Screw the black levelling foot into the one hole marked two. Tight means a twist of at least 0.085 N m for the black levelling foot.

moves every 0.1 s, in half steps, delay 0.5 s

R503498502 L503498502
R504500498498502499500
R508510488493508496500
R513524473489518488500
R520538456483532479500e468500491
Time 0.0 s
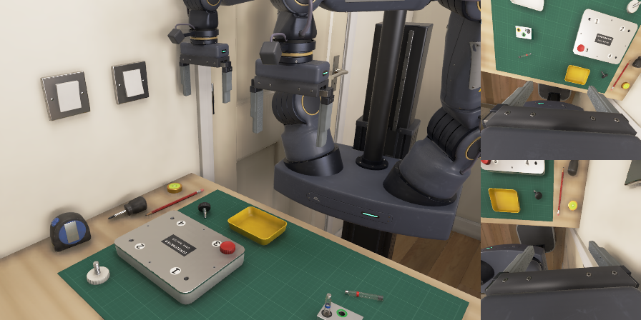C525 R480564478500600500416500555110e535496532 L521560402500600500416500555110e597500420

R525548437477546470500e457502488
R531554425475560462500e453500480
R531554417478574454500e451500472
R529556414482588447500e448500463
R520556417492596444500e451500455
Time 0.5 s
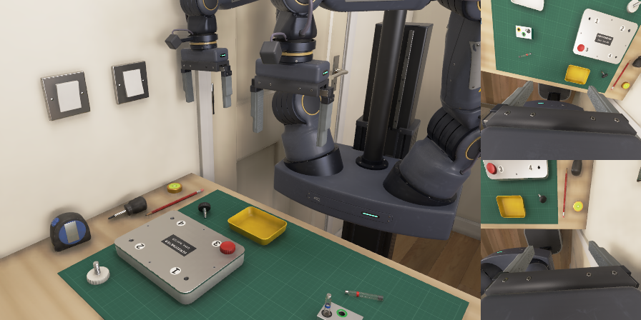C525 R482569472509599491425512565110e532495531 L521560402500600500416500555110e597500420

R508556426499602444500
R497560436506608444500
R484562456514608447500e471502439 L503498499
R476560474516600455500e481500442
R472558488517592463500e488500446
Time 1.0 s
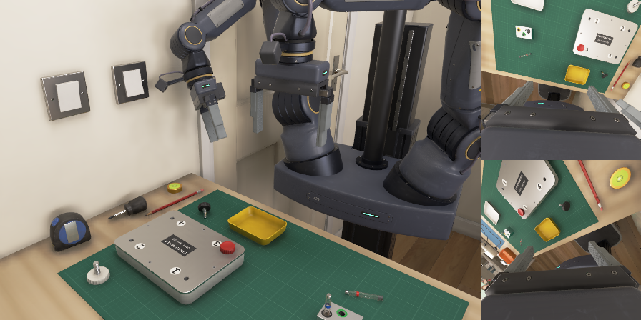C525 R488585450532586459500543590110e518495522 L521560402500600500416500555110e597500420

R472548503516578472500e494502455
R476538508513562480500e500502464
R483526511511544488500e501500474
R493512507506522494500
hold
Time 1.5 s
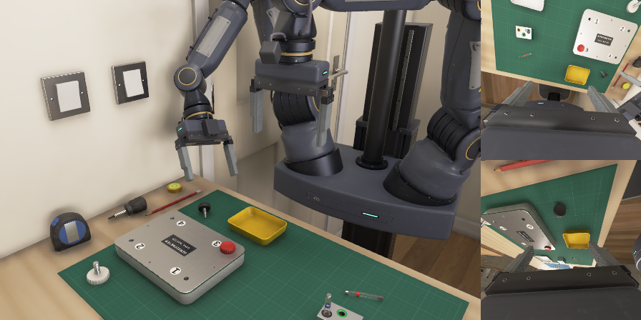C525 R484602438520579442587513547110e510496506 L521560402500600500416500555110e597500420

R502500501
hold
hold
hold
hold
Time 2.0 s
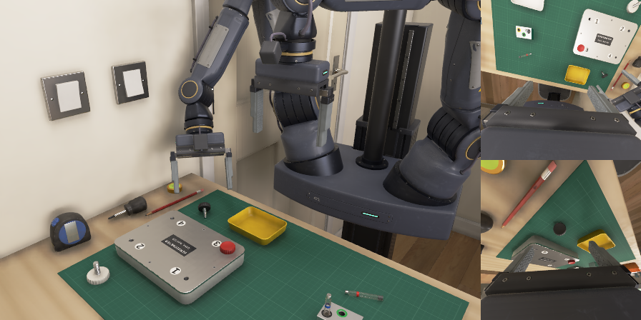C525 R479608440509582443599500515110e510496500 L521560402500600500416500555110e597500420

R503498502
R503496502
hold
R504498501
hold
R503498499500500500460
R502502501500500500460
R502508501500500500460
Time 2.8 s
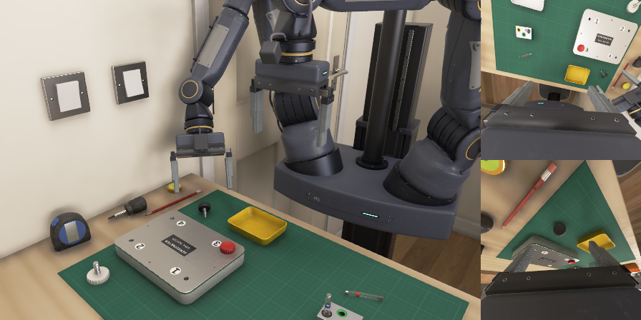C525 R480608440509582444599500515110e510496501 L521560402500600500416500555110e597500420

R502514501
R501518498
R501522498499502502460
R503526499499502502462
R502526501
R500524500
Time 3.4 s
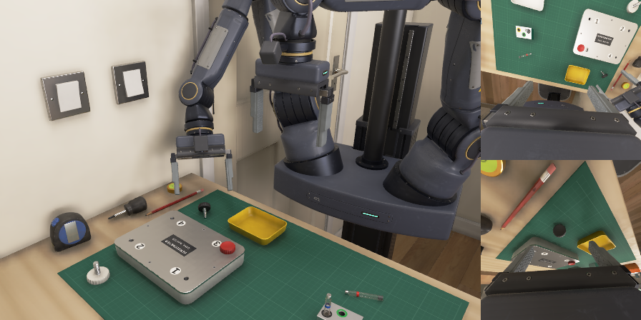C525 R479610440509582444599500515092e509496499 L521560402500600500416500555110e597500420

R502520501
R502514501
R502510501
R503506499
R503502499
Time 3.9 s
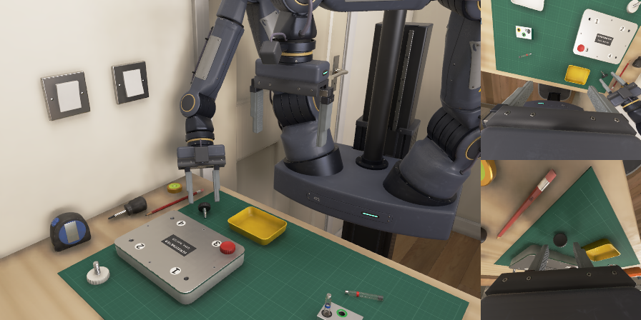C525 R479617440508582443599500514046e504499493 L521560402500600500416500555110e597500420

hold
hold
R502500501500500500479
hold
hold
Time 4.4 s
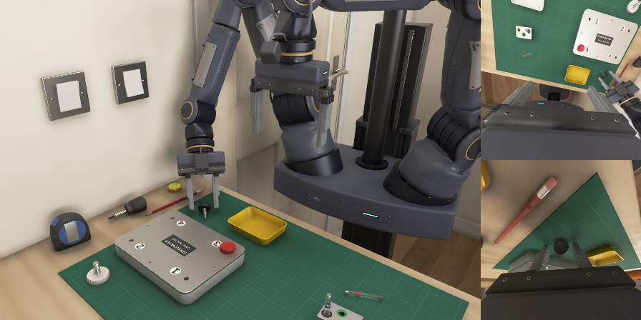C525 R479620440508582443599500514046e502501490 L521560402500600500416500555110e597500420

hold
hold
hold
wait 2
R503478499500498500496 L510500499
R503456499502496501500 L519500496
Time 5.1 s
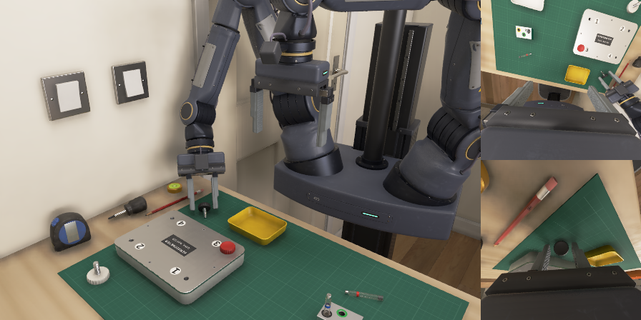C525 R479620440508582443599500514029e502501490 L521560402500600500416500555110e597500420

R503436499506488502500 L534498492
R501424498511476502500 L547498488
R497422493518462505500 L559498484
R489424488525450509500 L568498481
R479438481527444513500 L574498480
R470450473526442515500 L577498479
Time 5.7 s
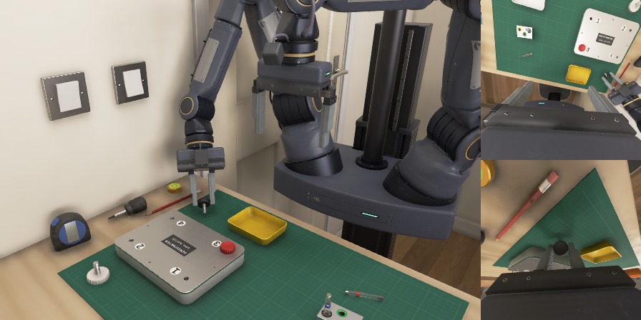C525 R479614440509582444599500517029e508497496 L523560401500600500416500555110e601499420

R462466463524444518500 L575500481
R453478454522444522500e497522407 L570500482
R445490446519444522500 L562498483
R441498441515446524500 L552498487
R436506441512448525500 L537498491
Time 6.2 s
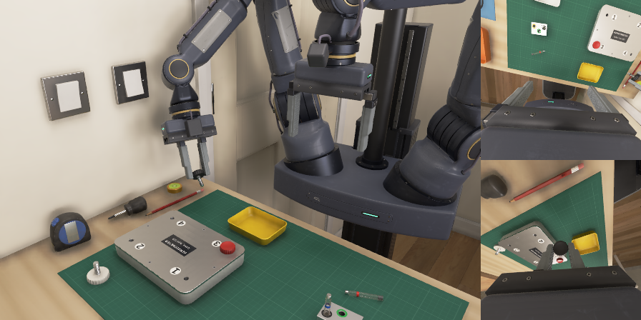C525 R475595436521593469583501556029e513495492 L540560396500600500416500555110e616495421

R436512441509446526500 L524498497
R443520445505450525500 L511500498
R450524452503454524500 L504500501
R461526462500460522500
R473528472499470516500
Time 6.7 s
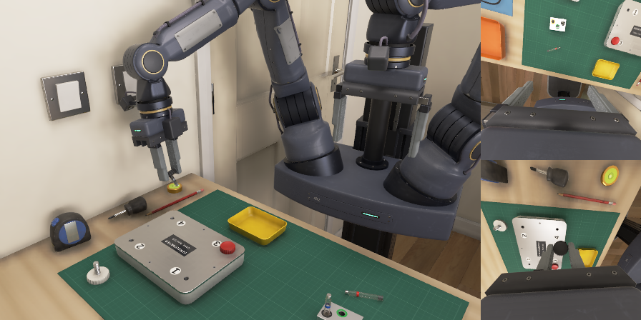C525 R461591422510599495544500590029e510504469 L557560391500600500416500555110e629494423

R483526486499482512500
R492524494498492506500
R498514499
hold
R502498501
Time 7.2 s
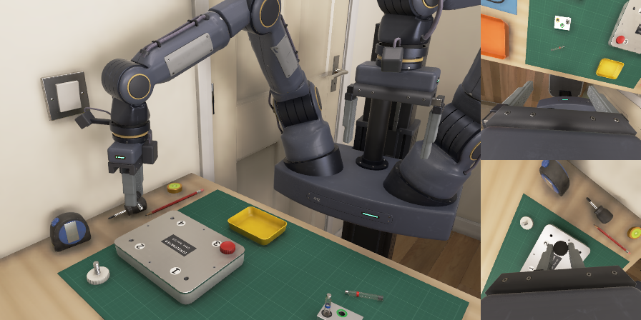C525 R446598408488599500500500600029e507512458 L559561391500600500416500555110e629494424

hold
hold
hold
hold
L503498502
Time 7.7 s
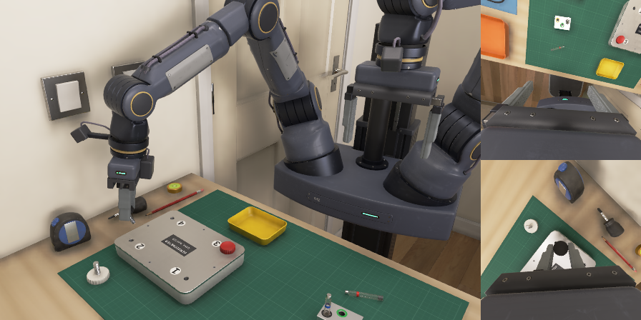C525 R445602407486599499496500600029e507513457 L559561391500600500416500555110e629494424

R501498503
L503498502
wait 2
R501502498501500506500 L501498503
R502504494500500514500
R504506491499500523500
R505508489498500528500
R506510492498502532500
R504512493498502535500
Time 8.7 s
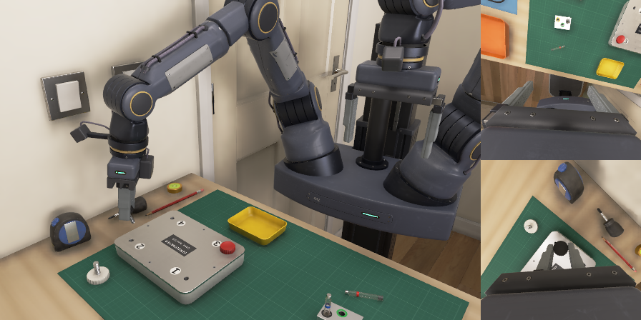C525 R445602407485599499496500600029e507513456 L559560391500600500416500555110e630494424

R506510494500500532500
R504508498501500524500
R503508499500500514500
R502506501
R499504502
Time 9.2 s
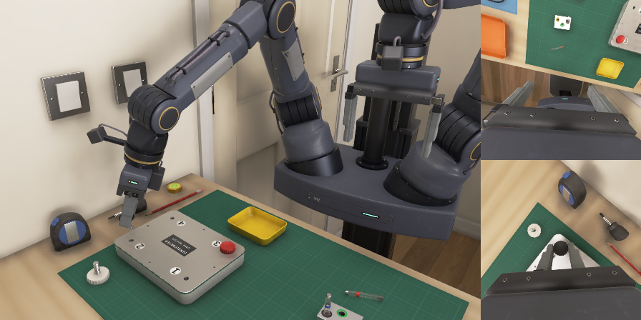C525 R446605404459591499497500600029e520512451 L559560391500600500416500555110e630494424

hold
R502500501
hold
hold
hold
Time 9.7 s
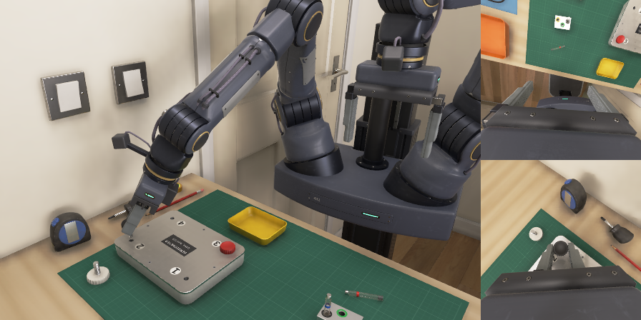C525 R446607404448586499497499600029e527514446 L559560391500600500416500555110e630494424

R500502500
R500506500
R500508500
R502506501
R502504501
R502498501
hold
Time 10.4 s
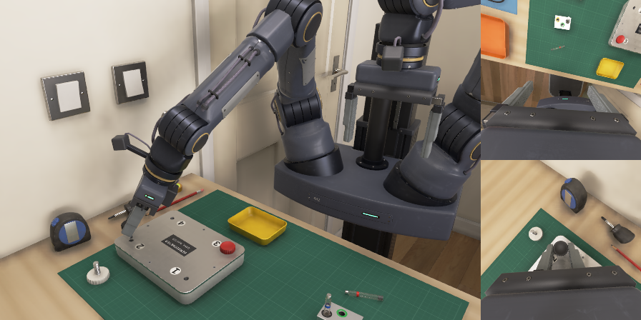C525 R446609403449586499497499600029e526515446 L559560391500600500416500555110e630494424

hold
hold
hold
hold
R500498500500502500500
R502500501499516502500
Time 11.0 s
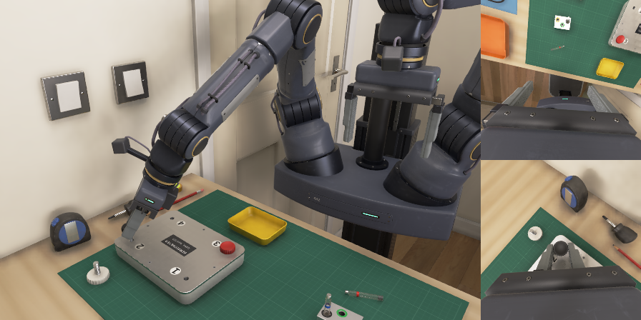C525 R446609403449586499497499600029e526515446 L559560391500600500416500555110e630494424

R502500501499528502500
R502502501500534500500
R502502501498534499500
R502500501498534499500
R502500501500534500500
R502500501499534502500
R502500501499534502500
R502500501500534500500
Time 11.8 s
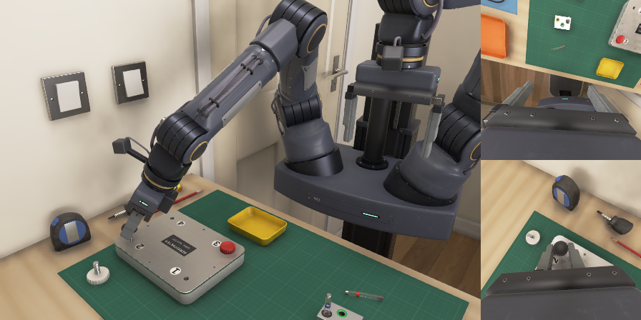C525 R446609404449586510518499598029e529521440 L559560391500600500416500555110e630494424

R502500501498534499500
R502500501497534501500
R502500501499532502500
R502500501499518502500
hold
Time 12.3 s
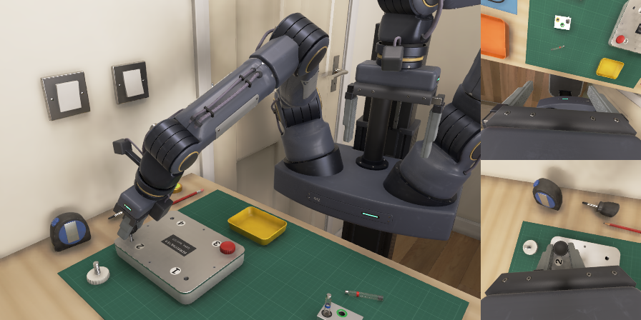C525 R446609404455586526549499587029e527528434 L559560391500600500416500555110e630494424

hold
R502500501498500499517
hold
hold
R502500501
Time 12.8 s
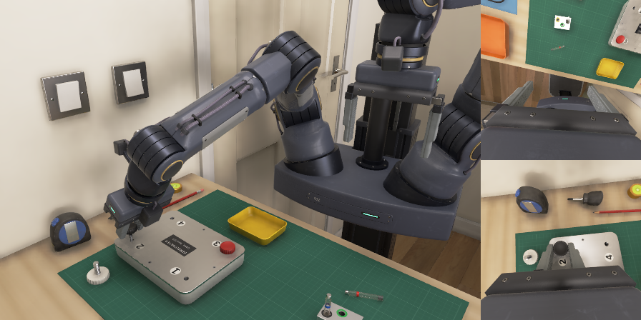C525 R446609404462586536568500573029e524534432 L559560391500600500416500555110e630494424

R501498503500496500500
R499498502498482499500
R499498502497466498500
R500498500496450495500
R500498500496434492500
R500498500495420489500
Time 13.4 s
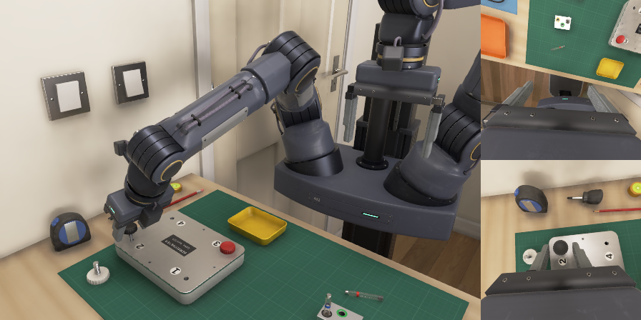C525 R446610404463586535568500573046e524533432 L559560391500600500416500555110e630494424

R501498498496412488500
R501498498499408487500
R503498499503408488500
R502498501505408489500
R502496501505406489500
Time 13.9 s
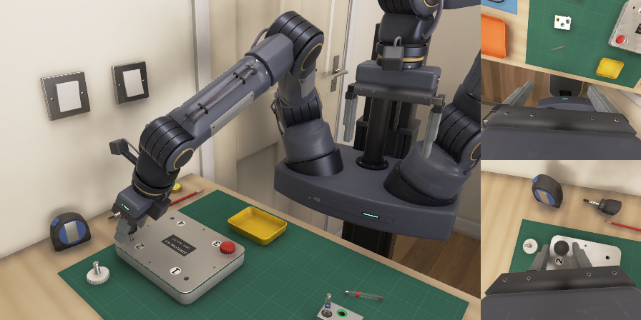C525 R446610403456589514529500596046e524519442 L559560391500600500416500555110e630494424

R502496501507408490500
R502496501510406492500
R503498499512406493500
R504498501511406495500
R503500502511408498500
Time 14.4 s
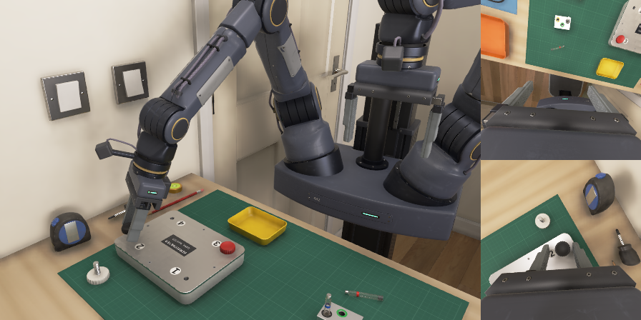C525 R446610403473594479438500579046e504510464 L559560391500600500416500555110e630494424

R502498504512406501500
R503498502512406503500
R503498502511408505500
R503498502512408508500
R501498503511408509500
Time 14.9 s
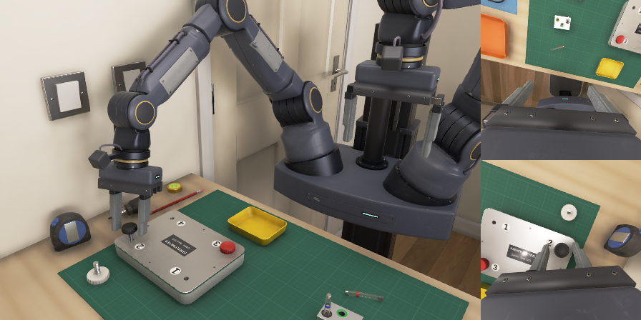C525 R447609403497597476401500511046e487516473 L559560391500600500416500555110e630494424

R501498503508408510500
R501500503505412511500
R502498501504420512500
R502498501502432511500
R502498501500448507500
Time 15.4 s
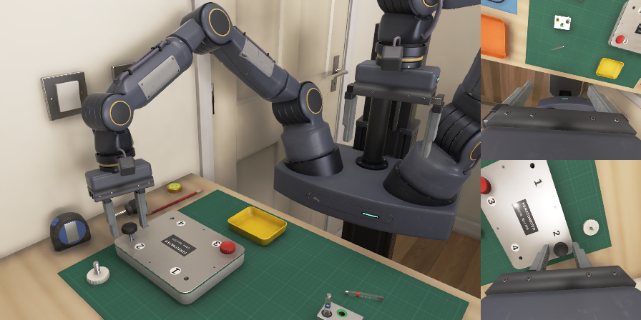C525 R447609403508599493436500423046e482524470 L559560391500600500416500555110e630494424

R502498501499462504500
R502498501501480503500
hold
hold
R502498501500508500482
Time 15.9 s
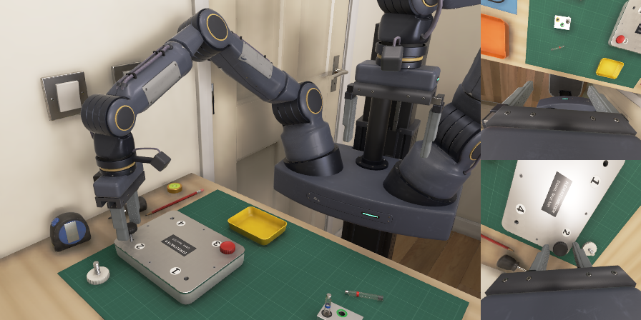C525 R446609403502600499495499400046e481526469 L559560391500600500416500555110e630494424

R502498501500550500500
R502498501500594500500
R502498501500612500500
R502498501500614500500
R501498498500616500500
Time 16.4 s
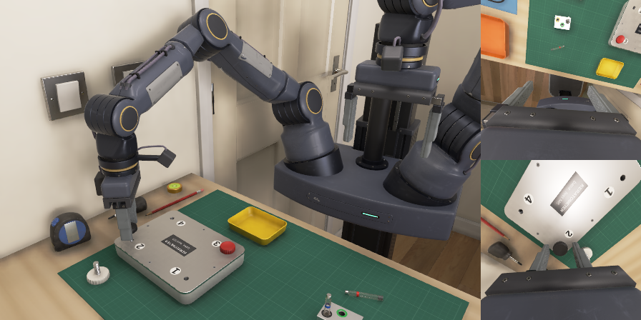C525 R446609403500600500508500400046e481525469 L559560391500600500416500555110e630494424

R503498499500618500497
R503498499500620500500
R503498499500616500500
R503498499500616500500
R503498499500616500500
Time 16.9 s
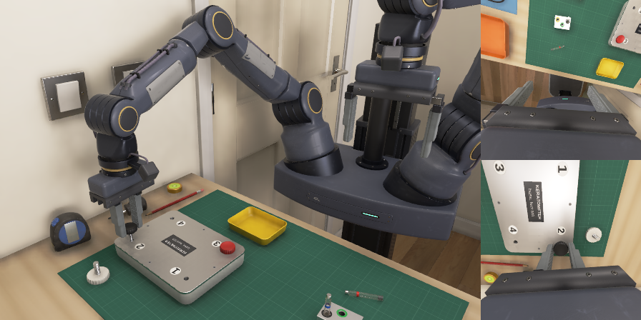C525 R446609403500600500426500432029e485523466 L559560391500600500416500555110e630494424

R503498499500618500500
R503498499500616500500
R503498499500616500500e524500475
R503498499500616500500
R503498499500616500500
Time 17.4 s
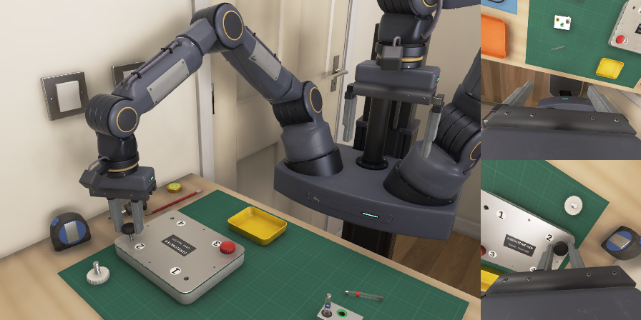C525 R446609403500600500407500537029e491521462 L559560391500600500416500555110e630494424

R503498499498618499500
R503498499498620499500
R503498499500618500500
R503498499500618500500
R503498499500616500500
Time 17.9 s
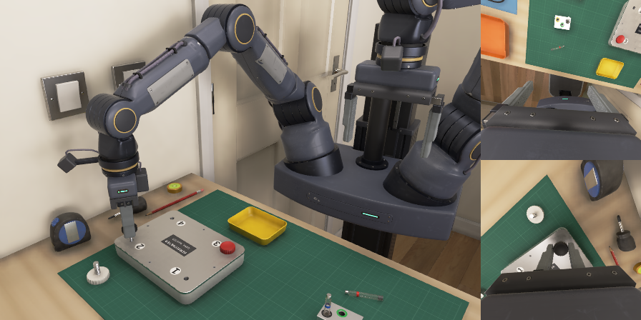C525 R446609403500600500491500600029e497521456 L559560391500600500416500555110e630494424

R503498499500618500500
R503498499500618500500
R503498499500618500500
R501498498498598499508
R501498498498520499500
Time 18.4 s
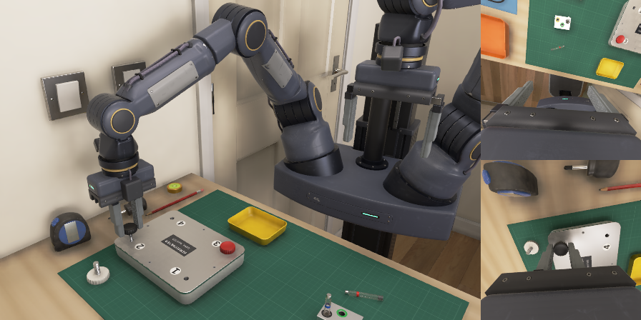C525 R446609404500600500586500552029e502521450 L559560391500600500416500555110e630494424

R501498498500430500500
R501498498500390500500
R501498498497380501500
R501498503499380502500
R502498504500382500500
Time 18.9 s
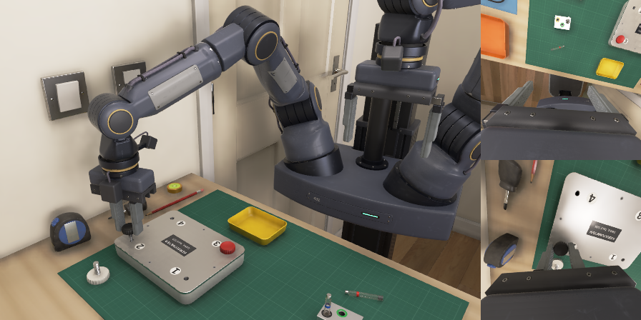C525 R446609404500600500593500463029e506523446 L559560391500600500416500555110e630494424

R502498504500382500500
R501498503500384500500e483500515
R502498501500384500500
R502498501500380500500
R501498503500384500500
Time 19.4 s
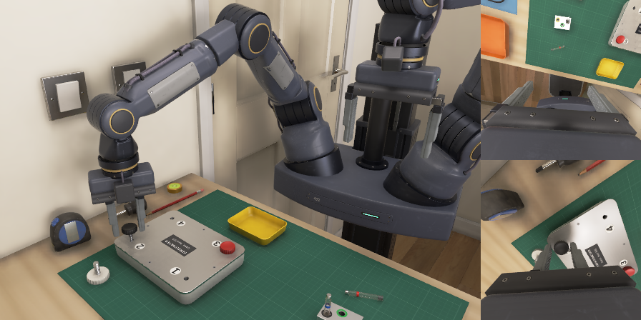C525 R446609403500600500583500556037e501521452 L559560391500600500416500555110e630494424

R502498501500386500500
R502498501499382502500
R502498501499380502500
R502498501500382500500
R502498501500382500500
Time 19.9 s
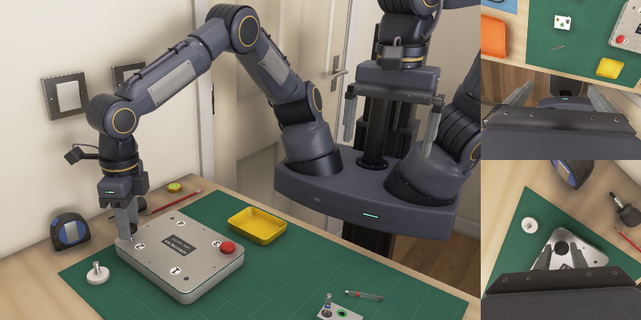C525 R446609403500600500486500599037e495521457 L559560391500600500416500555110e630494424

R502498501500386500500
R502498501500382500500
R502498501499384502500
R501498503499382502500
R502498501500384500500
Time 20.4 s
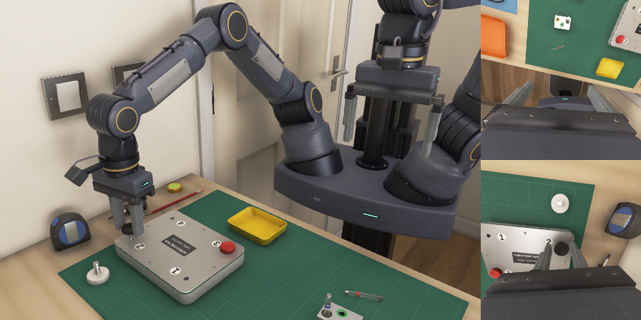C525 R446609403500600499405500531037e489521463 L559560391500600500416500555110e630494424

R502498501500382500490
R502500501499384502500
R502498501499390502500
R502498501500432500500
R502498501500478500500
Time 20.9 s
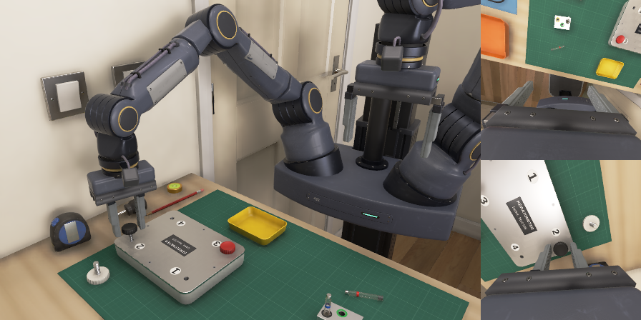C525 R446609403500600500430500428037e484524467 L559560391500600500416500555110e630494424

hold
hold
hold
R503498499
hold
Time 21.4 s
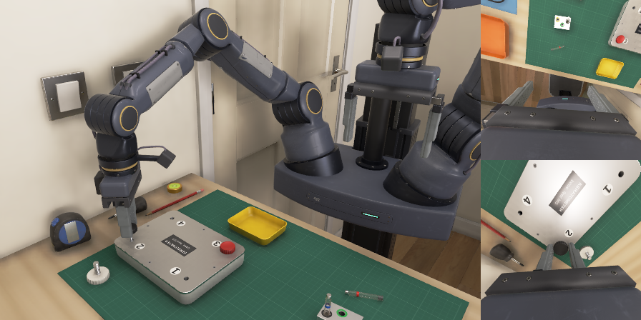C525 R446609404500600500508500400029e481526469 L559560391500600500416500555110e630494424

hold
R503498499500550500500
R503500499500598500500
R503500499500614500500
R503500499500620500500
R503500499500620500500
R503500499500618500500
R503500499500618500500
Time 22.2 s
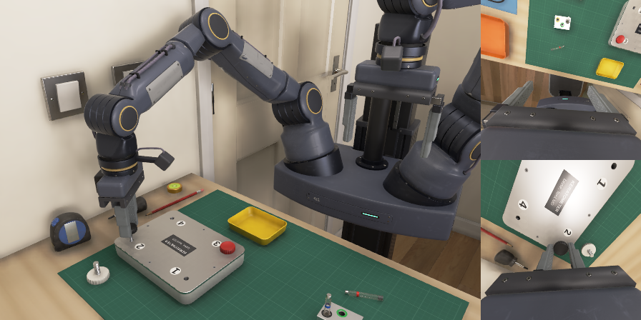C525 R446609404500600500473500404029e482525468 L559560391500600500416500555110e630494424

R503500499500618500500
R503500499500618500500
R503500499500620500500
R503500499498616499500
R503500499498618499500
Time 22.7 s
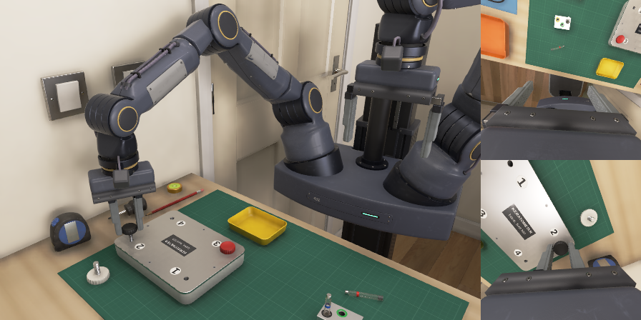C525 R446609404500600500402500482029e487522464 L559560391500600500416500555110e630494424

R503500499500616500500
R503500499500618500500
R501500498498618499500
R503500499498618499500
R503500499500618500500
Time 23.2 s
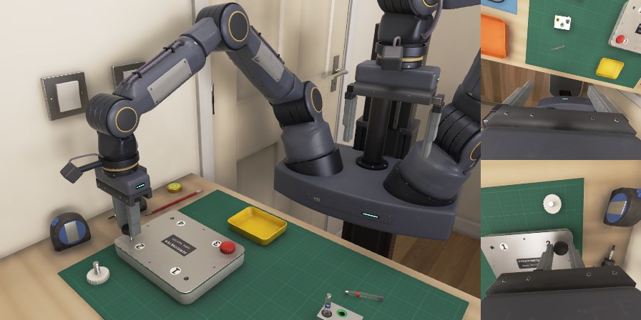C525 R446609404500600499440500580029e493521460 L559560391500600500416500555110e630494424

R503500499500618500500
R503500499500616500500
R503500499498616499500e523508472
R503500499498616499500
R503500499500618500500
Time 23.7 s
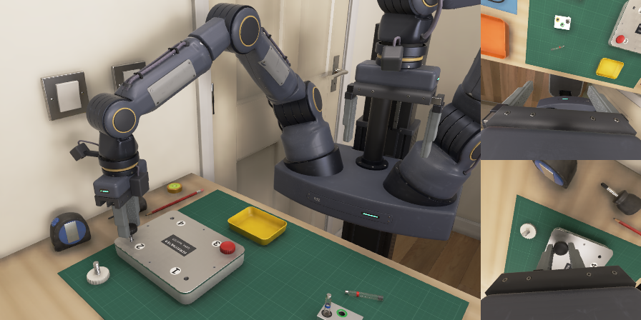C525 R446609403500600500546500589029e499521454 L559560391500600500416500555110e630494424

R503500499500618500500
R503500499500602500508
R503498499500516500500
R503498499500430500500
R502500501500390500500
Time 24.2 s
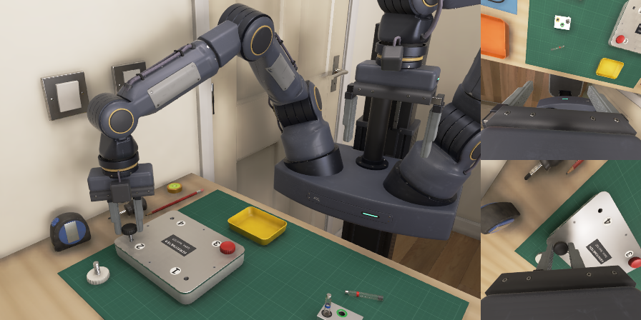C525 R446609403500600500600500498029e505522448 L559560391500600500416500555110e630494424

R499498504500380500500
R501498503498380499500
R501498503500384500500
R502498501499384502500
R502498501499386502500
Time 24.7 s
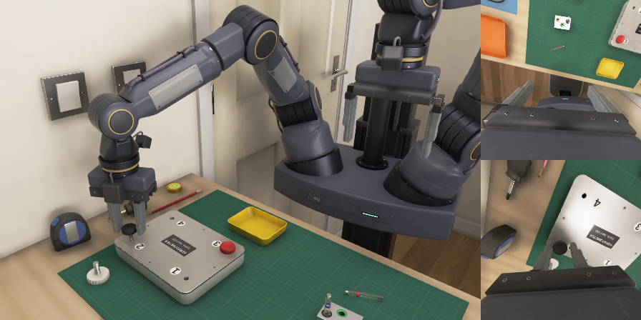C525 R446610403500600500600500503037e505522448 L559560391500600500416500555110e630494424

R501498503500384500500
R502498501500384500500
R502498501500384500500
R502500501500382500500
R502498501500384500500
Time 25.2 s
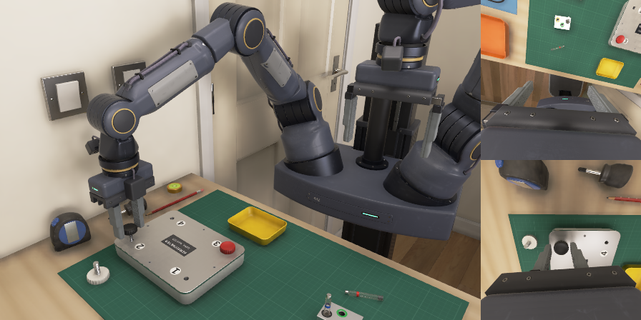C525 R446610403500600499530501596037e498520454 L559560391500600500416500555110e630494424

R502498501500386500500
R502498501499382502500
R501498503499384502500
R502498501500384500500
R502498501500382500500
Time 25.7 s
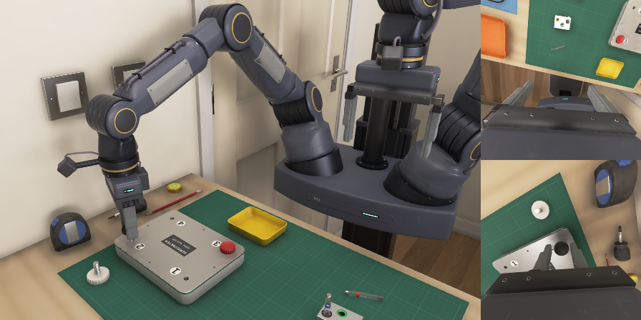C525 R446610403500600500436501577037e492521460 L559560391500600500416500555110e630494424

R502500501500382500500
R502498501499382502500
R502498501499384502500
R502498501499382502490
R502500501500384500500
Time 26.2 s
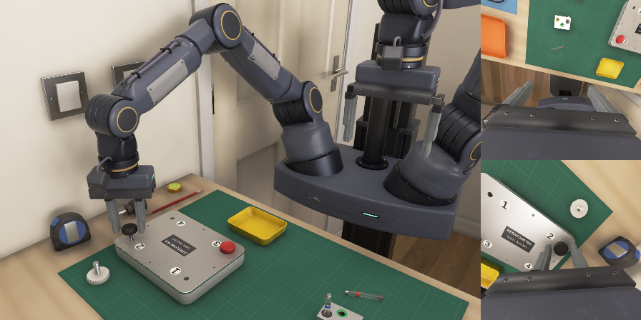C525 R446609403500600500403500477037e487522465 L559560391500600500416500555110e630494424

R502500501500390500500
R501498498499430502500
R501498498499474502500
hold
hold
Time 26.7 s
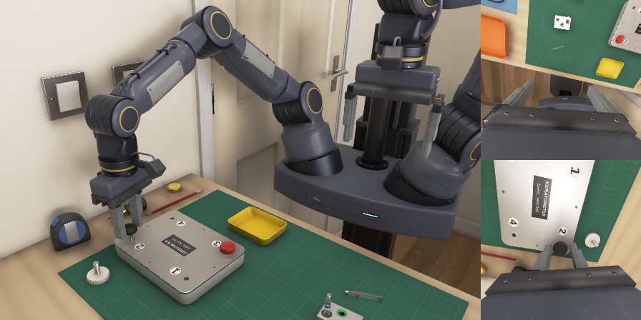C525 R446609403500600500477500403030e482525469 L559560391500600500416500555110e630494424

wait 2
R501498498498552499500
R501498498500600500500
R501498498500620500500
R501498498499620502500
R501498498499620502500
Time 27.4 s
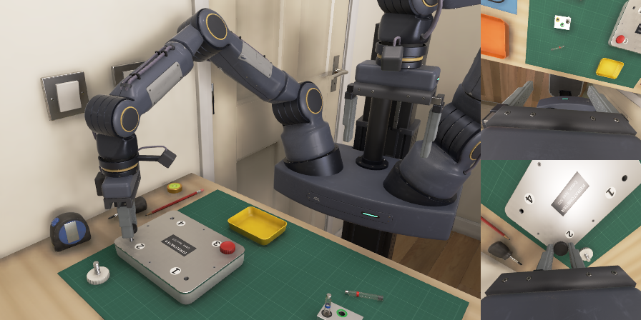C525 R446609404500600500509500400029e481526470 L559560391500600500416500555110e630494424

R501498498500622500500
R503498499500618500500
R503498499500618500500
R503498499500620500500
R503498499500618500500
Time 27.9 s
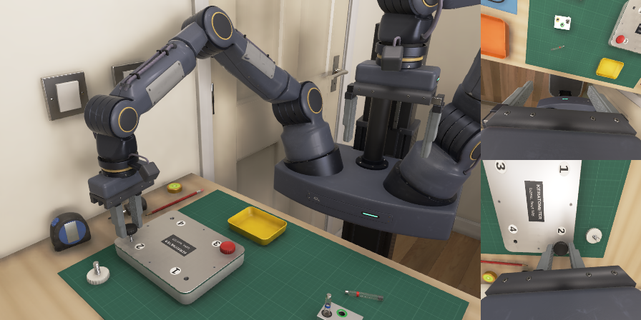C525 R446610403500600500426500432029e485523466 L559560391500600500416500555110e630494424

R503498499500618500500e526496476
R503498499500618500500
R503498499500618500500
R503498499500618500500
R503498499500618500500
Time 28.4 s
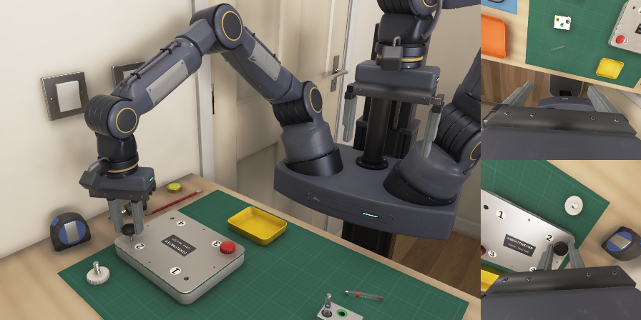C525 R446610403500600500407500537029e490521462 L559560391500600500416500555110e630494424

R503498499500618500500
R503498499500618500500
R503498499500616500500
R504498498500616500500
R504498498500616500500
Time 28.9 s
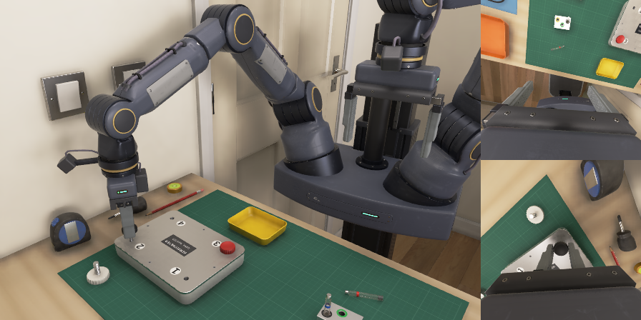C525 R446610403500600500503500600029e496521456 L559560391500600500416500555110e630494424

R504498498500618500500
R502498497500618500500
R501498498500618500500
R501498498499600502508
R501498498499518502500
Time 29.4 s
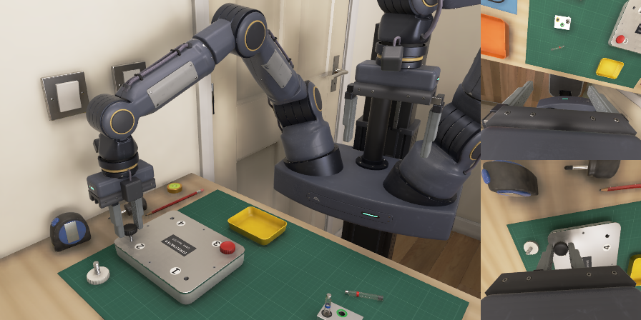C525 R446610404500600500591500542029e502522450 L559560391500600500416500555110e630494424

R501498498497430501500
R501498498498390499500
R501498503500384500500
R501498503499384502500
R503498502499384502500
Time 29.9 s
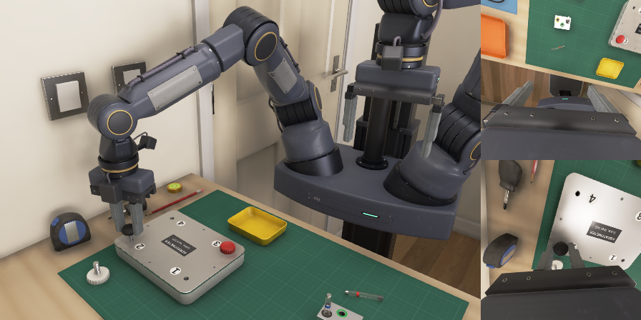C525 R446610404500600500591500458029e506523446 L559560391500600500416500555110e630494424

R501500503500382500500
R502498501500384500500
R502498501500382500500
R502498501500384500500
R501498503500384500500
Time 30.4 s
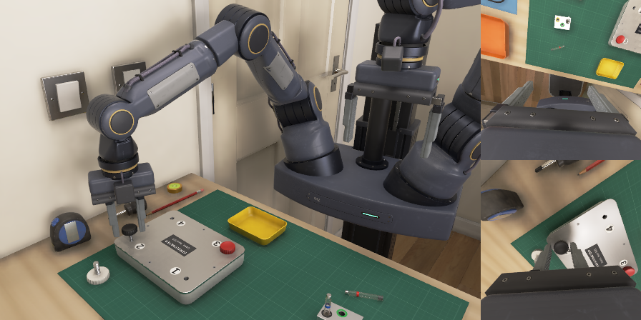C525 R446610403500600499582500557037e500521452 L559560391500600500416500555110e630494424

R501498503499384502500
R502498501499384502500e485504512
R502498501500384500500
R502498501500382500500
R501498503500384500500
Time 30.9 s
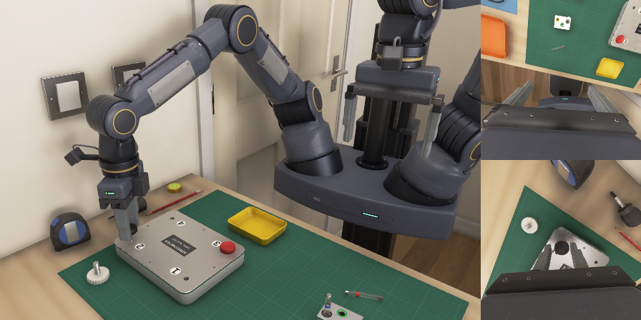C525 R446610403500600500475500597037e494521458 L559560391500600500416500555110e630494424

R502500501500382500500
R502500501499382502500
R502498501499382502500
R502498501500382500500
R502498501500384500500
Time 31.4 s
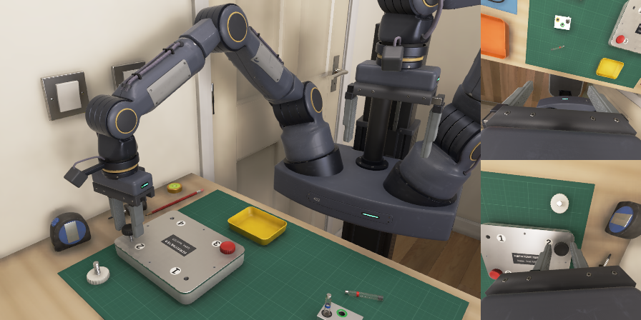C525 R446610403500600500402500521037e489522462 L559560391500600500416500555110e630494424

R502498501499382502490
R502498501499382502500
R502498501500390500500
R502498501500432500500
R501498498499478502500
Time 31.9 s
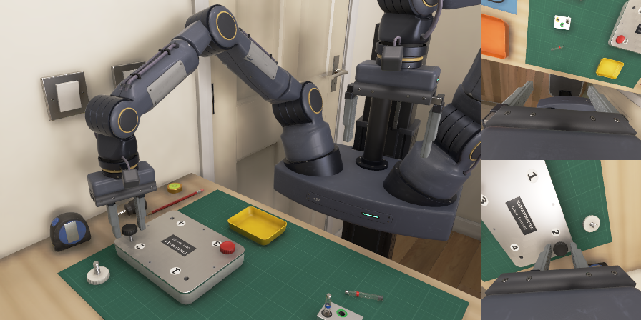C525 R446610403501600500438500422037e484524467 L559560391500600500416500555110e630494424

hold
hold
hold
hold
R501500498498550499500
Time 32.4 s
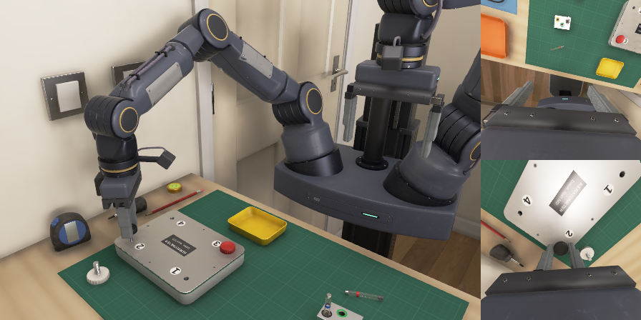C525 R446610404500600500508500400029e481526469 L559560391500600500416500555110e630494424

R501500498498600499500
R501500498499618502500
R501500498499618502500
R501500498500618500500
R501500498500620500500
R501500498500622500500
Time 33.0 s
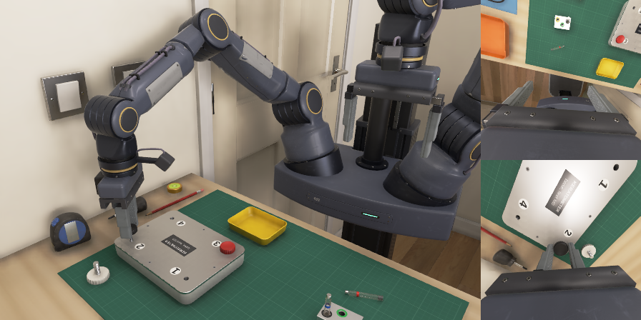C525 R446610403501600500473500404029e482525468 L559560391500600500416500555110e630494424

R501500498500622500500
R501500498500622500500
R501500498500620500500
R501500498499622502500
R501500498499622502500
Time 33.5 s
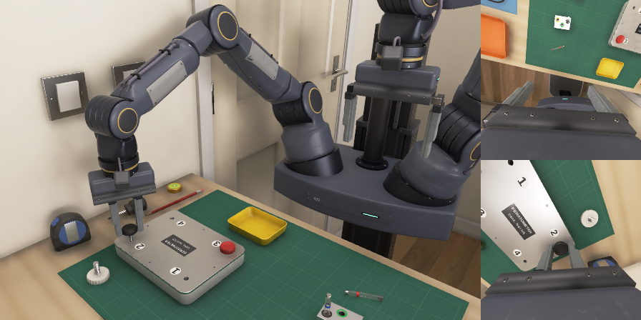C525 R446610403500600500402500481029e487523464 L559560391500600500416500555110e630494424

R503500499500622500500
R503500499498620499500
R503500499500618500500
R504498498500620500500
R502498497500618500500
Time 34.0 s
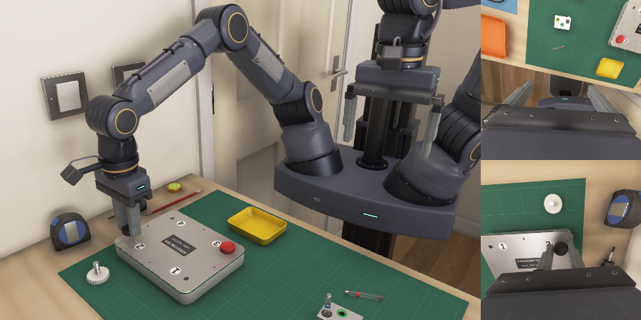C525 R446610403500600500440500580029e493521459 L559560391500600500416500555110e630494424

R502498497499620502500
R502498497499620502500
R502498497497620501500
R502498497497620501500
R502498497500618500500
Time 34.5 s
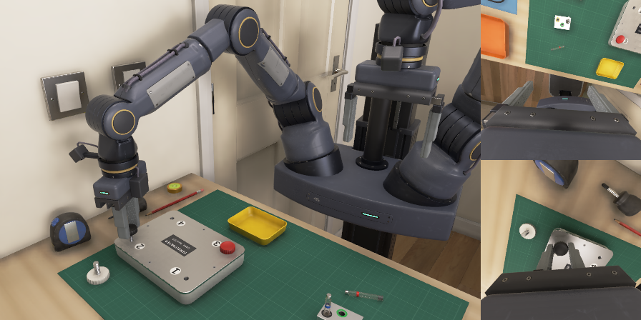C525 R446610404501600500545499589029e498521454 L559560391500600500416500555110e630494424

R501498498500618500500e526514469
R502498497499604502508
R502498497499520502500
R501498498497432501500
R501498498497390501500
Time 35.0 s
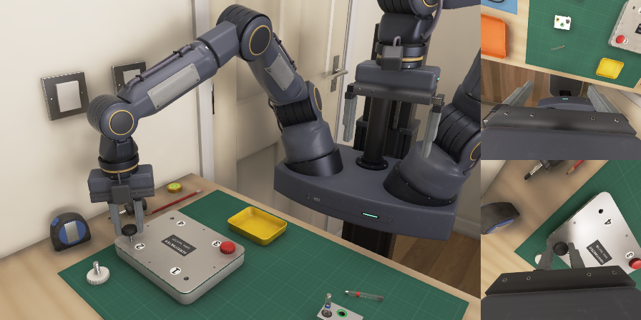C525 R446610404501600500600499499029e504523448 L559560391500600500416500555110e630494424

R501498503499382502500
R502498501500384500500
R502498501500384500500
R502498501499384502500
R502498501499384502500
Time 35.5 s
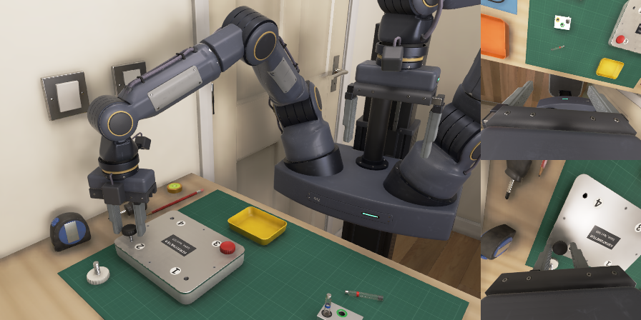C525 R446610403500600500600500505037e504522448 L559560391500600500416500555110e630494424

R501498503500382500500
R502498501500382500500
R502498501500384500500
R502498501500386500500
R502498501500382500500
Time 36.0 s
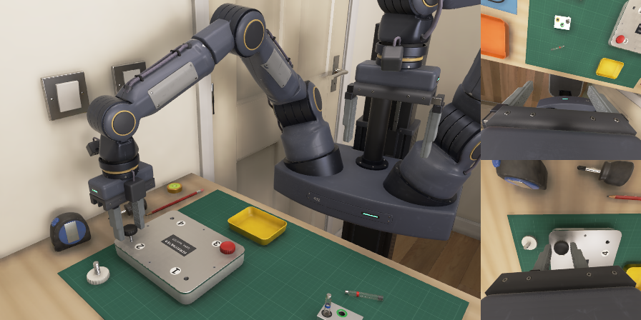C525 R446610403500600499541501591037e498521454 L559560391500600500416500555110e630494424

R502498501499382502500
R501498503499380502500
R501498503500386500500
R502500501500382500500
R502498501500384500500
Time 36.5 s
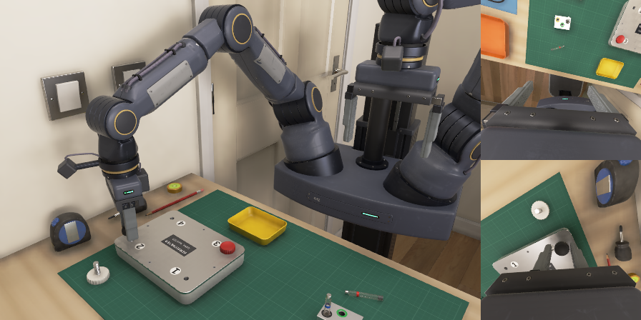C525 R447610403500600500437500577037e492521459 L559560391500600500416500555110e630494424

R502498501500382500500
R502498501499386502500
R502500501499384502500
R502498501499382502490
R502498501500384500500
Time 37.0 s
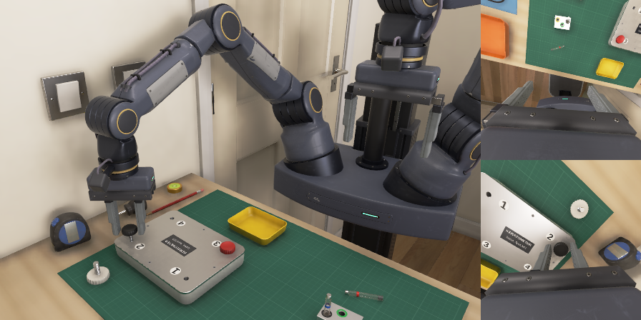C525 R446610403500600500403500475037e487523464 L559560391500600500416500555110e630494424

R502498501500394500500
R502498501500430500500
hold
R502498497
hold
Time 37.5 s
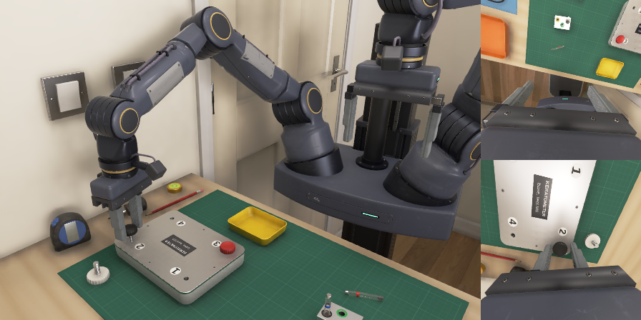C525 R446610403500600500478500403037e482525468 L559560391500600500416500555110e630494424

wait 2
R502498497499550502500
R502498497499600502500
R502498497497616501500
R502498497498618499500
R502498497500620500500
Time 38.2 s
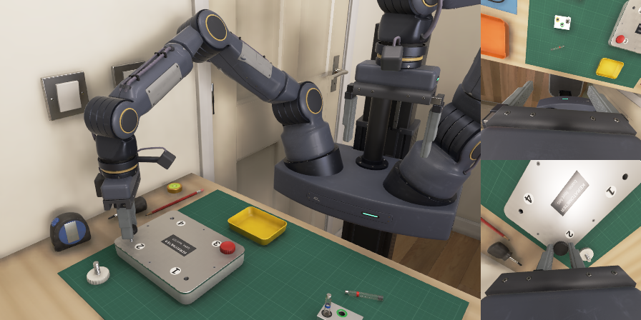C525 R446610404501600500508500400029e480526469 L559560391500600500416500555110e630494424

R502498497500620500500
R502498497499618502500
R502498497499618502500
R502498497497620501500
R502498497498620499500
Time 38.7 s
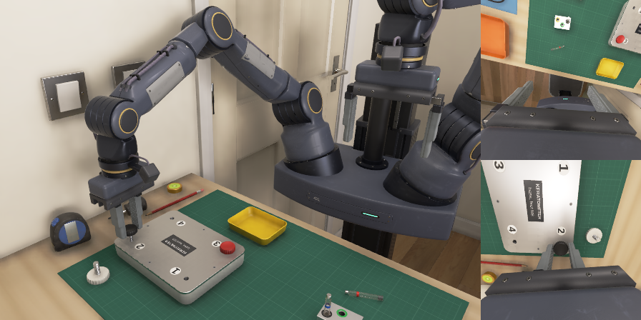C525 R446610404501600500426501432029e485524466 L559560391500600500416500555110e630494424

R502498497500622500500
R502498497500620500500
R502498497499620502500
R502498497499620502500
R502498497497622501500
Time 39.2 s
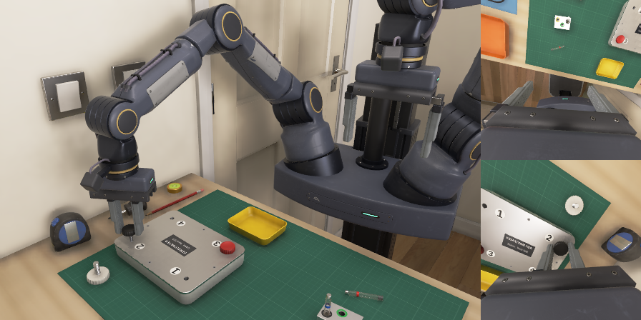C525 R446610403500600500407500536029e490522461 L559560391500600500416500555110e630494424

R502498497497620501500e527502475
R502498497500622500500
R502498497500620500500
R502498497497618501500
R502498497499618502500
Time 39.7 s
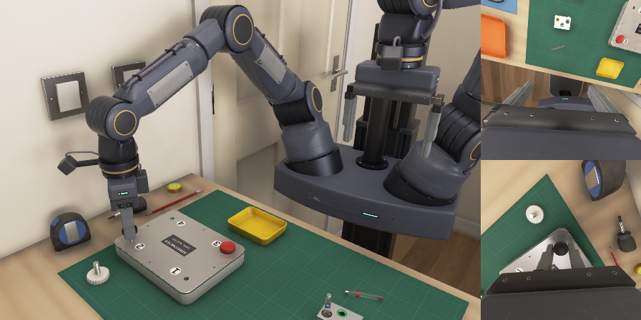C525 R446610403500600500490500599029e495521456 L559560391500600500416500555110e630494424

R502498497499622502500
R502498497499622502500
R502498497499620502500
R502498497499604502508
R502498497497522501500
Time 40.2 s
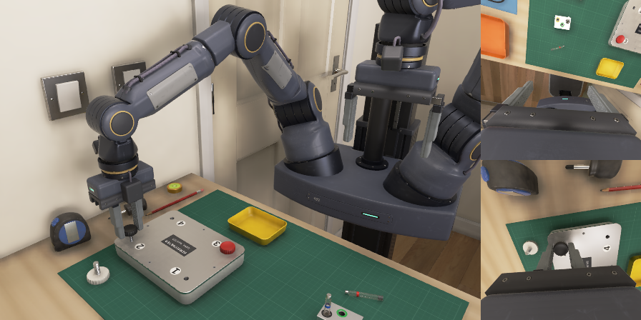C525 R446610404501600500585499553029e502522450 L559560391500600500416500555110e630494424

R502498497497432501500
R502498497497392501500
R501498498499382502500
R501496503500382500500
R501496503500384500500
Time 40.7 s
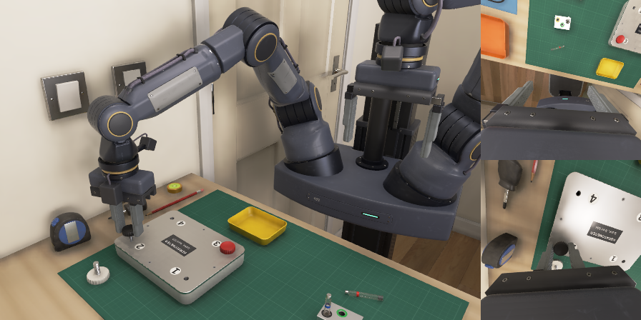C525 R446610404500600500591500459029e506524446 L559560391500600500416500555110e630494424

R501498503499384502500
R502498501500382500500
R502498501500382500500
R502498501500384500500
R502498501500384500500
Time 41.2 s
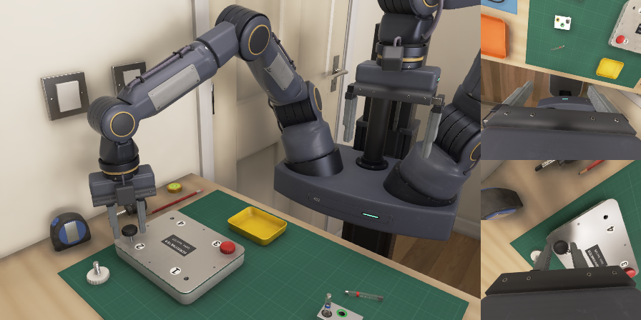C525 R446610403500600500583500556037e500522452 L559560391500600500416500555110e630494424

R502498501500384500500
R501498503500384500500
R502498501500386500500
R502498501497382501500
R502498501500384500500
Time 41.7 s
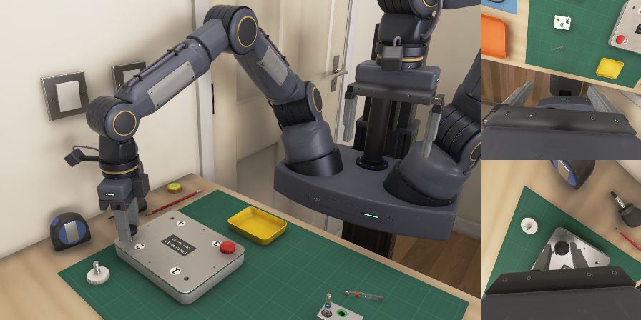C525 R446610403500600500485500599037e494521457 L559560391500600500416500555110e630494424

R501498503500382500500
R502498501500382500500
R502498501499384502500
R503498499499382502500
R502498501500382500500
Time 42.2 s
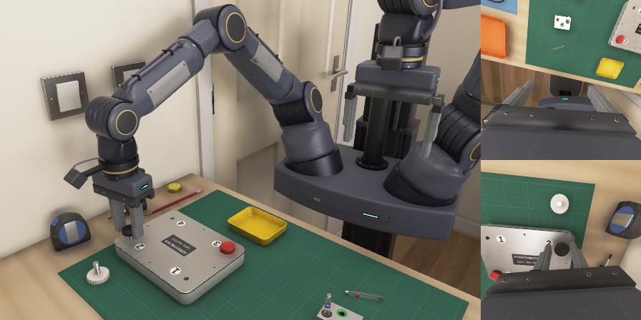C525 R446610403500600499405500532037e489522463 L559560391500600500416500555110e630494424

R502498501500382500490
R502500501499384502500
R502500501499390502500
R502498501500434500500
R502498501500476500500
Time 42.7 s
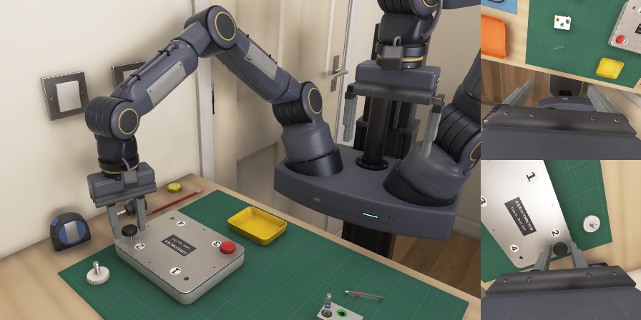C525 R446610403500600500430500428037e483524467 L559560391500600500416500555110e630494424

hold
hold
hold
hold
R502498497498550499500
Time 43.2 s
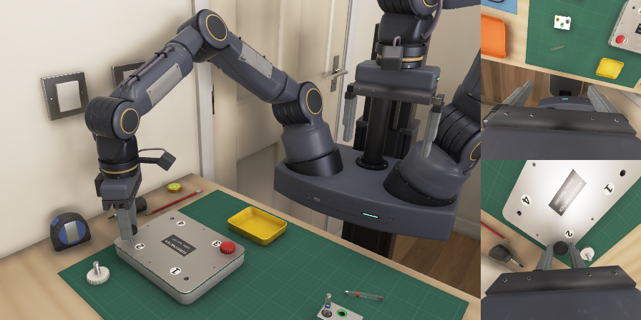C525 R446610403500600500508500400029e480526470 L559560391500600500416500555110e630494424

R502498497498600499500
R502498497499618502500
R502498497499622502500
R502498497500620500500
R502498497500618500500
R502498497499620502500
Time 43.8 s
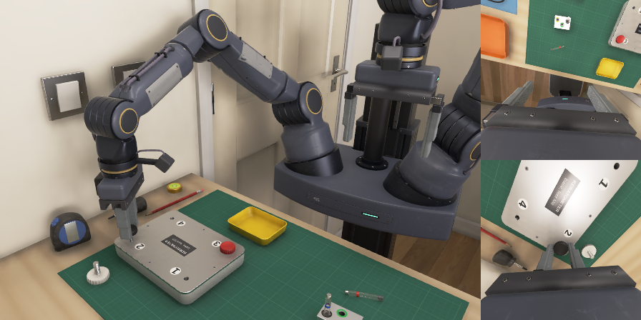C525 R446610403501600500463500407029e482526468 L559560391500600500416500555110e630494424

R502498497497620501500
R502498497498620499500
R502498497500620500500e527494475
R502498497500618500500
R502498497499620502500
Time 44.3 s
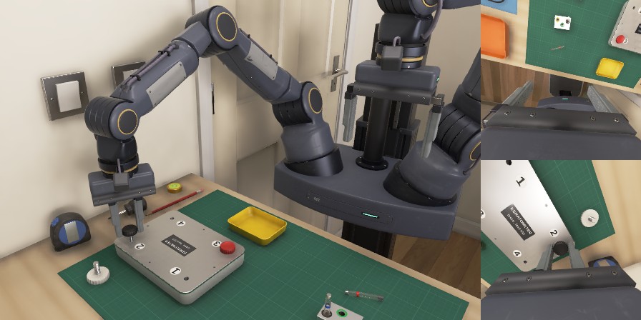C525 R446610404500600500400500492029e487523464 L559560391500600500416500555110e630494424

R502498497499622502500
R502498497497622501500
R502498497497622501500
R502498497500620500500
R502498497500622500500
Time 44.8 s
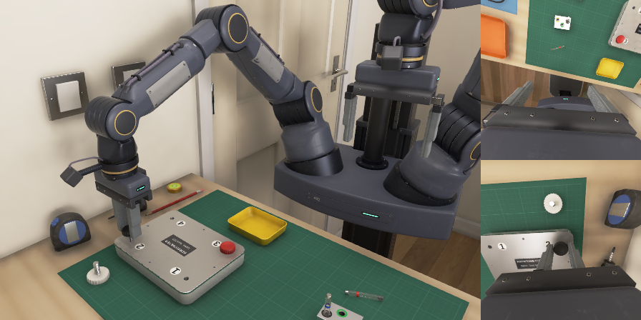C525 R446610403500600500439500579029e493521459 L559560391500600500416500555110e630494424

R502498497497620501500
R502498497497618501500
R502498497500618500500
R502498497500620500500
R502498497499622502500
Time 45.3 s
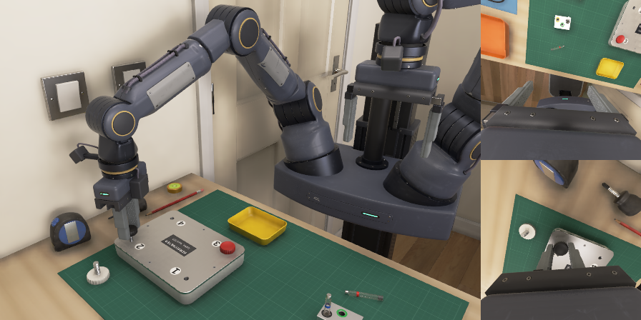C525 R446610403501600501545499589029e498521453 L559560391500600500416500555110e630494424

R502498497499618502500
R502498497499602502508
R502496497499524502500
R502496497497434501500
R500498500499392502500
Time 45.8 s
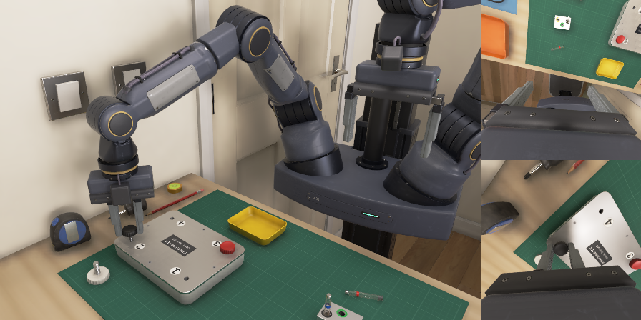C525 R446611403501600500600499499029e504523448 L559560391500600500416500555110e630494424

R501498503499384502500
R501498503500382500500
R502496501500382500500
R502498501500384500500
R502498501500382500500
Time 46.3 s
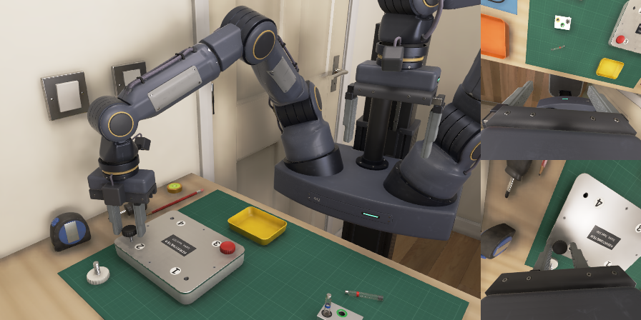C525 R446610403500600499600500504037e504522448 L559560391500600500416500555110e630494424

R502498501499382502500
R501498503499384502500
R501498503500382500500
R502500501500384500500
R502498501500384500500
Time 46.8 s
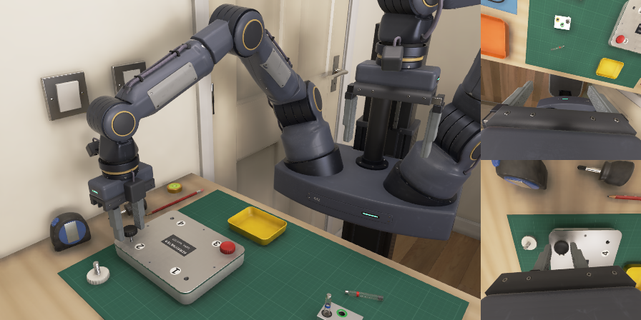C525 R447610403500600500540500592037e498521454 L559560391500600500416500555110e630494424

R502498501500382500500
R502498501500382500500
R502498501499382502500
R502498501499384502500
R502498501500382500500
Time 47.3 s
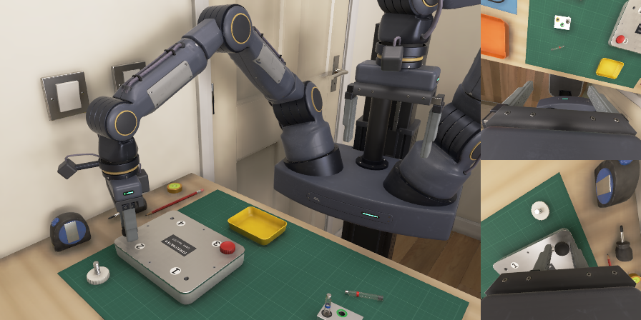C525 R446610403500600500436500577037e492521460 L559560391500600500416500555110e630494424

R502498501500382500500
R502500501500382500500
R502500501499384502500
R502498501499384502490
R502498501499382502500
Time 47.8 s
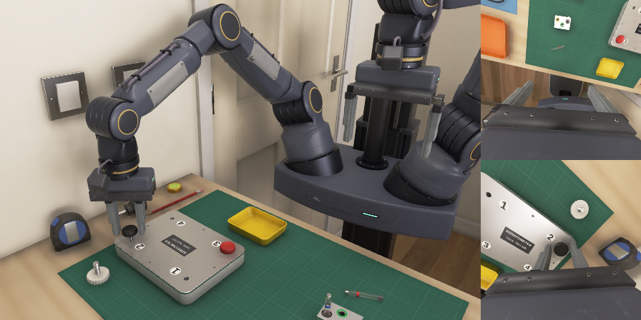C525 R446610403500600499403500477037e486523465 L559560391500600500416500555110e630494424

R502498501500392500500
R502498501500432500500
hold
hold
R502498497497500501500
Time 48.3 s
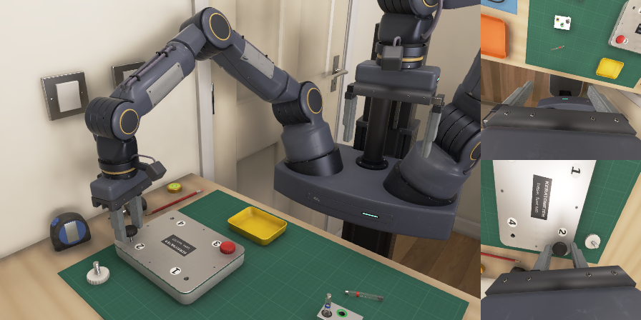C525 R446610403500600499478499402037e481525469 L559560391500600500416500555110e630494424

hold
hold
R502498497499550502500
R502498497499600502500
R502498497497620501500
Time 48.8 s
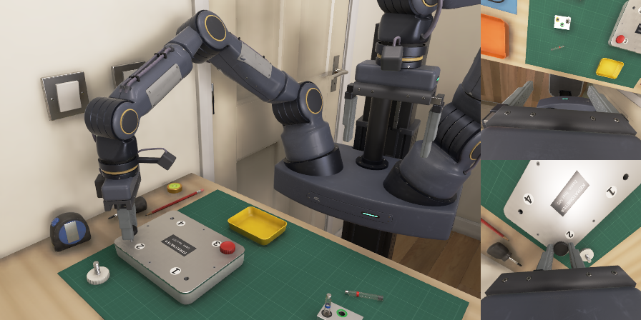C525 R446610403500600500509500400029e480526470 L559560391500600500416500555110e630494424

R502498497498622499500
R502498497500620500500
R502498497500620500500
R502498497499620502500
R502498497499622502500e526492476
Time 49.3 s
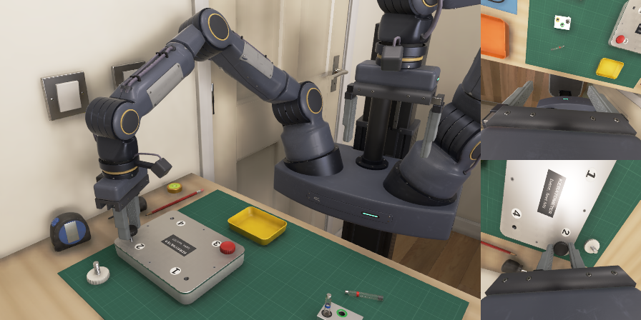C525 R446610403500600500453500412029e483525468 L559560391500600500416500555110e630494424

R502498497498618499500
R502498497498620499500
R504498498500622500500
R504498498499620502500
R504498498499622502500
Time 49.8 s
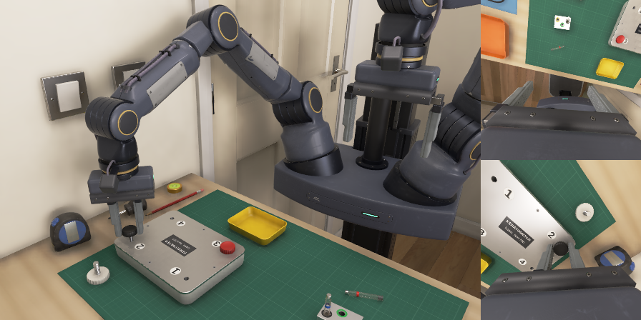C525 R446611403500600500401500514029e488522463 L559560391500600500416500555110e630494424

R504498498498620499500
R504498498498622499500
R504498498500618500500
R504498498500618500500
R505498496498622499500
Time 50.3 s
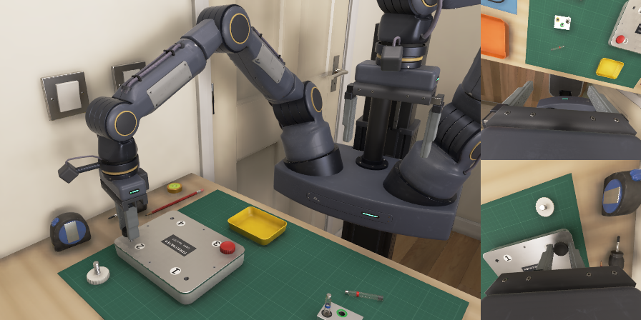C525 R446611403500600500458500591029e494521458 L559560391500600500416500555110e630494424

R503498495497620501500
R503498495500620500500
R503498495500622500500
R503498495499620502500
R503498495499620502500
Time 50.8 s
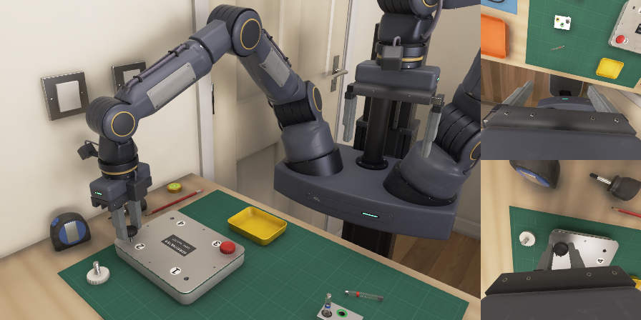C525 R446611404501600500571500570029e499521453 L559560391500600500416500555110e630494424

R502498497497602501508
R502498497497520501500
R502498497499434502500
R502498497499392502500
R501496498497384501500
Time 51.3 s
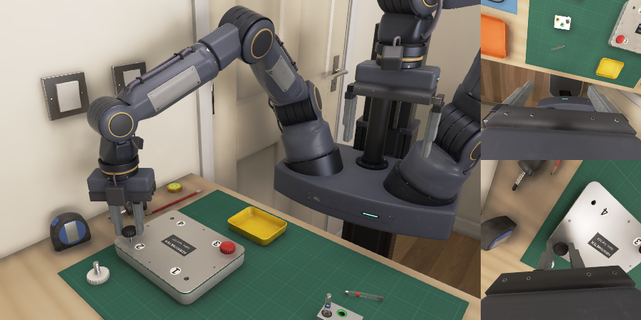C525 R446611404501600501597500477029e505523447 L559560391500600500416500555110e630494424

R502496501498382499500
R501496503500382500500
R499498502499382502500e483500515
R500498500499384502500
R502498501500382500500
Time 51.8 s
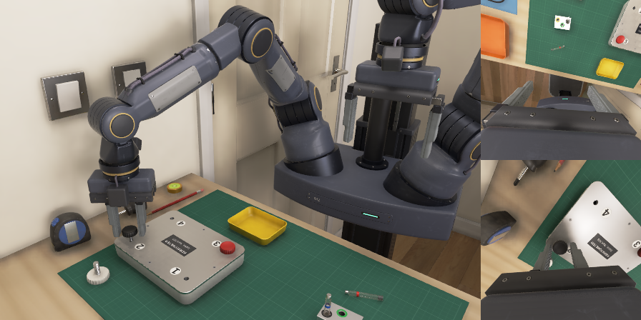C525 R447611403500600500597500526037e502522450 L559560391500600500416500555110e630494424

R502498501500382500500
R502498501500386500500
R502498501500382500500
R502498501500384500500
R502500501499384502500
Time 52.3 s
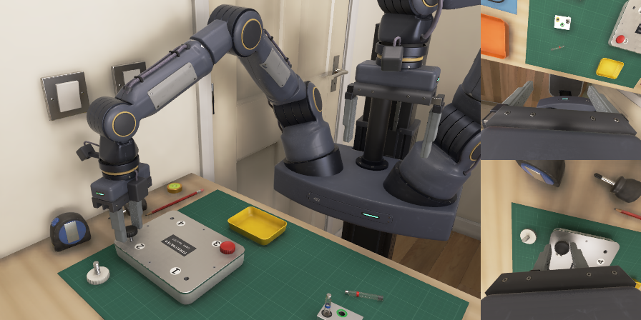C525 R446611403500600500518500598037e497521455 L559560391500600500416500555110e630494424

R502500501499384502500
R501498503500384500500
R502498501500382500500
R502498501500382500500
R503498502500382500500
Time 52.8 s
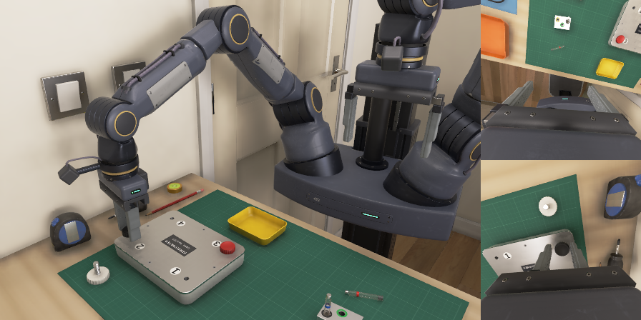C525 R446611403500600500420500560037e491522460 L559560391500600500416500555110e630494424

R502498501499384502500
R502498501499384502500
R502498501500382500490
R502500501500384500500
R502500501499392502500
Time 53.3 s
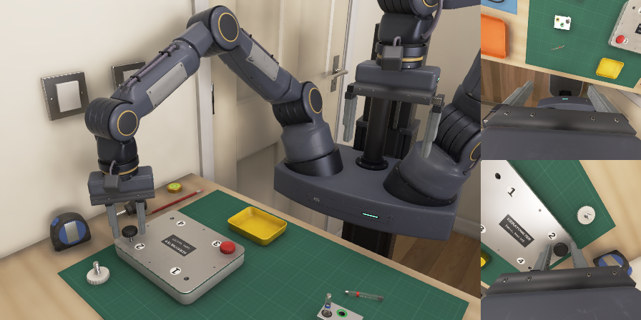C525 R446611403501600500411500455037e486524465 L559560391500600500416500555110e630494424

R499498497497432501500
R499498497497478501500
R499498497499496502500
hold
hold
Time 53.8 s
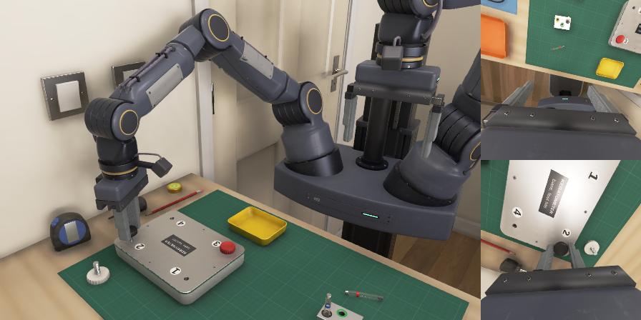C525 R447611403500600500504500400029e481526469 L559560391500600500416500555110e630494424

hold
R501498496497550501500
R501498496497600501500
R501498496499618502500
R499498497499622502500
R501498498499622502500
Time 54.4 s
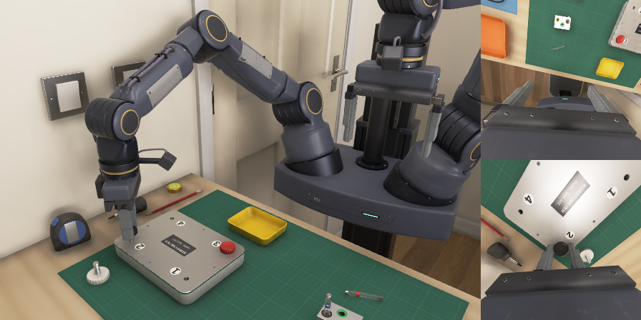C525 R447611403500600501509501400029e480527469 L559560391500600500416500555110e630494424

R501498498499622502500
R501498498498622499500
R501498498498618499500
R501498498500620500500
R503498499500618500500
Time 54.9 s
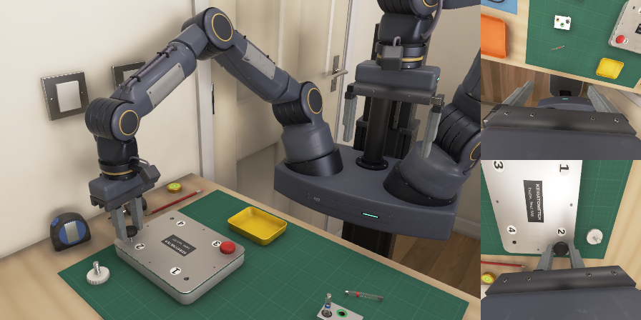C525 R446611403500600500427500432029e485524466 L559560391500600500416500555110e630494424

R503498499500618500500
R504498498500616500500
R504498498500616500500
R504498498500616500500
R504498498500618500500
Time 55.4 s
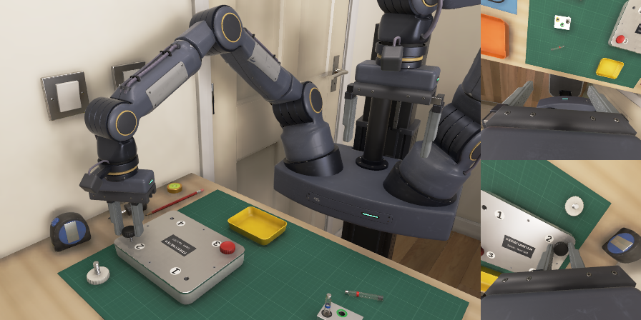C525 R446611403501600500407501537029e490522461 L559560391500600500416500555110e630494424

R504498498500616500500
R505498496500616500500
R505498496500616500500
R505498496497616501500
R503498495497618501500
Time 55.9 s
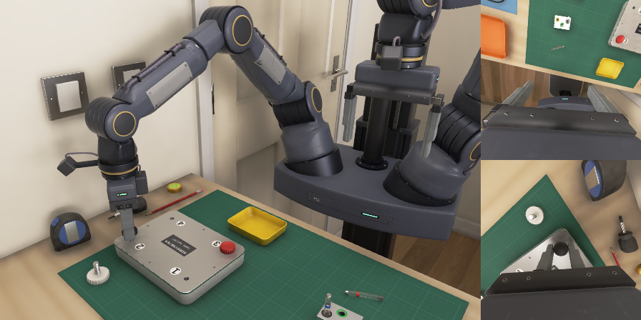C525 R446611403500600500504500600029e495521456 L559560391500600500416500555110e630494424

R503498495500618500500
R503498495500618500500
R503498495497618501500e526510472
R502498494497602501508
R502498494499520502500
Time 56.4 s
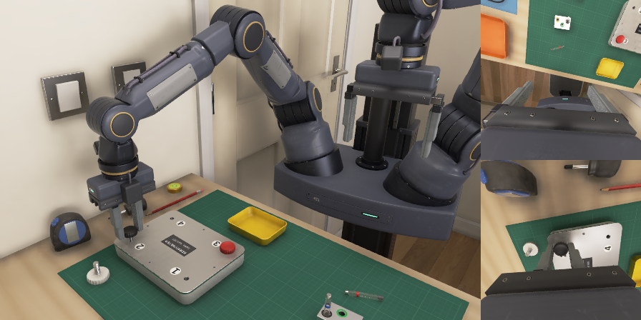C525 R446611404500600500586500551029e501522451 L559560391500600500416500555110e630494424

R502498494499430502500
R501498496497390501500
R503498495497382501500
R502498501499380502500
R501498503500382500500
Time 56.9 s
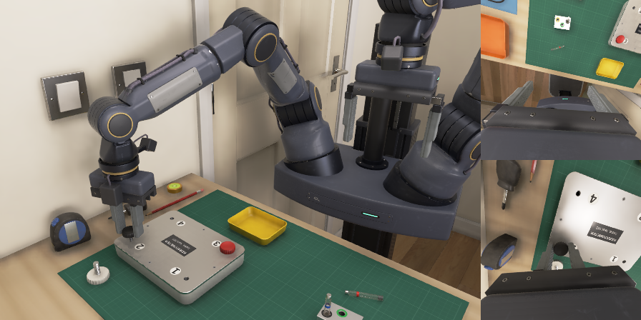C525 R446611404501600500591500459029e506524445 L559560391500600500416500555110e630494424

R501498503500384500500
R502498501498382499500
R502498501500384500500
R501498503500384500500
R502498501500382500500
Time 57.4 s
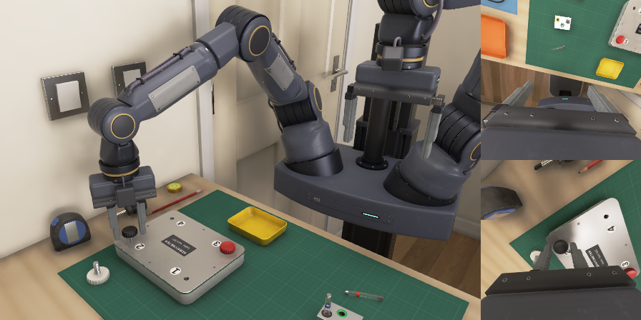C525 R447611403500600500583500556037e501522451 L559560391500600500416500555110e630494424

R502498501500382500500
R502498501500384500500
R501498503499382502500
R502498501499382502500
R502498501500382500500
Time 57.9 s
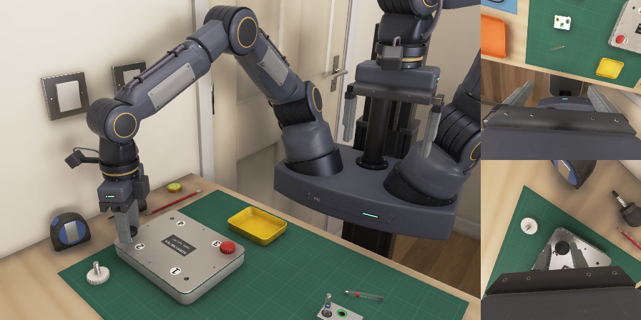C525 R446611403500600500486500599037e494521457 L559560391500600500416500555110e630494424

R502500501500382500500
R502498501500384500500
R502498501500384500500
R502498501500384500500
R502500501499384502500
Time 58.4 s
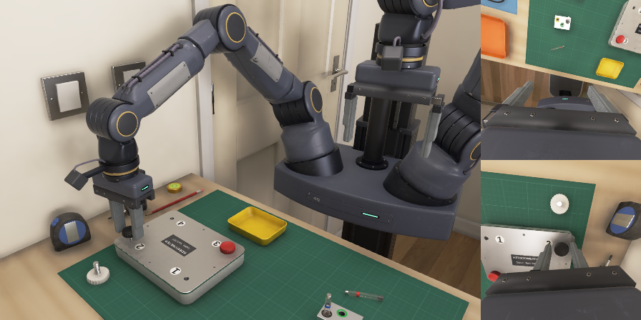C525 R446611403500600500405500531037e489522462 L559560391500600500416500555110e630494424

R502498501499380502490
R502498501500384500500
R502498501500394500500
R502498501500434500500
R502498501500478500500
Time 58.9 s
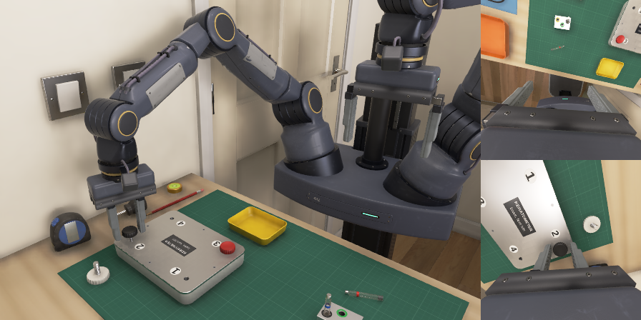C525 R446611403500600500439500421037e483525467 L559560391500600500416500555110e630494424

R502498497497496501500
hold
hold
hold
R502498497497550501500
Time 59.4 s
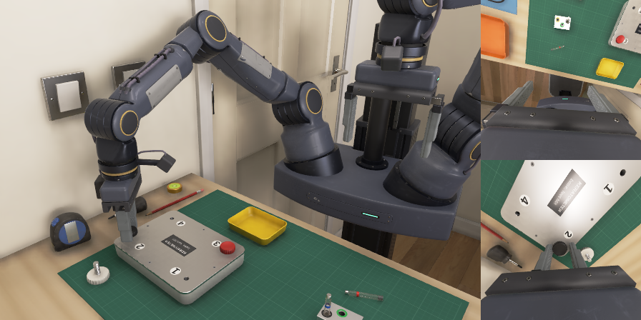C525 R446611403500600501508501400029e480527469 L559560391500600500416500555110e630494424

R502498497497600501500
R502500497500618500500
R502500497500618500500
R502498497497622501500
R502498497497620501500
R502498497500620500500
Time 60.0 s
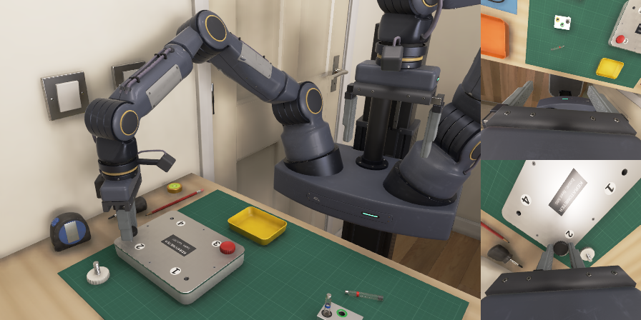C525 R446611403500600500484500401029e482525468 L559560391500600500416500555110e630494424

R502498497500622500500
R502498497499620502500
R502498497499618502500
R502498497497622501500
R502498497497622501500
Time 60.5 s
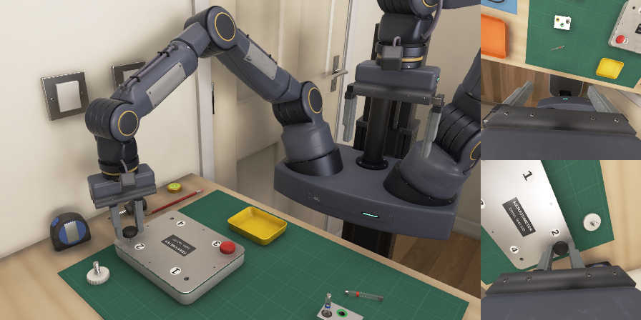C525 R446611403500600500405500470029e486523464 L559560391500600500416500555110e630494424

R502498497500622500500
R502498497500618500500
R502498497497618501500
R502498497497620501500
R502498497500620500500
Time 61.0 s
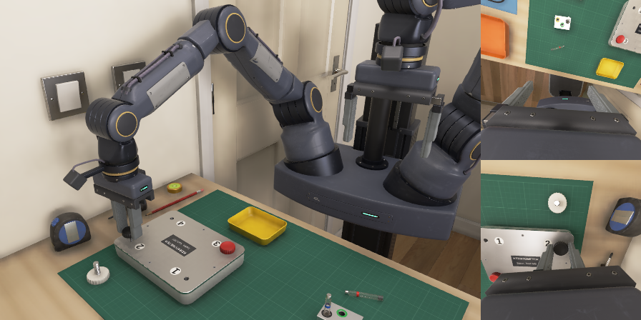C525 R446611403500600500432500573029e492521459 L559560391500600500416500555110e630494424

R502498497500620500500
R502498497499620502500e528506473
R502498497499618502500
R502498497499622502500
R502498497497620501500
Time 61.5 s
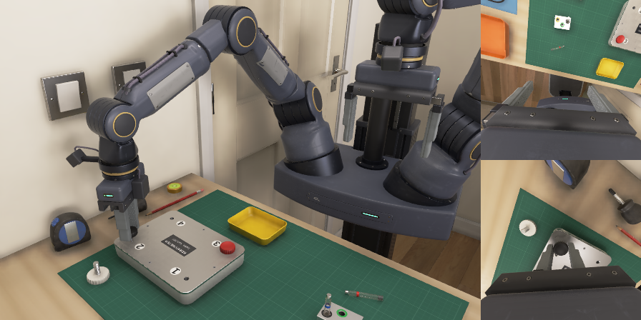C525 R446611403500600500535500594029e497522454 L559560391500600500416500555110e630494424

R502498497497618501500
R502498497500602500508
R502498497500520500500
R502498497499434502500
R500498500499394502500
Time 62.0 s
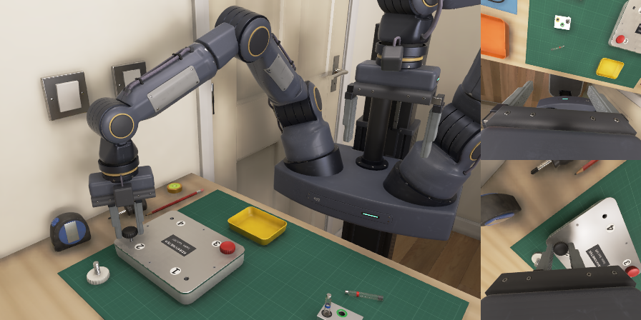C525 R446611403500600500600500510029e504523448 L559560391500600500416500555110e630494424

R501498503497386501500
R501498503500384500500
R502498501500382500500
R502498501500384500500
R502498501499384502500
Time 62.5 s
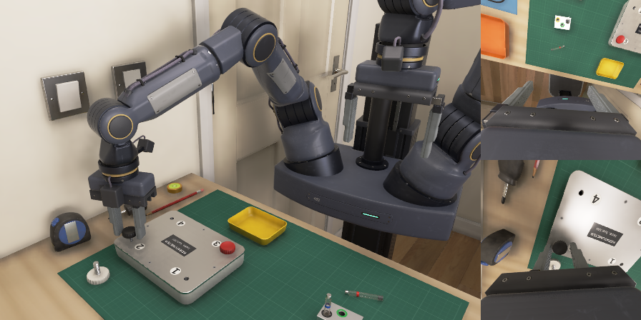C525 R446611403500600500600500494037e504523448 L559560391500600500416500555110e630494424

R502498501499384502500
R501498503500384500500
R502498501500382500500
R502498501500384500500
R502498501500382500500
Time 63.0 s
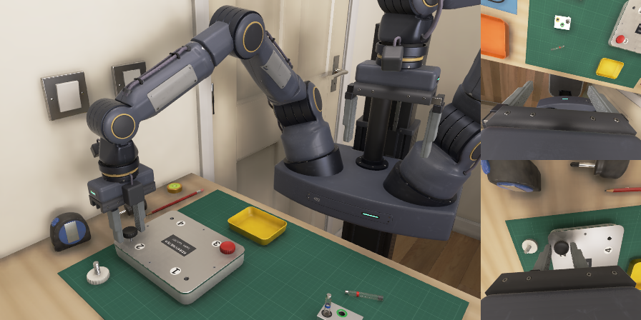C525 R446611403500600500550500587037e498521454 L559560391500600500416500555110e630494424

R502498501500384500500
R502498501500384500500
R502498501500384500500
R502498501499382502500
R501498503499382502500
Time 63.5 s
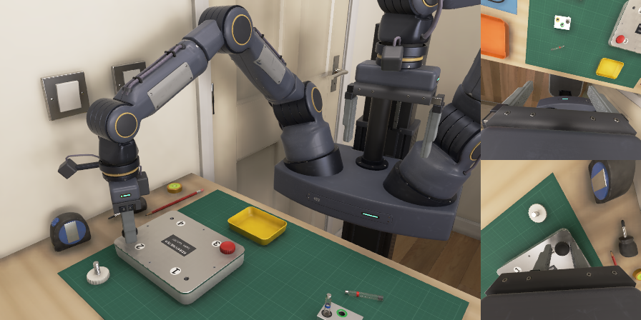C525 R446611403500600499444500583037e492522460 L559560391500600500416500555110e630494424

R502498501500386500500
R502500501500382500500
R502500501499382502500
R502498501499384502490
R502498501500384500500
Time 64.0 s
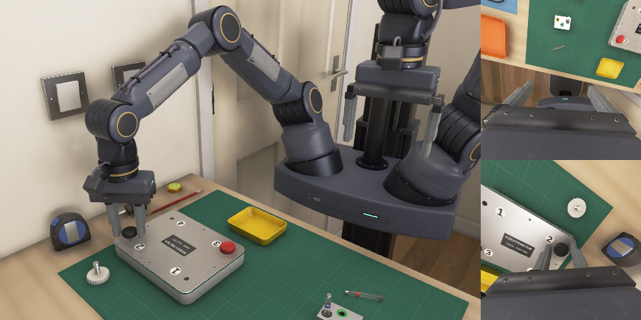C525 R446611403500600499401500487037e486523464 L559560391500600500416500555110e630494424

R502498501500390500500
R502498501499432502500
R501498496499476502500
hold
hold
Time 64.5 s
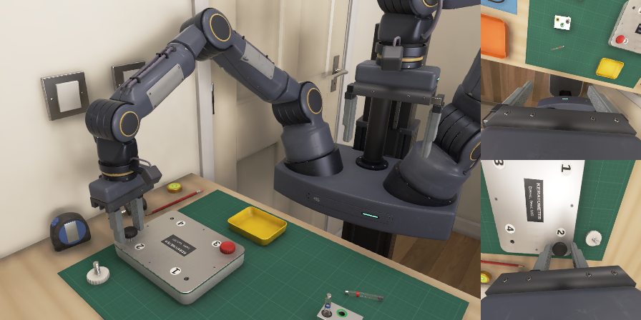C525 R446611403500600499467499405037e481526468 L559560391500600500416500555110e630494424

hold
hold
R502498497497550501500
R502498497497600501500
R502498497497618501500
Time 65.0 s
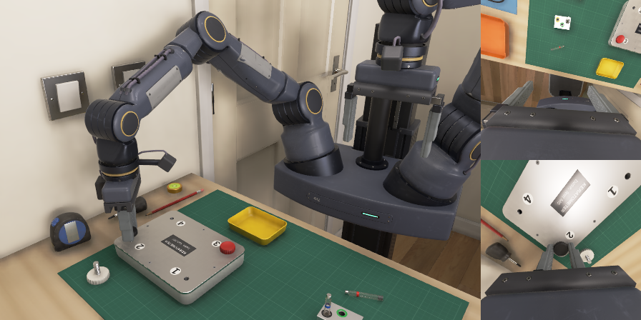C525 R446611403500600501509501400029e480527469 L559560391500600500416500555110e630494424

R502498497499618502500
R502498497500622500500
R502498497498620499500
R502498497497620501500
R502498497499622502500
R502498497500620500500
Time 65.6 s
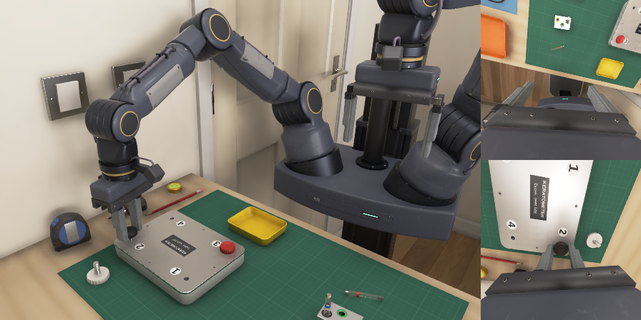C525 R446611403500600500435500424029e483525467 L559560391500600500416500555110e630494424

R502498497500622500500
R502498497500622500500
R504498498497618501500e526494476
R504498498497622501500
R504498498500622500500
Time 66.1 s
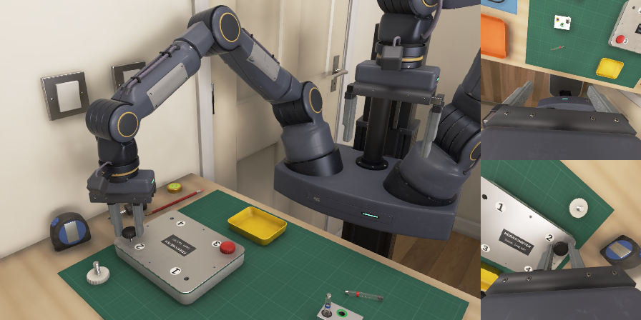C525 R446611403500600500403500524029e488523462 L559560391500600500416500555110e630494424

R504498498500618500500
R504498498498618499500
R505498496498622499500
R503498495500620500500
R503498495499618502500
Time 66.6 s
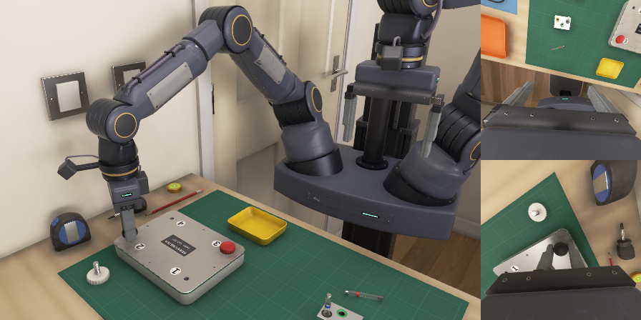C525 R446611403500600500491500600029e495522457 L559560391500600500416500555110e630494424

R503498495499618502500
R503498495497622501500
R503498495497622501500
R503498495499618502500
R503498495500602500508
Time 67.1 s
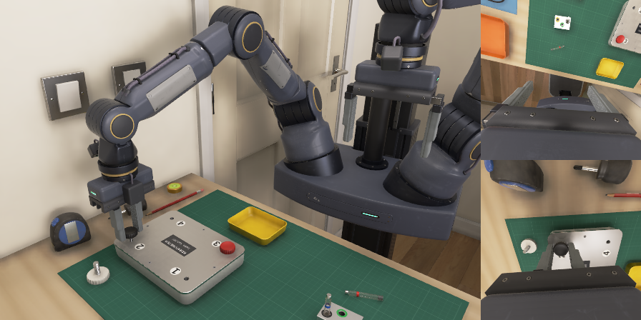C525 R446612403500600500579499562029e500522451 L559560391500600500416500555110e630494424

R502498497497522501500
R502498497497434501500
R502498497497394501500
R503498495497384501500
R500498500499384502500
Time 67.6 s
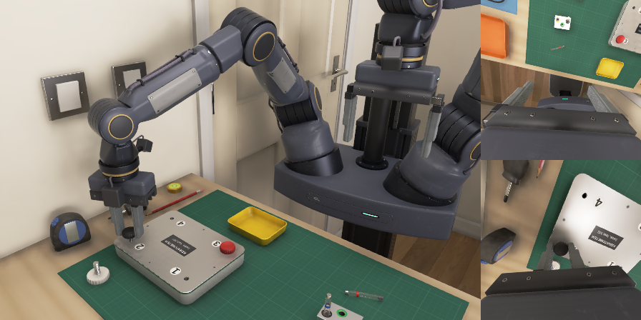C525 R446612403501600501592500461029e506524446 L559560391500600500416500555110e630494424

R499496502499382502500
R501496503500384500500
R502498501500384500500
R502498501500382500500
R502498501500384500500
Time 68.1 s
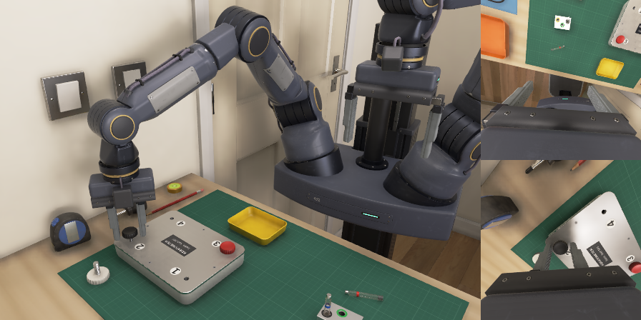C525 R447612403500600500588500547037e501522450 L559560391500600500416500555110e630494424

R502498501500386500500
R502498501499384502500
R502498501499382502500
R502498501500384500500
R502498501500384500500
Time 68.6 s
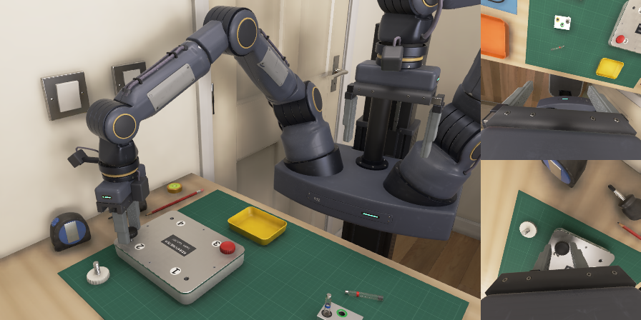C525 R446612403500600500497500600037e495522456 L559560391500600500416500555110e630494424

R501498503500384500500
R501498503500384500500
R502498501499382502500
R502498501499382502500
R502498501500382500500
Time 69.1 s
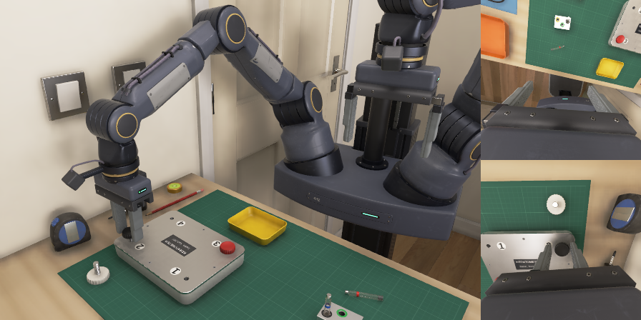C525 R446611403500600499405500531037e489522462 L559560391500600500416500555110e630494424

R502498501500382500500
R502498501499382502490
R503498502499382502500
R502498501500392500500
R502500501500434500500
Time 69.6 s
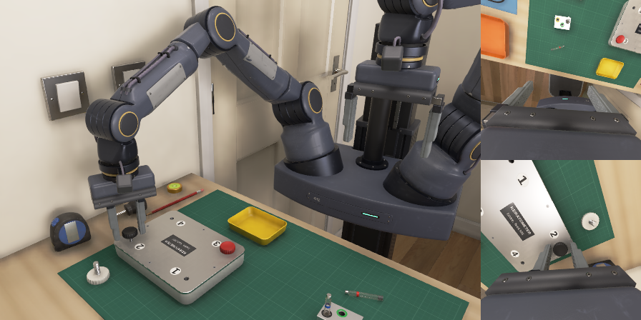C525 R446611403500600500422500437037e484524466 L559560391500600500416500555110e630494424

R502498501499478502500
hold
hold
hold
hold
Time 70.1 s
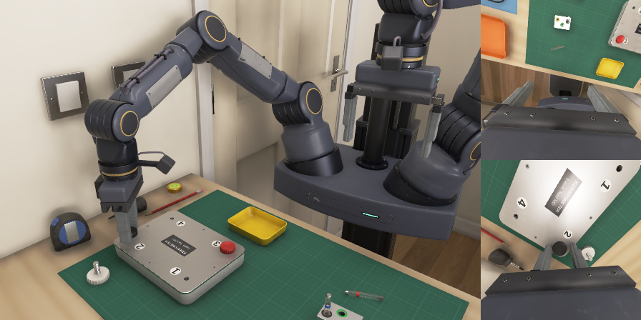C525 R446611403500600500507500400030e480527469 L559560391500600500416500555110e630494424

R502498497498550499500
R502498497498600499500
R502498497500618500500
R503498495500620500500
R503498495499620502500
R503498495499618502500
R503498495497620501500
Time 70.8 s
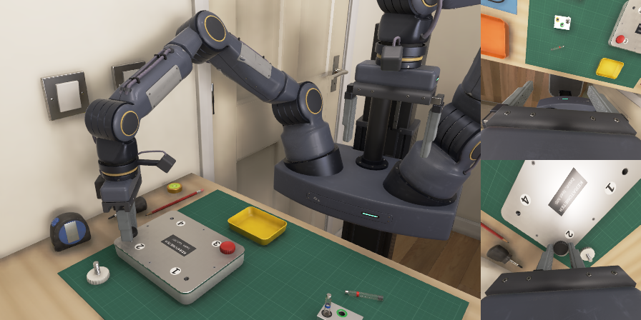C525 R446611403500600500484500401029e481526468 L559560391500600500416500555110e630494424

R503498495497622501500
R502498497498622499500
R502498497500618500500
R502498497499622502500
R502498497497620501500e527496475
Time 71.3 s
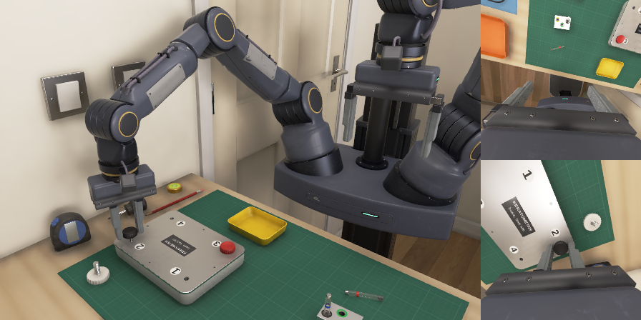C525 R446611403500600501405500469029e486523464 L559560391500600500416500555110e630494424

R502498497497620501500
R502498497500620500500
R502498497500618500500
R502498497499620502500
R502498497499620502500
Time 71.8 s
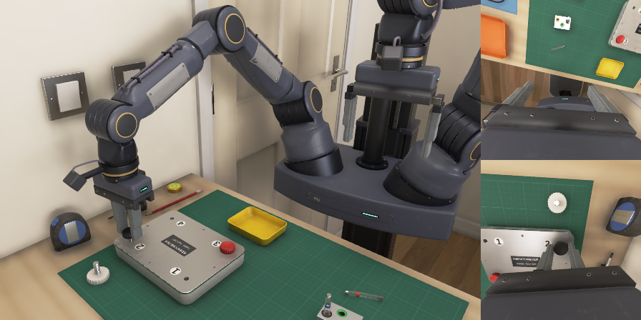C525 R446611403500600500431500572029e492522459 L559560391500600500416500555110e630494424

R502498497497618501500
R502498497497620501500
R502498497500622500500
R502498497500620500500
R502498497499620502500
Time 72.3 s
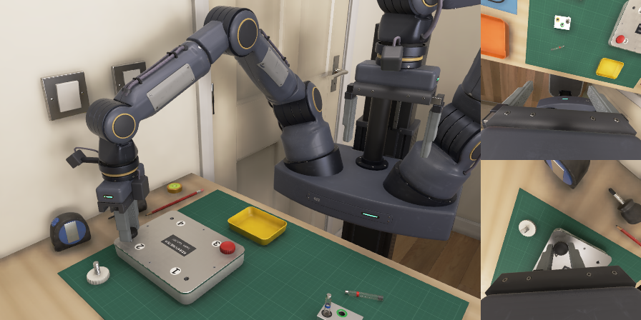C525 R446611403500600500535500594029e498522453 L559560391500600500416500555110e630494424

R502498497499622502500
R502498497499604502508
R502498497497520501500
R502498497497434501500
R502498497499392502500
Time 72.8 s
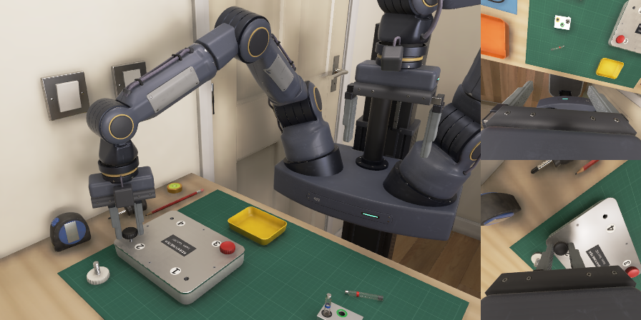C525 R446612403501600500599499511029e504523448 L559560391500600500416500555110e630494424

R500496500499382502500
R501498503500382500500
R502498501500382500500
R502498501500382500500
R502498501500384500500
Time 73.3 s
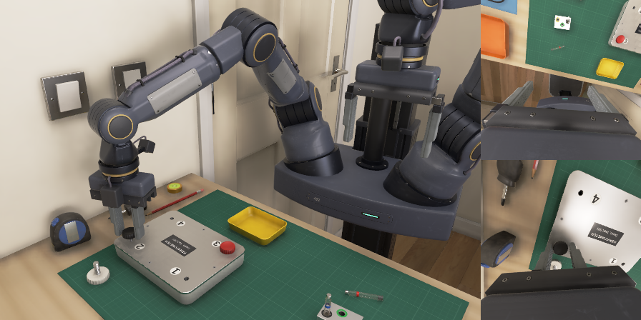C525 R447612403500600500600500493037e504523448 L559560391500600500416500555110e630494424

R502498501498382499500
R501498503500384500500
R501498503499382502500
R502498501500384500500
R502498501500384500500
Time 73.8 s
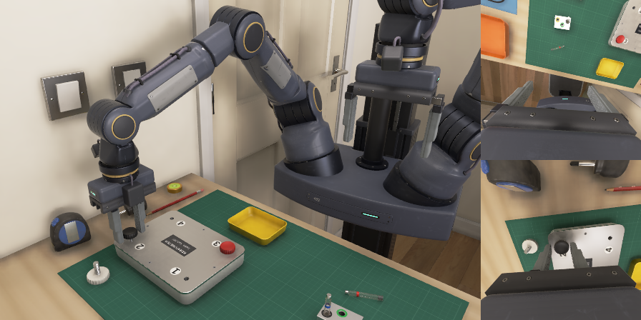C525 R446612403500600500550500587037e498522454 L559560391500600500416500555110e630494424

R502498501500382500500
R502498501500382500500
R502498501499384502500
R502498501499384502500
R502498501500382500500
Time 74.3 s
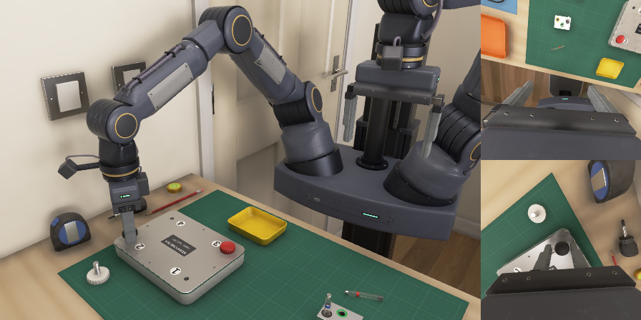C525 R446612403500600500445500584037e492522459 L559560391500600500416500555110e630494424

R502500501500382500500
R502500501500382500500
R503498502500386500500
R502498501499384502490
R502498501499384502500
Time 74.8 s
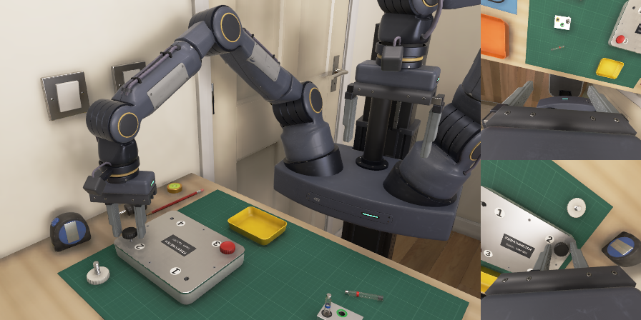C525 R446611403500600499401500488037e486524464 L559560391500600500416500555110e630494424

R502498501500390500500
R502498501500430500500
R502498501
R502498497497496501500
hold
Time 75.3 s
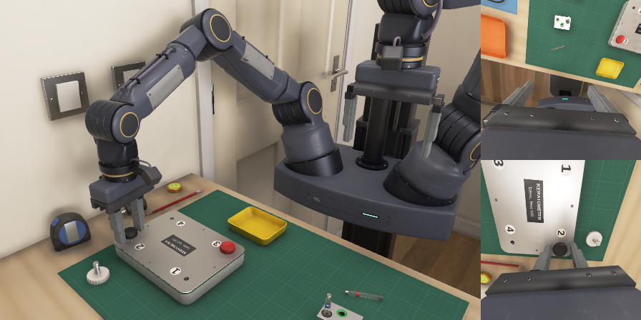C525 R446612403500600499467499406037e481526468 L559560391500600500416500555110e630494424

hold
hold
R502498497497550501500
R502498497497600501500
R502498497500620500500
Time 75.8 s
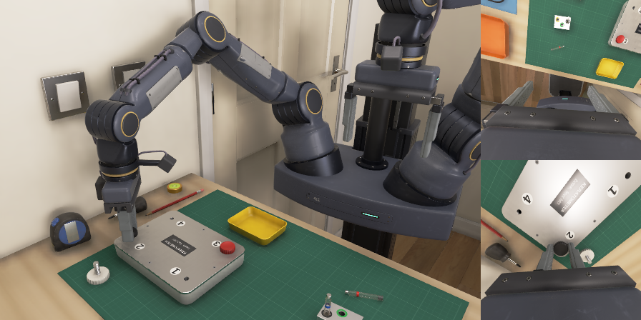C525 R446612403500600500509500400029e480527469 L559560391500600500416500555110e630494424

R502498497500620500500
R502498497497618501500
R502498497497618501500
R502498497500622500500
R502498497500620500500
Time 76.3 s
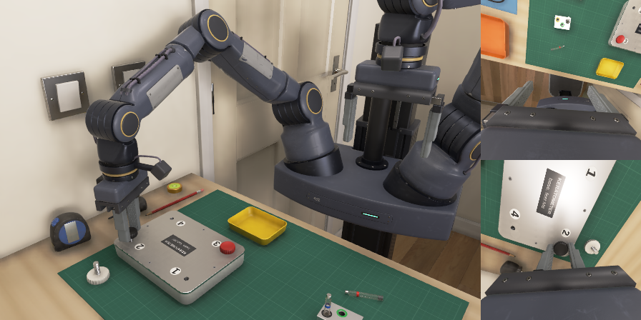C525 R446612403500600500452501412029e482526467 L559560391500600500416500555110e630494424

R502498497499618502500
R504498498499620502500
R504498498498620499500
R504498498498618499500
R504498498500618500500
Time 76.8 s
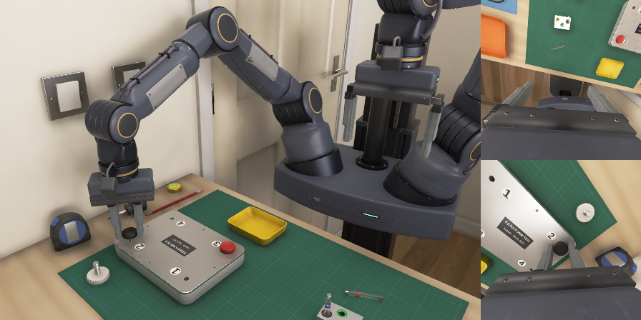C525 R446612403500600500401500515029e487523463 L559560391500600500416500555110e630494424

R504498498500618500500
R504498498500622500500
R504498498499618502500
R505498496499622502500
R505498496498622499500e527504470
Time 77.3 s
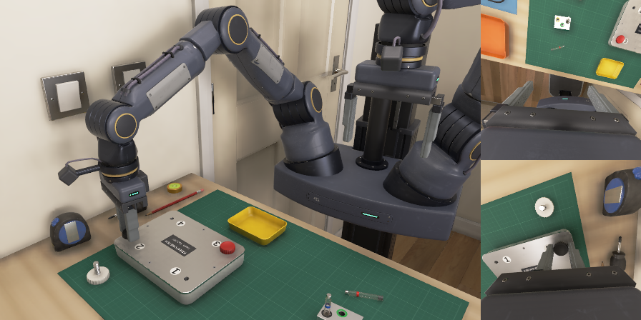C525 R446612403500600500458500591029e493522458 L559560391500600500416500555110e630494424

R505498496498620499500
R503498495500620500500
R503498495499620502500
R503498495499620502500
R503498495497620501500
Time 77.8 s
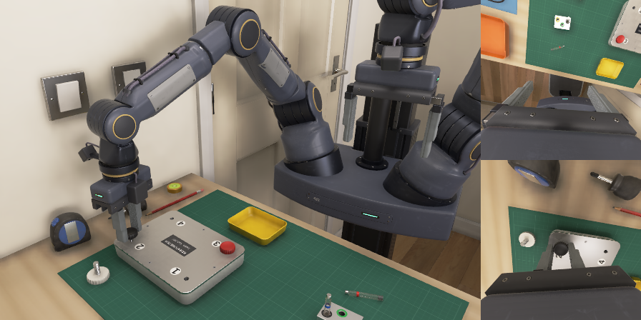C525 R446612403500600500564500577029e499522452 L559560391500600500416500555110e630494424

R503498495497606501508
R502498497497522501500
R502498497499434502500
R502498497499390502500
R500496500500384500500
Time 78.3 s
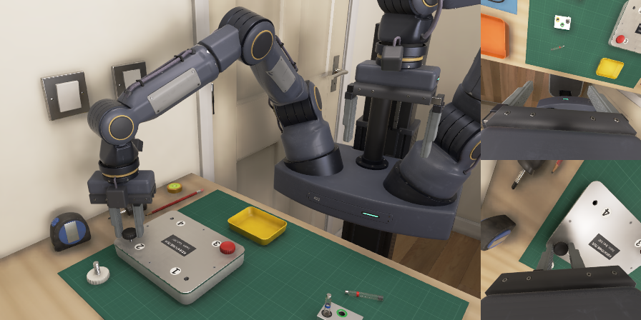C525 R446612403500600500597500477029e505524446 L559560391500600500416500555110e630494424

R501498503500382500500
R502498501498384499500
R502498501498382499500
R502498501500382500500
R502498501499382502500
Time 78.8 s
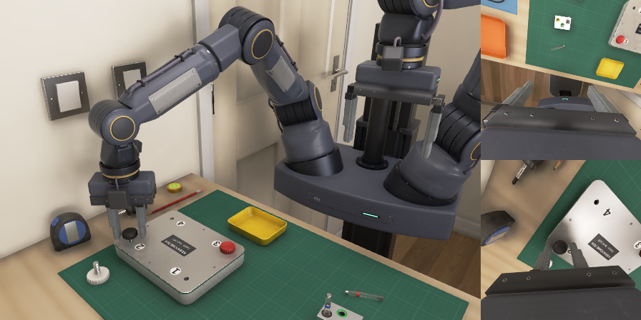C525 R446612403500600500596500527037e502523449 L559560391500600500416500555110e630494424

R502498501499382502500
R501498503500386500500
R502498501500384500500
R502498501500382500500
R502498501500382500500
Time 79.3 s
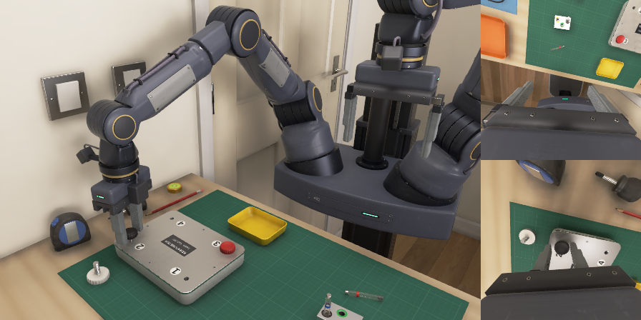C525 R446612403500600499518501598037e496521455 L559560391500600500416500555110e630494424

R502498501500382500500
R502498501499384502500
R502498501499382502500
R501498503500384500500
R502498501500384500500
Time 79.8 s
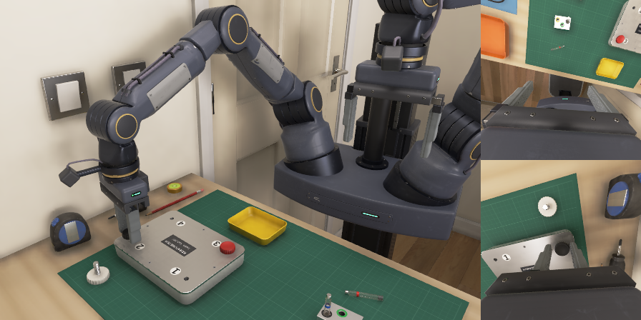C525 R446612403500600500420501560037e490522460 L559560391500600500416500555110e630494424

R502500501499384502500
R502500501499384502500
R502498501500384500490
R502498501500384500500
R502498501499392502500
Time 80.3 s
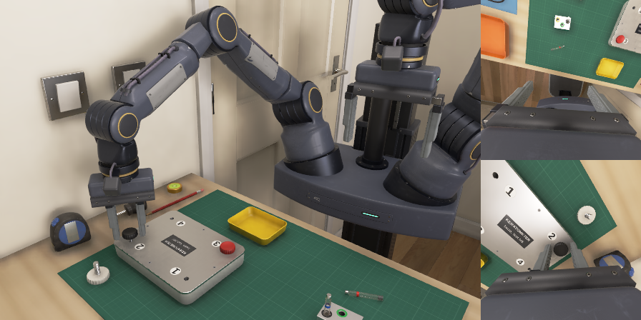C525 R446612403500600500411500455037e485524465 L559560391500600500416500555110e630494424

R501498498499432502500
hold
hold
hold
hold
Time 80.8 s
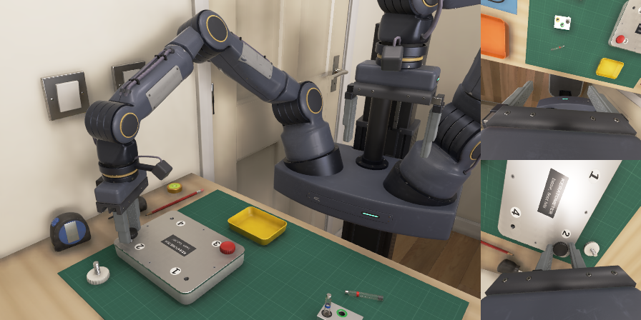C525 R447612403500600500498500400029e480527469 L559560391500600500416500555110e630494424

hold
R502498497497550501500
R502498497497600501500
R502498497499618502500
R501498498500620500500
R501498498498620499500
R501498498500620500500
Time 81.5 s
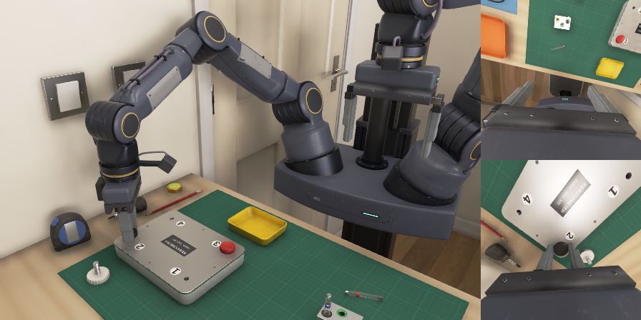C525 R447612403500600500494500400029e480527469 L559560391500600500416500555110e630494424

R501498498500620500500
R503498499499618502500
R503498499500618500500
R503498499500618500500
R503498499500618500500
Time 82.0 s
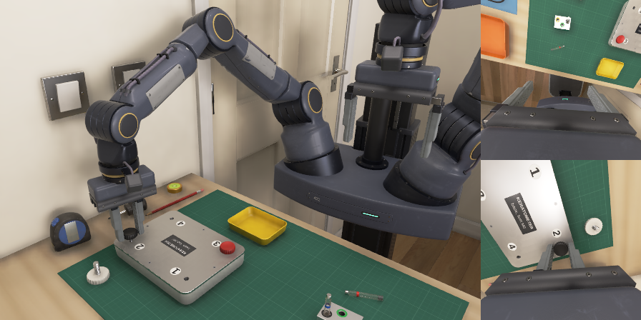C525 R446612403500600500404501471029e485524465 L559560391500600500416500555110e630494424

R504498498498616499500
R504498498500616500500
R506498499500618500500
R506498499498616499500
R506498499498616499500
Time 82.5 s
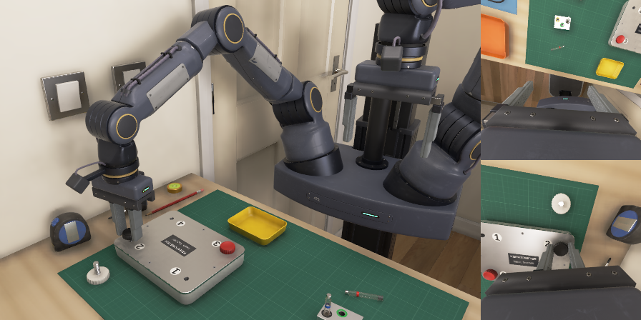C525 R446612403500600500425500566029e490522460 L559560391500600500416500555110e630494424

R505498496500618500500
R505498496500616500500
R505498496498616499500
R505498496498620499500e528508473
R505498496499618502500
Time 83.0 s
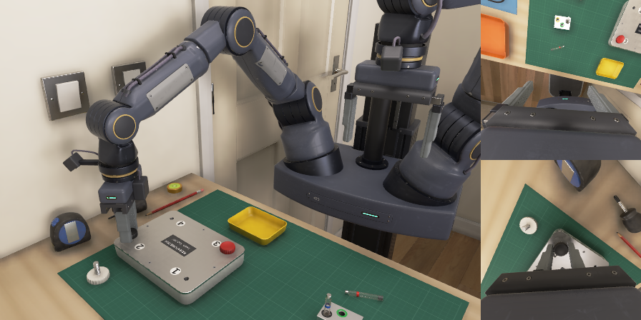C525 R446612403500600500525500597029e496522455 L559560391500600500416500555110e630494424

R503498495499616502500
R503498495498614499500
R503498495498598499508
R503498495499518502500
R502498497499430502500
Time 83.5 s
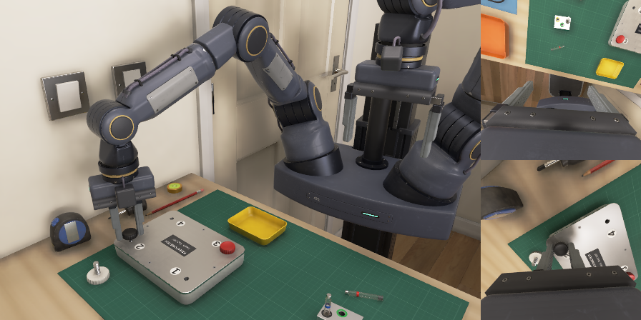C525 R446612404500600500598500519029e503523448 L559560391500600500416500555110e630494424

R502498497497390501500
R500498500498380499500
R501498503500382500500
R502498501499382502500
R502498501499382502500
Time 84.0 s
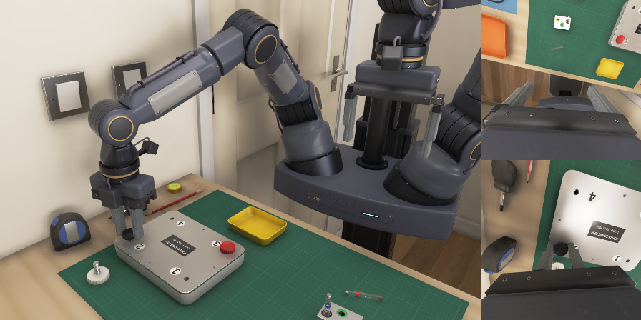C525 R447612403500600500598500481037e505524446 L559560391500600500416500555110e630494424

R501498503500384500500
R502498501500382500500
R502498501500384500500
R502498501500384500500
R502498501500382500500
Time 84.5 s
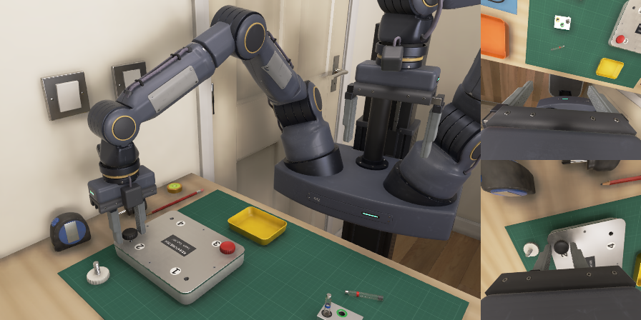C525 R446612403500600500560501580037e499522452 L559560391500600500416500555110e630494424

R501498503500382500500
R501498503500386500500
R502498501500382500500
R502500501499384502500
R502498501499384502500
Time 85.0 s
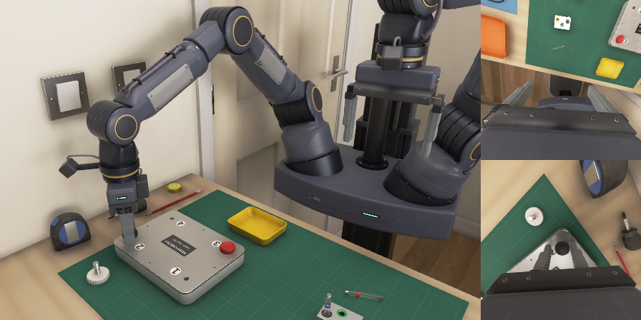C525 R446612403500600500454500589037e493522458 L559560391500600500416500555110e630494424

R502498501500384500500
R502498501500384500500
R502500501500382500500
R502498501499384502500
R502498501499382502490
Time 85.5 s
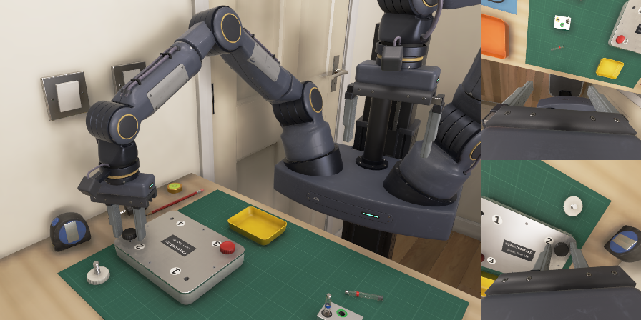C525 R446612403500600499401500487037e487523463 L559560391500600500416500555110e630494424

R502498501500380500500
R502500501500392500500
R501498498497434501500
R499498497497474501500
hold
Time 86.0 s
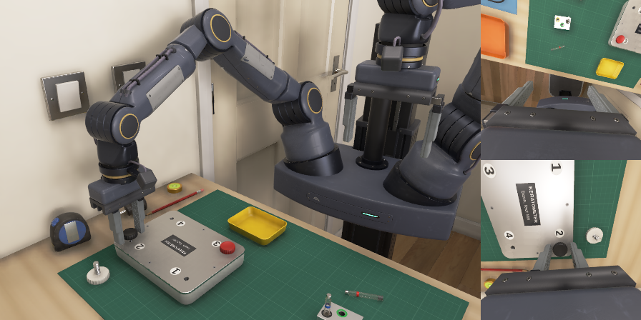C525 R446612403500600499457500410037e482526467 L559560391500600500416500555110e630494424

hold
R499498497499502502500
hold
hold
R499500497497550501500
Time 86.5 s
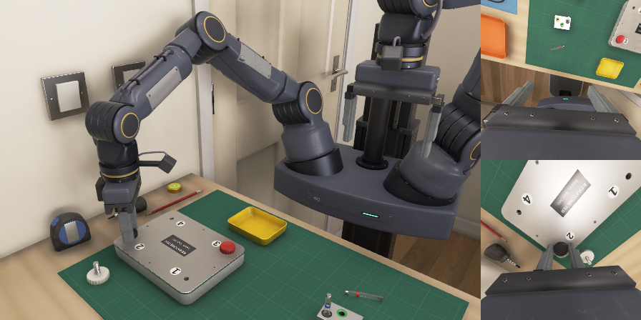C525 R447612403501600500509500400029e479527469 L559560391500600500416500555110e630494424

R499500497497600501500
R499500497499618502500
R501500498500622500500
R501500498500622500500
R501500498500622500500
R501500498500618500500
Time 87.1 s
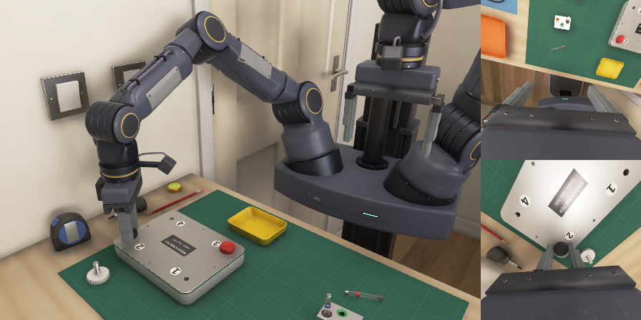C525 R447612403501600500485500401029e481526468 L559560391500600500416500555110e630494424

R503500499500616500500
R503500499500618500500
R503500499500618500500
R503500499500620500500
R503500499500618500500
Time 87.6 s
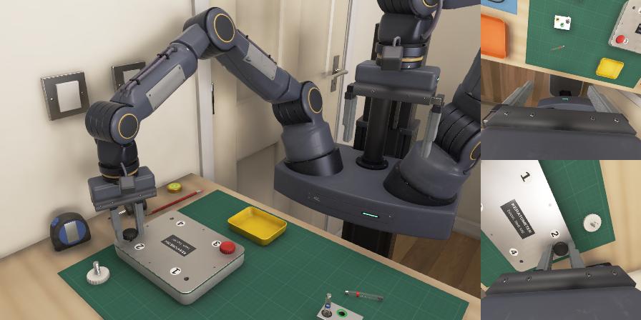C525 R446612403501600500404500471029e486524464 L559560391500600500416500555110e630494424

R504500501500620500500
R506500499500620500500
R506500499498618499500
R506500499498616499500
R505500496501616498500
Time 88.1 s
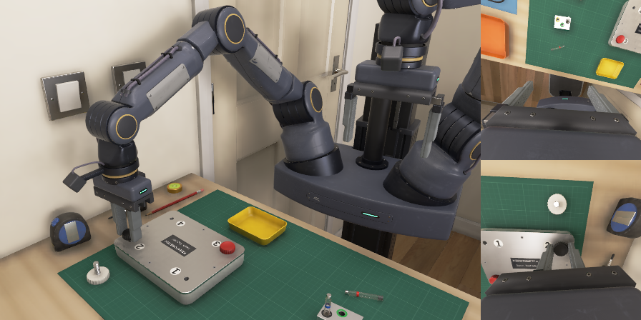C525 R446612403500600500440500580029e491522459 L559560391500600500416500555110e630494424

R505500496500618500500
R505498496498618499500
R505498496498616499500
R505498496499618502500
R503498495499618502500
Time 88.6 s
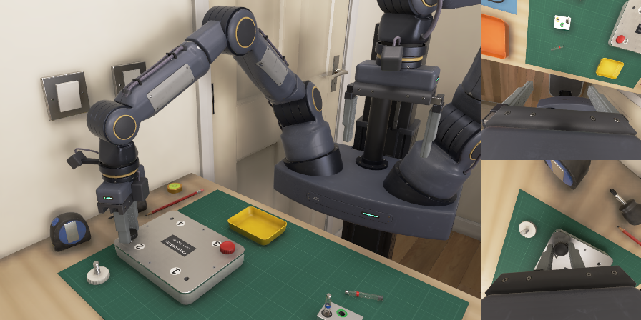C525 R446612403500600500536500593029e497522454 L559560391500600500416500555110e630494424

R503498495497616501500e526514472
R503498495497602501508
R502498497497518501500
R502498497500430500500
R502498497500390500500
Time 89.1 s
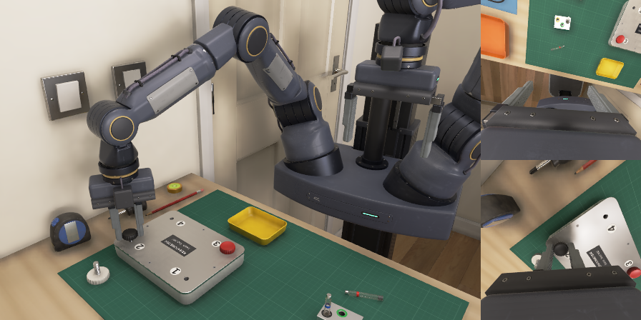C525 R446612404500600501600500510029e503523448 L559560391500600500416500555110e630494424

R502498497497380501500
R501498503497380501500
R501498503500384500500
R502498501500382500500
R502498501500382500500
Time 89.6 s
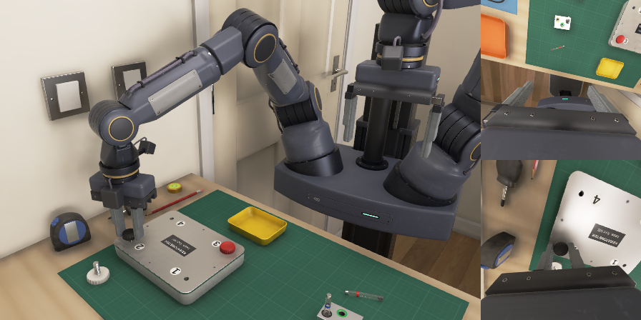C525 R447613403500600500600500492037e504524447 L559560391500600500416500555110e630495424

R502498501500386500500
R502498501500382500500
R501498503499382502500
R501498503499386502500
R502498501500382500500
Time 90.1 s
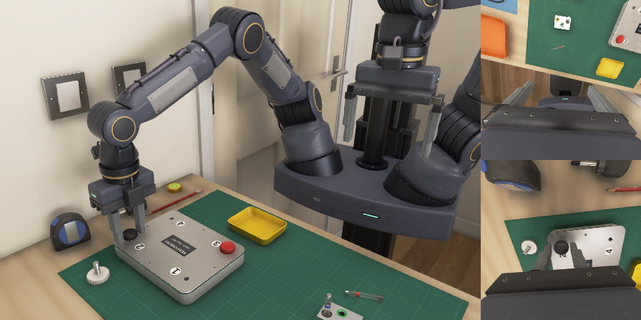C525 R447613403500600500550500586037e497522454 L559560391500600500416500555110e630494424

R502500501500382500500
R502498501500384500500
R502498501500384500500
R502498501500384500500
R502498501499382502500
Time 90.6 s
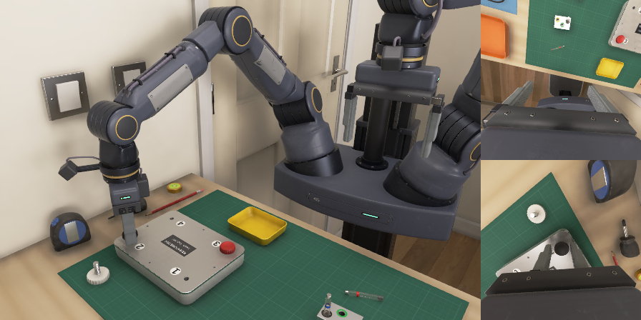C525 R446612403500600500444500583037e492522459 L559560391500600500416500555110e630494424

R502498501499384502500
R502498501500384500500
R502500501500382500500
R501500503500384500490
R501498503499386502500
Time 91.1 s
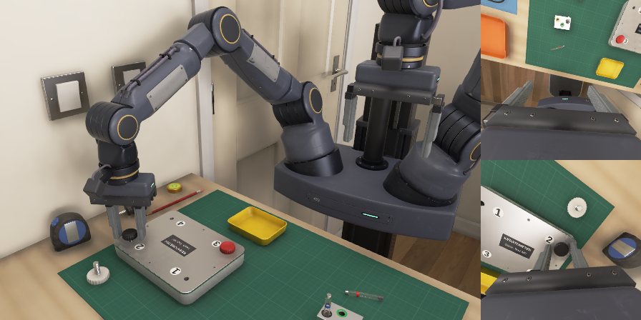C525 R446612403500600500403500476037e486524464 L559560391500600500416500555110e630495424

R502498501499392502500
R502498501500434500500
R502498497500476500500
hold
hold
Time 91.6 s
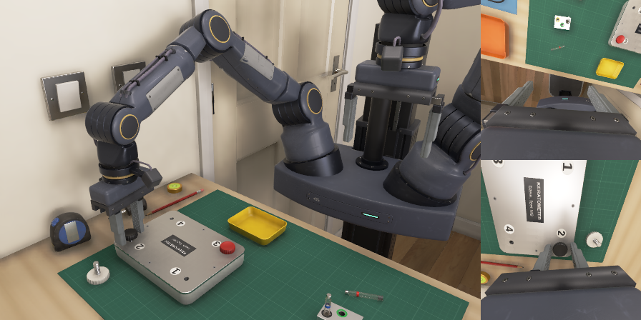C525 R446613403500600500468500405037e481527468 L559560391500600500416500555110e630495424

hold
hold
R502498497497550501500
R502498497497600501500
R502498497500618500500
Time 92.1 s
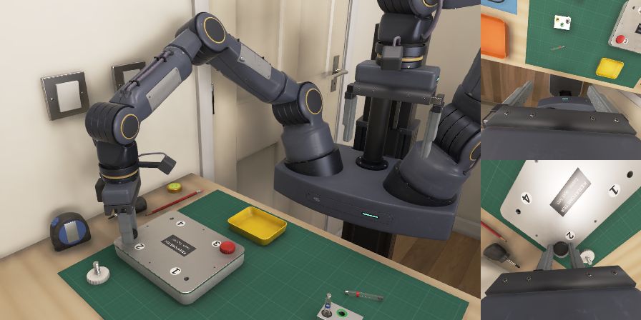C525 R446613403500600500509500400029e480528469 L559560391500600500416500555110e630495424

R502498497500622500500
R502498497500618500500
R502498497499620502500
R502498497499622502500
R502498497498620499500
R502498497498620499500
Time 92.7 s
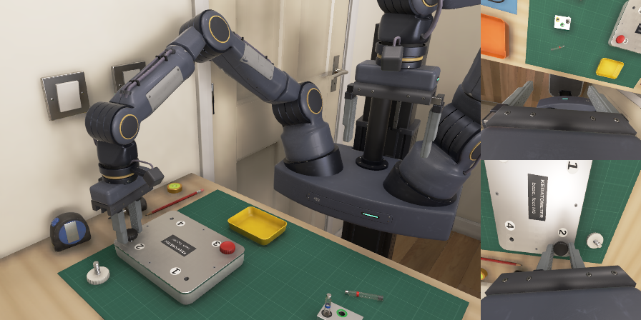C525 R446613403500600500435500424029e483525466 L559560391500600500416500555110e630495424

R502498497499618502500
R502498497499620502500
R502498497500622500500
R502498497498620499500
R502498497497618501500
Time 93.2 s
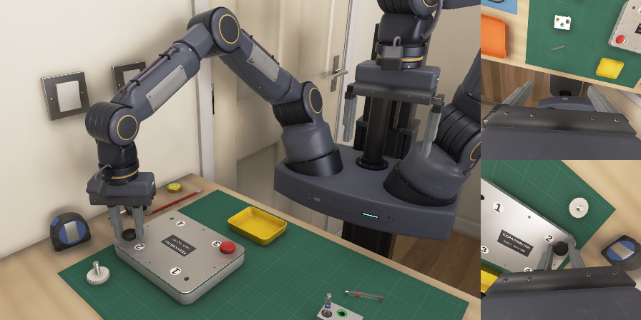C525 R446613403501600500403501526029e488523462 L559560391500600500416500555110e630495424

R502498497499622502500
R504498498500622500500
R504498498498620499500
R502498497500618500500
R502498497500618500500
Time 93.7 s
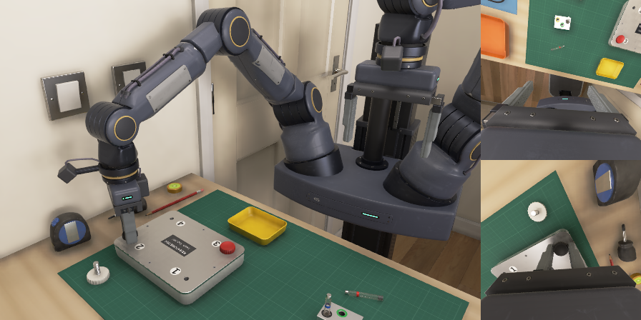C525 R446613403500600500479500598029e494522457 L559560391500600500416500555110e630495424

R502498497499620502500
R502498497499622502500
R502498497499620502500
R502498497499618502500
R502498497499604502508
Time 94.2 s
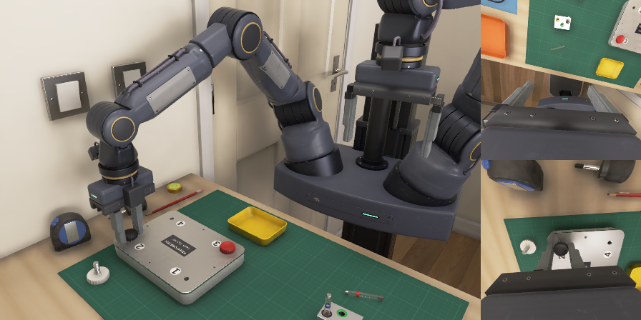C525 R446613403501600500578499562029e499523451 L559560391500600500416500555110e630495424

R502498497497520501500
R502498497497434501500e494496506
R502498497499392502500
R500496500499386502500
R501496503500384500500
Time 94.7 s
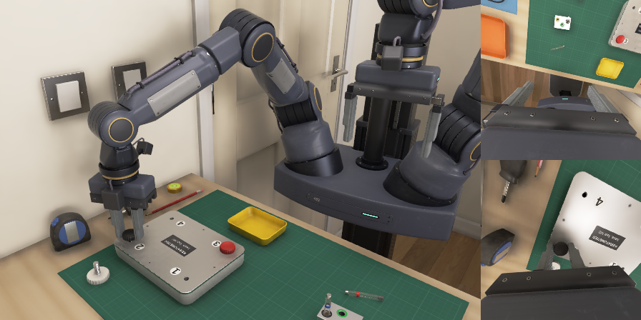C525 R446613403500600500592500461029e505525446 L559560391500600500416500555110e630495424

R501498503500382500500
R502498501500384500500
R502498501500382500500
R502496501500380500500
R501498503498384499500
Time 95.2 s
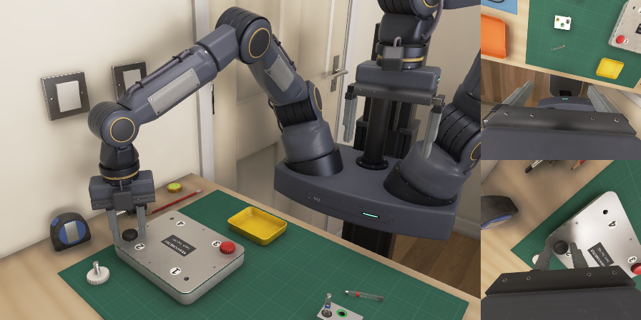C525 R446613403500600500588500547037e501523450 L559560391500600500416500555110e630494424

R502498501498386499500
R502498501499384502500
R502498501499382502500
R502498501500382500500
R502498501500382500500
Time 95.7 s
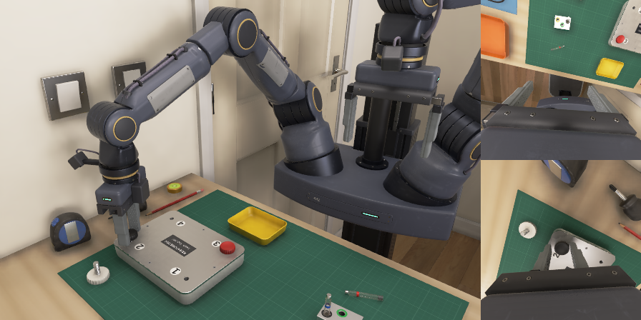C525 R446613403500600500497500600037e495522456 L559560391500600500416500555110e630494424

R502498501499386502500
R502498501499384502500
R502498501500384500500
R502498501500382500500
R502498501499382502500
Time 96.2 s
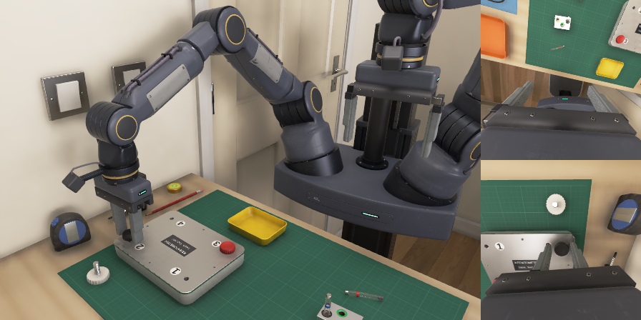C525 R446613403500600500409501541037e489523461 L559560391500600500416500555110e630494424

R502498504499382502500
R502498504500384500490
R502498501500384500500
R501500498499390502500
R500498500499432502500
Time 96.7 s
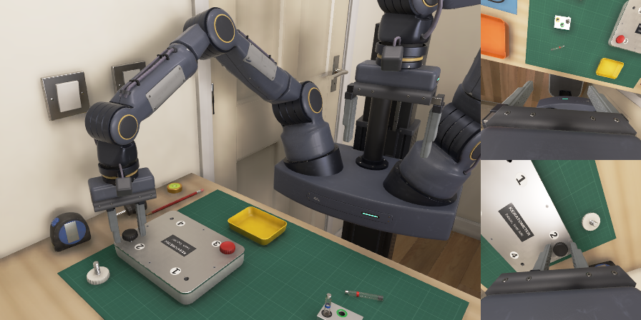C525 R446612403500600499430500428037e484525466 L559560391500600500416500555110e630494424

R501498498499478502500
hold
hold
hold
hold
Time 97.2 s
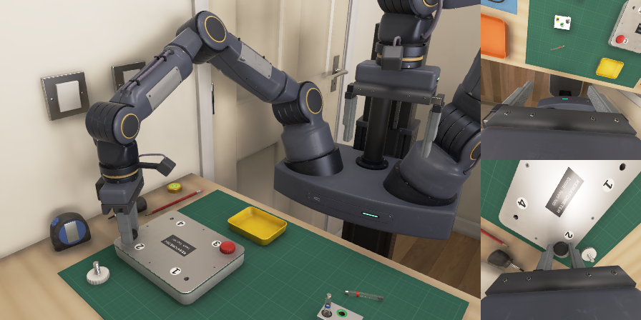C525 R446612403500600500507500400029e480527469 L559560391500600500416500555110e630494424

R501498498498550499500
R501500498500600500500
R501500498500618500500
R501500498499618502500
R501500498499620502500
R501500498500620500500
R501498498500622500500
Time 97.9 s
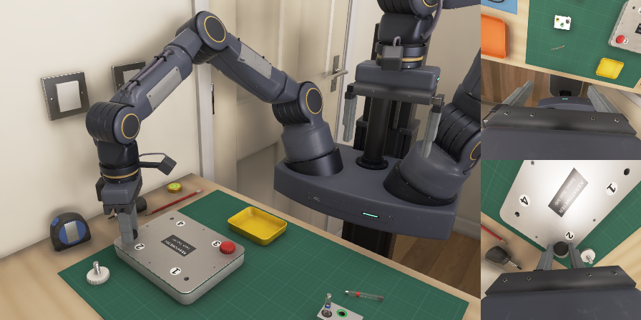C525 R446612403501600500484500401029e481526468 L559560391500600500416500555110e630494424

R503498499500620500500
R503498499500616500500
R503498499500616500500
R503498499500618500500
R503498499500616500500
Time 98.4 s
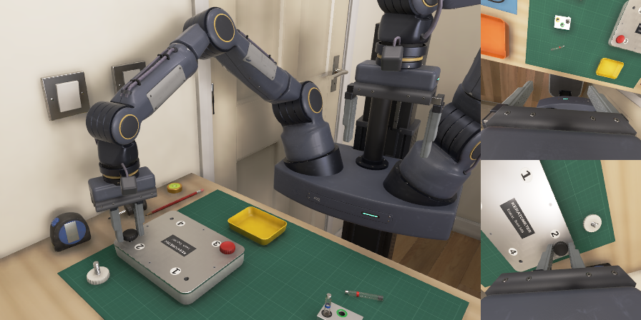C525 R446612403500600500404500471029e486524464 L559560391500600500416500555110e630494424

R503498499500620500500
R503500499500620500500
R504500498500616500500
R504498498500618500500
R504498498500618500500
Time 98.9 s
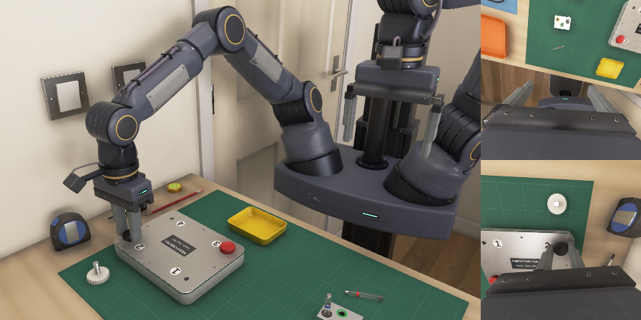C525 R446613403500600500431500573029e491522459 L559560391500600500416500555110e630494424

R504498498499618502500
R504498498499616502500
R504498498498618499500
R504498498498616499500
R502498497500618500500
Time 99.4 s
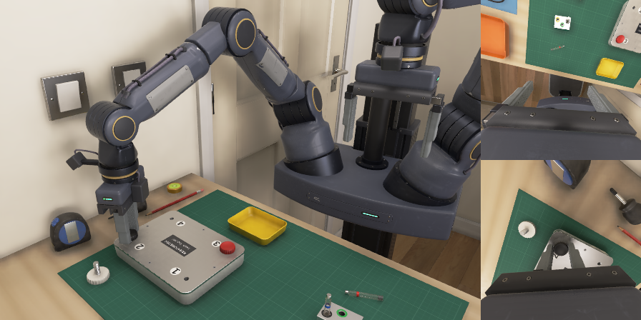C525 R446613403500600500536500593029e497522454 L559560391500600500416500555110e630494424

R502498497500618500500
R502498497499602502508
R502498497499518502500
R502498497497430501500
R502498497497390501500
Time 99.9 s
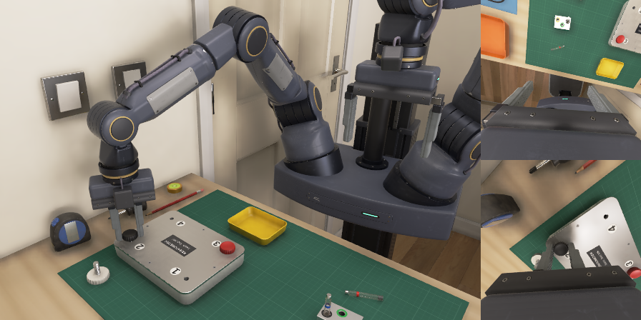C525 R446613403501600500600499510029e503523448 L559560391500600500416500555110e630494424

R502498497499380502500
R501498503500380500500
R501498503500382500500
R501498503500384500500e483500515
R502498501500384500500
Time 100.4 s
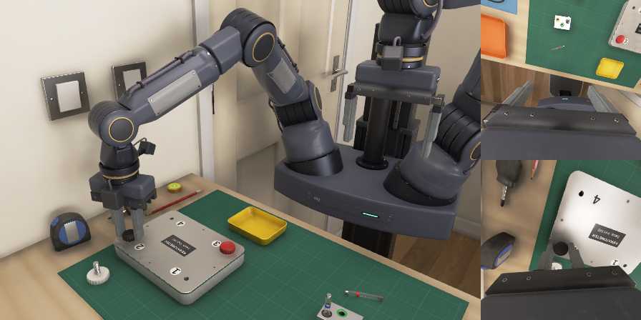C525 R446613403500600500600500492037e503523448 L559560391500600500416500555110e630494424

R502498501500382500500
R501498503500382500500
R501500503500382500500
R502498501498384499500
R502498501500382500500
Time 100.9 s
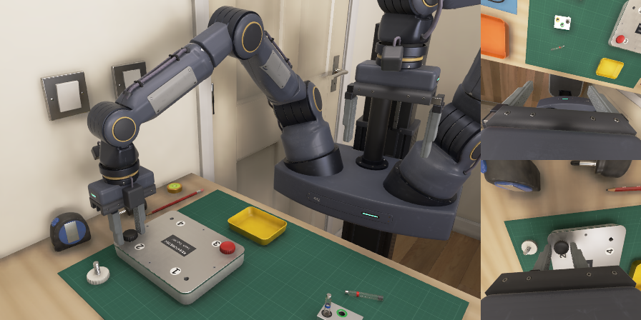C525 R446613403500600500550500586037e497522453 L559560391500600500416500555110e630494424

R502498501499384502500
R502498501499384502500
R502498501500382500500
R502498501500384500500
R502500501500384500500
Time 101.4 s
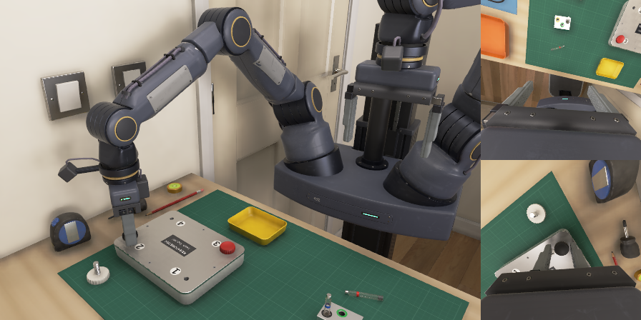C525 R446613403500600500444501583037e491522459 L559560391500600500416500555110e630494424

R502498501499384502500
R502498501499382502500
R502498501500382500500
R502500501500382500490
R502500501499382502500
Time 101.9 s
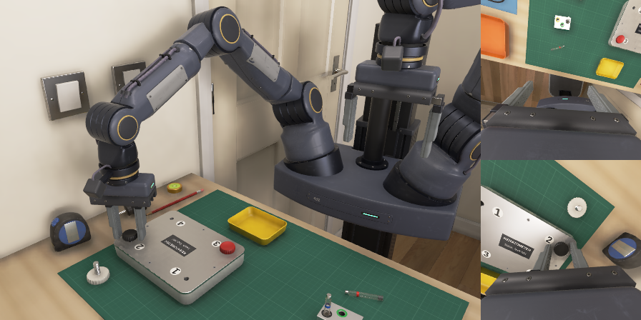C525 R446613403500600500401500488037e486524464 L559560391500600500416500555110e630494424

R502498501499392502500
R501496503500432500500
R501498503500476500500
hold
hold
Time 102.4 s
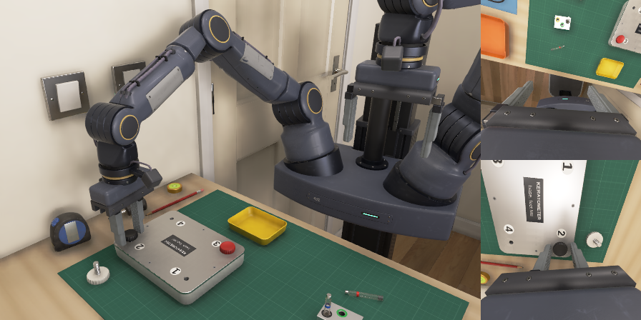C525 R446613403500600500467500405037e481527468 L559560391500600500416500555110e630494424

hold
hold
R501498498500550500500
R501498498500600500500
R501498498499618502500
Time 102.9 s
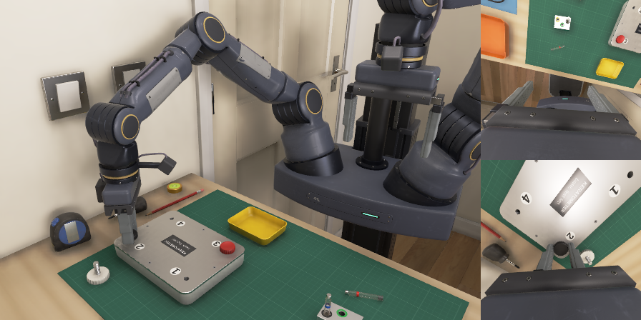C525 R446613403500600500509500400029e479527469 L559560391500600500416500555110e630494424

R501498498499620502500
R501498498500620500500
R501498498500622500500
R503498499500622500500
R503498499500622500500
R503498499500620500500
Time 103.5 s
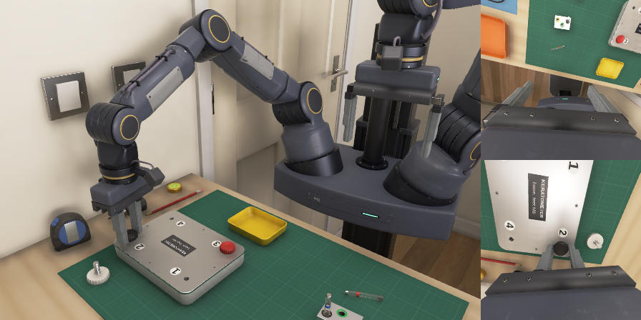C525 R446613403500600500435500424029e483525466 L559560391500600500416500555110e630494424

R503498499500616500500
R503498499500616500500
R503498499500616500500
R503498499500618500500
R503498499500618500500
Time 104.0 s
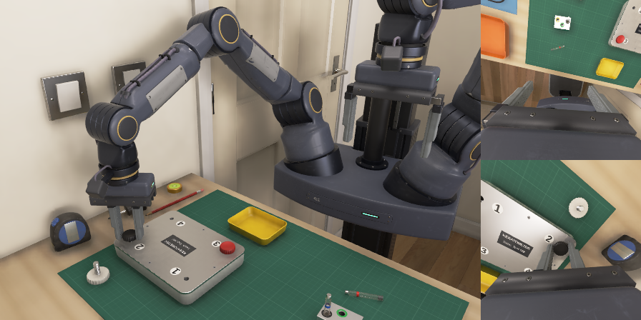C525 R446613403500600500404500527029e488523462 L559560391500600500416500555110e630494424

R503498499500618500500
R503498499500616500500
R503498499500618500500
R503498499500618500500
R503498499500616500500
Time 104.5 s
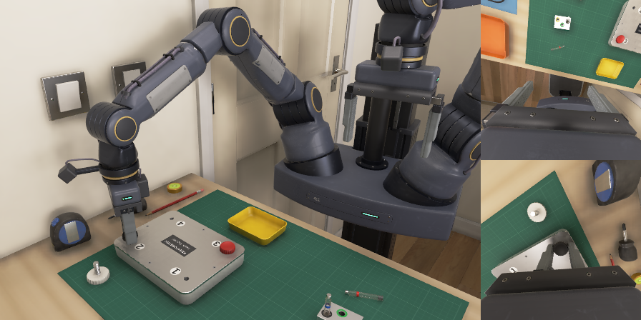C525 R446613403500600500482500598029e494522457 L559560391500600500416500555110e630494424

R504498498500618500500
R504498498500618500500
R504498498500618500500
R501498498500618500500
R501498498498604499508
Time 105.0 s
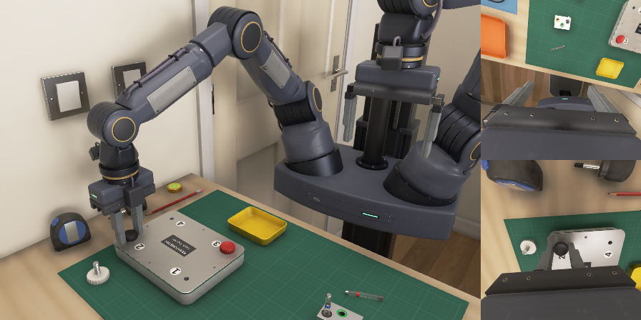C525 R446613403500600500586500551029e500522451 L559560391500600500416500555110e630494424

R501498498498550499500
R501498498499494502500
R501498498499466502500
R502498501500460500500
R501498503500460500500
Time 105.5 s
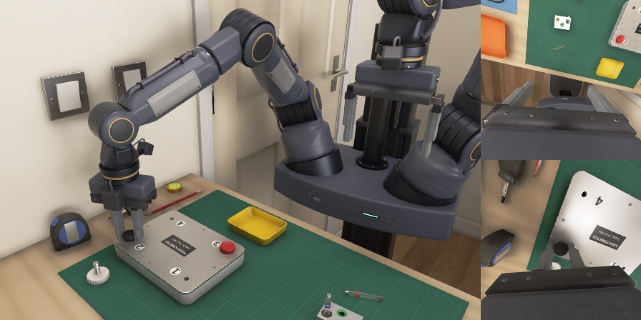C525 R446613403500600500591499459029e505524446 L559560391500600500416500555110e630494424

R501498503500456500500
R502498501500428500500
R502498501500400500500
R502498501500384500500
R501498503500382500500
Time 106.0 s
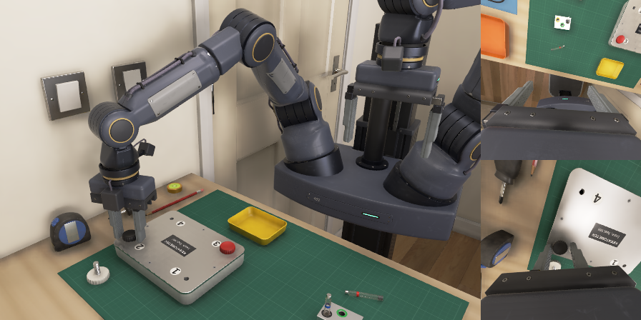C525 R446613403500600500598500480037e504524447 L559560391500600500416500555110e630494424

R501498503499384502500
R502500501500382500500
R502498501500380500500
R502498501500382500500
R501498503500382500500
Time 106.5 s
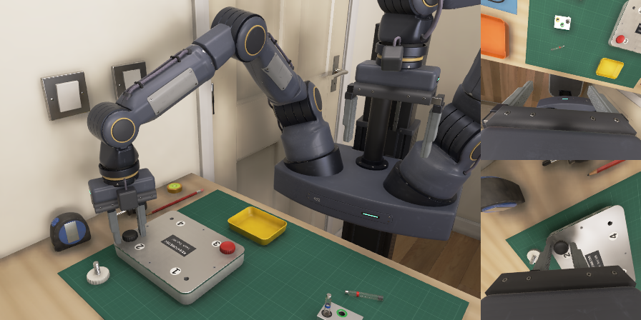C525 R446613403500600500576500565037e499523452 L559560391500600500416500555110e630494424

R502498501500384500500
R502498501500386500500
R503498502500382500500
R502500501500384500500
R502500501500384500500
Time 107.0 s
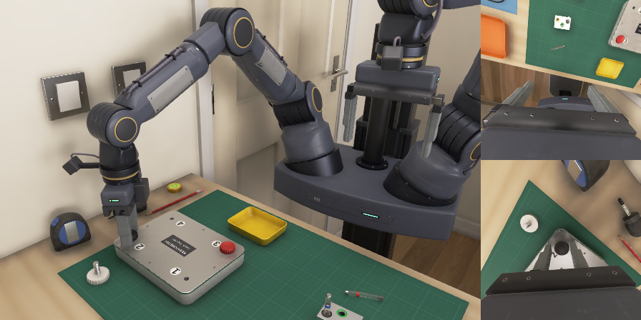C525 R446613403500600500464500593037e493522457 L559560391500600500416500555110e630494424

R502498501500382500500
R502496501499384502500
R502498501499384502500
R502498501500386500500
R502500501500382500500
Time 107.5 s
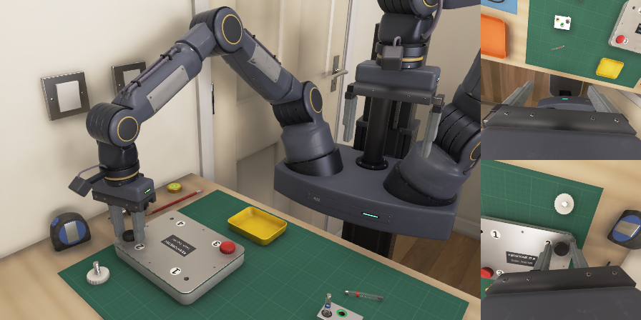C525 R446613403500600500402500520037e487524462 L559560391500600500416500555110e630494424

R502500501500384500490
R502498504500384500500
R502498501500392500500
R502498501500432500500
R503498499497478501500
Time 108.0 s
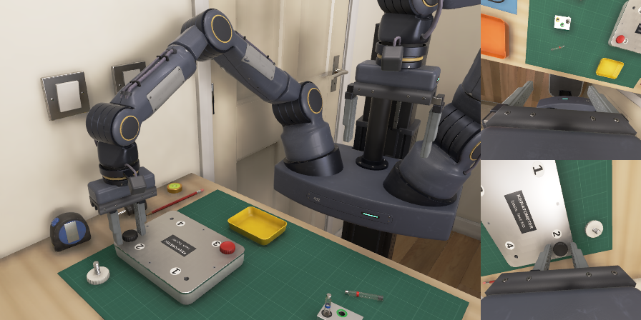C525 R446613403500600500439500421037e482526467 L559560391500600500416500555110e630494424

R501498498497496501500
hold
hold
hold
R501498498500550500500
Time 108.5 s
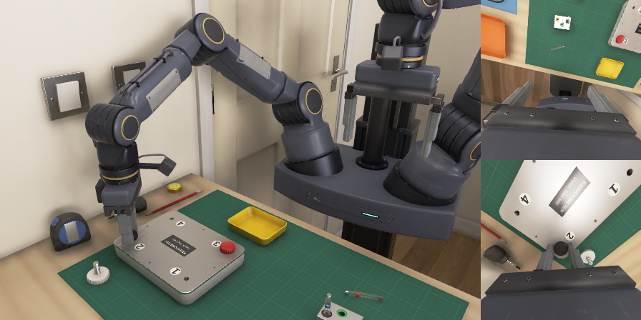C525 R446613403500600500508500400029e479528470 L559560391500600500416500555110e630494424

R501498498500600500500
R503498499500616500500
R503498499499620502500
R503498499499618502500
R503498499500618500500
R503498499498618499500
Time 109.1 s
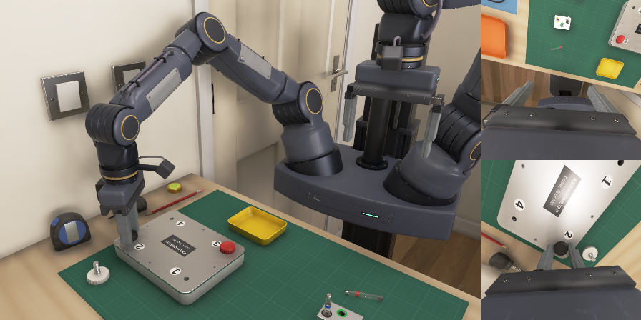C525 R446613403500600500473500404029e480527468 L559560391500600500416500555110e630494424

R503498499498616499500
R503498499500618500500
R503498499500614500500
R503498499500616500500
R503498499500618500500
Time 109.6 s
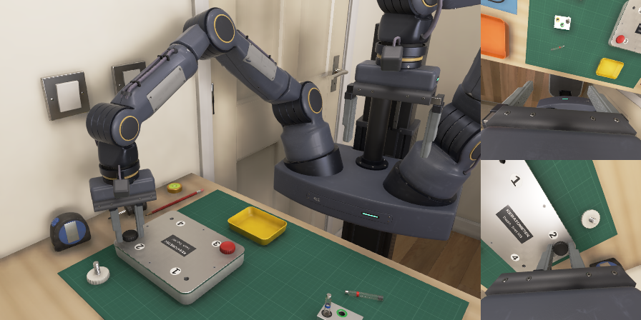C525 R446613403500600500402500482029e486524464 L559560391500600500416500555110e630494424

R503498499498618499500
R503498499498618499500e524500475
R503498499500616500500
R503498499500616500500
R503498499498616499500
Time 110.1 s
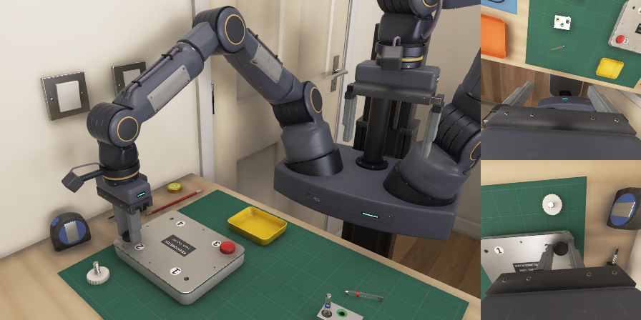C525 R446613403500600500441500580029e491522459 L559560391500600500416500555110e630494424

R504498498498616499500
R504498498500616500500
R504498498500618500500
R504500498500616500500
R504500498498616499500
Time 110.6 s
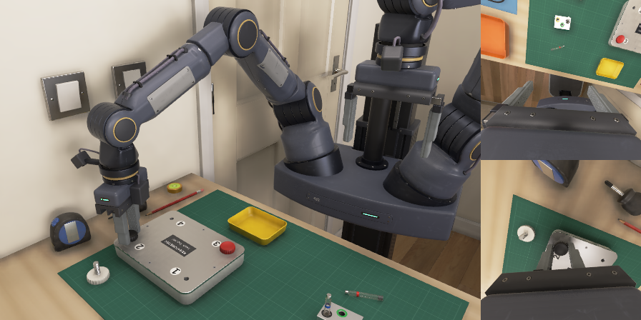C525 R446613403500600500547500588029e497522453 L559560391500600500416500555110e630494424

R503500499498616499500
R503498499500600500508
R501498498500518500500
R501498498500430500500
R501500503499390502500
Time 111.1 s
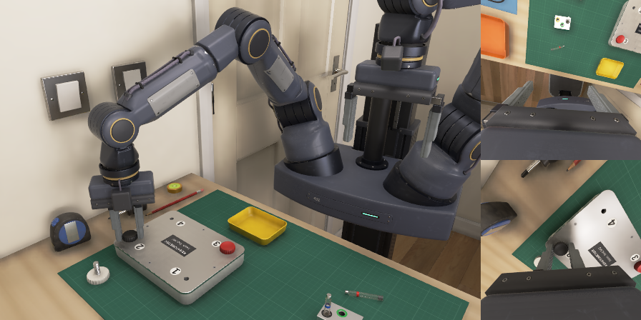C525 R446613403500600500600500497029e503524448 L559560391500600500416500555110e630494424

R501500503499382502500
R502498504500382500500
R501498503500384500500
R502498501500382500500
R502498501500382500500
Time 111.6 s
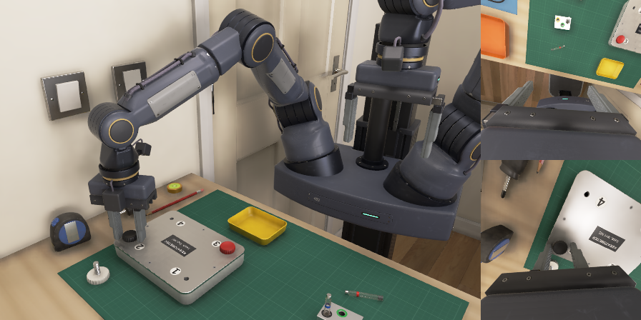C525 R446613403500600499600500504037e503524448 L559560391500600500416500555110e630494424

R502498501500384500500
R502498501500382500500
R501498503500384500500
R501498503499382502500
R502498501499384502500
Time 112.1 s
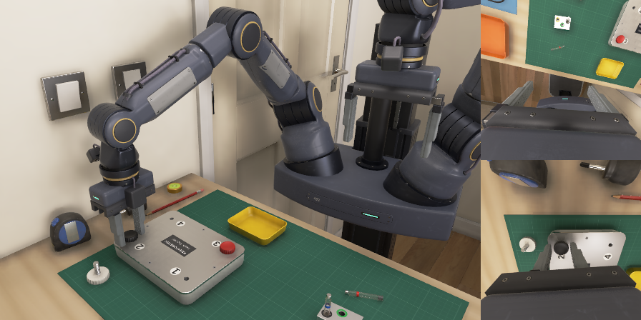C525 R446613403500600500541500591037e497522454 L559560391500600500416500555110e630494424

R503498499500382500500
R502500501500382500500
R501500503500384500500
R502498501500384500500
R502496501500384500500
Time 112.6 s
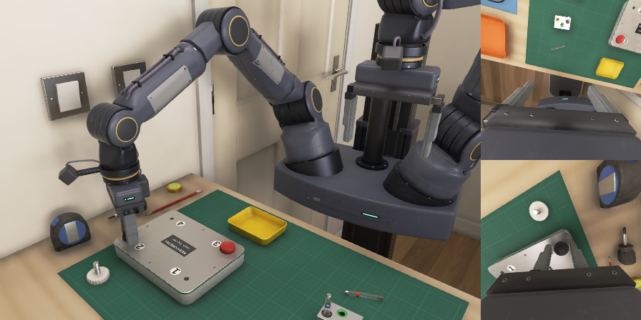C525 R446613403500600499436500577037e491522460 L559560391500600500416500555110e630494424

R502498501499382502500
R502498501499384502500
R502498501500382500500
R502498501500382500490
R502500501499386502500
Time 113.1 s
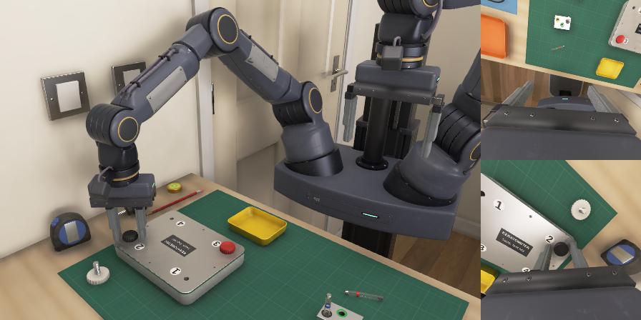C525 R446613403501600500403500476037e485524464 L559560391500600500416500555110e630494424

R503500502499392502500
R503498502500432500500
R501498498500476500500
hold
hold
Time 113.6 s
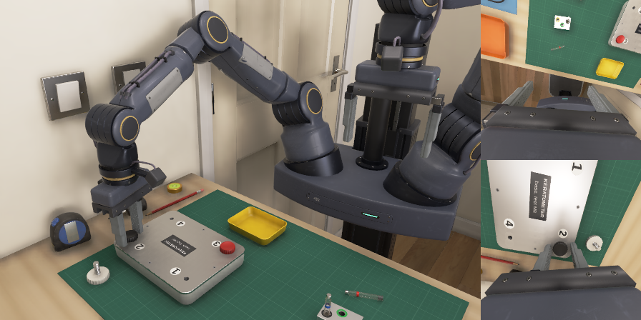C525 R446613403500600499488499401035e480527468 L559560391500600500416500555110e630494424

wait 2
R501498498498552499500
R501498498498600499500
R501498498500618500500
R501498498500620500500
R502498501499618502500
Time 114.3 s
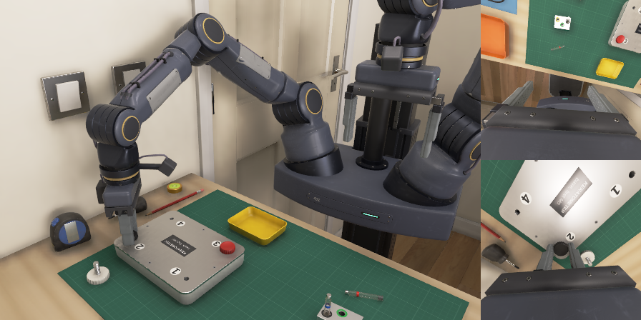C525 R446613403500600500509500400029e479528469 L559560391500600500416500555110e630494424

R502498501500618500500
R502498501500618500500
R503498499500616500500
R503498499500616500500
R503498499501616498500
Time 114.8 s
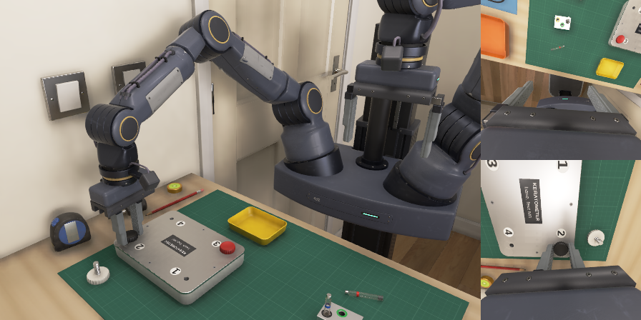C525 R446613403500600499419500441029e483525466 L559560391500600500416500555110e630494424

R503498499501616498500
R504498501500616500500
R504498501500616500500
R504498501500616500500
R504498501500616500500
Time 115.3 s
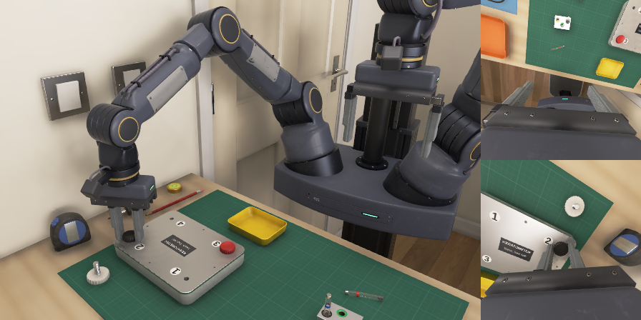C525 R446614403500600500412500548029e489523461 L559560391500600500416500555110e630494424

R504498501498618499500
R506498499498616499500
R504498498500618500500
R504498498500616500500
R504498498498618499500
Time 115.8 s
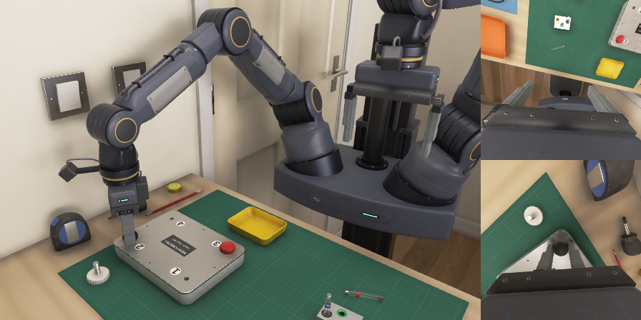C525 R446614403500600500492500600029e495522456 L559560391500600500416500555110e630494424

R504498498498616499500
R504498498500616500500
R504498498500616500500e524514471
R502498497498602499508
R502498497498518499500
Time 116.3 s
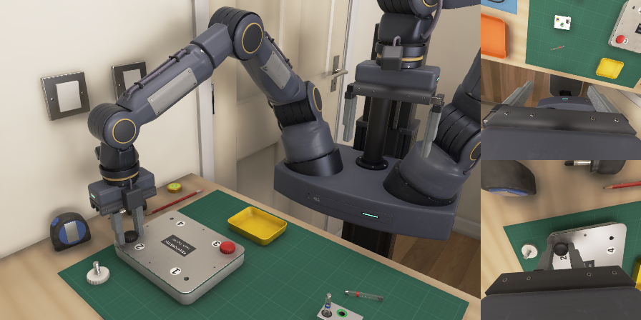C525 R446614403500600500586500551029e501523450 L559560391500600500416500555110e630494424

R501498498499430502500
R501498498499388502500
R501498503500380500500
R501498503500384500500
R502498501500384500500
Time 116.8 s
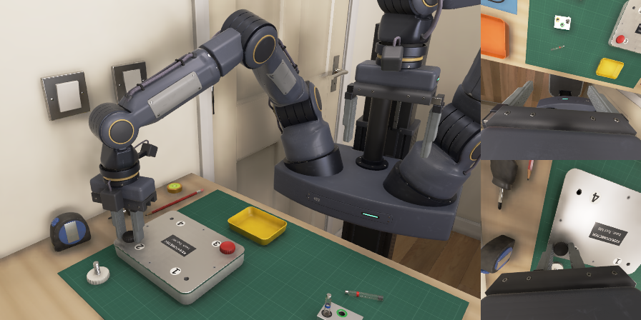C525 R446614403500600500593500463029e505525446 L559560391500600500416500555110e630494424

R503498502500384500500
R501500503500382500500
R501498503500382500500
R502498501500382500500
R502498501500382500500
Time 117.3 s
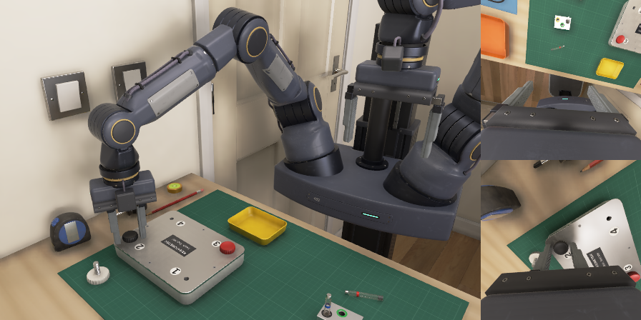C525 R446614403500600500583500556037e499523451 L559560391500600500416500555110e630494424

R502498501500384500500
R502498501498384499500
R502500501500384500500
R501500503499382502500
R502498501499382502500
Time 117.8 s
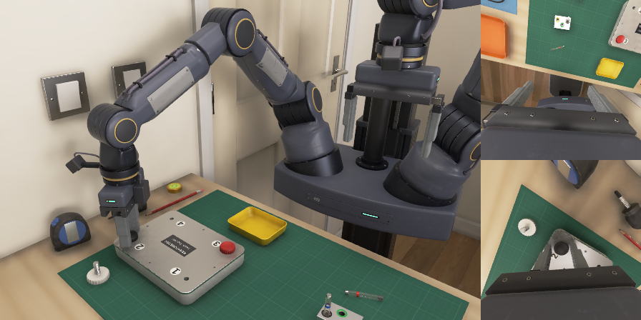C525 R446614403500600500486500599037e493522457 L559560391500600500416500555110e630494424

R502498501500384500500
R502498501500382500500
R502498501500384500500
R502498501499382502500
R502498501499384502500
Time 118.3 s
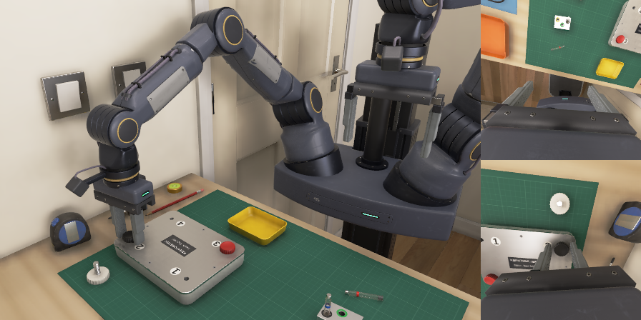C525 R446614403500600499405500532037e487523463 L559560391500600500416500555110e630494424

R502498501500384500490
R502498501500384500500
R502498501499388502500
R502498501499432502500
R501498498500478500500
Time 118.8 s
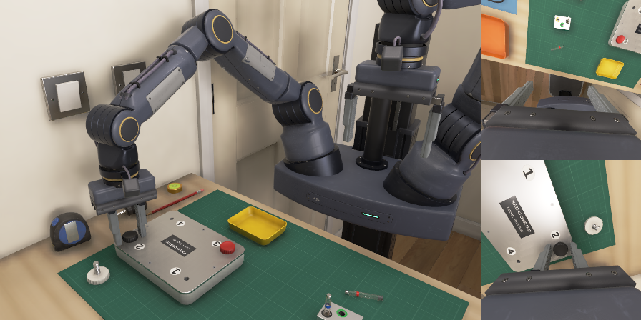C525 R446614403500600499430500428037e482526467 L559560391500600500416500555110e630494424

hold
hold
hold
hold
R503498499499550502500
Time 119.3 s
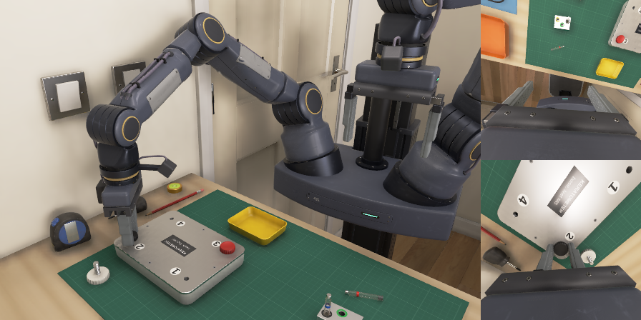C525 R446614403500600500508500400029e479528469 L559560391500600500416500555110e630494424

R503498499499600502500
R503498499500618500500
R503498499498620499500
R503498499498616499500
R502498501500618500500
R502498501500618500500
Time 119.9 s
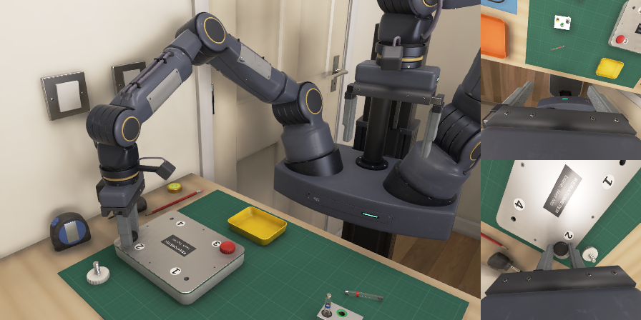C525 R446614403500600500474500404029e481527468 L559560391500600500416500555110e630494424

R502498501500618500500
R503498499500616500500
R503498499501618498500
R503498499501618498500
R503498499500616500500
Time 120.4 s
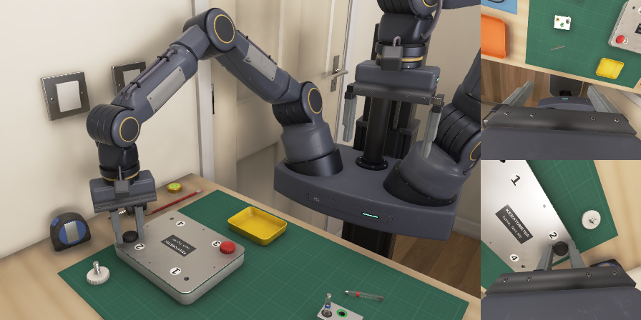C525 R446614403500600499402500483029e486524464 L559560391500600500416500555110e630494424

R503498499500616500500
R504498501500616500500
R504498501500614500500
R504498501500614500500
R503498499500618500500
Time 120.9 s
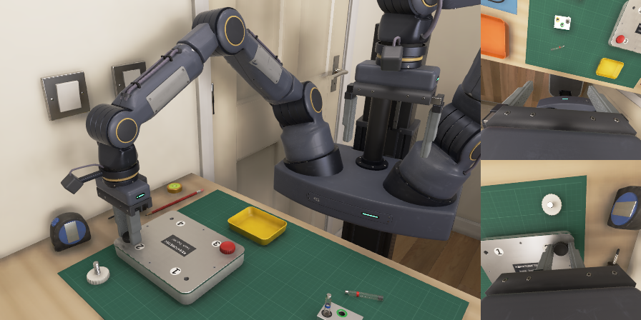C525 R446614403500600500441500581029e491523459 L559560391500600500416500555110e630494424

R503498499500616500500
R503498499498616499500
R503500499498618499500
R503500499500616500500
R503500499500618500500
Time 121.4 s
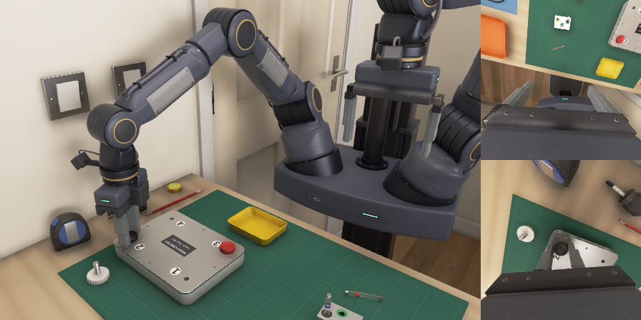C525 R446614403500600500546500589029e497522454 L559560391500600500416500555110e630494424

R503498499500618500500
R503498499500602500508
R503498499500516500500
R501498498500428500500e489500505
R501498498500390500500
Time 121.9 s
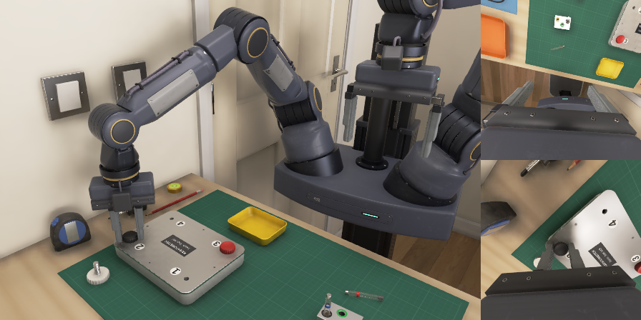C525 R446614403500600499600500498029e503524448 L559560391500600500416500555110e630494424

R502500501500380500500
R502500504500382500500
R502498504500382500500
R501498503500386500500
R499498502500382500500
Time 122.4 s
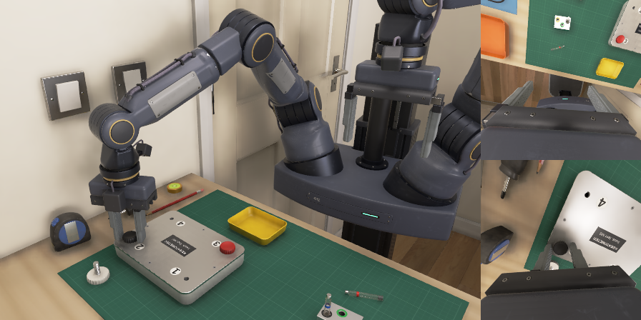C525 R446614403500600500600500504037e503524447 L559560391500600500416500555110e630494424

R502498501498384499500
R502498501498382499500
R502500501499384502500
R502498501499384502500
R502498501500384500500
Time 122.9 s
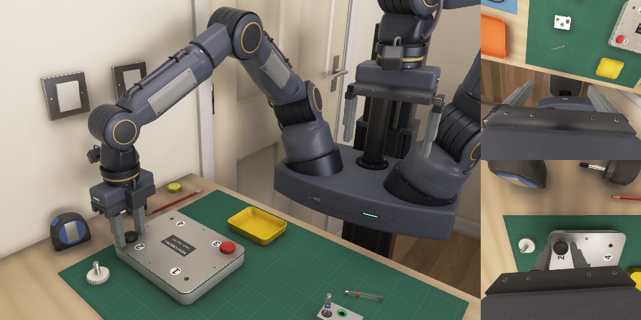C525 R446614403500600500541500591037e497522453 L559560391500600500416500555110e630494424

R502498501500382500500
R501498503500384500500
R501498503499384502500
R502498501499384502500
R502498501500386500500
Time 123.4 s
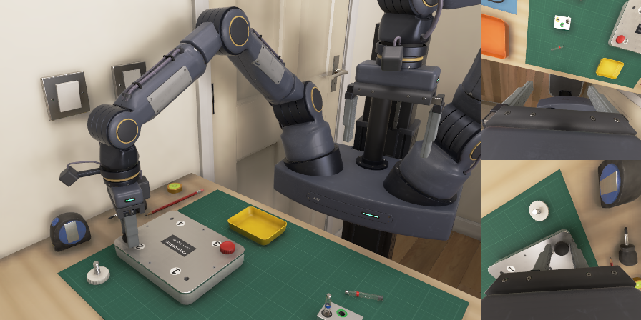C525 R446614403500600500427501569037e491523459 L559560391500600500416500555110e630494424

R502498501500382500500
R502500501499382502500
R502498501499382502500
R502498501499382502490
R502498501500384500500
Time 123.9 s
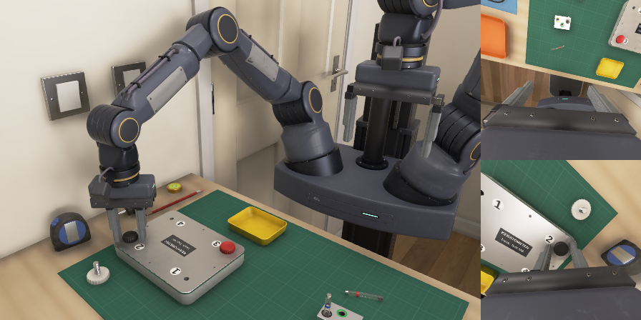C525 R446614403500600499403500477037e485524464 L559560391500600500416500555110e630494424

R503498502500392500500
R502498501499432502500
R502500501499476502500
hold
hold
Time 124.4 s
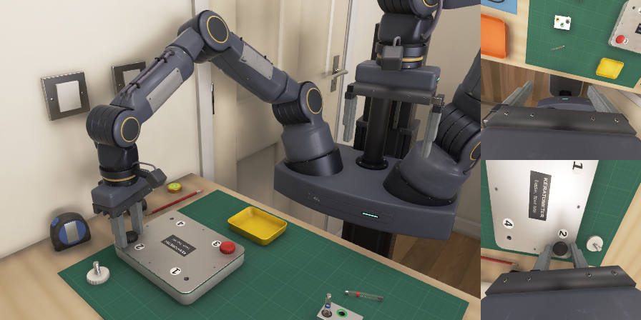C525 R446614403500600500478500402036e480527468 L559560391500600500416500555110e630494424

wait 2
R503500499500550500500
R503500499500598500500
R502500501500616500500
R502500501498618499500
R502500501500616500500
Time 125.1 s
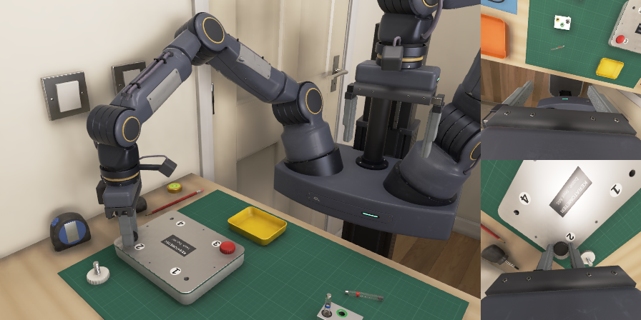C525 R446614403500600500503500400029e479528469 L559560391500600500416500555110e630494424

R502500501500616500500
R502500501500618500500
R502500501501618498500
R502500501501616498500
R503500502500616500500
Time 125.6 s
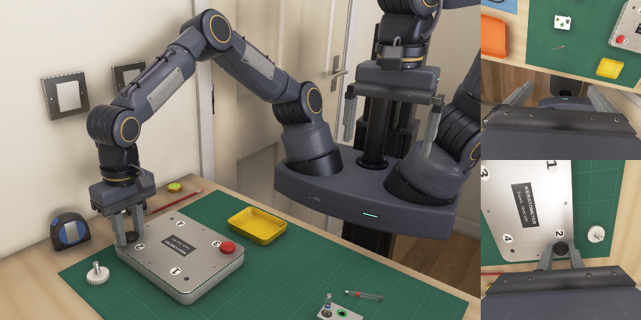C525 R446614403500600500419500441029e484525466 L559560391500600500416500555110e630494424

R503500502500616500500
R503500502500616500500
R504500501500616500500
R504500501499616497500
R504500501499614497500
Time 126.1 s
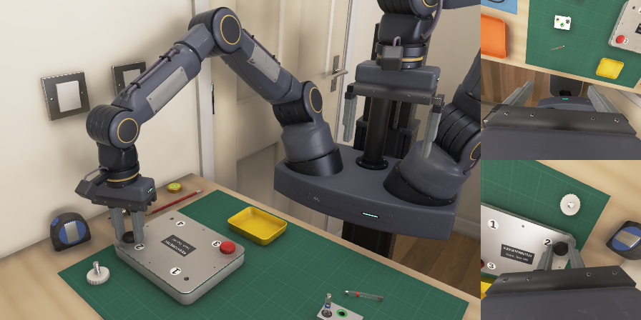C525 R446614403500600500412500547029e489523461 L559560391500600500416500555110e630494424

R504500501501616498500
R504500501500618500500
R504500501500616500500
R503500499500616500500
R503500499500618500500
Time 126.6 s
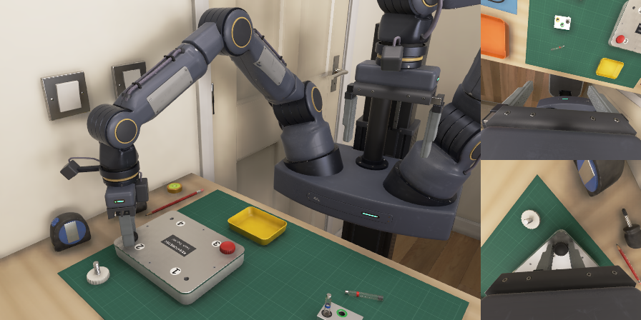C525 R446614403500600499502501600029e494522456 L559560391500600500416500555110e630494424

R503500499498618499500
R503500499498616499500
R503500499500618500500
R503500499501598498508
R503500499500516500500
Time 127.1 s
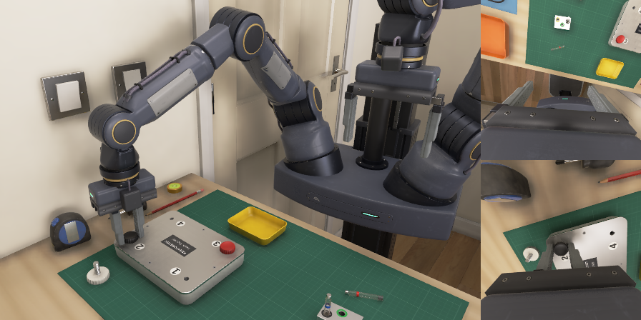C525 R446614403500600500591500541029e501523450 L559560391500600500416500555110e630494424

R503500499500430500500
R503500499500390500500
R503500499500380500500
R503498499498380499500
R499496502498382499500
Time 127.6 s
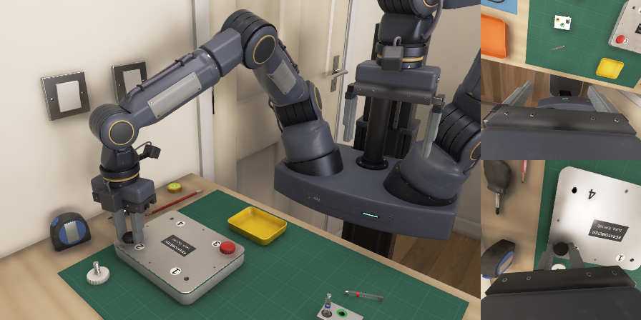C525 R446614403500600500593500464029e505524446 L559560391500600500416500555110e630494424

R499498502499384502500
R502500501499382502500
R502498501500382500500
R501496503500384500500
R501498503500384500500
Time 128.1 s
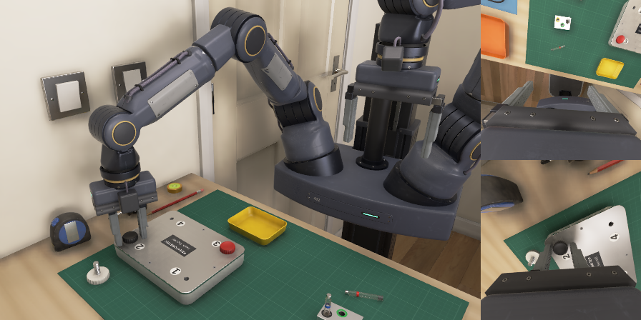C525 R446614403500600500576500565037e499523452 L559560391500600500416500555110e630494424

R502498501500382500500
R502498501500380500500
R502498501499384502500
R502500501499382502500
R502500501500384500500
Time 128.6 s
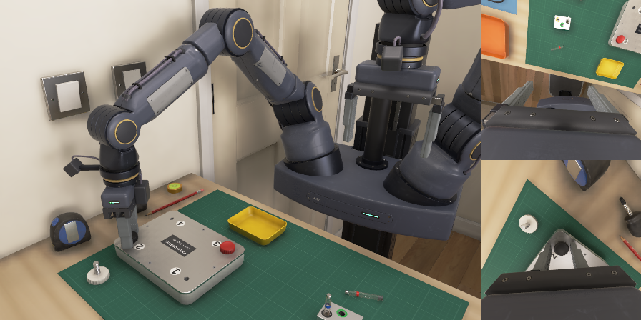C525 R446614403500600500464500593037e493522457 L559560391500600500416500555110e630494424

R502498501500384500500
R502498501500382500500
R503498502499382502500
R502498501499384502500
R501498503500382500500
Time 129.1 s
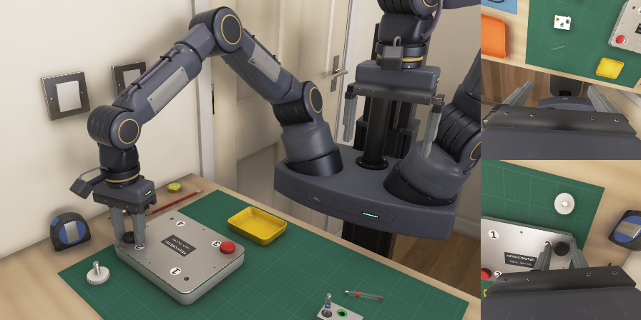C525 R446614403500600500402500521037e487524462 L559560391500600500416500555110e630494424

R502498501500382500490
R502498501499384502500
R502498501499390502500
R502500501500432500500
R502500501500476500500
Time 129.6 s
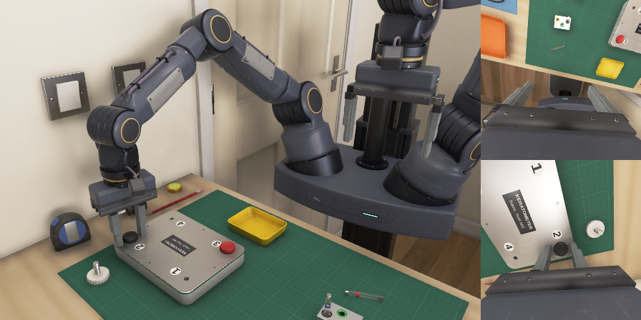C525 R446614403500600500439500421037e482526467 L559560391500600500416500555110e630494424

hold
hold
hold
hold
R502500501500550500500
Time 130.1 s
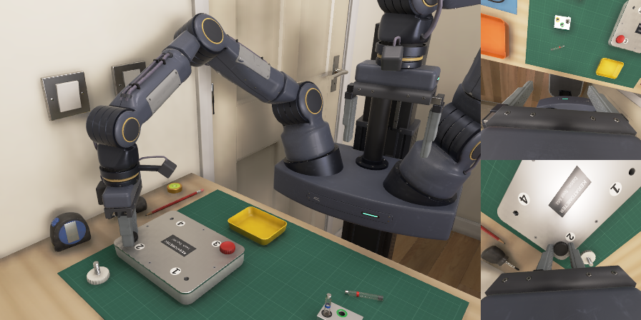C525 R446614403500600500509500400029e479528470 L559560391500600500416500555110e630494424

R502500501500600500500
R502500501500616500500
R502500501500618500500
R502500501500620500500
R502500501500618500500
R502500501500614500500
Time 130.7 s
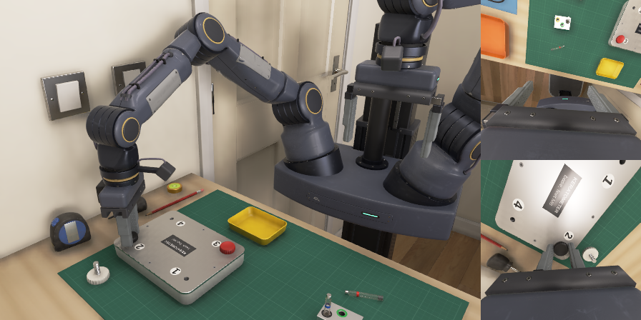C525 R446614403500600500473500404029e480527468 L559560391500600500416500555110e630494424

R502500501501616498500
R502500501501618498500
R503500502500618500500
R503500502500618500500
R503500502501616498500
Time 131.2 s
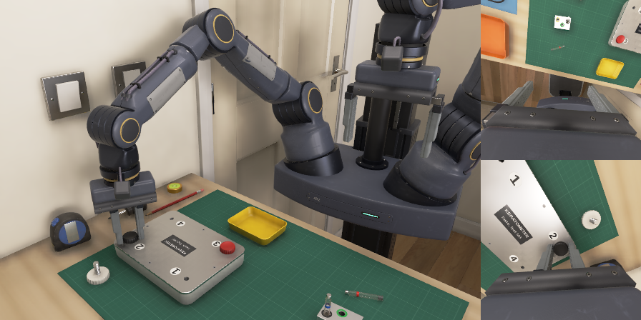C525 R446614403500600499402500482029e485524464 L559560391500600500416500555110e630494424

R504500501501618498500
R504500501500616500500
R504500501500618500500
R504500501500618500500
R504500501498618499500
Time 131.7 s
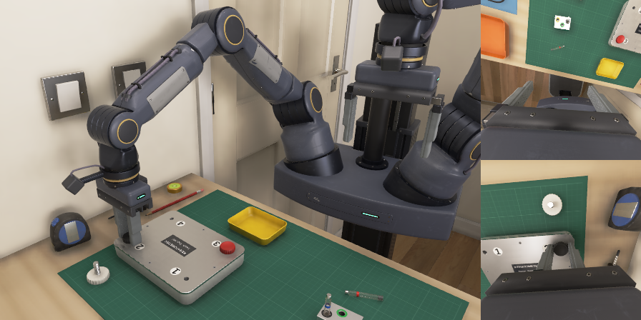C525 R446614403500600500441500581029e491523459 L559560391500600500416500555110e630494424

R504500501498618499500
R503500499501616498500
R503500499501618498500
R503500499500614500500
R503500499500614500500e526512472
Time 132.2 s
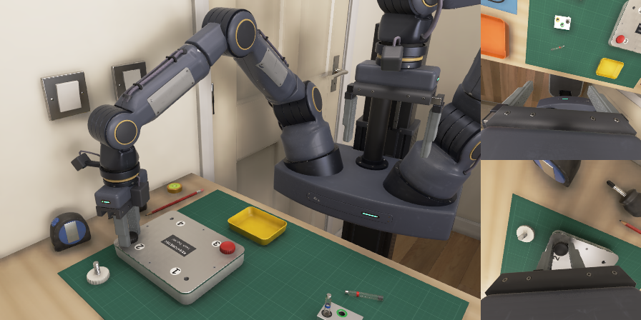C525 R446614403500600499547501588029e497522454 L559560391500600500416500555110e630494424

R503500499500618500500
R503500499500602500508
R503500499500518500500
R503500499499430502500
R503500499497390501500
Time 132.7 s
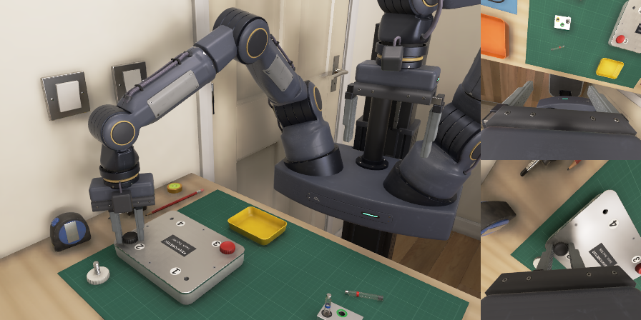C525 R446614403500600500600500499029e503524447 L559560391500600500416500555110e630494424

R503500499500380500500
R499498502500380500500
R499496502500380500500
R501496503499382502500
R502498501499382502500
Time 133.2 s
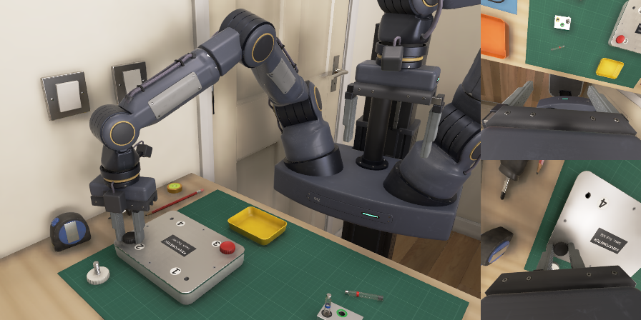C525 R447615403500600499599500514037e503524448 L559560391500600500416500555110e630494424

R502498501500382500500
R502498501500384500500
R502498501500382500500
R502498501500384500500
R502498501500382500500
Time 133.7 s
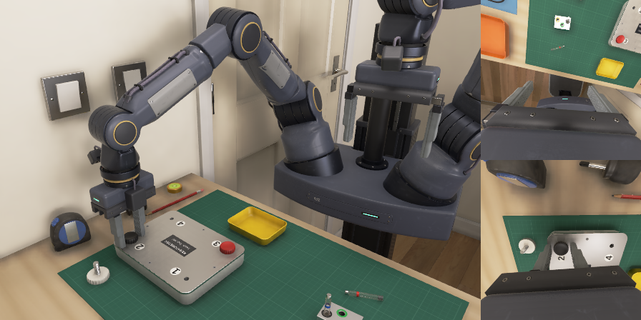C525 R446615403500600499540501592037e497522454 L559560391500600500416500555110e630494424

R502498501500382500500
R501498503499384502500
R501500503499382502500
R502500501500382500500
R503498499500382500500
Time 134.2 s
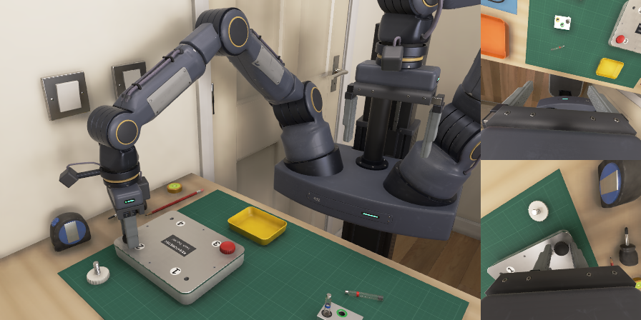C525 R446614403500600500435501576037e491523459 L559560391500600500416500555110e630494424

R502498501499386502500
R501498503499384502500
R501498503500384500500
R502498501500384500490
R503498499499384502500
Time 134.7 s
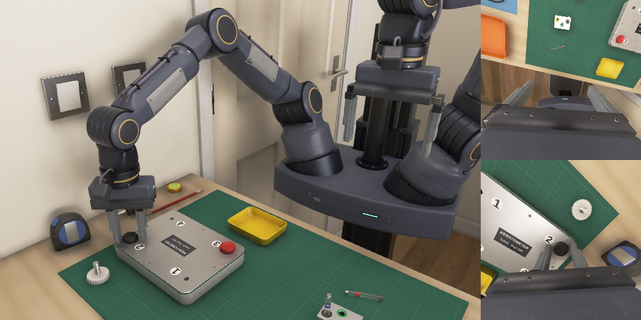C525 R446615403500600500403500476037e485525464 L559560391500600500416500555110e630494424

R503500502499394502500
R503500502500430500500
R502498501
hold
hold
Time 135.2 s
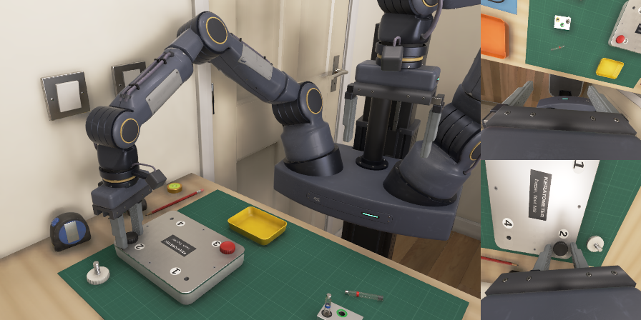C525 R446614403500600499478499403037e480527468 L559560391500600500416500555110e630494424

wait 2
R502498501500548500500
R502498501500598500500
R502498501500616500500
R502498501500616500500
R502498501500614500500
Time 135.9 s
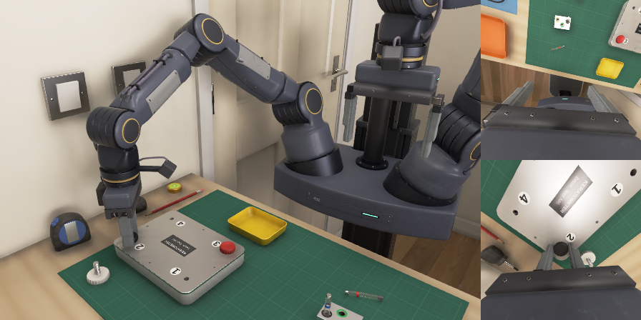C525 R446615403500600500508500400029e479528469 L559560391500600500416500555110e630494424

R502498501501618498500
R502498501501618498500
R502498501500616500500
R502498501500618500500
R503498502501618498500
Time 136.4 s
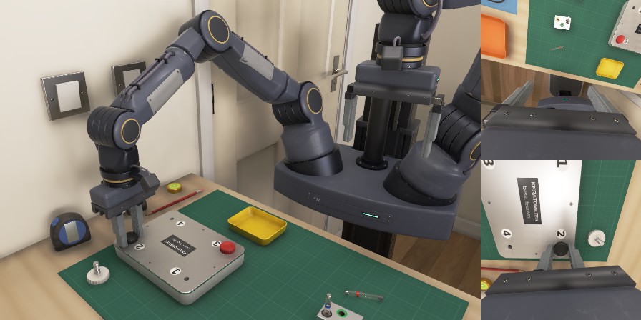C525 R446615403500600499426499433029e483525466 L559560391500600500416500555110e630494424

R503498502501616498500
R503498502500618500500
R503498502500618500500
R504498501501620498500
R504498501501616498500
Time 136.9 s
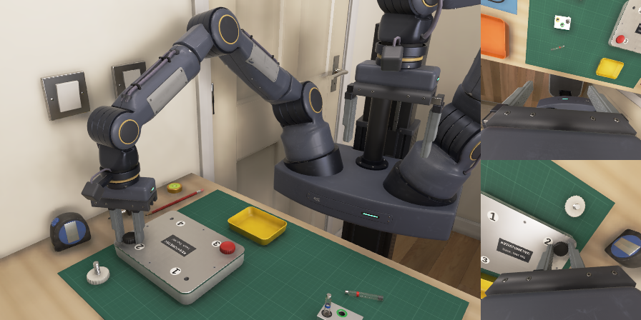C525 R446615403500600499407500537029e489523461 L559560391500600500416500555110e630494424

R504498501500616500500
R504498501500616500500
R504498501498616499500
R503498499498616499500
R503498499501618498500
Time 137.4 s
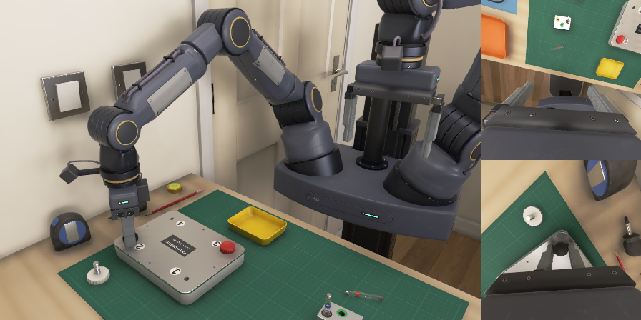C525 R446615403500600500493500600029e494523456 L559560391500600500416500555110e630494424

R503498499501616498500
R503498499500618500500
R503498499500616500500
R503498499500600500508
R503498499500518500500
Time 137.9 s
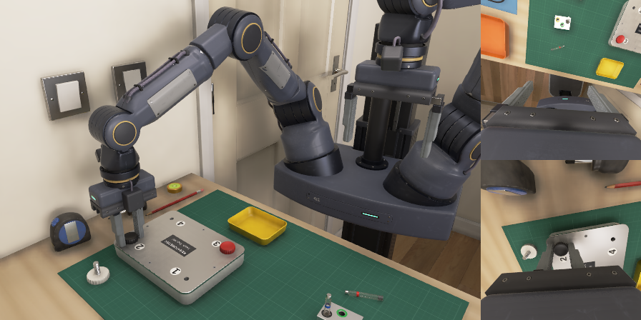C525 R446615403500600500586500551029e500523450 L559560391500600500416500555110e630494424

R503498499499428502500
R503498499499390502500
R499498504500384500500
R499498502500382500500
R501498503500380500500
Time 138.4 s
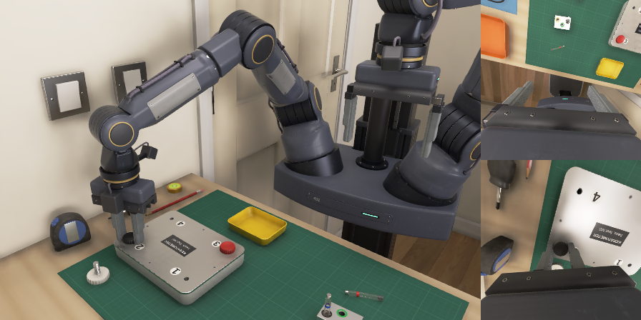C525 R446615403500600500591500458029e505525446 L559560391500600500416500555110e630494424

R502498501500382500500
R502498501500382500500
R502498501500382500500
R501498503500384500500
R502498501500382500500
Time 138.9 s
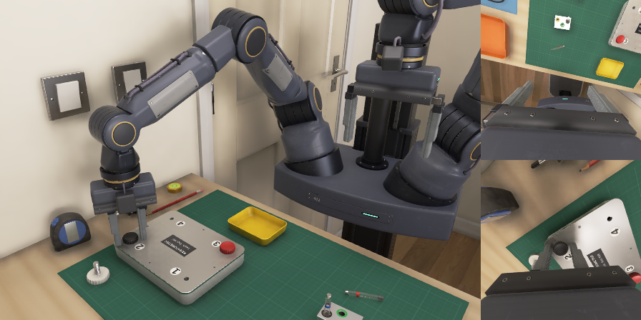C525 R446615403500600500583500556037e499523452 L559560391500600500416500555110e630494424

R502498501498384499500
R502498501500384500500
R501498503499380502500
R502498501499380502500
R502498501500384500500
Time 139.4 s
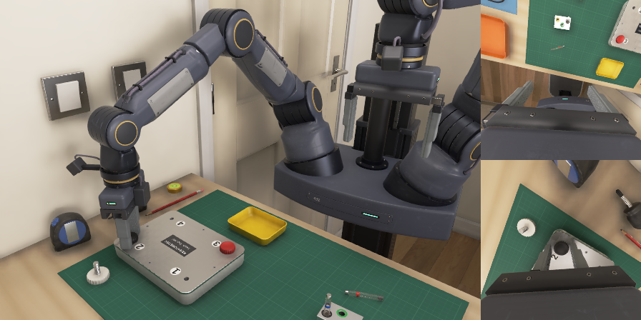C525 R446615403500600500486500599037e493523457 L559560391500600500416500555110e630494424

R502498501500382500500
R502500501500384500500
R503498502500382500500
R502498501499382502500
R501498503499382502500
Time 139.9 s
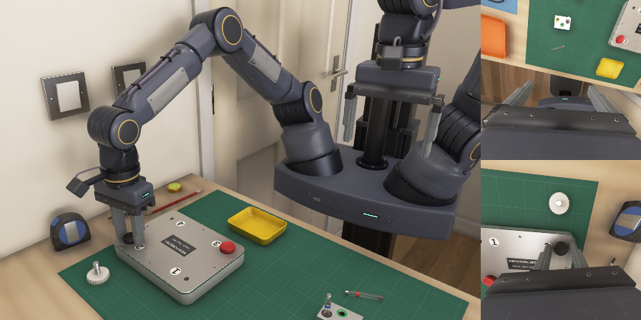C525 R446615403500600500405500531037e487524463 L559560391500600500416500555110e630494424

R502498501500384500490
R502498501500386500500
R502498501499390502500
R502498501499432502500
R503498499500478500500
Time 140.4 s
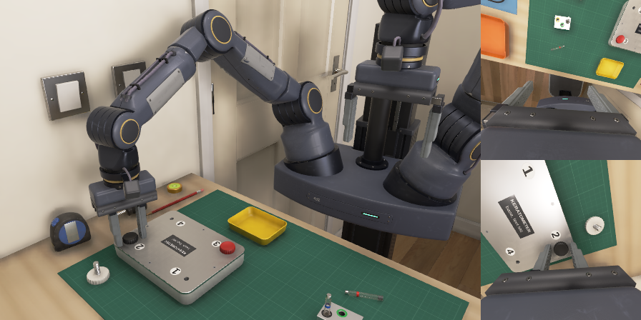C525 R446615403500600500439500421037e482526467 L559560391500600500416500555110e630494424

hold
hold
hold
hold
R502498501500550500500
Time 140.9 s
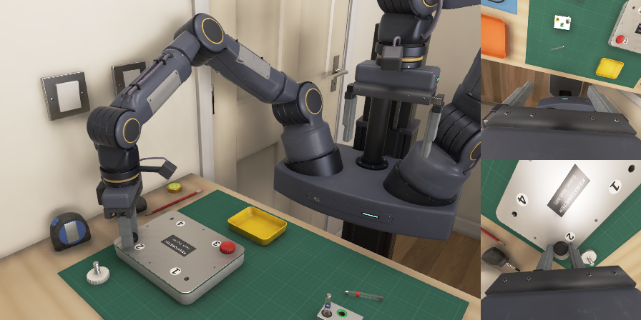C525 R446614403500600500508500400029e478528470 L559560391500600500416500555110e630494424

R502500501500598500500
R502500501500616500500
R502500501500618500500
R503500499500618500500
R502500501500616500500
R502500501500614500500
R502500501500618500500
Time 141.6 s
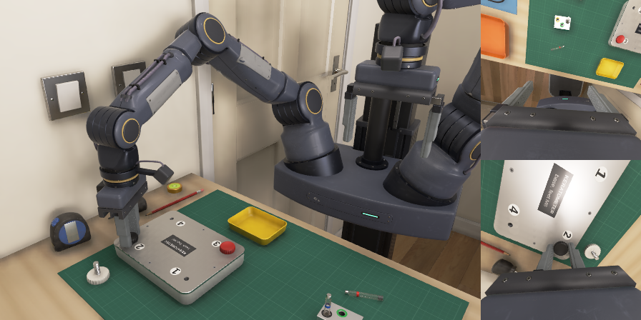C525 R446615403500600500462500408029e481527468 L559560391500600500416500555110e630494424

R502500501500616500500
R502500501498618499500
R503500499498618499500
R503500499501616498500
R503500499501616498500
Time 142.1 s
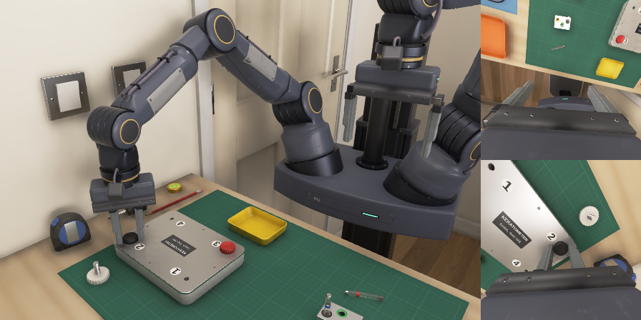C525 R446615403500600500400500493029e486524463 L559560391500600500416500555110e630494424

R502500501500618500500
R502500501500620500500
R502500501500618500500
R503500499500616500500
R503500499500616500500
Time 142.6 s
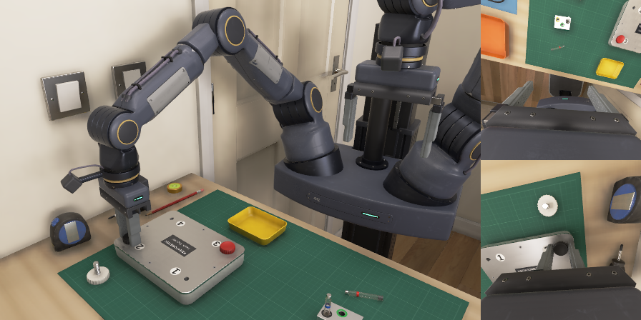C525 R446615403500600500449500586029e492523458 L559560391500600500416500555110e630494424

R503500499500616500500
R503500499500618500500
R503500499500618500500e526508472
R503500499500618500500
R503500499500618500500
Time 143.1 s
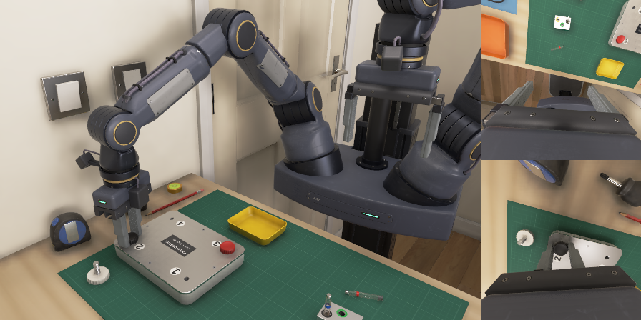C525 R446615403500600500564500577029e498523453 L559560391500600500416500555110e630494424

R503500499500598500508
R502498501500518500500
R502498501500432500500
R502498501500388500500
R503498499498382499500
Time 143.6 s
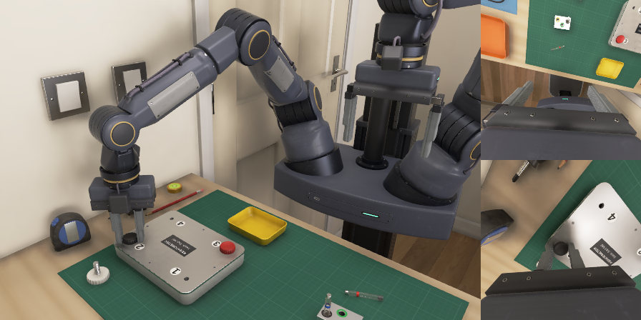C525 R446615403500600500599500486029e504524446 L559560391500600500416500555110e630494424

R502498501498382499500
R501498503499384502500
R501498503499380502500
R502498501500384500500
R501498503500382500500
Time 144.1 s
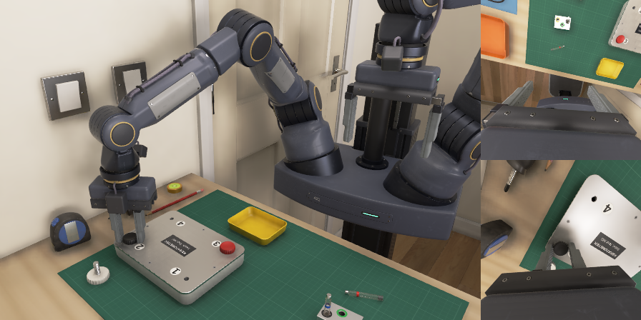C525 R447615403500600500596500527037e501523449 L559560391500600500416500555110e630494424

R502498501500382500500
R502498501500384500500
R502498501500382500500
R501498503499382502500
R501498503499384502500
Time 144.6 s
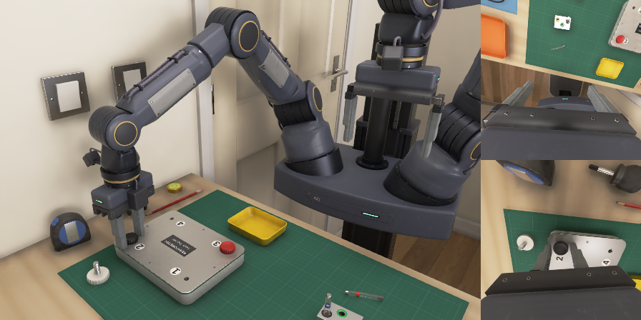C525 R446615403500600499530500595037e495522455 L559560391500600500416500555110e630494424

R502498501500384500500
R502498501500382500500
R502498501500384500500
R502498501499386502500
R502498501499384502500
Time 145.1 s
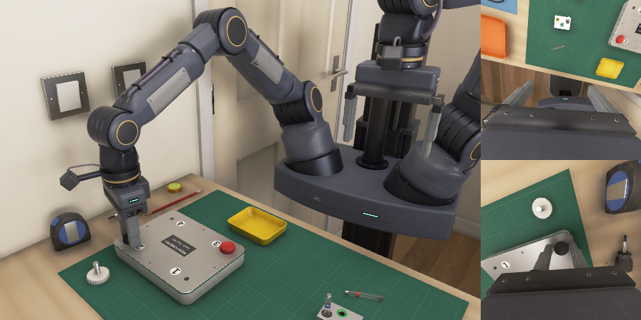C525 R446615403500600499428500569037e489523461 L559560391500600500416500555110e630494424

R503498502500382500500
R502498501500384500500
R502498501499382502490
R502498501499384502500
R502498501500390500500
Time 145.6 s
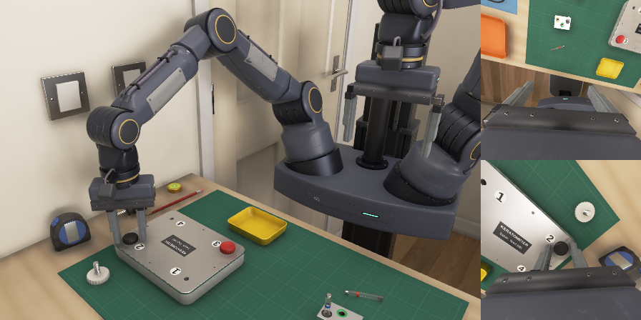C525 R446615403500600499411500455037e484525465 L559560391500600500416500555110e630494424

R502500501500434500500
R502500501500478500500
hold
hold
hold
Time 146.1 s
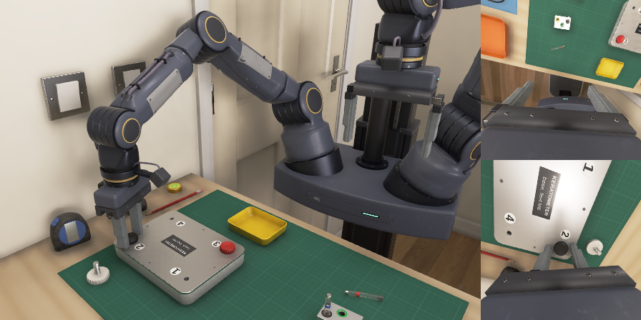C525 R446614403500600500489500401037e479528469 L559560391500600500416500555110e630494424

hold
R502500501500550500500
R502500501500598500500
R502500501500614500500
R502500501500618500500
R502500501500616500500
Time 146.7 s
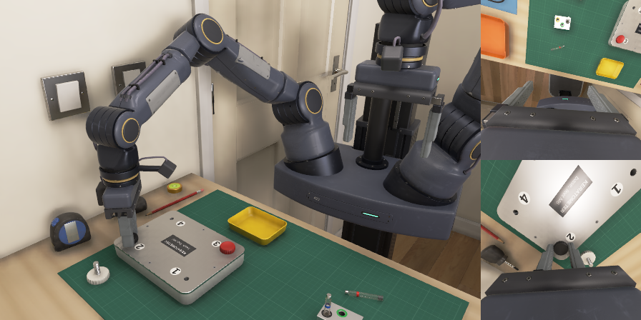C525 R446614403501600500503500400029e478528469 L559560391500600500416500555110e630494424

R502500501500616500500
R503500502500616500500
R503500502501616498500
R503500502501618498500
R503500502500618500500
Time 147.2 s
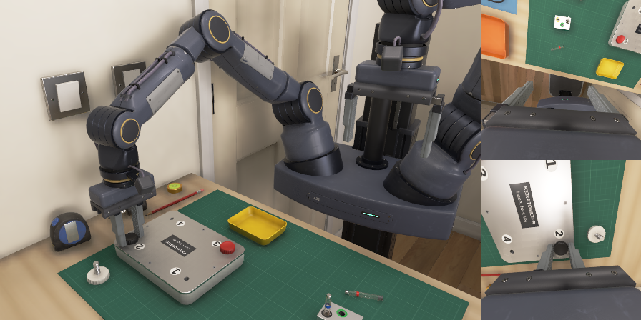C525 R446615403500600499413500451029e483525466 L559560391500600500416500555110e630494424

R503500502500616500500
R503500502501618498500
R502498501500500500500
hold
hold
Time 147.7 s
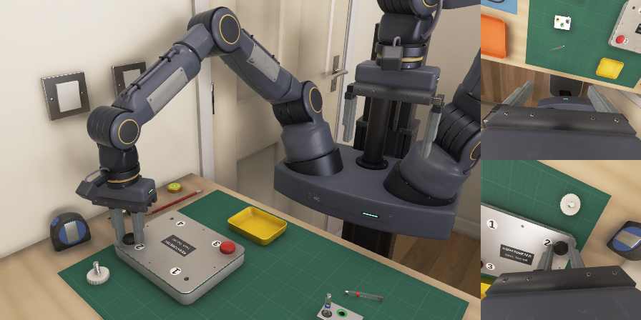C525 R446615403500600499412500547029e488523461 L559560391500600500416500555110e630494424

hold
hold
R500498500500502500496
R500498500500512500500
R500498500499522502500
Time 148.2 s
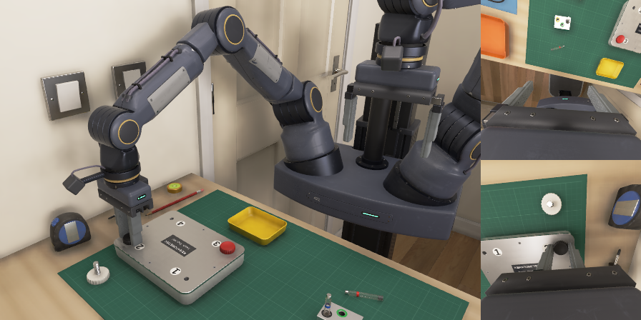C525 R446615403500600499425500566029e490523460 L559560391500600500416500555110e630494424

R502498501499524502500
R502498501500524500500
R502498501500522500500
R502498501500516500500
R502498501500512500500
R502498501500510500500
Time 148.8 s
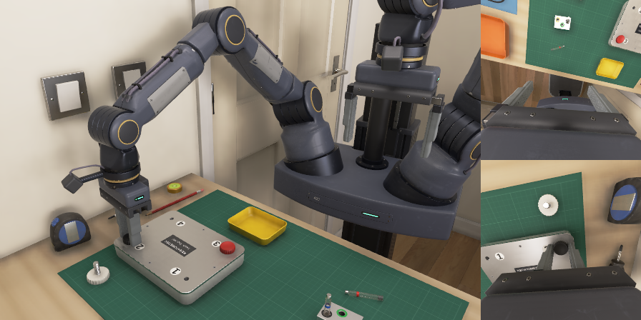C525 R446615403500600499433500575029e490522460 L559560391500600500416500555110e630494424

hold
hold
R502498501500502500517
hold
hold
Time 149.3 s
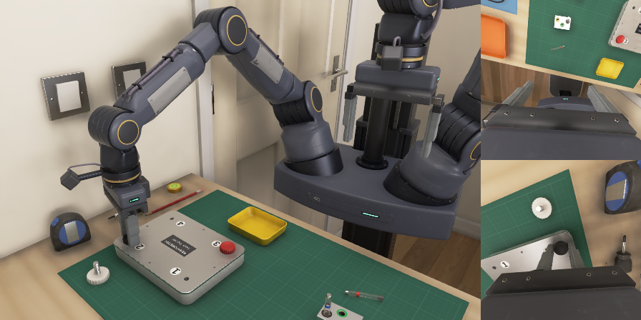C525 R446615403500600499445500583029e491522459 L559560391500600500416500555110e630494424

hold
hold
hold
R501496503
R501482503
R503466502
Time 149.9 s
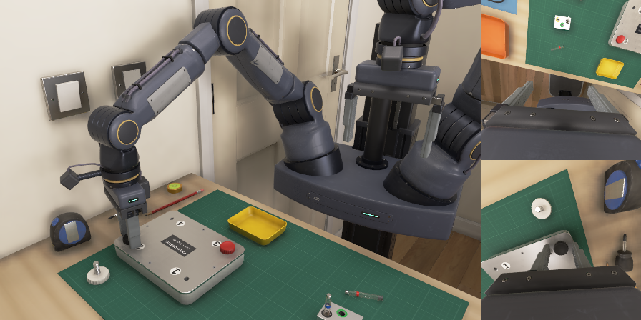C525 R446615403500600500446500584046e491522459 L559560391500600500416500555110e630494424

R507448504
R511438512
R518430519
R524432526
R526442529
R529456529
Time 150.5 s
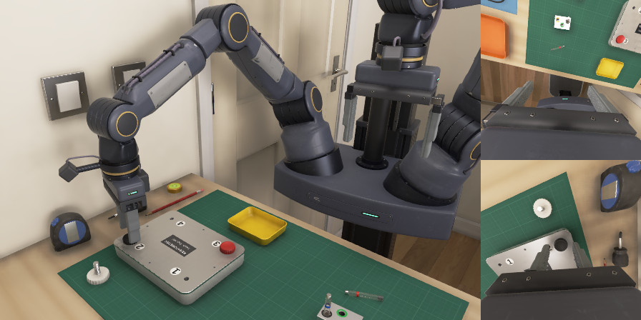C525 R447608404500600500446500584046e492520461 L559560391500600500416500555110e630494424

R525470524
R518480519
R509492511
hold
hold
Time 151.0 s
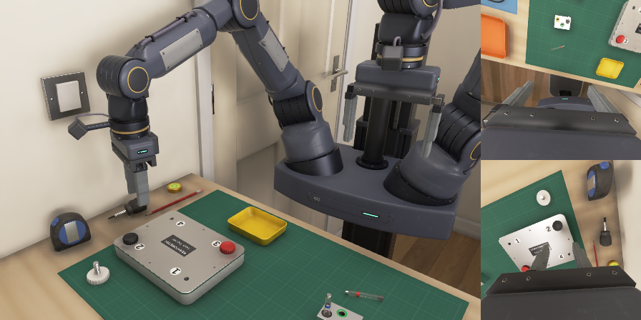C525 R453592410500600499446500584046e498510470 L559560391500600500416500555110e630494424

R502498501
hold
hold
hold
hold
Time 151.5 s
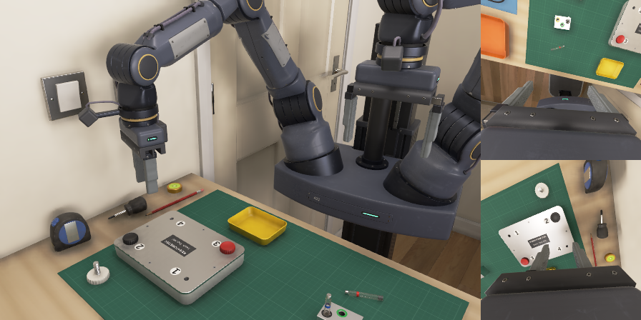C525 R455590412500600500446500584046e500507473 L559560391500600500416500555110e630494424

hold
hold
hold
hold
hold
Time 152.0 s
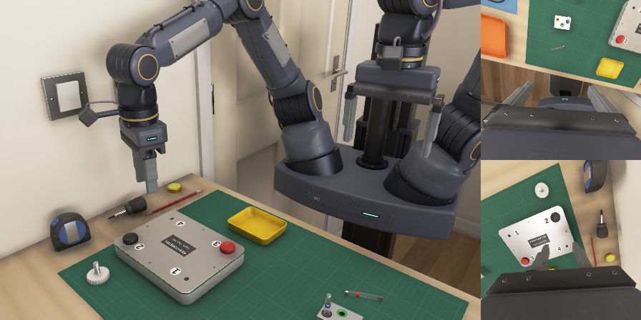C525 R455590412500600500446500584046e500507473 L559560391500600500416500555110e630494424

hold
hold
hold
hold
hold
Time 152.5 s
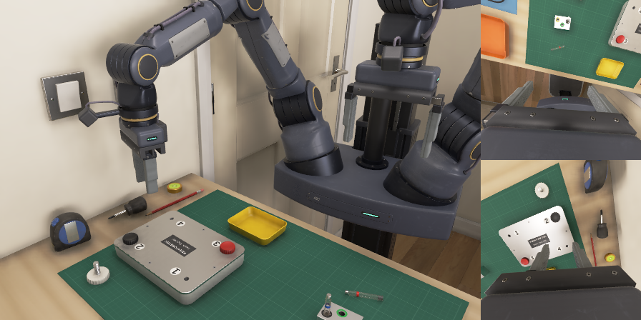C525 R455590412500600500446500584046e500507473 L559560391500600500416500555110e630494424

done
